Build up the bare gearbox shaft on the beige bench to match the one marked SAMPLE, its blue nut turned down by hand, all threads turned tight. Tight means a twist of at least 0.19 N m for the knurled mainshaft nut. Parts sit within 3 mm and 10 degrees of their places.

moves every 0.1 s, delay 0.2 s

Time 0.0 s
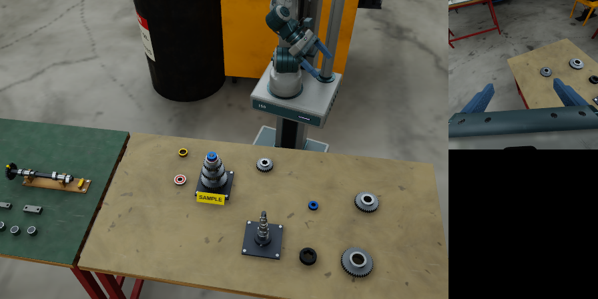C549 R576748561569559458449498414110e553707672

hold
B504500506
B513500521
B524501541
B533502555
R501500499 B535502558
R501500500 B531501550
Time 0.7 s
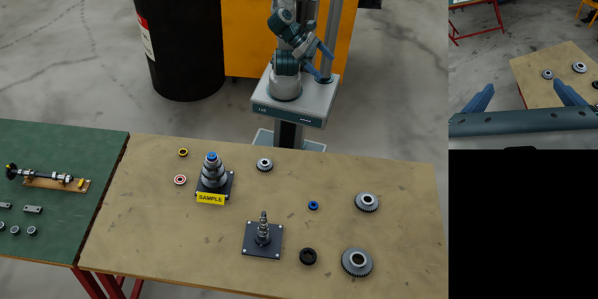C549 R581748556572559465457498410110e548707664

B521501534
hold
R499500501
hold
hold
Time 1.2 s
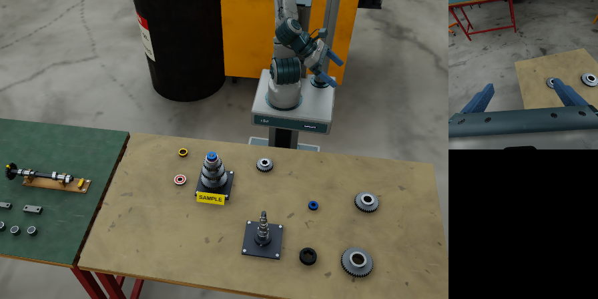C549 R587748550576559473467499406110e543707654

R500500499
hold
hold
hold
R501506491500502500500
R502513481500504501497
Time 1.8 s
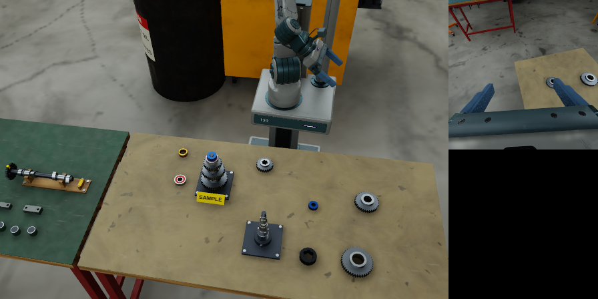C549 R587748550575559472467499406110e543707655

R504521467501507502500
R505527458501509502500
R506531452501511502497
R505533450501511502495
R505532450502511503500
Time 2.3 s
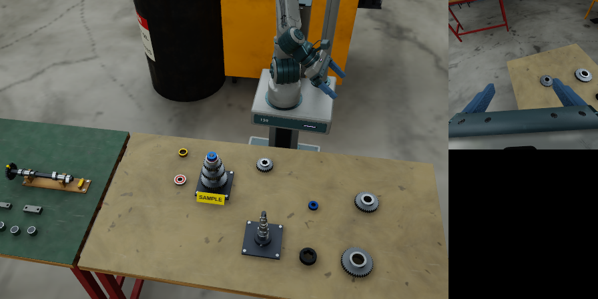C549 R588757536571561466457499410104e545702640

R505533449502512503500
R506533449501512502500
R506533449501512502495
R505532450501511502500
R505532450502511502500
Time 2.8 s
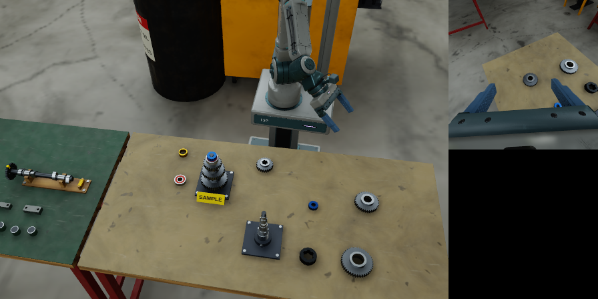C549 R591774511561566455441499419097e549698614

R505533450502512502500
R506533449502512502495
R506533450501511502500
R505532450501511502500
R505532450502512502500
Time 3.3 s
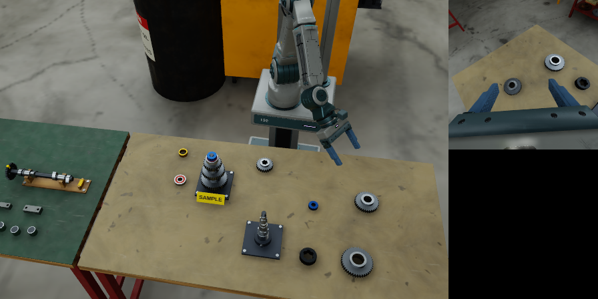C549 R593791486549570447426500432092e554703587

R506532450502512502496
R506532450502511501500
R505532450502511501497
R505532450502512501500
R506532450502512501500
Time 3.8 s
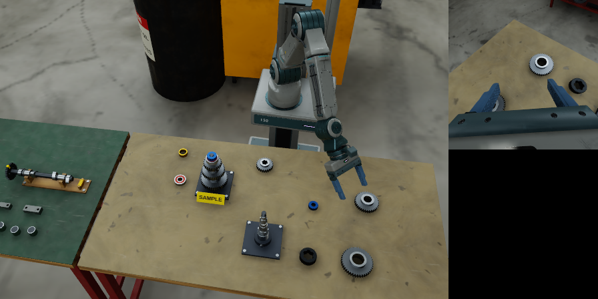C549 R596808461536573442415500447085e563715563

R506532451502511501500
R505531451502511501495
R506530453502511501500
R506528456501510501500
R505522466501508501500
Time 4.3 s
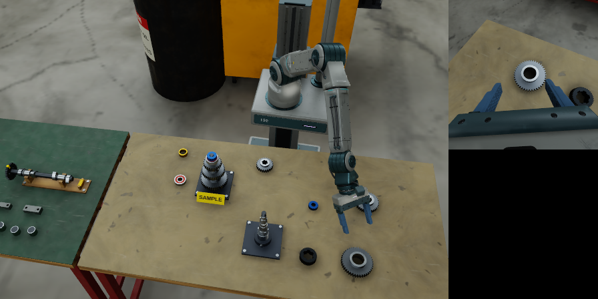C549 R598825436523577440406500465080e582737546

R503514477500505501500
R502505489500503500500
R500501496
hold
hold
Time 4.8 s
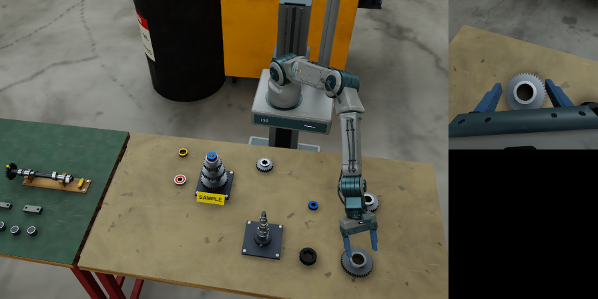C549 R600833424516578440403500475080e588751539

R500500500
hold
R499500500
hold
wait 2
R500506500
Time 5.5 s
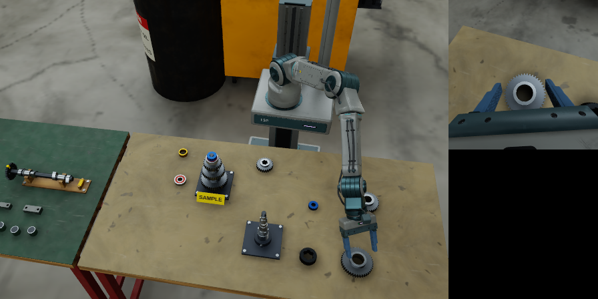C549 R599833423516578440403500475080e588751539

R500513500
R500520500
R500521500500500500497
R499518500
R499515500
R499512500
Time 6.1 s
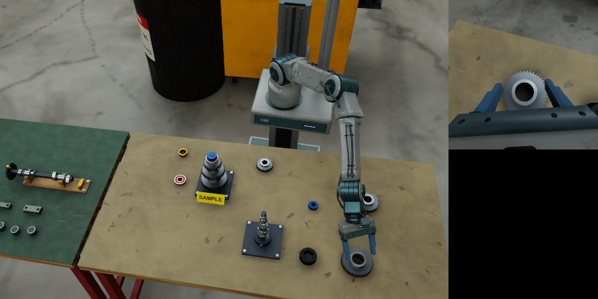C549 R600841423516578440403500475077e588755537

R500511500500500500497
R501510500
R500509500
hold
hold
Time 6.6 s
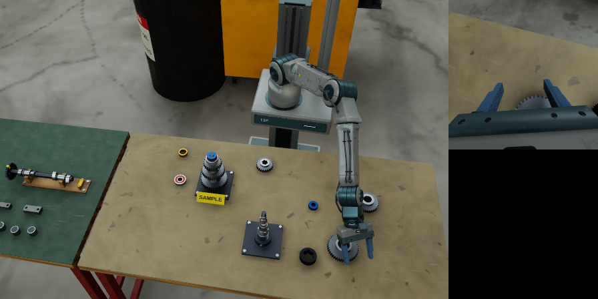C549 R599847423516578440403500475074e587757535

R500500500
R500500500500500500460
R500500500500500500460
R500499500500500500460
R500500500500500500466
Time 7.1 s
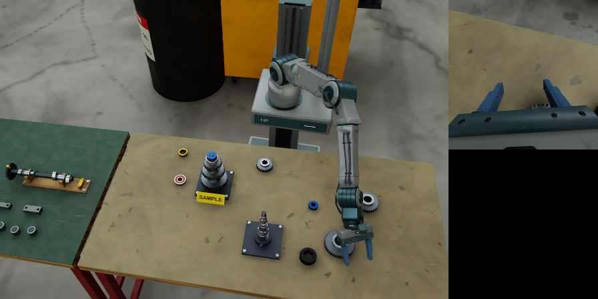C549 R599848423516578440403500475044e587758535

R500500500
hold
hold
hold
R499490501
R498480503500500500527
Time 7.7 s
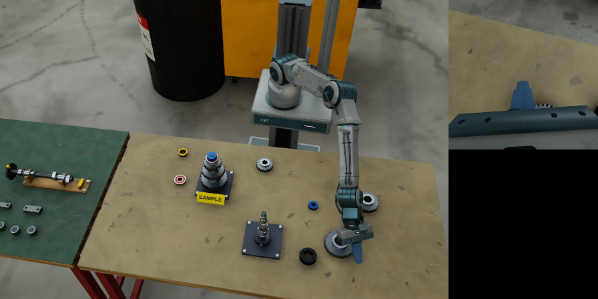C549 R599848423516578440403500475000e587758535

R492470512
R484471522501500500540
R477480532501501500540
R473493536502501501531
R478502531502501501500
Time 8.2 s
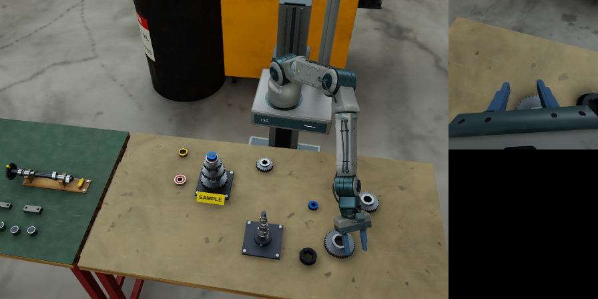C549 R594836431515578440403500475067e583743541

R484502521
R492502510
R497501504
hold
hold
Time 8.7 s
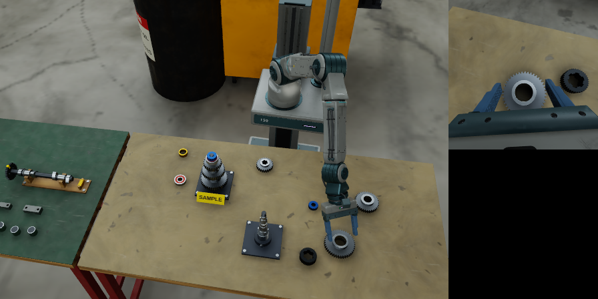C549 R587837441514579441403500476080e577735545

hold
R500507500500498500500
R500514500500497500497
R499517500500497500500
R500515500500497500500
R500513500
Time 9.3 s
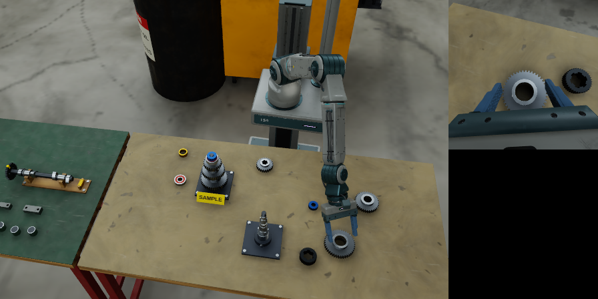C549 R587840441516580442404500474077e573737542

R499512500500498500497
R500511500
R500510500500499499500
R500506500
hold
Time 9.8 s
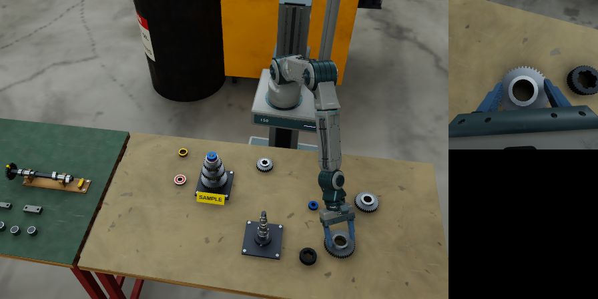C549 R587847441518580442405500470074e568740539

hold
R501500500500500500460
R500500500500500500460
R500500500500500500460
R499500500500500500490
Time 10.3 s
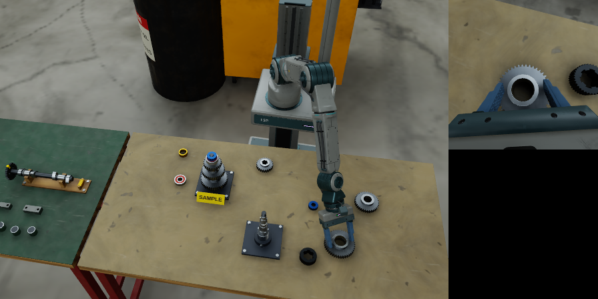C549 R587848441518580442405500470053e567740538

R499500500500500500490
R499500500500500500490
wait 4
R498490499
R496480500
R489464500500503500500
R481454502499505500500
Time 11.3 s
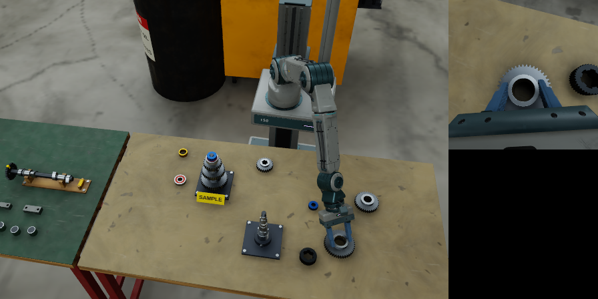C549 R587847441518580443405501470054e568739540

R470447503499507501500
R464449504499508500500
R461450503499509500500
R461452503499509500500
R461452503499509500500
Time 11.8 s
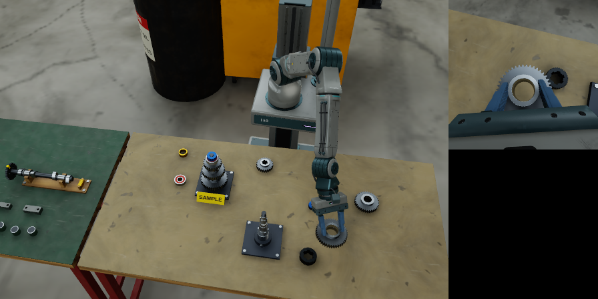C549 R574826442512580442402500480054e573728550

R461453503499509500500
R459455503498510500500
R456457503498510500500
R453461504499510500500
R450465504499510500500
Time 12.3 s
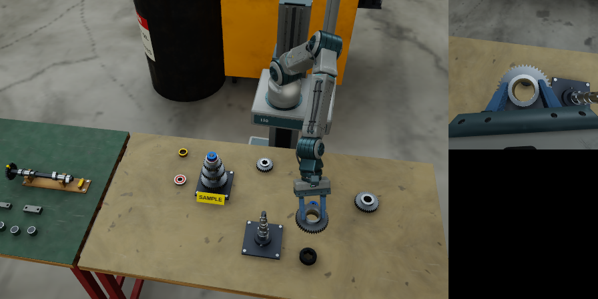C549 R555805444503580440400500496054e572721558

R447474505499510500500
R445481505499509500500
R447491505499508500500
R454500504499507501500
R472509504500505501500
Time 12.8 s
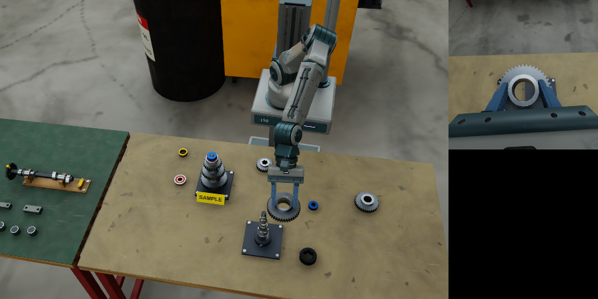C549 R529793446493580441401500512054e565719558

R488510503
R498506502
hold
hold
hold
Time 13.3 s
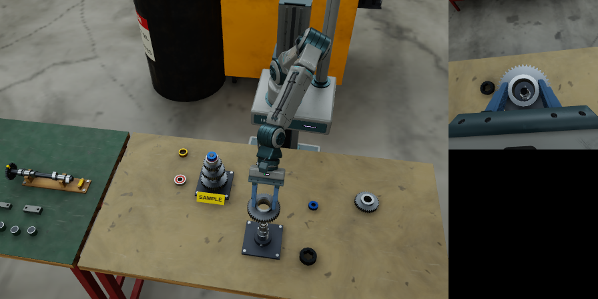C549 R518797447489580441402500518054e563720556

R501497501499500500500
hold
hold
R501503500
R501512499e502506493
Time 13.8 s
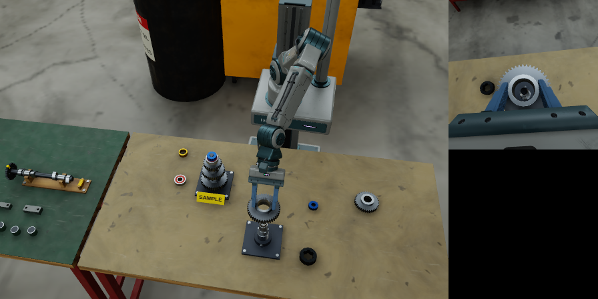C549 R518797447489580441402500518054e563720556

R501523500e500508491
R501529501e496508490
R500533502
R500534502
R500534502
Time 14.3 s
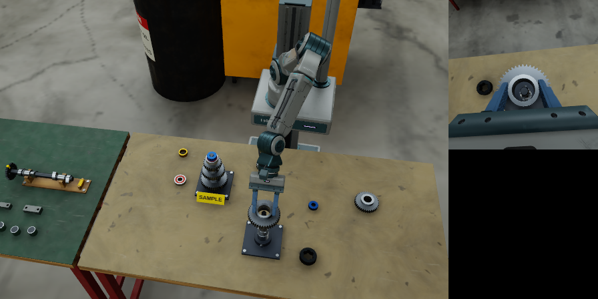C549 R519808446489580441402500518054e561724551

R500532502
R500527502
R500522502
R501517502
R501514502
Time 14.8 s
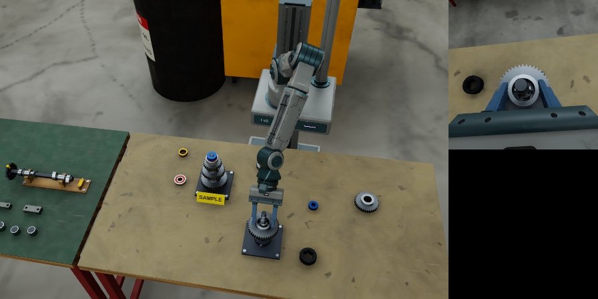C549 R519826446489580441402500518054e556728546

R501512501
R500512501
R500513501
R500514501
R500511501
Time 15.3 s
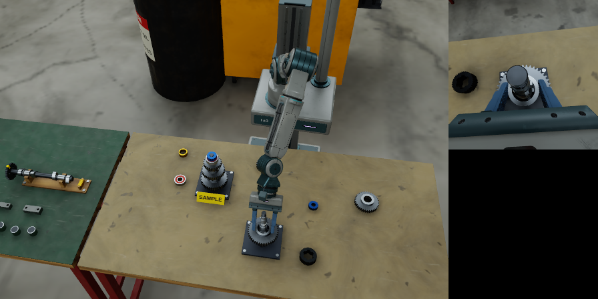C549 R519835446489580441402500518054e551731543

R500508501
R500506501
hold
hold
hold
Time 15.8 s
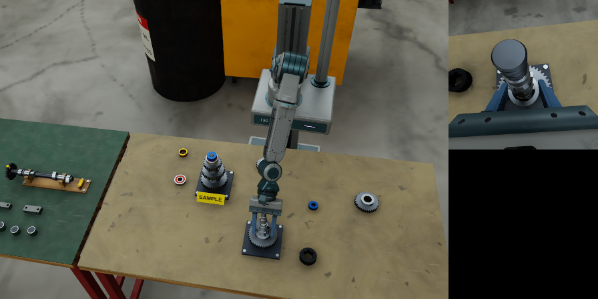C549 R519840447489579440402500518054e545732542

R500501500501500500510
R500500500501500500520
hold
R501501501
hold
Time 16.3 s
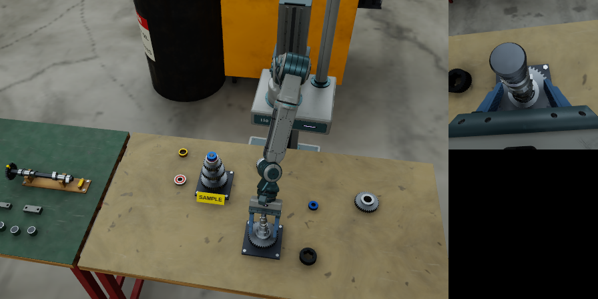C549 R519840446489580441402500518074e547733542

hold
hold
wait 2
R500500501
hold
hold
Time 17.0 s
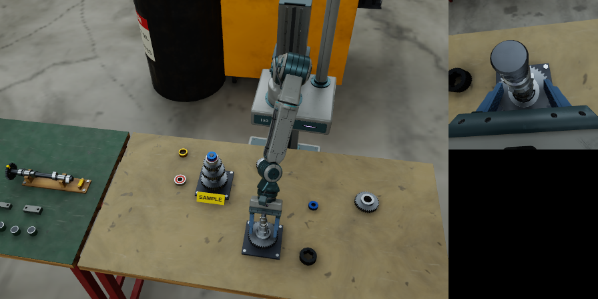C549 R519840446489580441402499518074e547733542

hold
R502496509
R504492518
R506486531
R511483536500499499504e459471534
R525481530500497500500e475475530
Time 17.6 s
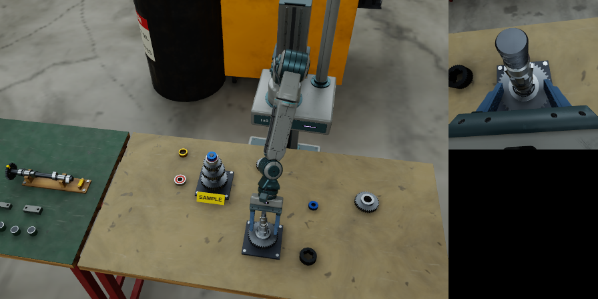C549 R520838451489580441402499518074e542727548

R537483516500495500503e507483519
R543492500500494500500e537493503
R536497489500495499500e551502494
R532499484500495500500e552507491
R537498480500494500500e550511491
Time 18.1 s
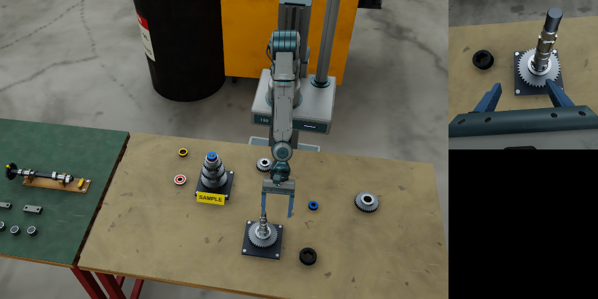C549 R535831460493580440401500511081e547720555

R544499476499493500500e546515490
R539506467499492500500e536523482
R529514459500492500500e522532474
R517519455500493500500e511537469
R511520457499493500500e505538470
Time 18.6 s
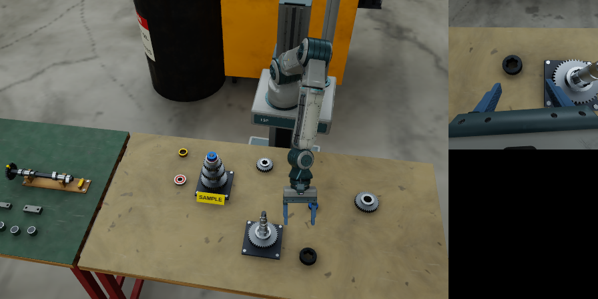C549 R553832447500579439400500500081e568730547

R507516465499494500500e500531476
R503511476499496500500
R501505487
R500502495
hold
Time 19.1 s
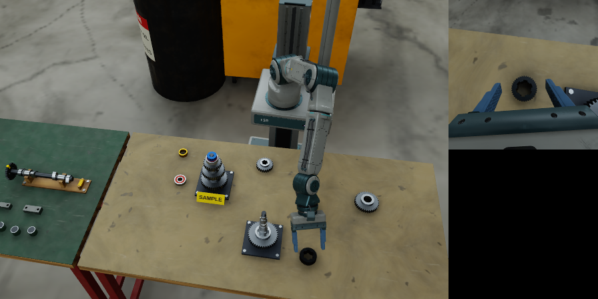C549 R558840429506579439401500490081e569744536

hold
hold
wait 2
R499499500
hold
hold
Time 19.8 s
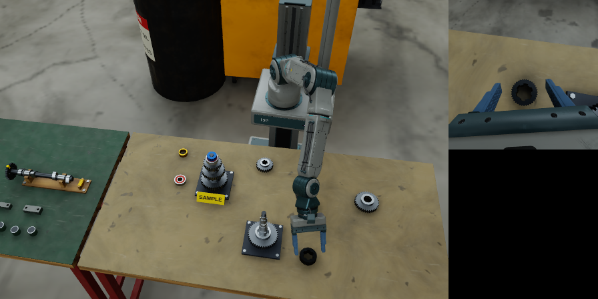C549 R558840429506579439401500490081e569744536

hold
R500507500
R500514500
R500517500
R501514500500500500497
R500513501
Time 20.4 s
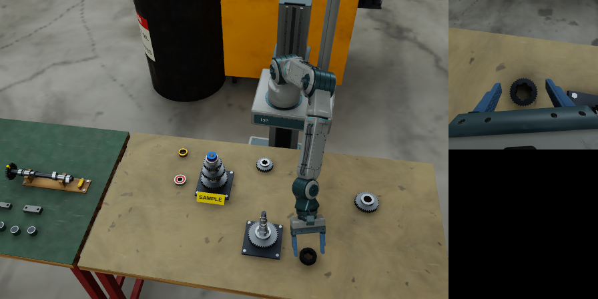C549 R558844429506579439401500490081e567746535

R500513501
R499511500
R500509500
R500506500
hold
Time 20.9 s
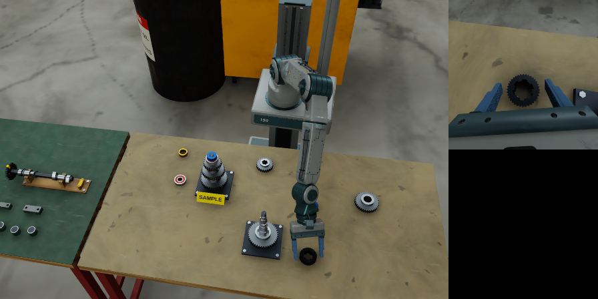C549 R558850429506579439400500490078e565748533

hold
R500500500500500500460
R500500500500500500460
R500500500500500500460
R499499500500500500490
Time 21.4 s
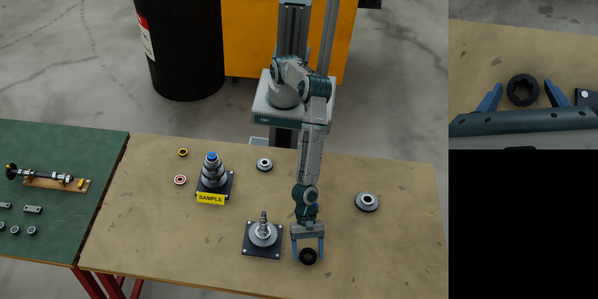C549 R558851429506579439401500490056e565749532

R499499500500500500490
R499499500500500500490
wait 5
R500490500
R500480501
R498465502500501500500
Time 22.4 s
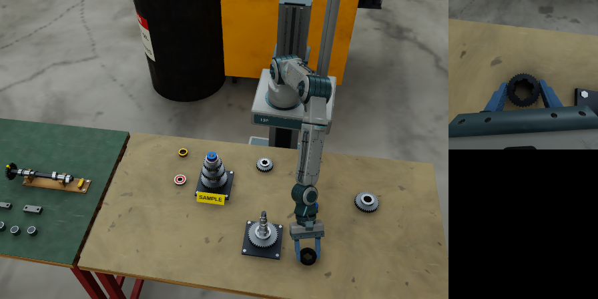C549 R558850429506579439401500490056e565748533

R493456503500503500500
R487450505500506500500
R482449508500508500500
R477450510500510500500
R474452511500512500500
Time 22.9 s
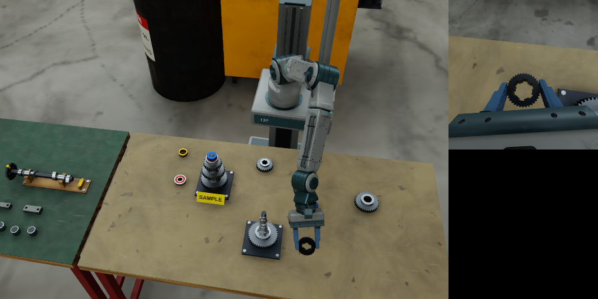C549 R553829431502579439400500497056e572738540

R472453512500513500500
R471454512500513500500
R468456513500513500500
R465459515500514500500
R460466518500515500500
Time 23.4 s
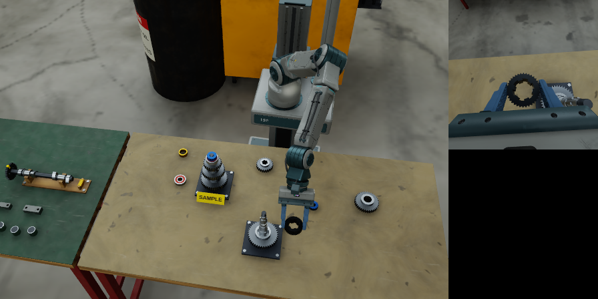C549 R539806437489579440402500518056e577730549

R457476519500515500500
R459494517500513501500
R467511514500509501500
R481519509500505500500
R492516503
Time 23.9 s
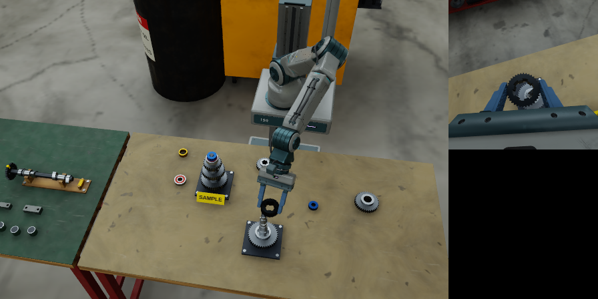C549 R520798445475579444408500540056e576728552

R499508501
R501503500
hold
hold
hold
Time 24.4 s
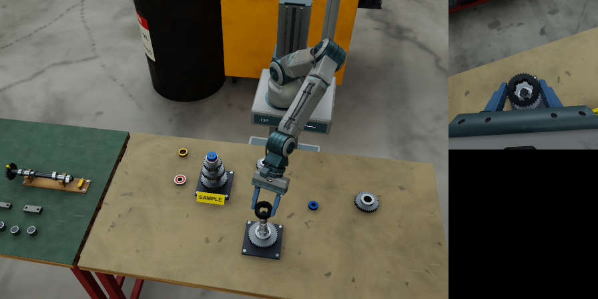C549 R518803446475579444409500541056e576728551

hold
hold
R500499501
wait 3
R501506501
R501514502
R501524501
R500529500
R500533500
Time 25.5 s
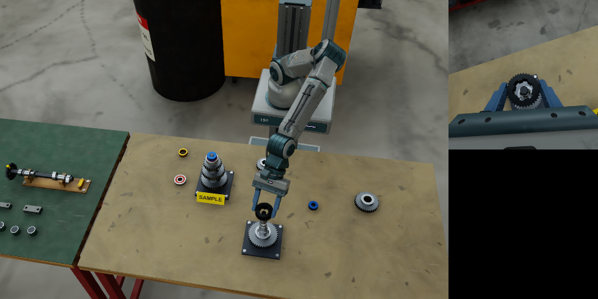C549 R518808447475579444409500541056e575729550

R500533501
R500527501
R500521501
R500517500
R500515500
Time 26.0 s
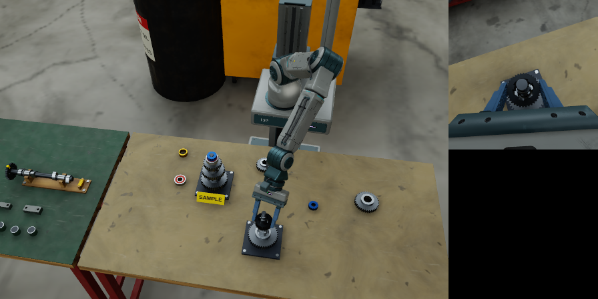C549 R518823447475579444409500541056e572733545

R500515500
R499514501
R500515501
R500514501
R500513500
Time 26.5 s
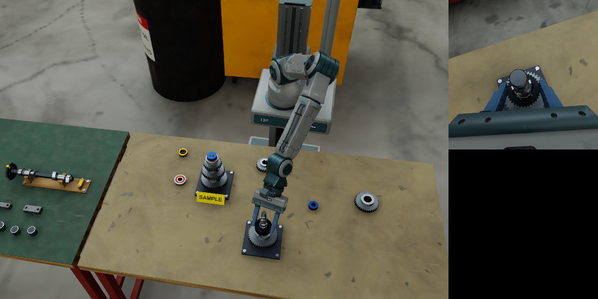C549 R518831447475579444409500542056e569735542

R500510500
R500506500
hold
hold
R501501500500500500510
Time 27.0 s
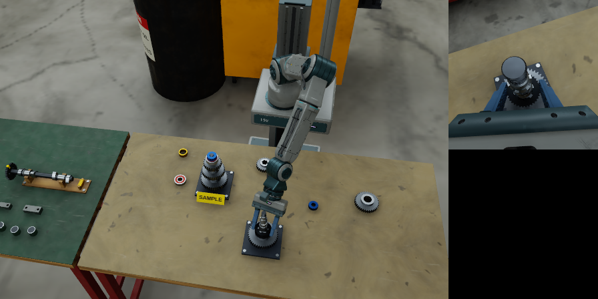C549 R518835447474579444409500541056e568736541

R501500500500500500520
hold
hold
hold
hold
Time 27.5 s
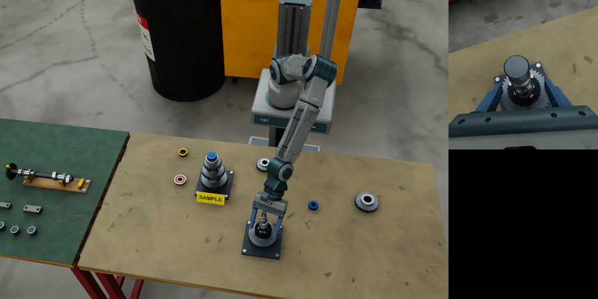C549 R518835447474579444409500541076e568736541

R503495508
R508490517
R518485527500498500500
R527485532500496500500
R539489531501492499500
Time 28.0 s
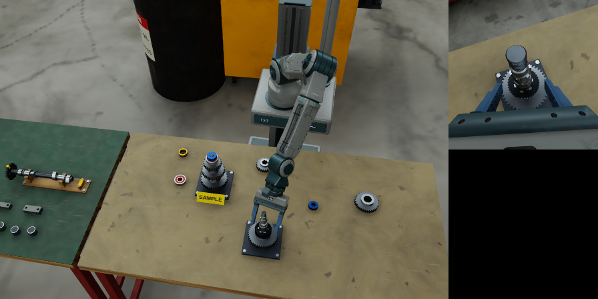C549 R522832452475579444409500541076e568730546

R547495526501489499500
R553501520501486500500
R555505517501485500500
R556505515501484500500
R557506515501484500497
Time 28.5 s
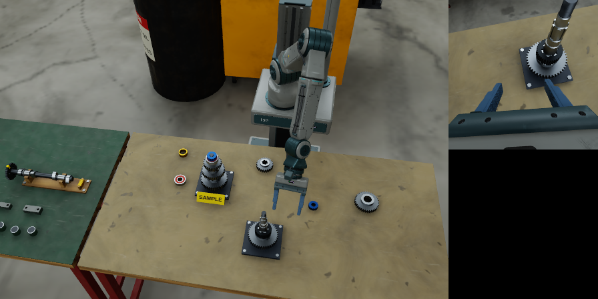C549 R546830465486580441402500522076e563718558

R557506515501484500500
R557505516501485499500
R556505516501485499500
R556505516501484500500
R556506516501484500500
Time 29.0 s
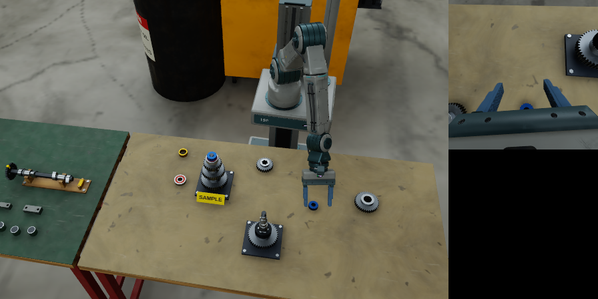C549 R575833472503580441400500495073e561716561

R557505516501484500500
R556505516501484500500
R556505516501484500500
R553505515501485500500
R549504514501487500500
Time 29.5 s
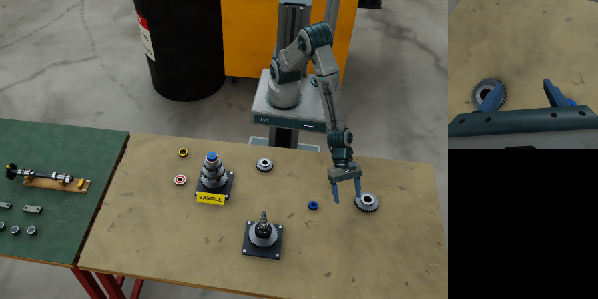C549 R603835480518581445405499467073e567718560

R537503511501490500500
R525502508501493500500
R512501504500496500500
R504500501
hold
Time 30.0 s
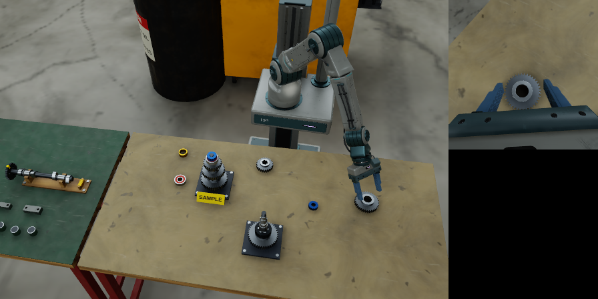C549 R620837485527582450412500453073e574719560

hold
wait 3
R499500499
hold
hold
hold
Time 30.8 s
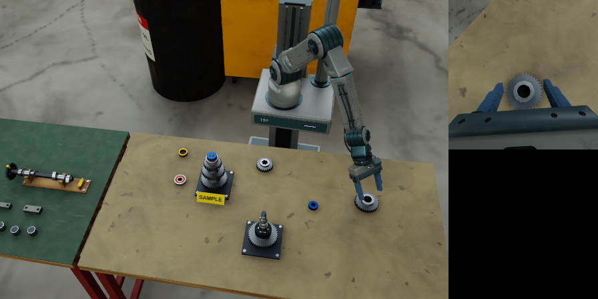C549 R620837485527582450412500452073e573720560

R501506501500503500500
R501511501500505500497e508506496
R501515501500506500500e508508494
R500514500500505500497
R500514501501504500500
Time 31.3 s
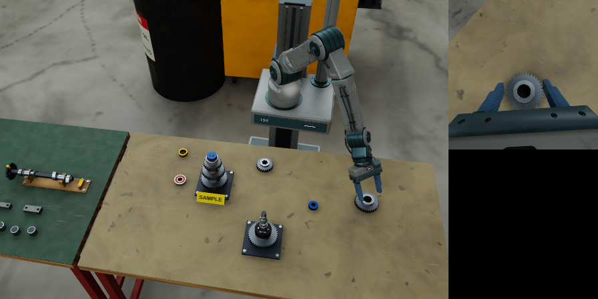C549 R620841485524582448410499457070e575722558

R500513500500503500500
R500512500500503500500
R499511500500503500500
R500506500
hold
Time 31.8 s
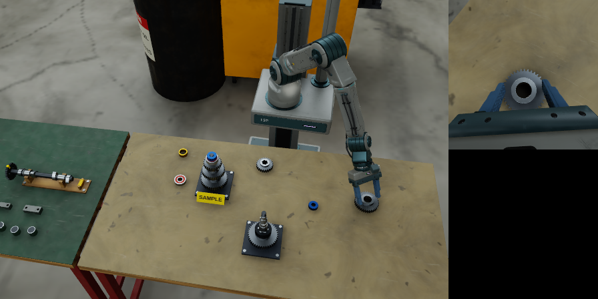C549 R620847485521582447407500463067e576726554

hold
R499500500500500500460
R500500500500500500460
R500500500500500500460
R500500500500500499490
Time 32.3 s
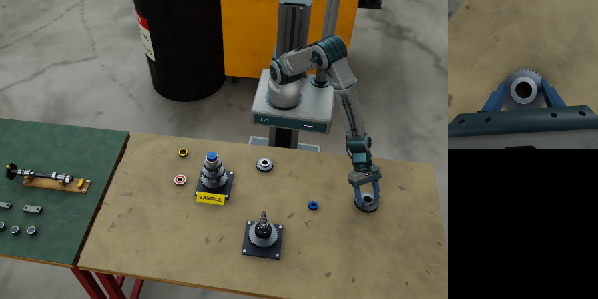C549 R620848485521582447407500463045e576726553

R500500500500500500490
R500500500500500500490
hold
hold
hold
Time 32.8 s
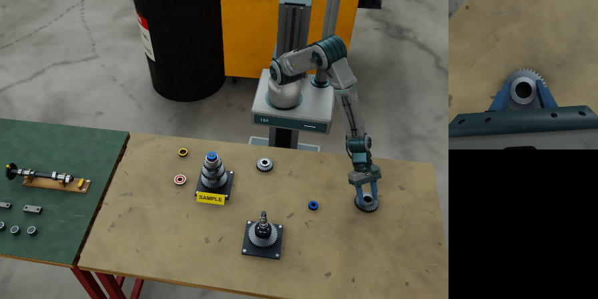C549 R620848485521582447407500463046e576726553

hold
R499489499
R495478498
R483466493499503499500
R469460489499505500500
R458460484499507500500
R455462482499508500500
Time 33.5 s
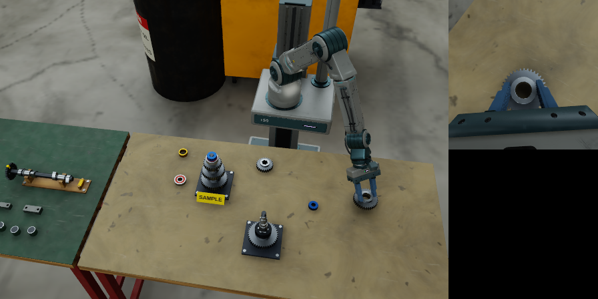C549 R613838482519583447406500466046e577719562

R452466481500509500500
R451465480499508500500
R451465480499508500500
R449466480499509500500
R451466481500509500500
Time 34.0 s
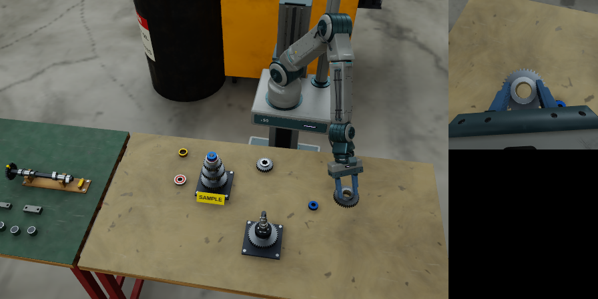C549 R590821473512582445402500480046e581714573

R452467482499508500500
R450468481499508500500
R448470480499508500500
R448472480500508500500
R447475480500509500500
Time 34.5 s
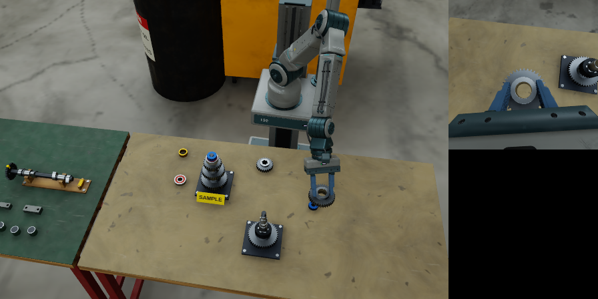C549 R564805463504582443400500494046e579714572

R446479480499509501500
R446482479499508501500
R445485479499508500500
R444489479500508500500
R447495481500508500500
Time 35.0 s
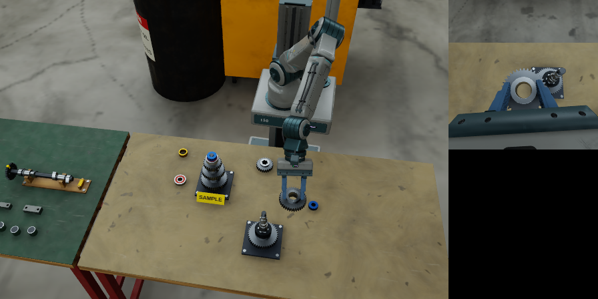C549 R537796453495582444400500509046e573718562

R455501483499507500500
R471508490
R487512496
R499509500
hold
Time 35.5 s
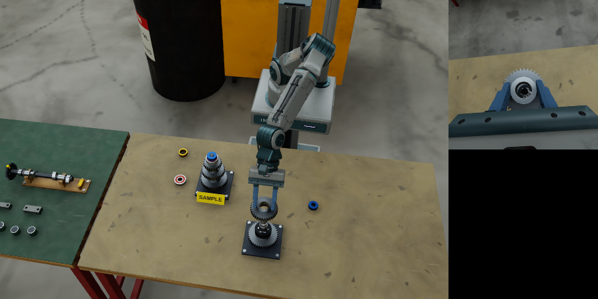C549 R518798446490582444402500518046e566724552

hold
hold
R500497501
hold
hold
R500497502
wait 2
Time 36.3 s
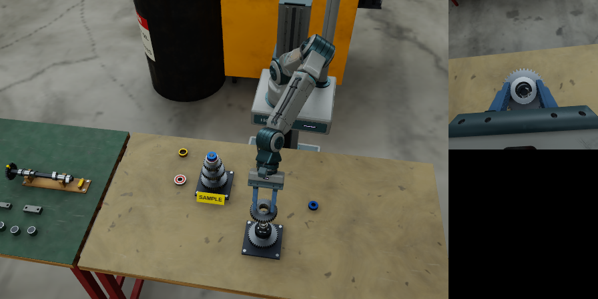C549 R518800446490582444402500518046e566724552

hold
R501505501
R501513501
R501524501
R500528501
R500527502
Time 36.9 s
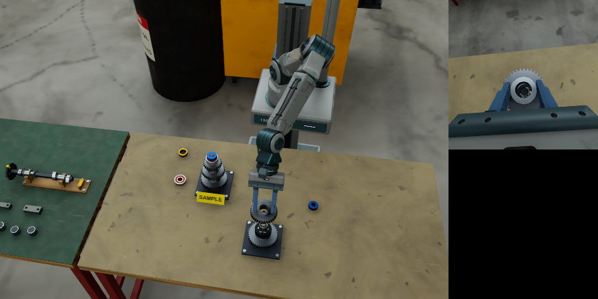C549 R519804446490582444402500518046e566725551

R500522502
R500518501
R500515501
R500514501
R500514502
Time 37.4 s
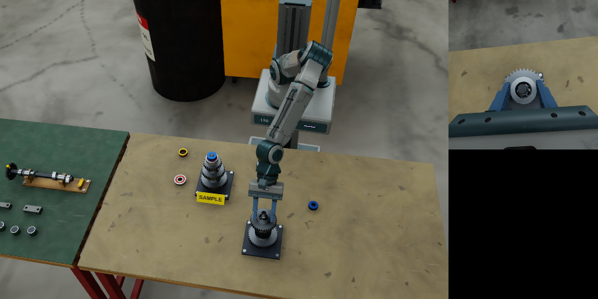C549 R519817446490582444402500518046e564728547

R500514501
R500514501
R500512500
R501509501
R500504501
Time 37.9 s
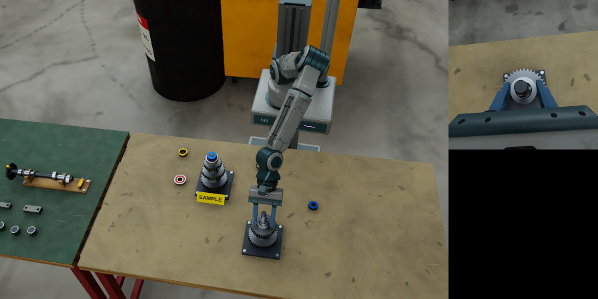C549 R519825446490582444402500518046e561731545

R500501501
hold
hold
R500501500501501500510
R500500500501501500520
R500499500
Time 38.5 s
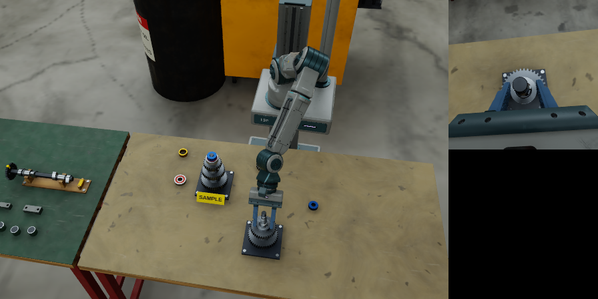C549 R519827446489582444402500518054e561731544

hold
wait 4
R500500500
R500501500
hold
hold
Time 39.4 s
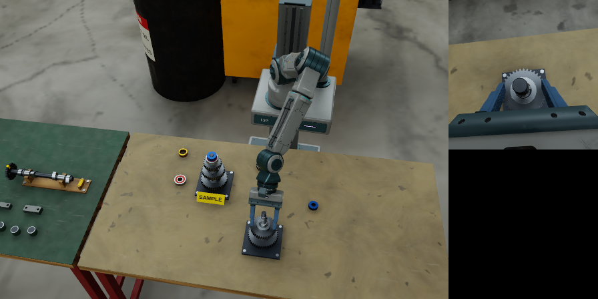C549 R519826446489582444402500518066e562731544

hold
R502496510
R504492521
R506487536
R507485546
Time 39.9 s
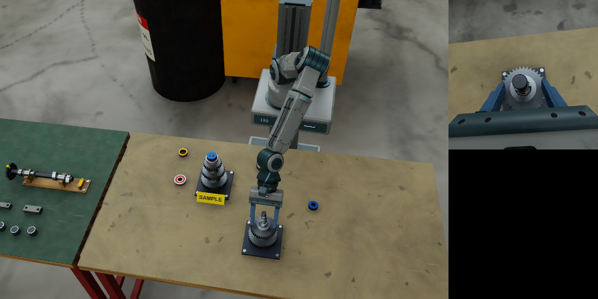C549 R519825450489582444402500518066e562728547

R506483554
R504482556500502499500
R497483557501504499500
R489486556501507500497
R479488555501509500500
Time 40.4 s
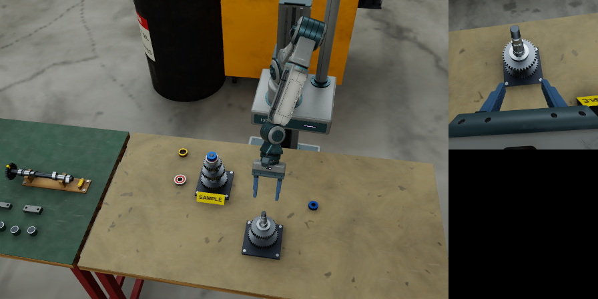C549 R522817476488582444402500521066e559711569

R472491553501511500500
R466495551501513500500
R463499549501513500500
R459503547501513500500
R457506545501513500500
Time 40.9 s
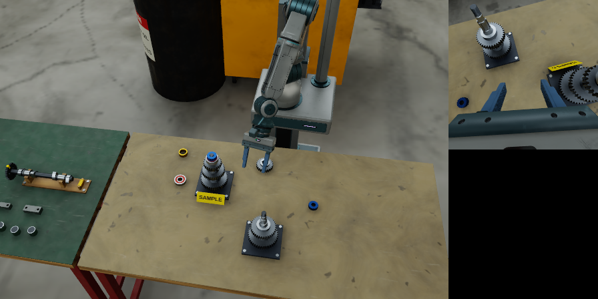C549 R509812502478582448408500539063e554702588

R455509542501513500500
R455511540501513500500
R454513539500512500500e484501499
R455514537500512500500
R451517537500512500500
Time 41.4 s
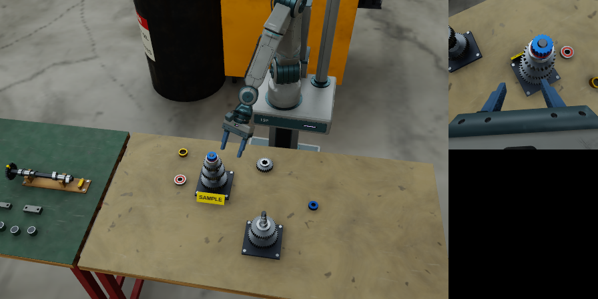C549 R487816524468583455418500558063e544701594

R448519536500513500500
R450520530500512500500
R451521528501513501500
R450524525501513500500
R450525522500512500500
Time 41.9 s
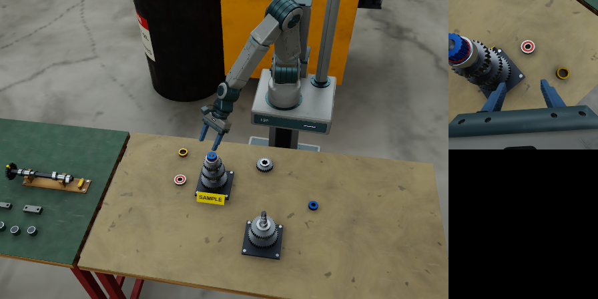C549 R463826541459583463433500574063e538707577

R452527518500512500500
R455526516500511500500
R465521511501509500500
R476514508500506500500
R488507504
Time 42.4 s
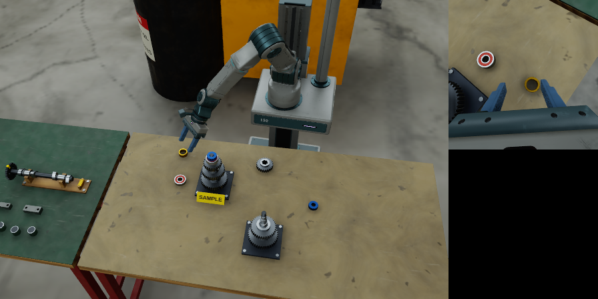C549 R440839550454584472448500586063e522721560

hold
hold
hold
hold
hold
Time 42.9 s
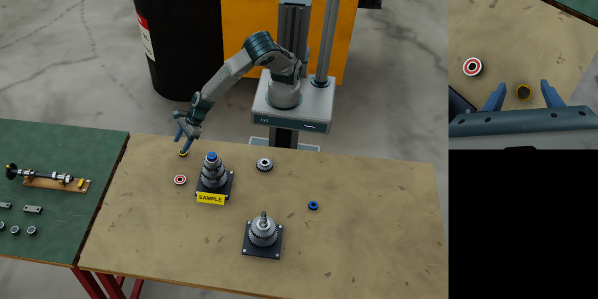C549 R437841551453584473450500587063e520723558

R501507500
R502513500500500500497
R502517500
R501514500
R501513500
R501512500500500500496
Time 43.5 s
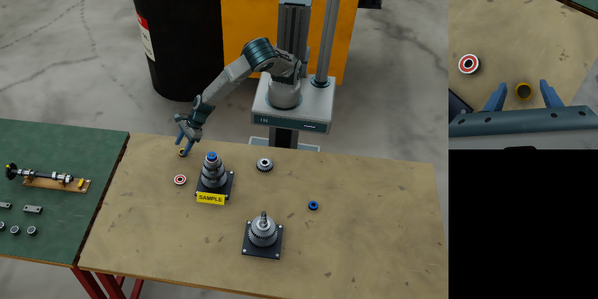C549 R437846551453584473450500587060e518728553

R500512500
R500510500
R500506500
hold
hold
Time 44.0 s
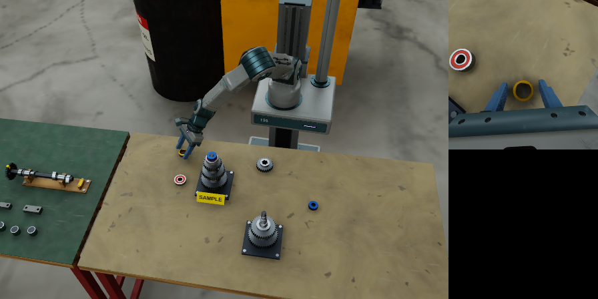C549 R438852551453584473450500587056e517733549

R500500500500500500460
R500500500500500500460
R500500500500500500460
R500500500500500500490
R500500500500500500490
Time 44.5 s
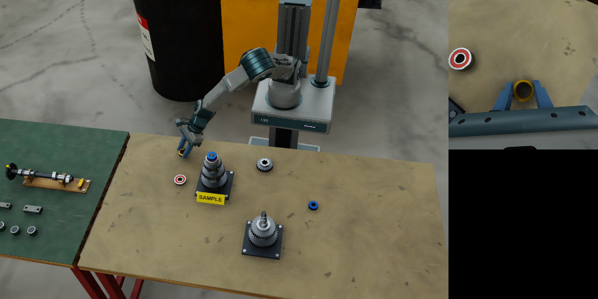C549 R438852551453584473450500587037e517733549

R500500500500500500490
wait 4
R500490499
R501478497
R505465488500497500500
R510459478500494500500
R514456468500492500500
R516456464500491500500e520469536
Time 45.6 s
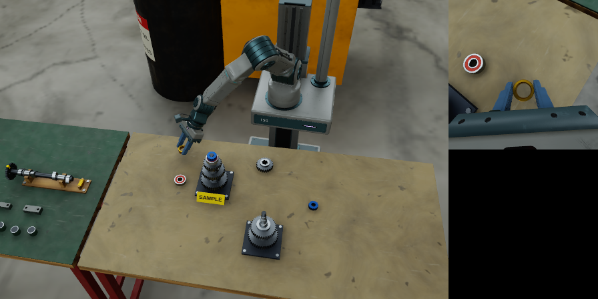C549 R439840546454584471447500585037e522722559

R516456462500490500500
R516457462500490500500
R516457462500490500500
R517458462500491500500
R519460461500491500500
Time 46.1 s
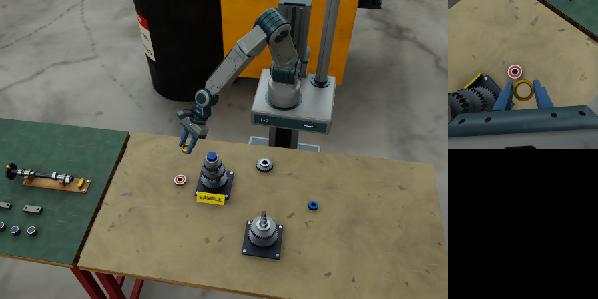C549 R447818528459584463434500575037e533710572

R521462460500490500500
R525467459500489500500
R529471457500489500500
R533478456500490500500
R536484456500490500500
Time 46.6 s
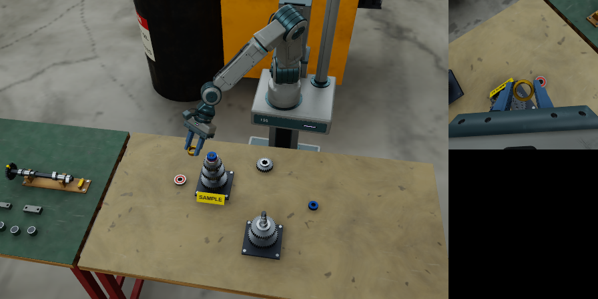C549 R459800507466584457422500562037e545709572

R540491457500490500500
R542496457500489500500e517506489
R543500458500490500500
R544502458500490500500
R544502459499490500500
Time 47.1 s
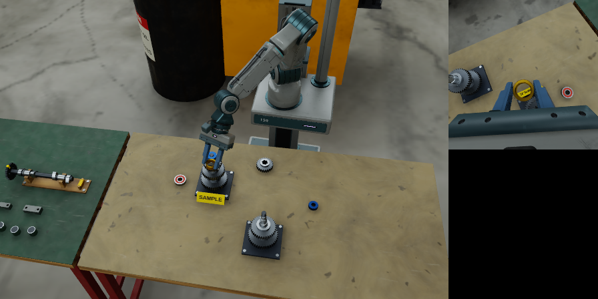C549 R478795485474584452412499547037e554712567

R543502460499490500500
R543502460500491499500
R544502459500491500500
R544502459500490500500
R543502460499490500500
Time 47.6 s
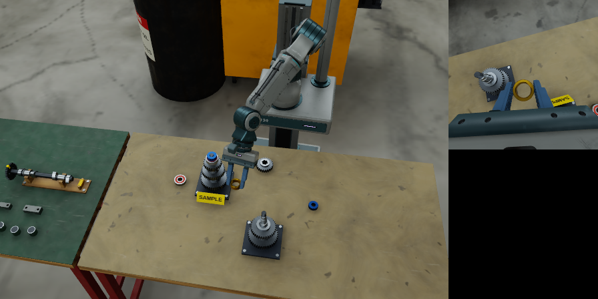C549 R500796464482584449405500532037e561717560

R539506463499491500500
R534511469499493500500
R521515481500495500500
R509516492
R501510498
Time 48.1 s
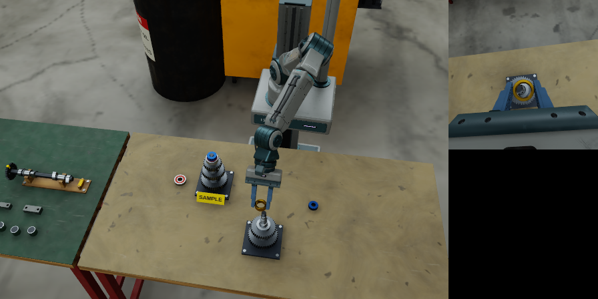C549 R518801447489584446402499519037e565724551

R500504500
hold
hold
hold
R501507501
R501514501
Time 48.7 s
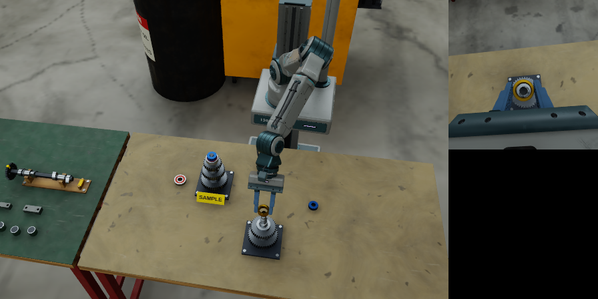C549 R518804446490584446402500518037e565725550

R501520500
R500520500
R500520501
R499517500
R500516500
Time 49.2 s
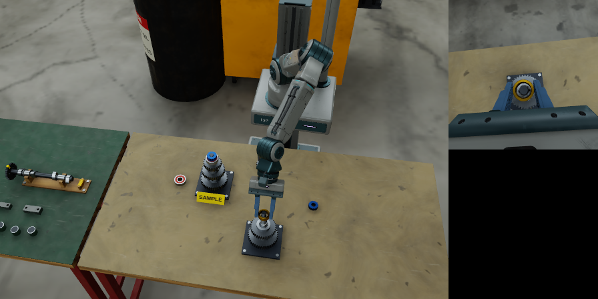C549 R519813446490584446402500518037e564727548

R500516500
R500516501
R500515500
R500514500
R500512500
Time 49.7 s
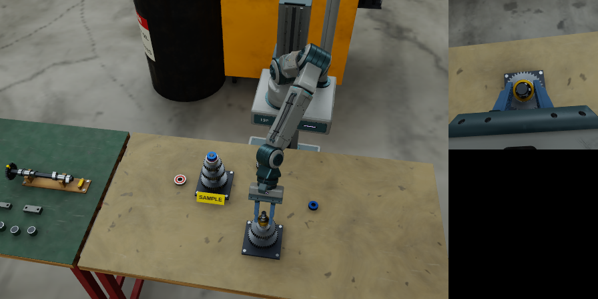C549 R519821446490584446402500518037e562730546

R499507500
hold
hold
R500501500500500500510
R500500500500500500519
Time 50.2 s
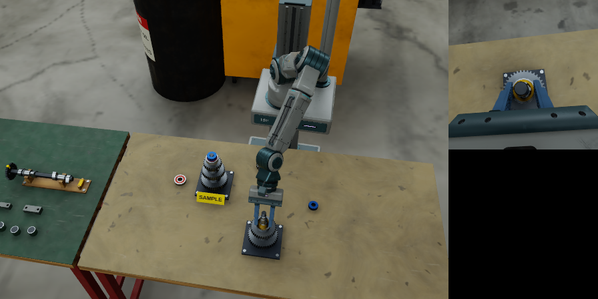C549 R519823446490584446402500518037e562730545

R500499500
hold
hold
hold
R502495509
R503490520
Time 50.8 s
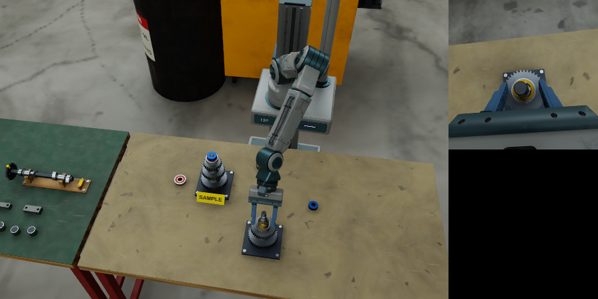C549 R519823446490584446402500518056e562730545

R504486535501503500500
R504488546502507500500
R505496553503512499500
R502504555503516499503
R500511552504519499500
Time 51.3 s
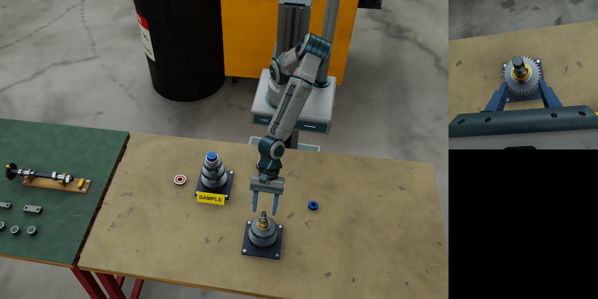C549 R521819461487584448403500524056e566719558

R500513549504520499500
R500514547504520498500e534503513
R499515548504520498500e540510510
R499515548504520498500e546516507
R501515548503520498500e548520506
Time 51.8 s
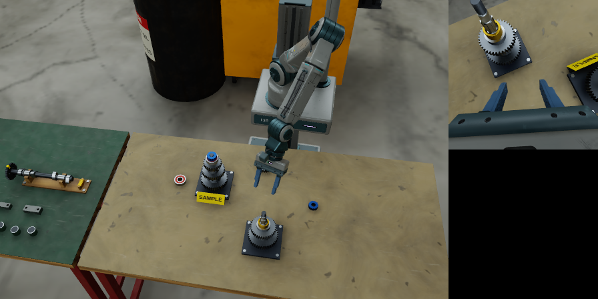C549 R521824487474587459416500554059e580718566

R501515547503520498500e547524504
R500515547503520497503e544527504
R500514547503520497500e541529504
R501514547503519497500e536528504
R501513545503518497500e529524503
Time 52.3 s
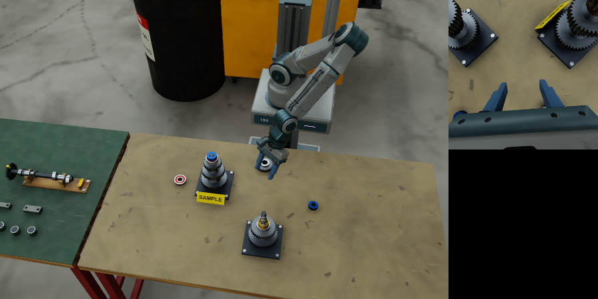C549 R522831511467590474439501579062e602729569

R501513542502517497500e531532500
R501510532502514498500e531538498
R501507522501509499500e527537496
R500503510e515523497
R499501504
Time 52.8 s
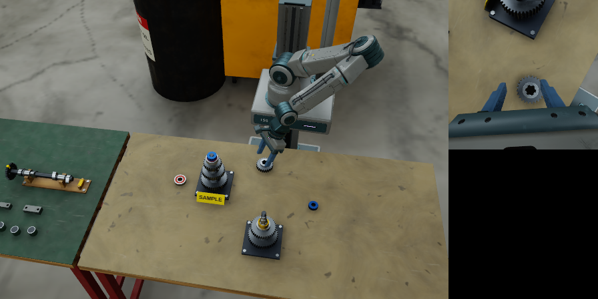C549 R523837531465593486464500593062e617745569

hold
hold
R500507501500501500500
R499514501500501500497
R499517501
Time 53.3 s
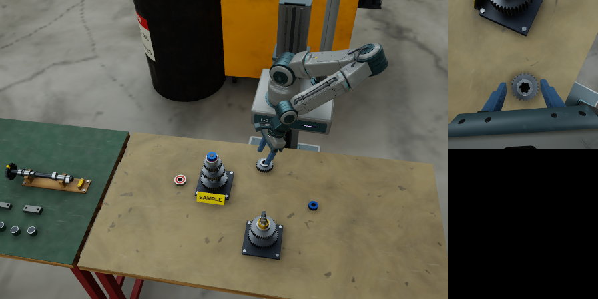C549 R523838533465593487466500594062e618747568

R499514500
R500512500
R500512500500500500497
R500512500
R500510500
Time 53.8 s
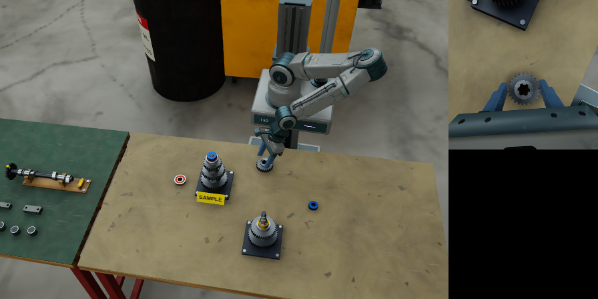C549 R522845533465593487467500594056e617750564

R500506500
hold
hold
R500500500500501499460
R500500500500501499460
R500500500500500500460
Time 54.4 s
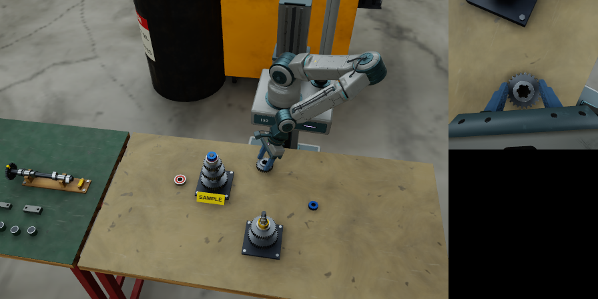C549 R522848533465593487467500594056e617752562

R500500500500500500490
R500500500500500500490
R500500500500500500490
hold
hold
R500489499500499500500
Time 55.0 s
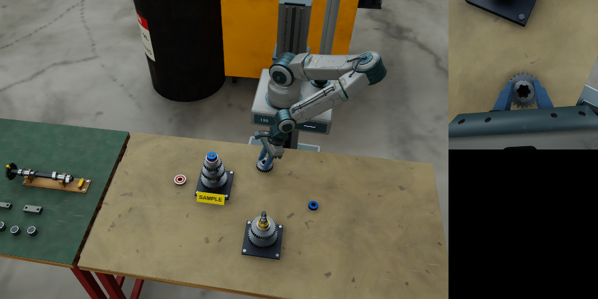C549 R522848533465593488467500594037e617752562

R500478496500498500500e501490510
R499467484500493500500e498485511
R498462470500487500500e494484507
R498461459500483500500e488482502
R497463454500481500500
R498465452499480501500
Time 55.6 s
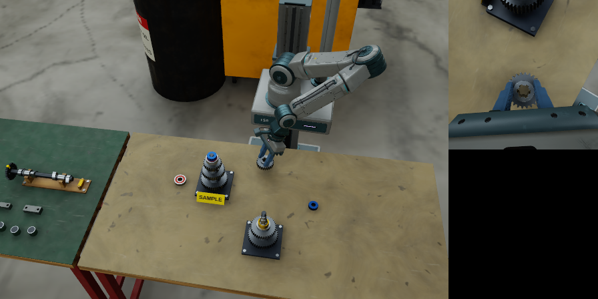C549 R522835525467593484455500590037e615745566

R498465452499480501500
R498464453499480500500
R498464452499480500500
R498465452499480500500
R499466453500480500500
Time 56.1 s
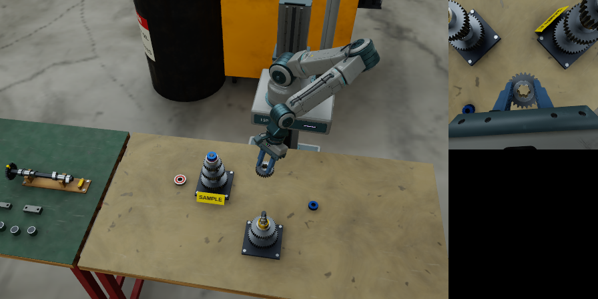C549 R521818501474593473428500569037e604736562

R499466453500480500500e473492485
R498468452499480500500e472495483
R499471451499480500500e470498480
R499474451499479500500e468500478
R499479450499479500500
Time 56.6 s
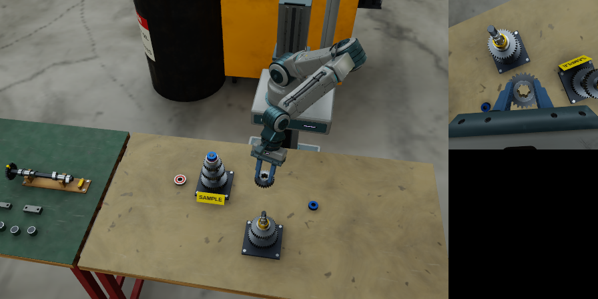C549 R520802476485593466408500540037e590732554

R498485449499480500500
R499496451499482500500
R499506457499484500500
R500514473499490499500
R500515488
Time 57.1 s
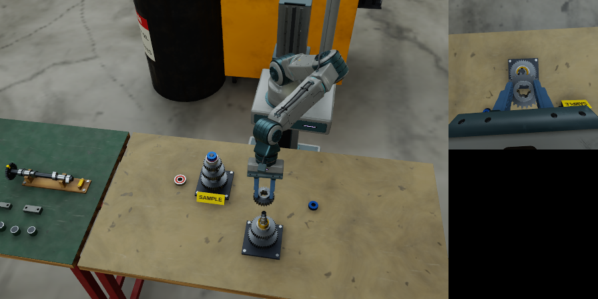C549 R519795451497593463400500506037e573738541

R500511498
R501504501500500500500
hold
hold
hold
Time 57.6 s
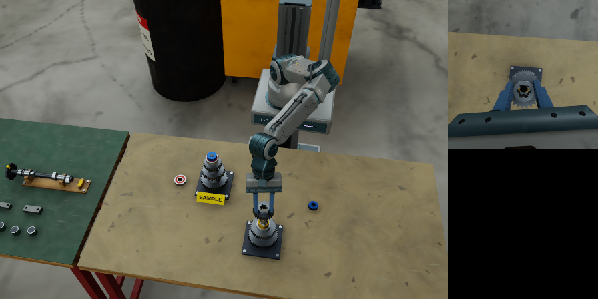C549 R519801446500593463400500500037e571741539

R500504500
R501509500e504506497
R501513501500499500500
R501512501
R500513501
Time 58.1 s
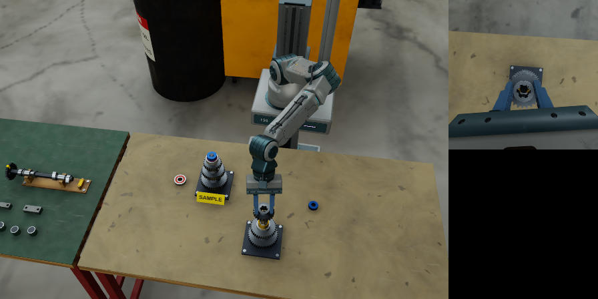C549 R519804446500593463400500500037e572742538

R499513500
R499513500
R499512501
R500513501
R500513501
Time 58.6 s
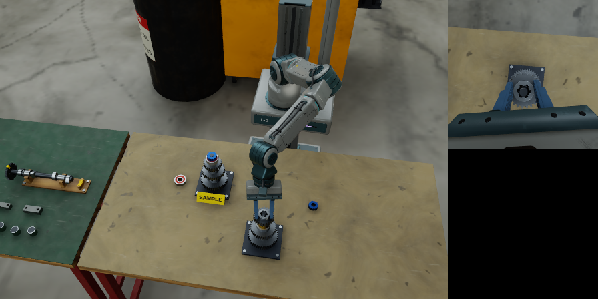C549 R519811446501593463400500499037e572744537

R500511501
R500508501
R500505500
hold
hold
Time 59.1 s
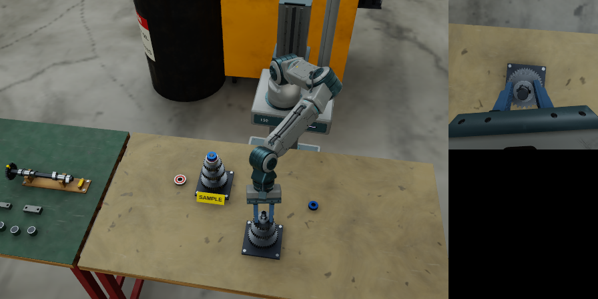C549 R519816446501593463400500499037e572746536

R500501500500500500510
R500500500500500500519
hold
hold
hold
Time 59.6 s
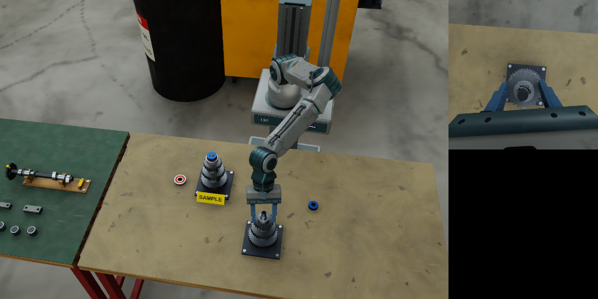C549 R519816446501593463400500499056e572746536

R500495509
R498489520
R492482533500501500500e509478518
R483480540499502500504
R470482539499503500500
R459485536498504500500
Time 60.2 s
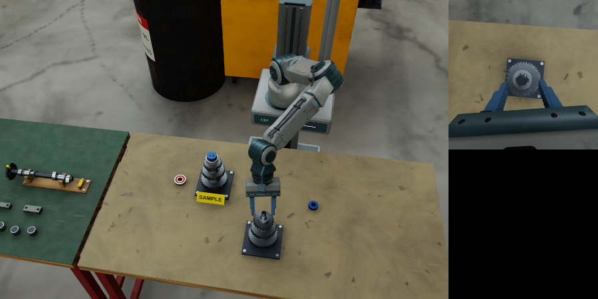C549 R517811455500593462400500500057e575738542

R450489531498505500500e481486506
R448491528498505500505
R448492526498505501500
R447491526497505501503
R448492528497506500500e473494501
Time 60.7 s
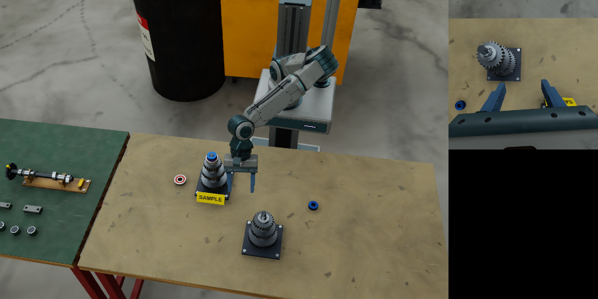C549 R495805472497591459400500507065e565730546

R448493529497506500500e472496500
R450496530497505501500e472496501
R451499533497505501504e472495502
R453503537497506501500e472496503
R456507539497506501500e473497504
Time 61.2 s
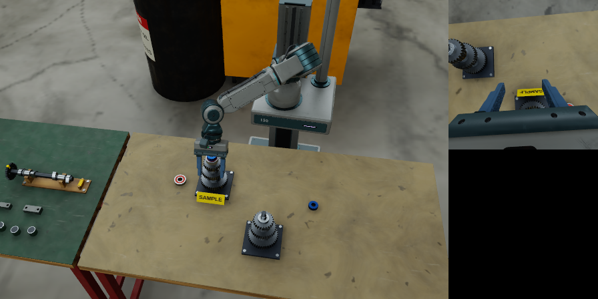C549 R469802487492589454401500516072e551727547

R461512542497506501500e474498505
R466517543497506501500e475499504
R469526540497506501500
R472535535497506501500
R475545525497506501500
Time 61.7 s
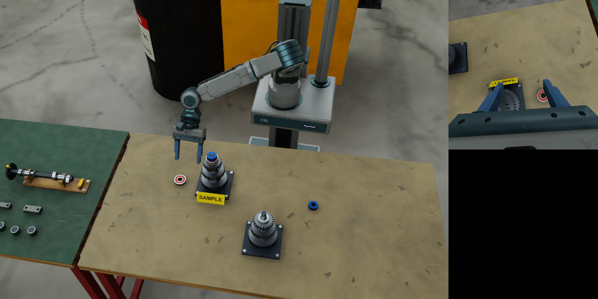C549 R449808508486586451404500527072e537726549

R480550514497506501500e474523485
R485552503497506501500e479528481
R490550496498506501500e483529481
R494539494498504501500e488523486
R496525495499503501500e493517490
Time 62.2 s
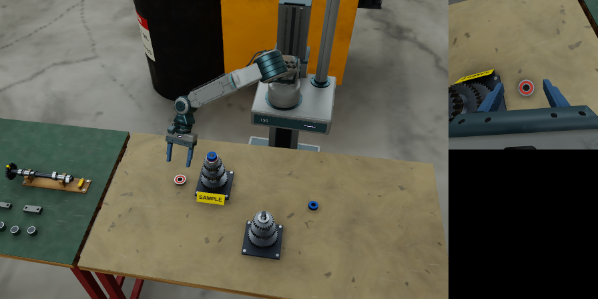C549 R439831516480583448407501536072e525737543

R498512497
hold
hold
hold
hold
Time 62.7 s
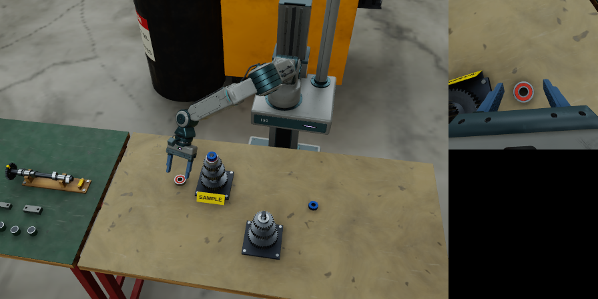C549 R438841514477582448408500540072e523742540

R501507500
R501514500500500500497
R501517500
R501514500
R501513500
R501512500499500500497
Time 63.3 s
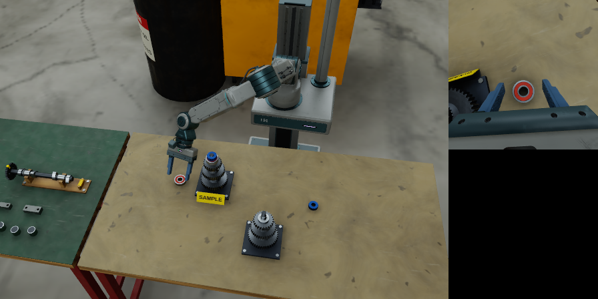C549 R438846514477582448408500540069e521745538

R500512500
R500510500500500500500
R500506500
hold
hold
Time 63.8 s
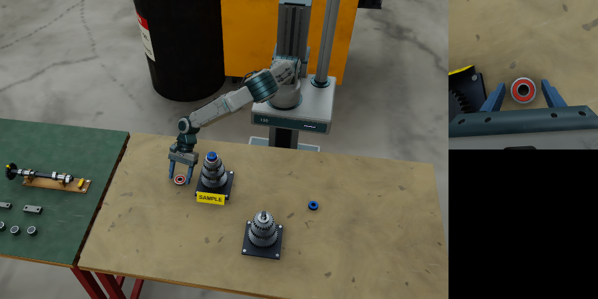C549 R438851514477582448408500540066e519748537

R500500500500500500460
R500500500500500500460
R500500500500500500460
R500500500500500500490
R500500500500500500490
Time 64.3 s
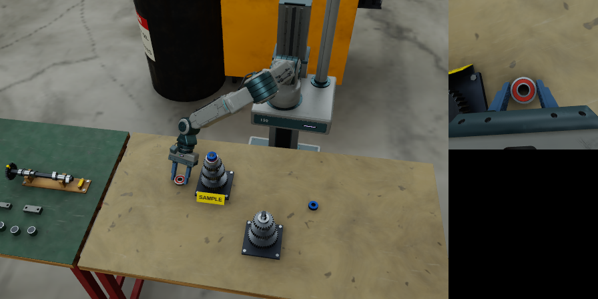C549 R438852514477582448408500540047e519748537

R500500500500500500490
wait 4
R500490500e504496501
R500479500e507489504
R500463500e511478510
R501453500e514471515
R503446498e518468518
R507445495500499500500e521469518
R515448488500498500500e526472517
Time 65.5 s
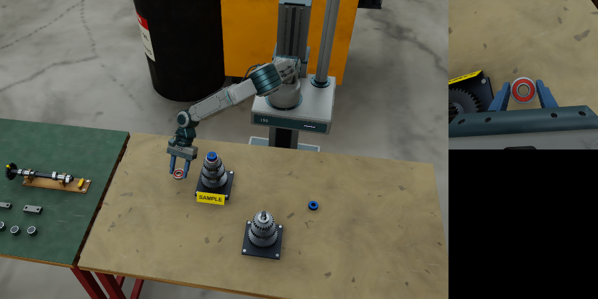C549 R438836514477582448408500540047e526737542

R522452482500497500500e529475516
R528457476500497500500e532479514
R532461473500497500500e532482513
R536467470500497500500e533486511
R538471469500497500500e532489510
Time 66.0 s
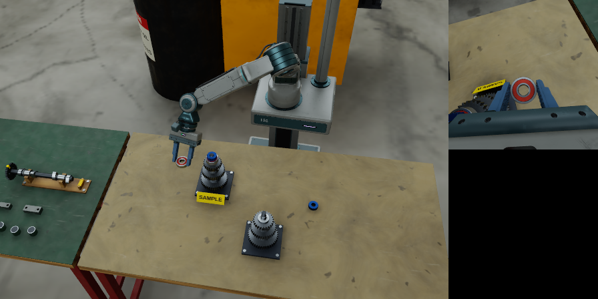C549 R448811506479582447407500536047e541725550

R539474468500497500500e530492508
R540476467500496500500e529495507
R542480465500496500500e528498505
R543484464500497500500e526500503
R543489464500497499500e525503501
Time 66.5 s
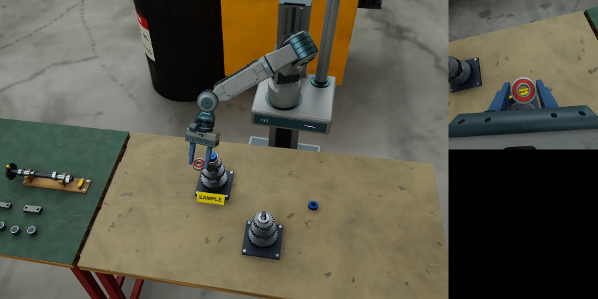C549 R467798490482582446405500531047e556721554

R543494464499496499500e524506498
R543502464499496500500
R544507464500497500500
R544508464500497500500
R544506464500497500500
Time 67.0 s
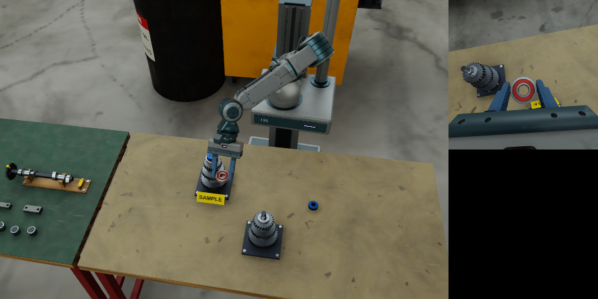C549 R489795471486582445403500525047e568725552

R545503464500496500500e520516492
R544502465500497500500e519517491
R540506467499497500500e516517491
R533510472499497500500e512515491
R520514483
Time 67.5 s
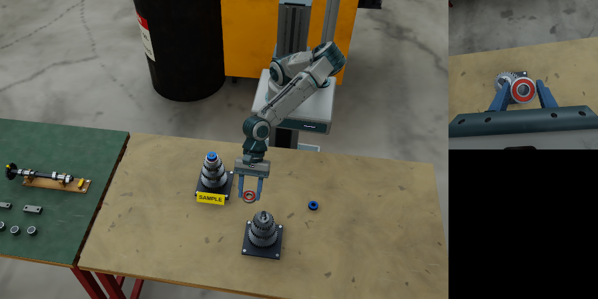C549 R511797453488582445402500520047e578733548

R509515493
R502510499
hold
R500500501
hold
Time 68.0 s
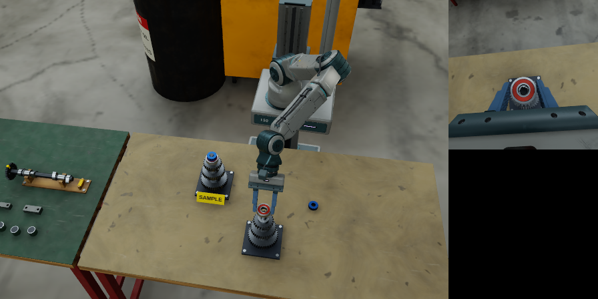C549 R518803446490582444402500518047e580736545

hold
R500504500
R500508500
R500511500
R500510500
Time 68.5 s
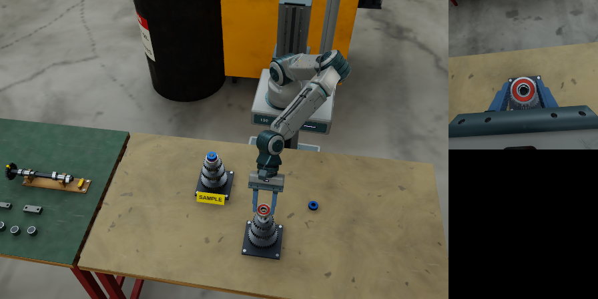C549 R519805446490582444402500518047e580736545

R500510501
R500510501
R499510501
R499509500
R500509500
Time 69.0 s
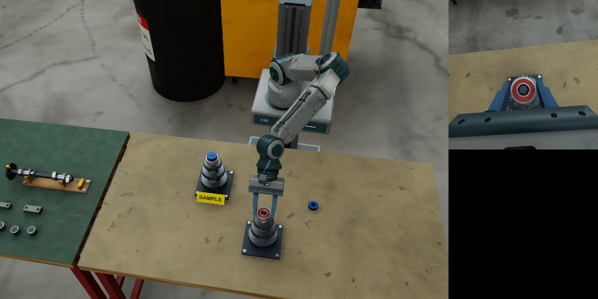C549 R519810447490582444402500518047e579738544

R500508500
R500505500
hold
hold
R500502500501500500510
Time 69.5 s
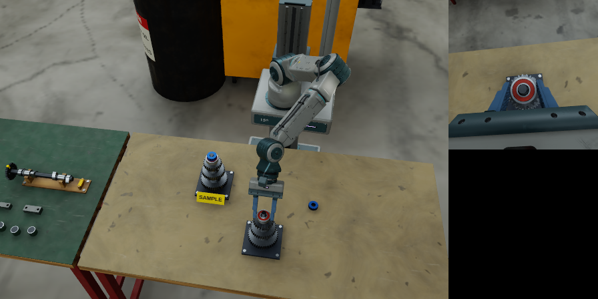C549 R519813446490582443402500518047e579738543

R500500500501500500519
R500499500500500500500
hold
hold
hold
R502495509e505495506
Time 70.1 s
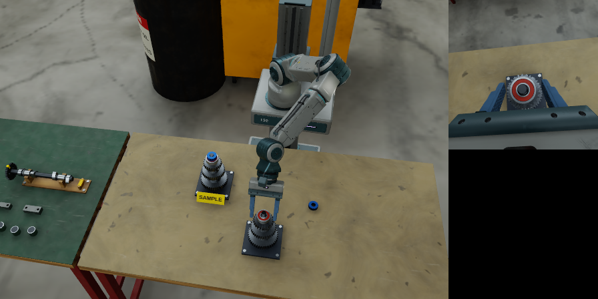C549 R518813447489582444402500518066e579738543

R505491519501499500500e508488514
R513489532503496499500e509479523
R521494539505492499500e509476527
R528503536508488499500
R531513528510485500497
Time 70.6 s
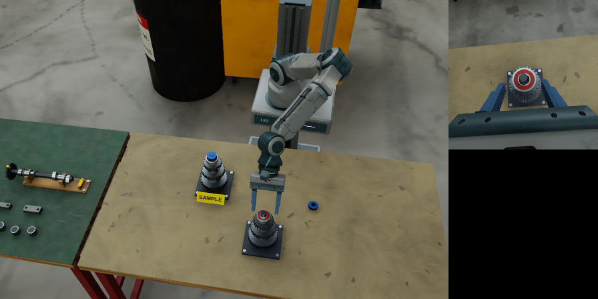C549 R522810455492583445401500514066e583731551

R532520520512483500500
R531522517512483500500
R530523516511483501500
R530523515511483502500
R530523515511483503500e513510497
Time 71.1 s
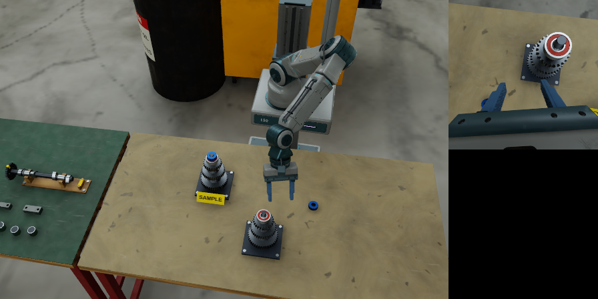C549 R538817468505592461401500487063e585729555

R529522515511484503500e514512497
R529522515510484504500
R529521515510483504500
R529521516510483505500
R528522515510484505497
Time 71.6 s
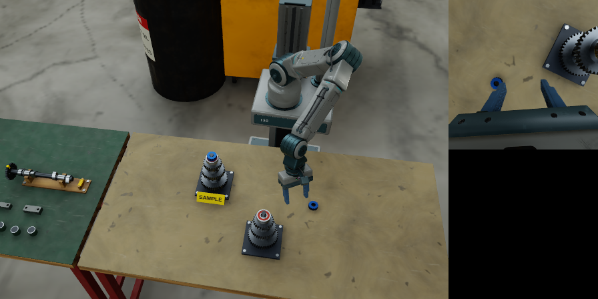C549 R553828475508598480409499459063e592735554

R527521514509485506500
R524519513508486506500
R518514510506488505500
R512510507504492503500
R505505503
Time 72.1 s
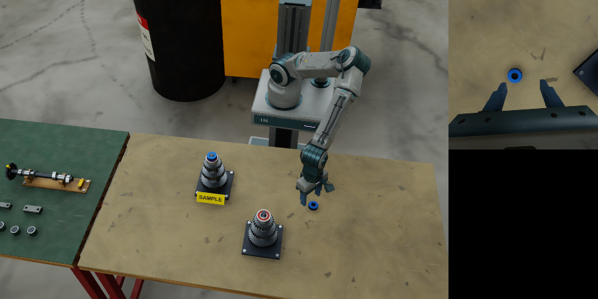C549 R566839482502600498423500436060e600741554

hold
hold
R500499500
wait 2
R500508500
R500516500
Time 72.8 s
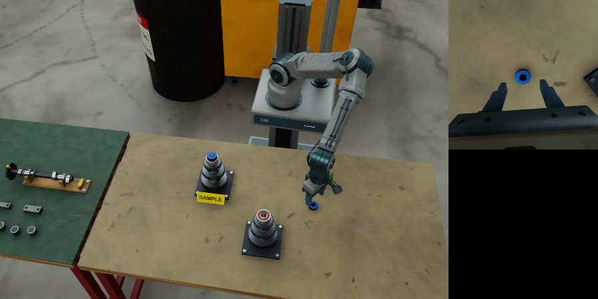C549 R568840483500600500426500433060e601741555

R500519501e504511494
R500516500500499500497
R500515501
R500514500500500500500
R499512500
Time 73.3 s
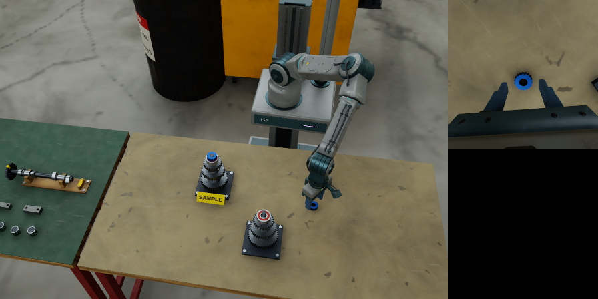C549 R568848484500600500427500432057e602746552

R500510500
R500506500
R500502500500500500497
hold
R500500500500500500460
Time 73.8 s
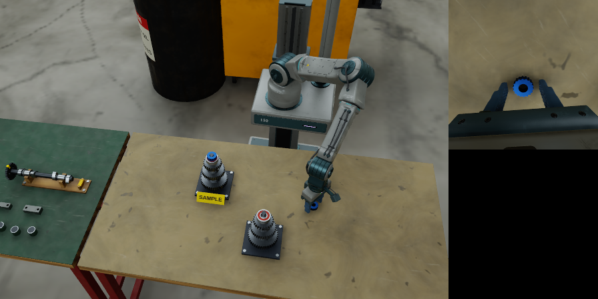C549 R568853484500600500426500432055e602748550

R500500500500500500460
R500500500500500500490
R500500500500500500490
R500500500500500500490
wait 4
R499491500
R498481499500499500500
R491468494500494500500
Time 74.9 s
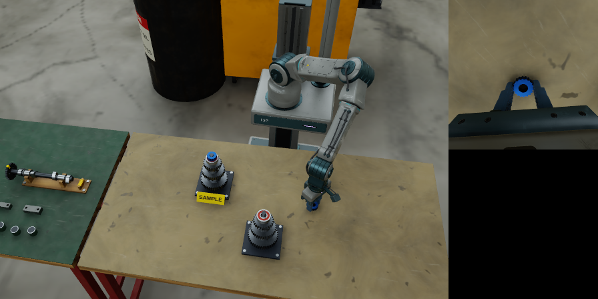C549 R568853484500600500426500432035e602747551

R484462489500490500500
R476459483500486500500e480486496
R471460480500483500500e477489492
R470461479500481500500e474490490
R470461479500482500500e473491490
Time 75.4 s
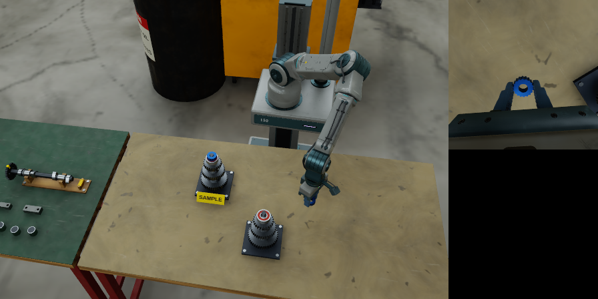C549 R561836479500600500438500422035e594740550

R470461479500482500500e472493490
R470462478500482500500e471495489
R470462478499481500500e470496488
R470463478499481500500e470499487
R469466478500482500500
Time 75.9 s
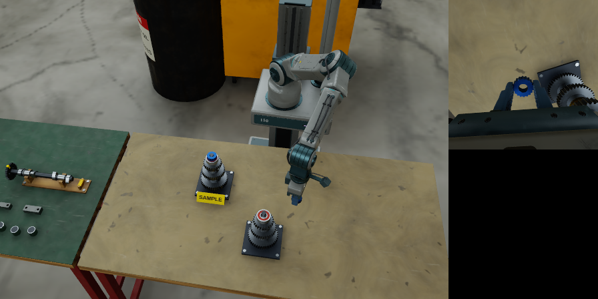C549 R546816468500600500466500406035e580737545

R467470477500482500500
R465475476500482500500
R465480475500482500500
R466491475500483500500
R469500477499485500500
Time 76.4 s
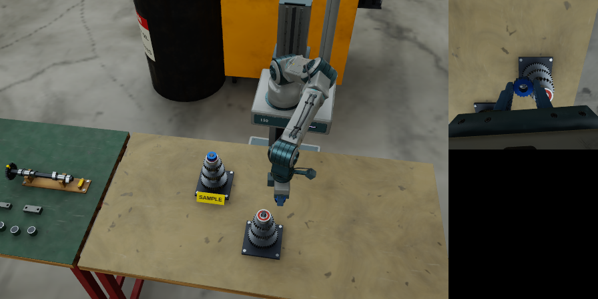C549 R529800456500600500498500400035e561742536

R479508486499491500500
R491512494
R499509498500499500500
hold
hold
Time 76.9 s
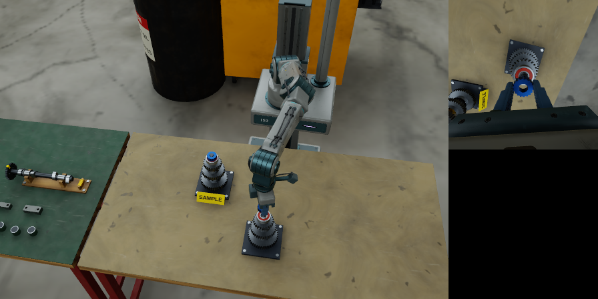C549 R518802449500600500515500401035e550750530

hold
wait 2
R500500500
R501502500
R501505500
R501506500
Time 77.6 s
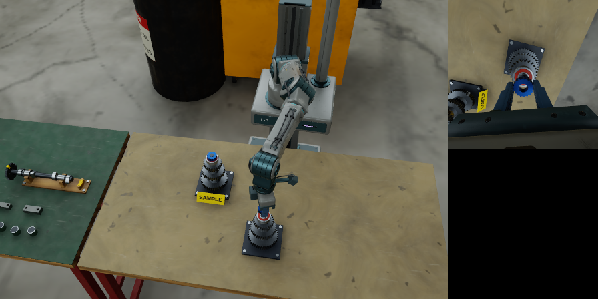C549 R519803448500600500516500401035e550750530

R501506500
R500506500
R500506501
R500505501
R500505500
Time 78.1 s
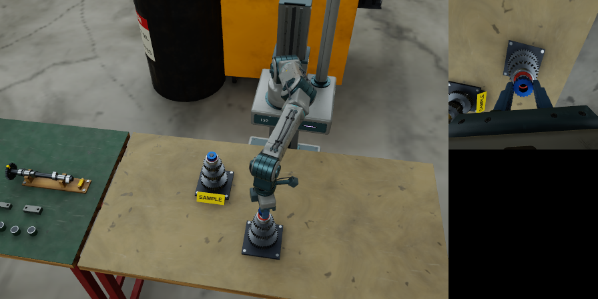C549 R519806448500600500516500401035e551750530

R499505500
R499506500
R500504500
hold
hold
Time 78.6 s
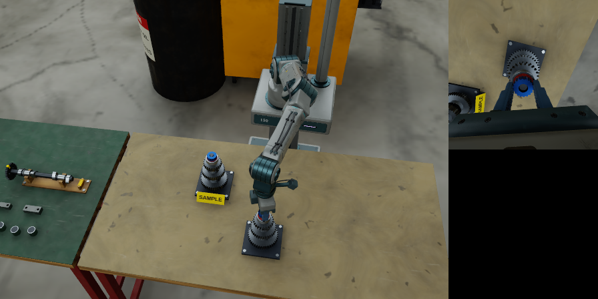C549 R519809448500600500516500401035e552751530

R500502500500522500500
R500502500500543500500
R500502500500554500500e508506498
R500501500500555500500
R500501500500556500500
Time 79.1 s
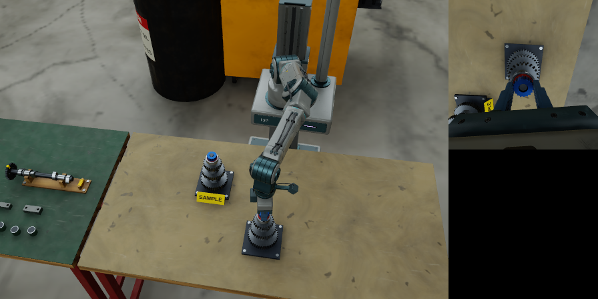C549 R519809448500600500479500402035e553752529

R500501500500556500500
R500501500500556500500
R500500500500554500500
R500500500500545500500e505506498
R500500500500533500513
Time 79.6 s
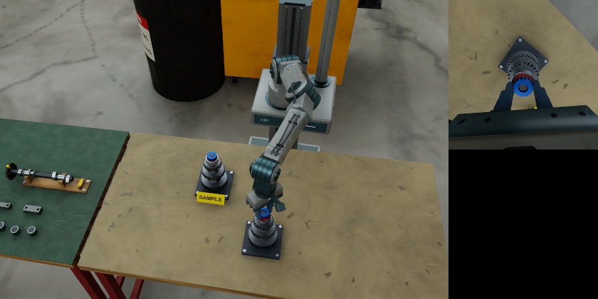C549 R519809448500600500407500462035e555754529

R500500500500518500500
hold
hold
R500500500500496500500
R499500501500478500500
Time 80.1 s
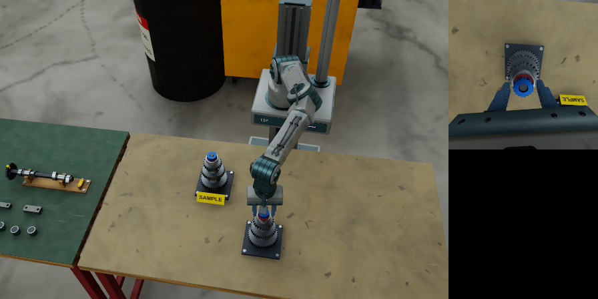C549 R519809448500600500400500501048e556755528

R499500501500458500500
R500499500500447500500
R500500500500445500500
R500500500500444500500e498498501
R500500500500444500500
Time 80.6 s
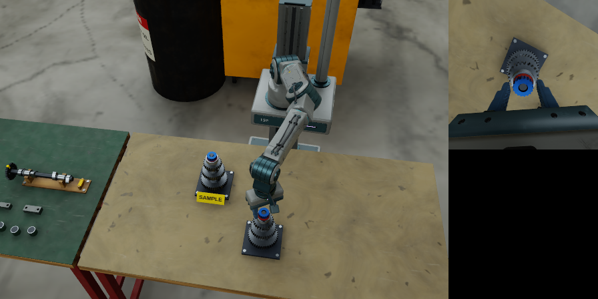C549 R519809448500600500415500447048e554753529

R500500500500444500500
R500499500500445500500
R499499500500445500500
R500500500499444500500
R500500500500444500500
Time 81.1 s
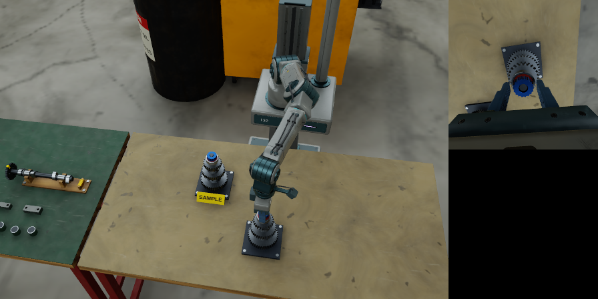C549 R519809448500600500497500400048e552751530

R500499501500444500500
R500500500500445500500e497498501
R500500500500444500500
R500500500500444501500
R499500500500444501500
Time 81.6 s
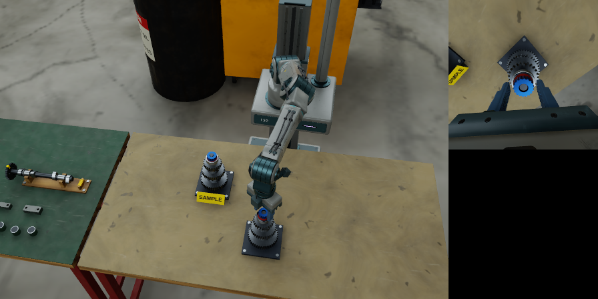C549 R519809448500600500581500441048e550749531

R500500501500445500500
R500500500500445500500
R500500500500444500500
R499499500500444500500
R500499500500444500500e496498503
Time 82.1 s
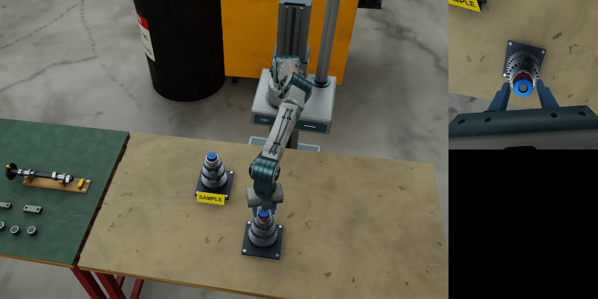C549 R519809448500600500594500534048e546747532

R500500500499445500500
R501500500500445500500
R500499500500446500500
R499500500500455501500
R500500500499467500500
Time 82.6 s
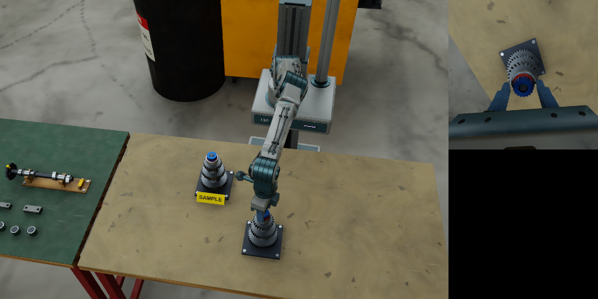C549 R519809448500600500524500597048e543746533

R500500500499482500500
R499500500500493500500
hold
R500500501500500500460
R500499501500501500460
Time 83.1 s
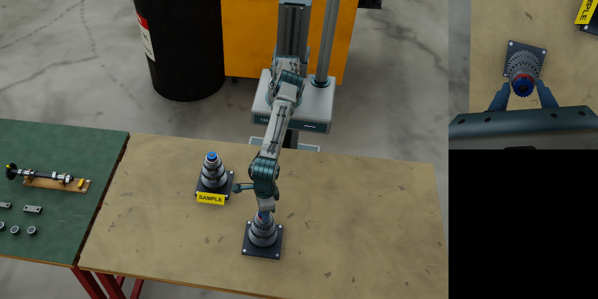C549 R519809448500600500483500599048e542745533

R500499500500501500464
hold
R500499500500500500500
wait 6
R500498501500522500500
R500499501500543500500
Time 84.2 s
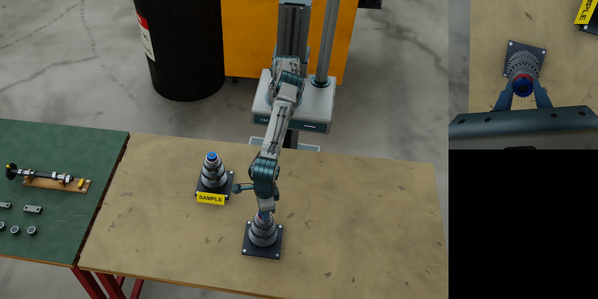C549 R519809448500600500484500599035e542745533

R500499500500555500500e510503498
R501499500500555500500
R501499500500556500500
R501499500500556499500
R500499500500556499500
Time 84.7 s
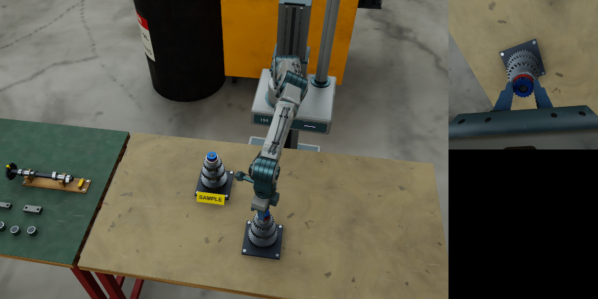C549 R519809448500600500557500582035e545746532

R500499500500555499500
R500499500500556499500
R500499499500556499500e508507497
R500499499500556499500
R500499499500555500500
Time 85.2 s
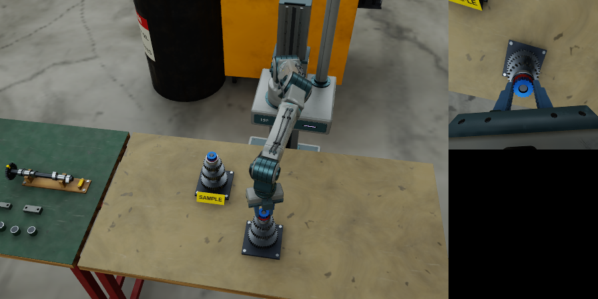C549 R519809449500600500600500498035e549748531

R500499499500556500500
R500499500500556499500
R499499500500556500500
R499499500500556500500
R499499500499556500500
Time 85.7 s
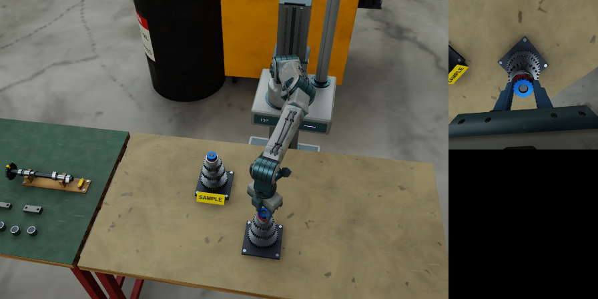C549 R519809448500600501554500416035e551750530

R499499500500556500500e506506498
R499499500500556500500
R499499500500556500500
R499499501500556500500
R499499501500555500500
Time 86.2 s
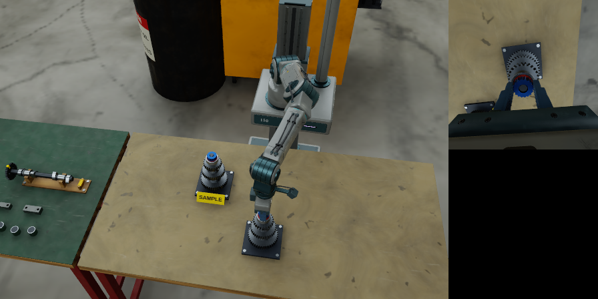C549 R519809448500600500461500408035e554753529

R499499501500555500500
R500499501500554500500e506506497
R500499501500545500500
R500499501500533500512
R500499501500518500500
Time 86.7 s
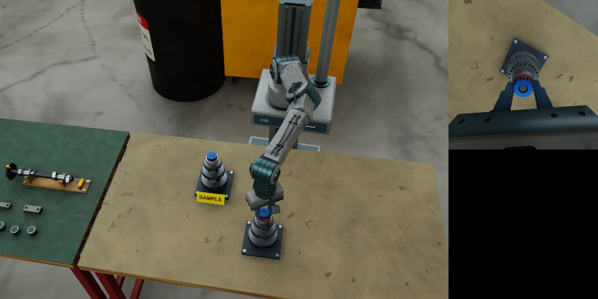C549 R519809448500600500402500479035e556755528

R500499501500507500500
hold
R500500500500497500500
R499500500500478500500
R499500500500458500500
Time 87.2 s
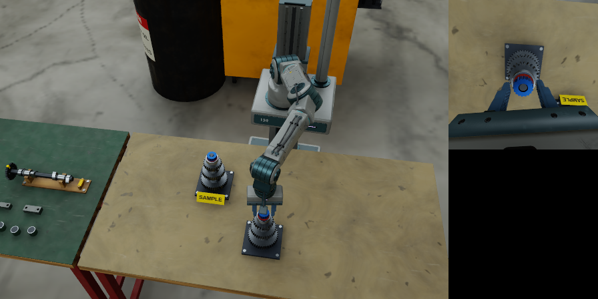C549 R519809448500600500400500501047e556755528

R499500500500447500500
R500500500500445500500e497498501
R501500500500444500500
R501500500500444501500
R500499501500444500500
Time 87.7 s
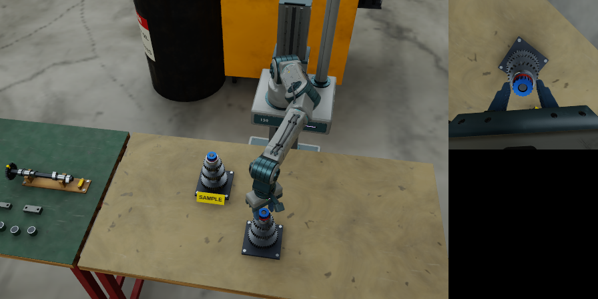C549 R519809448500600500427500432047e554753529

R499499501500444500500
R499500500500444500500
R500500500500444500500
R500499500500444500500e497498502
R499499500499445500500
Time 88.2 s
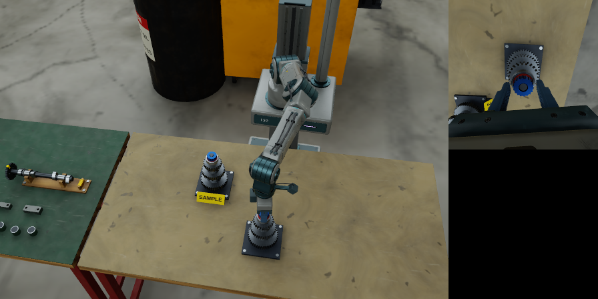C549 R519809448500600500517500401047e551750530

R500500500500445501500
R500500500500444501500
R500500500500444500500
R500500500500444500500
R500499500500445500500
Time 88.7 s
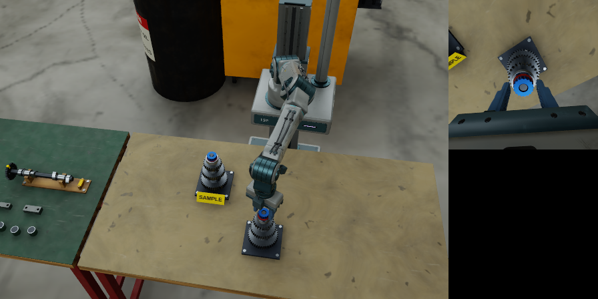C549 R519809448500600500591500459047e549748531

R501500500500444500500
R500500500500444500500e496498502
R499500501500444500500
R500500500500445501500
R500499500499445500500
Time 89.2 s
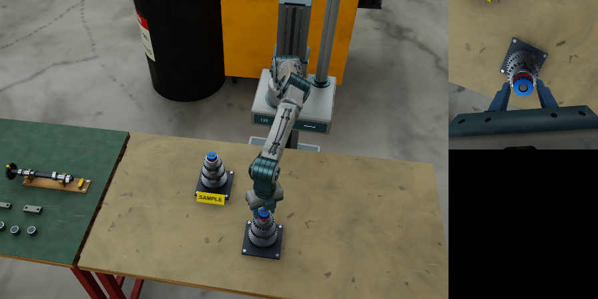C549 R519809448500600500585500553047e546747532

R500499500499444500500
R500500500500446500500
R500501500500455501500
R500500500500467500500
R500499501500482500500
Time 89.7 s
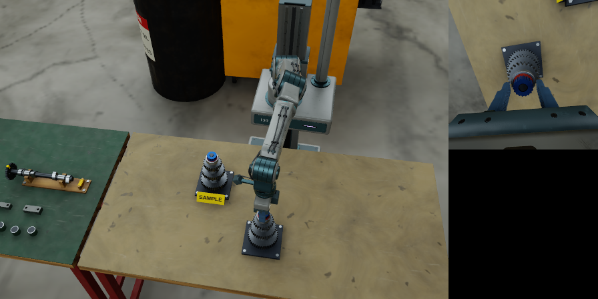C549 R519809448500600500506500600047e542745533

hold
R500500500500499500500
R501499500500500500460
R500500500500500500460
R500500500500500500460
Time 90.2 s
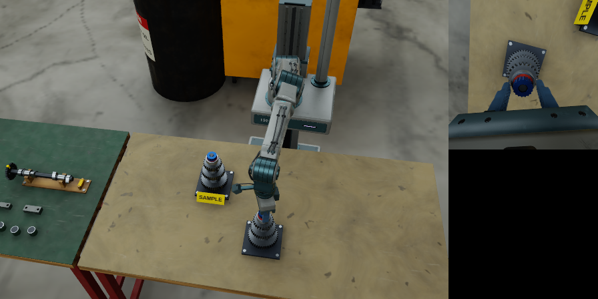C549 R519809448500600500483500599047e541745533

R500500500500500500490
R500500500500500500490
R500500500500500500490
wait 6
R500501500
hold
hold
R500502500500522500500e507501499
R500502500500544500500
R500502500500555500500
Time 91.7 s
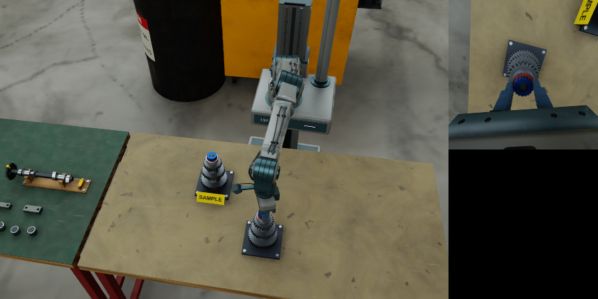C549 R519809448500600500493500600035e542745533

R500502500500556500500
R500502500500557500500
R500502500500557500500
R500502500500556499500e509504498
R500502500500556499500
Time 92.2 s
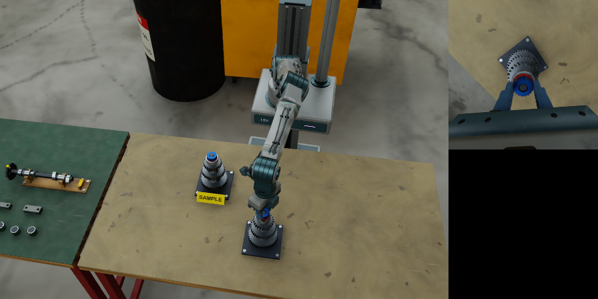C549 R519809448500600500578500562035e546746532

R500502500500557500500
R500502500500557500500
R500502500500556499500
R500502500500556499500
R500502500500557499500
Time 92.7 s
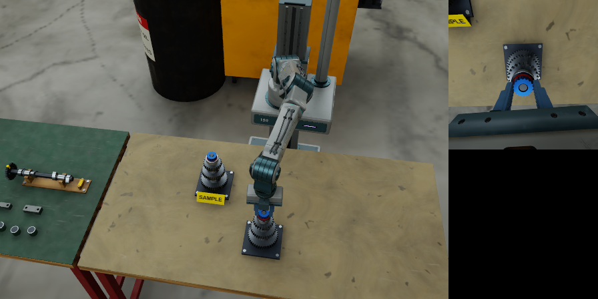C549 R519809448500600500596500470035e549748531

R500502500500557499500e507507497
R500502500500556499500
R500502500500556499500
R500502500500557499500
R500502500500557499500
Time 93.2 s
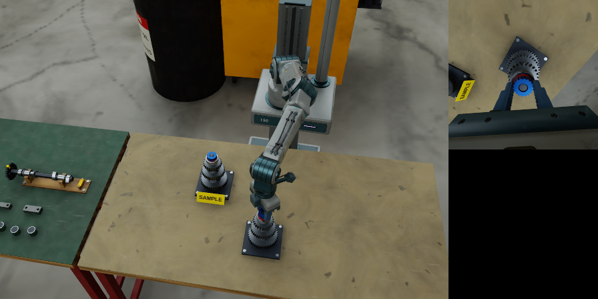C549 R519809448500600500529500404035e552751530

R500502500500556500500
R500502500500556500500e507505499
R500502500500557500500
R500502500500557500500
R500502500500556500500
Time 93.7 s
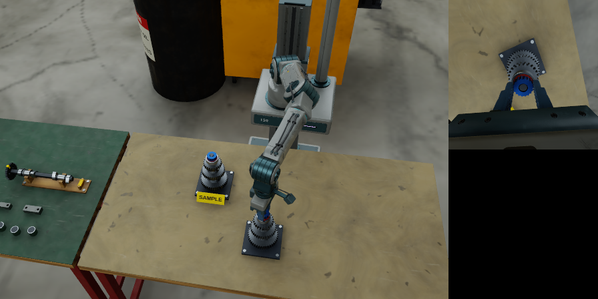C549 R519809448500600500437500423035e554753529

R500502500500554500500e507506498
R500502500500546500500
R500502500500534500512
R500502500500519500500
hold
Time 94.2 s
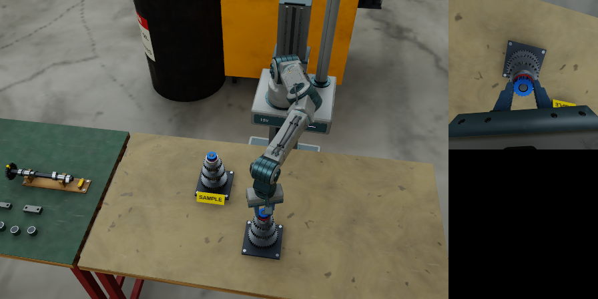C549 R519809448500600500400500495048e556755528

hold
R499500501500497500500
R500500500500479500500
R500499500500458500500
R500499500500446500500
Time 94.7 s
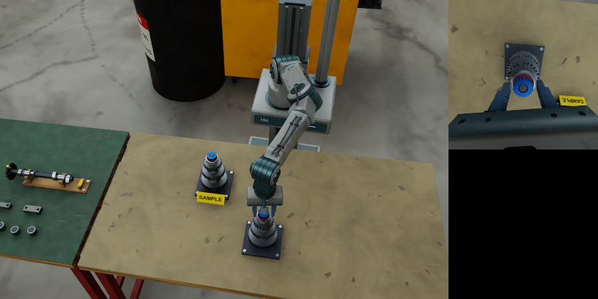C549 R519810448500600500400500491047e556755528

R499499500500444500500e497497502
R500500500500444500500
R500501500500444500500
R500500500500444500500
R499499501500445500500
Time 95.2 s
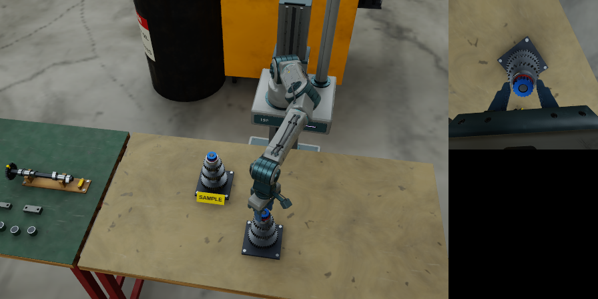C549 R519810448500600500451500413047e554753529

R500499500500445500500
R500500500500444500500e496497503
R500500500499444500500
R500500501499444500500
R499499501500444500500
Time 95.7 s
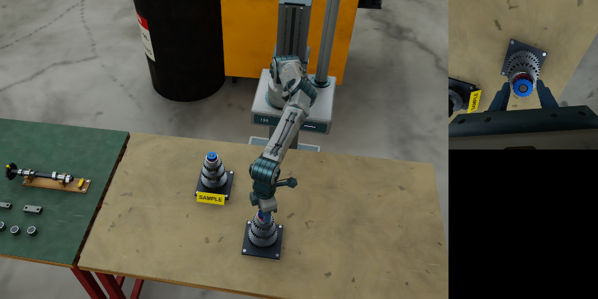C549 R519810448500600500545500411047e551750530

R500500500500444501500e496498500
R500500499500444501500
R501500500500444501500
R499499501500445500500
R499500501500445500500
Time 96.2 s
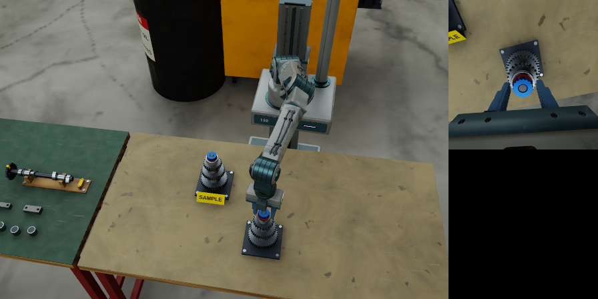C549 R519810448500600500599500488047e549748531

R500500500500444500500
R500500500500444501500
R500500500500444501500e496498501
R500500500500444500500
R500500500500444500500
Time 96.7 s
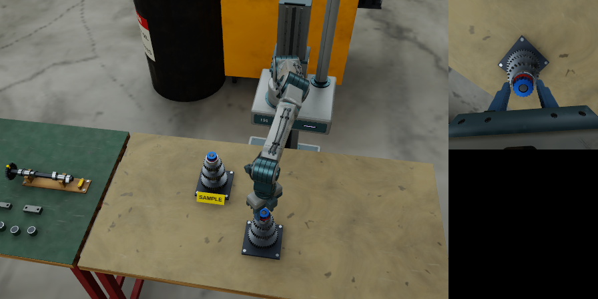C549 R519810448500600500566500575047e545746533

R499500500500446500500
R500499500500455500500
R500500500500467500500
R500500500499482500500
hold
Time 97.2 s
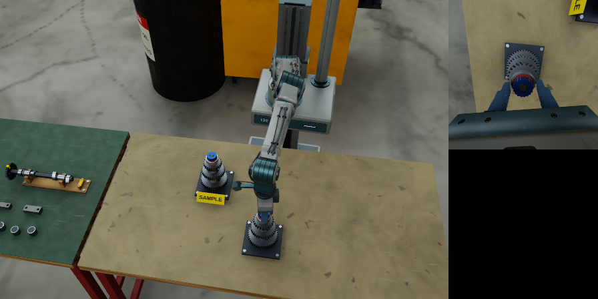C549 R519810448500600501488499599047e542746533

hold
R500500500500500500460
R500500500500500500460
R500499500500500500461
hold
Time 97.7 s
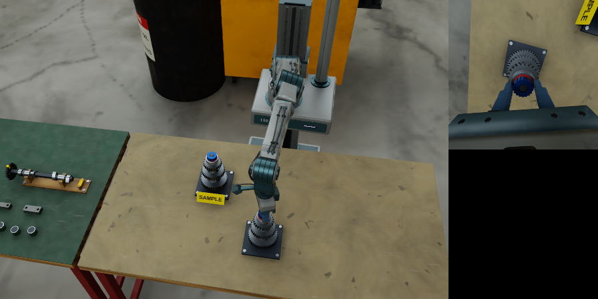C549 R519810448500600500482500598035e542745534

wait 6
R500499500500522500500
R500499500500544500500e509503497
R500499500500555500500
R500499500500556500500
R500499500500556499500
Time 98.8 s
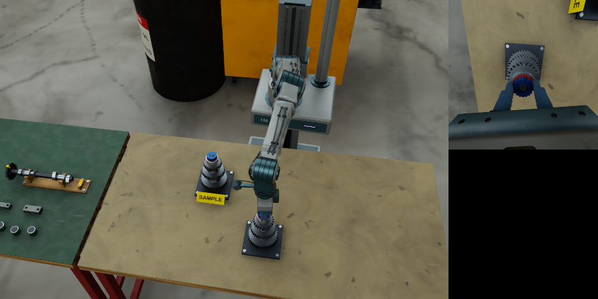C549 R519810448500600500521500598035e544746533

R500499500500556499500
R500499500500556499500
R500499500500556499500
R500499500500556499500e508506496
R500499500500556499500
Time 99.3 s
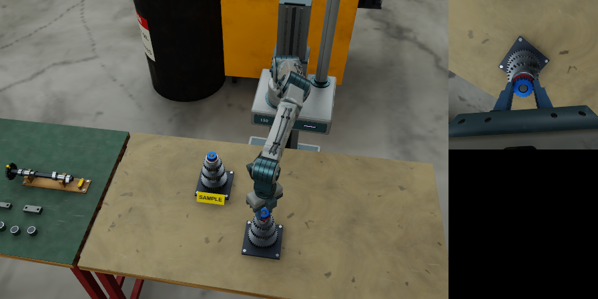C549 R519810448499600500593501537035e547747532

R500499500500556499500
R500499500500556499500
R500499500500556499500
R500499500500556499500
R500499500499556499500
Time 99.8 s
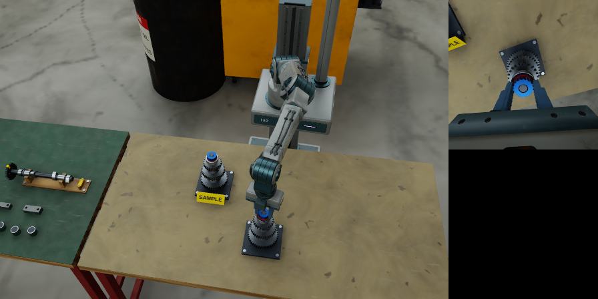C549 R519810448499600500583501444035e551749531

R500499500499556499500e507504498
R500499500499556500500
R500499500500556500500
R500499500500556500500
R499499500500555500500
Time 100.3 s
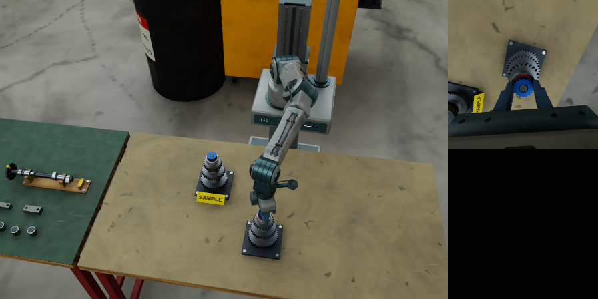C549 R519810448500600500499500400035e553752529

R499499500500556500500
R500499500500556500500e506506498
R500499501500556500500
R500499501500554500500
R500499501500545500500
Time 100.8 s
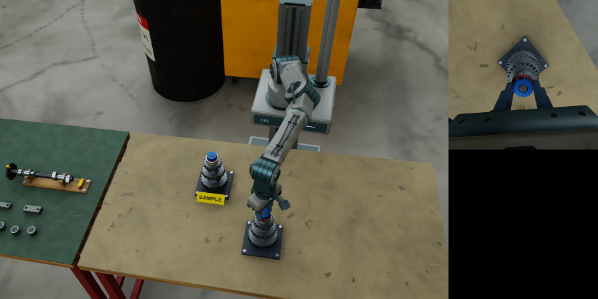C549 R519810448500600500417500445035e555754528

R500499501500533500513
R500499501500518500500
R500499501500507500500
hold
R500500500500496500500
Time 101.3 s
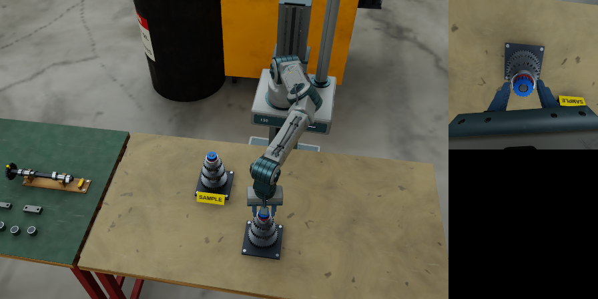C549 R519809448500600500400500501048e556755528

R500500500500478500500
R499500500500458500500e498499501
R499500500500447500500
R500500500500444500500
R500499500500444500500
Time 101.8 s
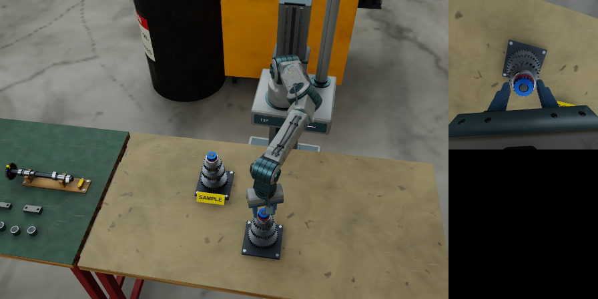C549 R519810448500600500407500464048e555754528

R500500500500444500500
R500500500500444500500
R500500500500444500500e498497502
R500500500500444500500
R500500500500444500500
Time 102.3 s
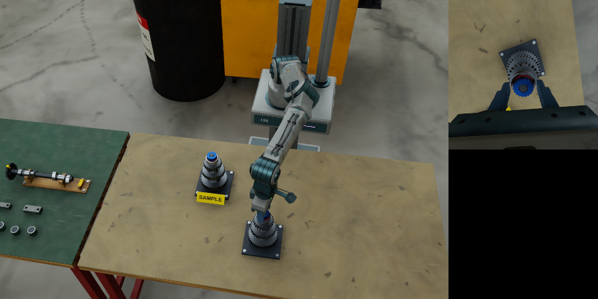C549 R519810448500600500478500402048e553752530

R500499500500444500500
R500499501500444500500
R500500500500444500500
R499500500500444500500
R500500500500444500500e497497502
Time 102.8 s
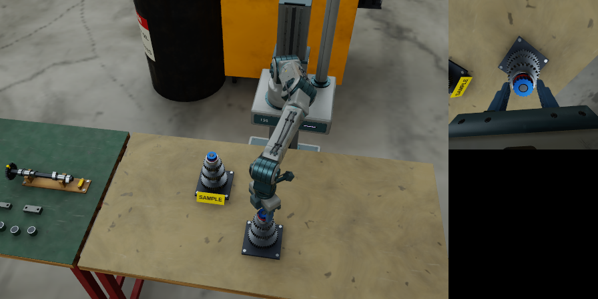C549 R519810448500600500569500428048e550749531

R500499500499444500500
R501500500499444500500
R499500500500444501500
R499500501500444501500
R500500500500444501500
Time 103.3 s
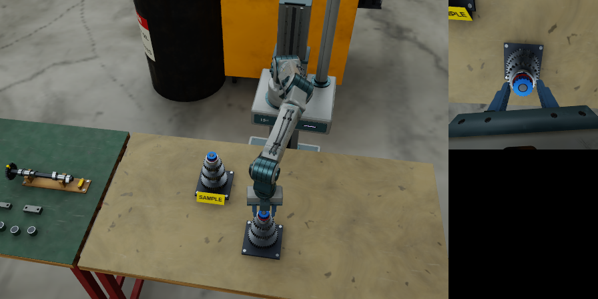C549 R519810448500600500598500517048e547747532

R500499500500444500500e495499502
R500500500500444500500
R500500500500444500500
R500499500500446500500
R500500500500455501500
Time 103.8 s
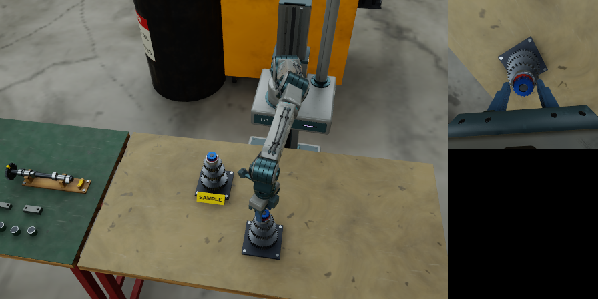C549 R519810448500600500540500592048e544746533

R500501500500467501500
R500500500500481500500
hold
hold
R500500500499501500460
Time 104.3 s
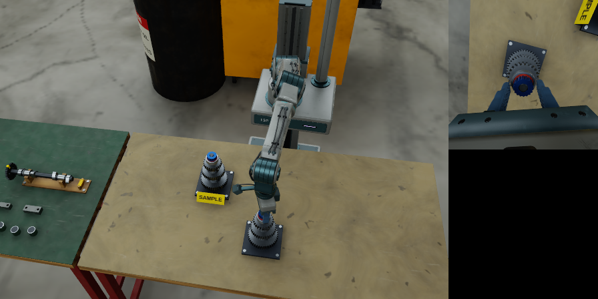C549 R519810448500600500481500598048e542746533

R500499501499501500460
R500499500500500500465
hold
hold
hold
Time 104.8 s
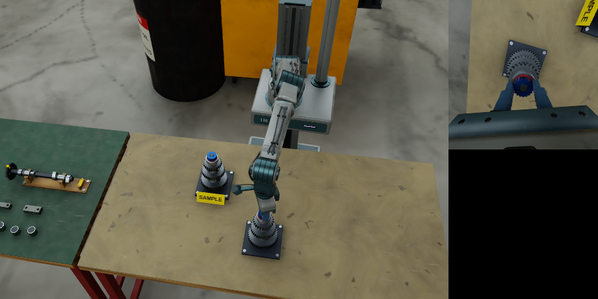C549 R519810448500600500481500598034e542745533

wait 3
R500499500500522500500
R500499500500544500500
R500499500500555500500e509503498
R500499500500556500500
R500499500500556499500
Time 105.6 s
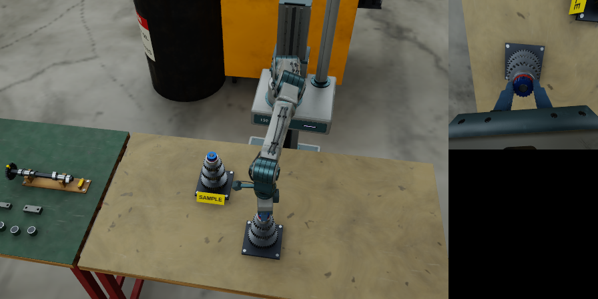C549 R519810448500600500519500598034e544746533

R500499500500556499500
R500499500500556499500
R500499500500556499500e508505497
R500500500500556499500
R500500500500556499500
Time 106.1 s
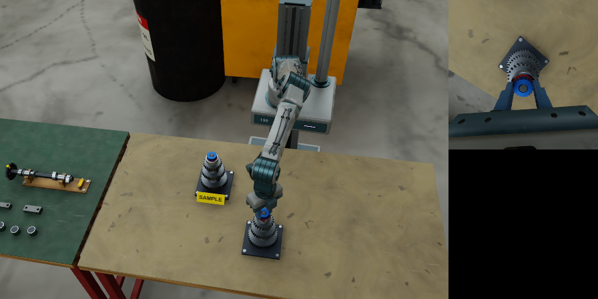C549 R519810448500600500592500539034e548747532

R500500500500556499500
R500500500500556499500
R500500500500557499500
R500500500500557499500
R500500500500556499500e507506498
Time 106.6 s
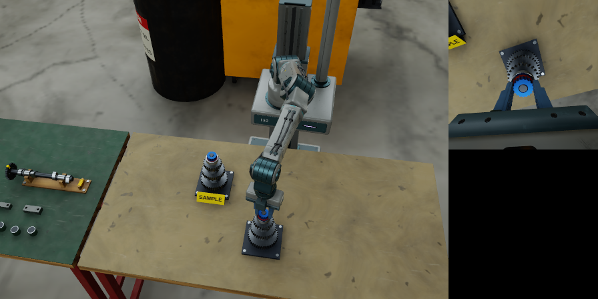C549 R519810448499600500583501445034e551749531

R500500500500556499500
R500500500499556499500
R500500500499556500500
R499500500500556500500
R499500500500556500500
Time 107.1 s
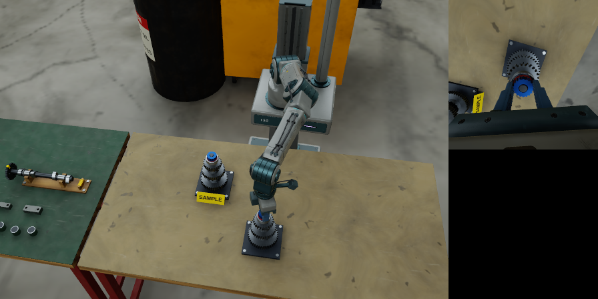C549 R519810448500600500500500400034e553752529

R499500500499556500500e507505498
R499500500500556500500
R500500501500556500500
R500500501500555500500
R500500501500546500500
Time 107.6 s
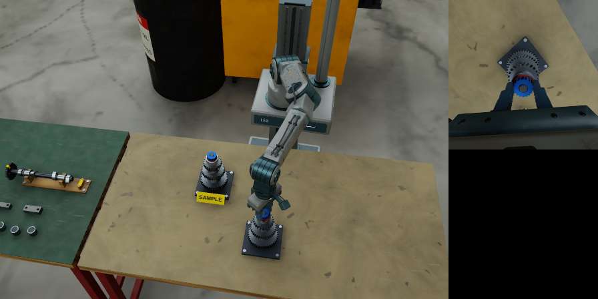C549 R519810448500600500417500444034e555754528

R500500501500533500513
R500500501500518500500
hold
hold
R500500500500496500500
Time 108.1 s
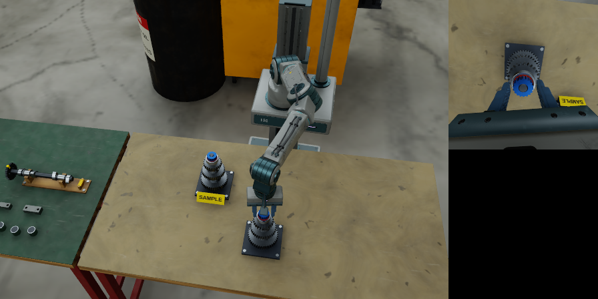C549 R519810448500600500400500501047e556755528

R500500500500478500500
R499499500500458500500e498499500
R499499500500447500500
R500500500500444500500
R500500500500444500500
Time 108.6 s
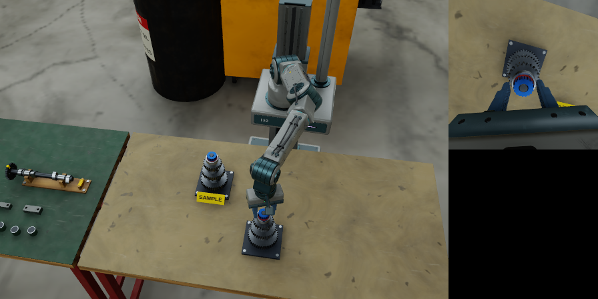C549 R519810448500600500407500464047e556755528

R500500500500444500500
R500500500500444500500
R500499500499444500500e498496501
R500499500500444500500
R500500500500444500500
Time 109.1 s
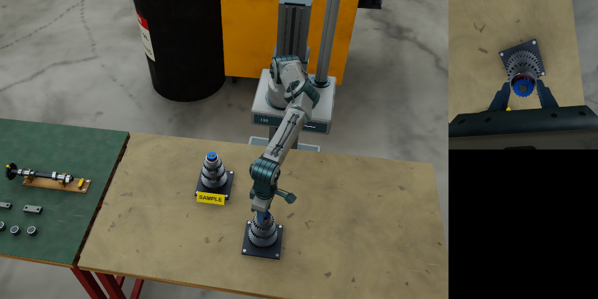C549 R519810448500600500478500402047e553752530

R500500500500444500500
R500500501500444500500
R500500500500444501500
R499500500500444501500
R500499500500444500500
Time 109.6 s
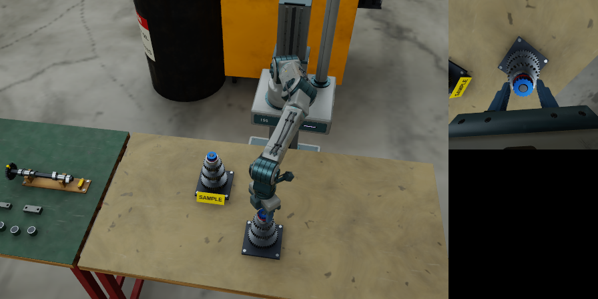C549 R519810448500600500569500428047e550750531

R500499501500444500500e496496502
R500500500500444500500
R501501500500444500500
R500500500500444500500
R499499500500445500500
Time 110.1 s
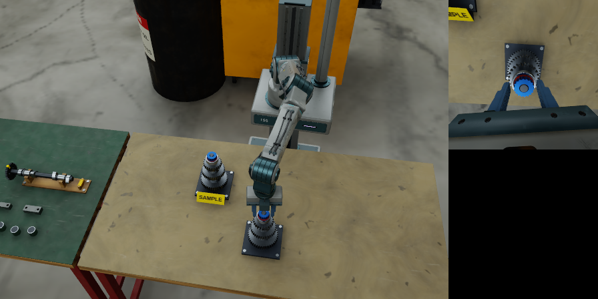C549 R519810448500600500598500518047e548748532

R500499500500444500500
R500500500499444500500e496496502
R500500500499444500500
R500500500500446501500
R500500500500455501500
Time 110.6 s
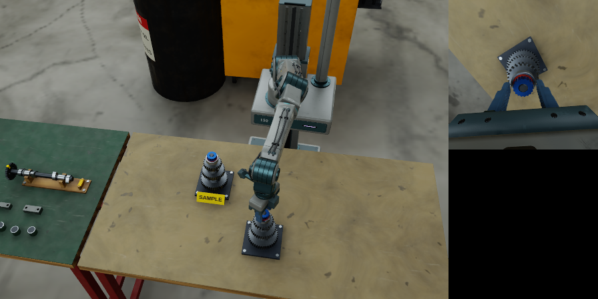C549 R519810448500600500540500592047e544746533

R499500500500467500500
R500499501500482500500
hold
hold
R500500500500500500460
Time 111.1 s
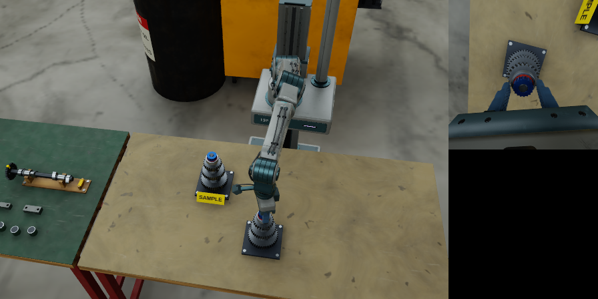C549 R519810448500600500482500598047e542745533

R500500500500500500460
R500500500500500500464
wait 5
R500501500
hold
hold
R500501500500522500500
R500501500500543499500
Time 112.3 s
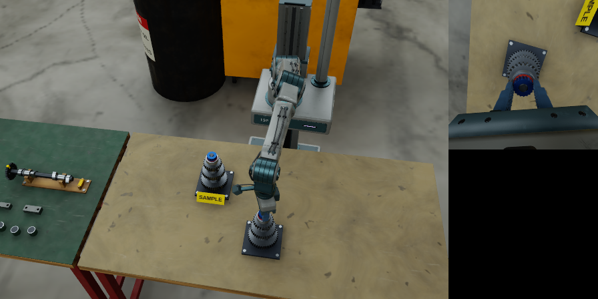C549 R519810448500600500481500598035e542745533

R500501500500555499500
R500501500500556500500e510503498
R500501500500556500500
R500501500500555500500
R500501500500555500500
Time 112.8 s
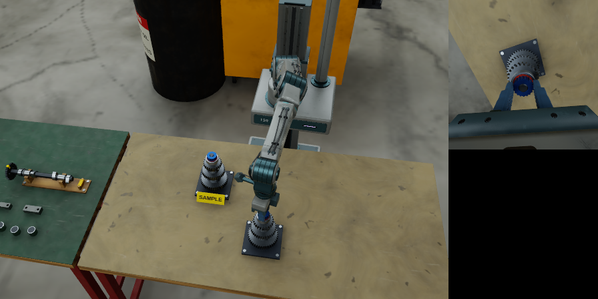C549 R519810448500600500555500583035e546746532

R500502500500555500500
R500502500500555500500
R500502500500556499500e508506497
R500502500500556499500
R500502500500555499500
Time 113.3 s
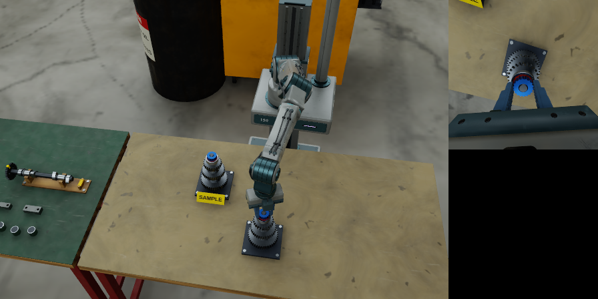C549 R519810448500600500600500502035e549748531

R500502500500555499500
R500501500500556499500
R500501500500556499500
R500501500500555499500
R500502500500555499500e507507497
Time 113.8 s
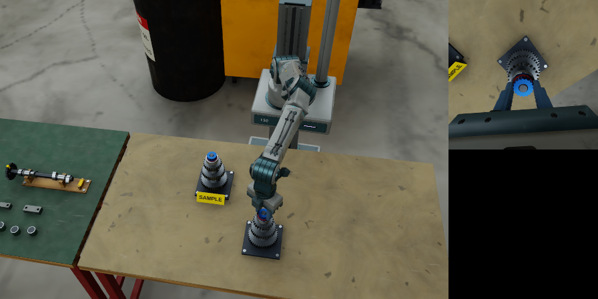C549 R519810448500600500558500418035e552750530

R500502500500555499500
R500502500500552500500
R500502500500549500500
R500502500500547500500
R500502500500544500500
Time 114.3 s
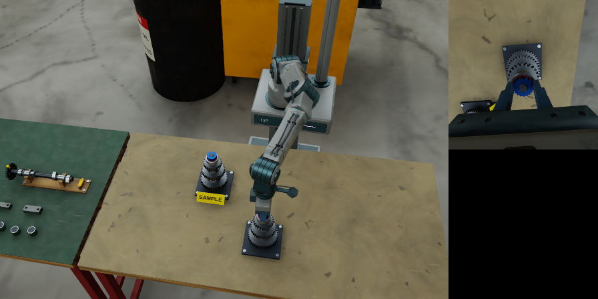C549 R519810448500600500468500405035e554753529

R500502500500534500500
R500501500500522500500
R500501500500511500500
hold
hold
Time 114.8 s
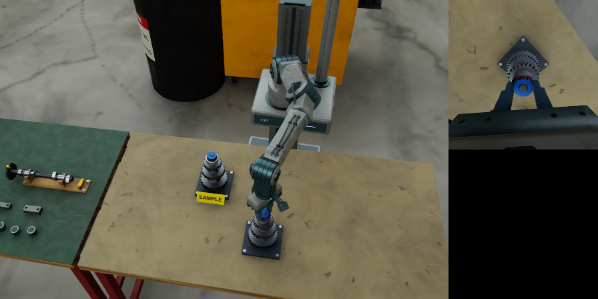C549 R519810448500600500421500438035e555754529

R500501500500501500525
hold
hold
hold
R499498501
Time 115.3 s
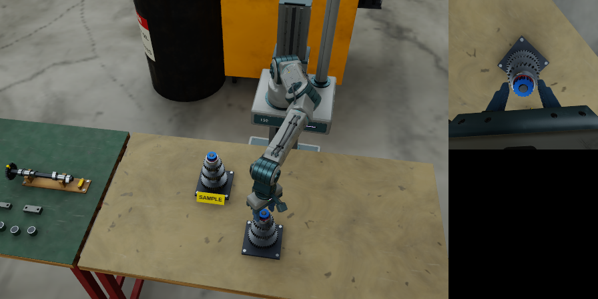C549 R519810448500600500420500440059e555754529

R499490501
R500479501498500500500
R500467501493500501500e510481511
R501462502487500502500
R501464504483500503500
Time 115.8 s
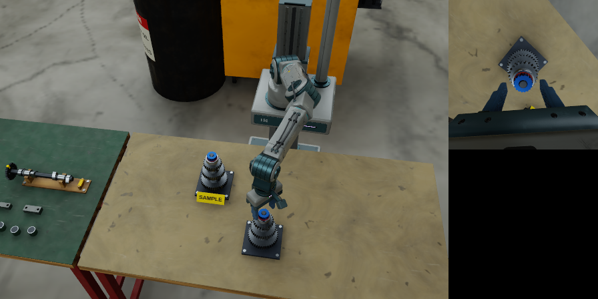C549 R519803448499600496420497440059e556750531

R500470504481500503500
R500474504481500503500
R500476504481500504500
R500476504481500504500
R500477504483500503500
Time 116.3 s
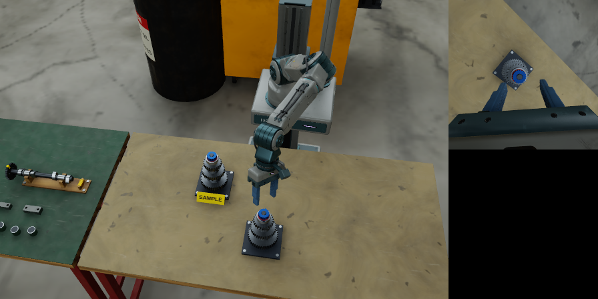C549 R519788450494594465421474444059e569731546

R500482503487500502500
R500489502491500502500
R500495501495500501500
hold
hold
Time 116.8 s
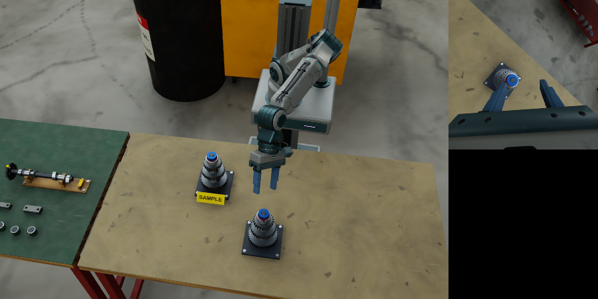C549 R519780452490584446423460451059e573722557

hold
hold
hold
hold
hold
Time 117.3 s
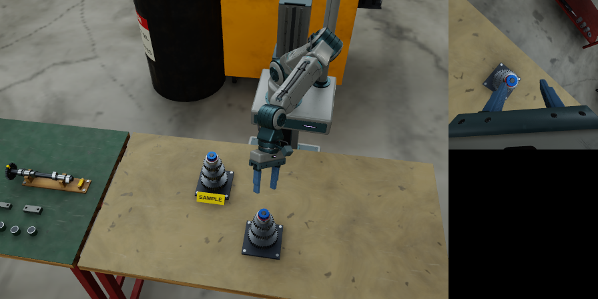C549 R519780452490584446422460451059e572722557

hold
hold
hold
hold
hold
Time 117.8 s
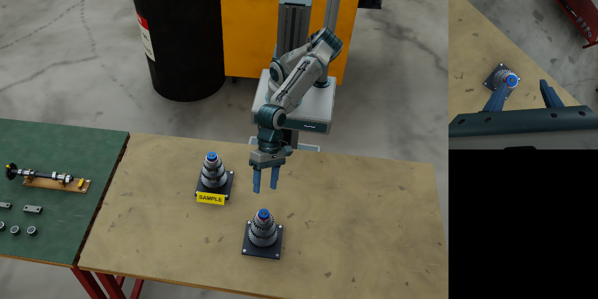C549 R519780452490584446422460451059e572722557

done
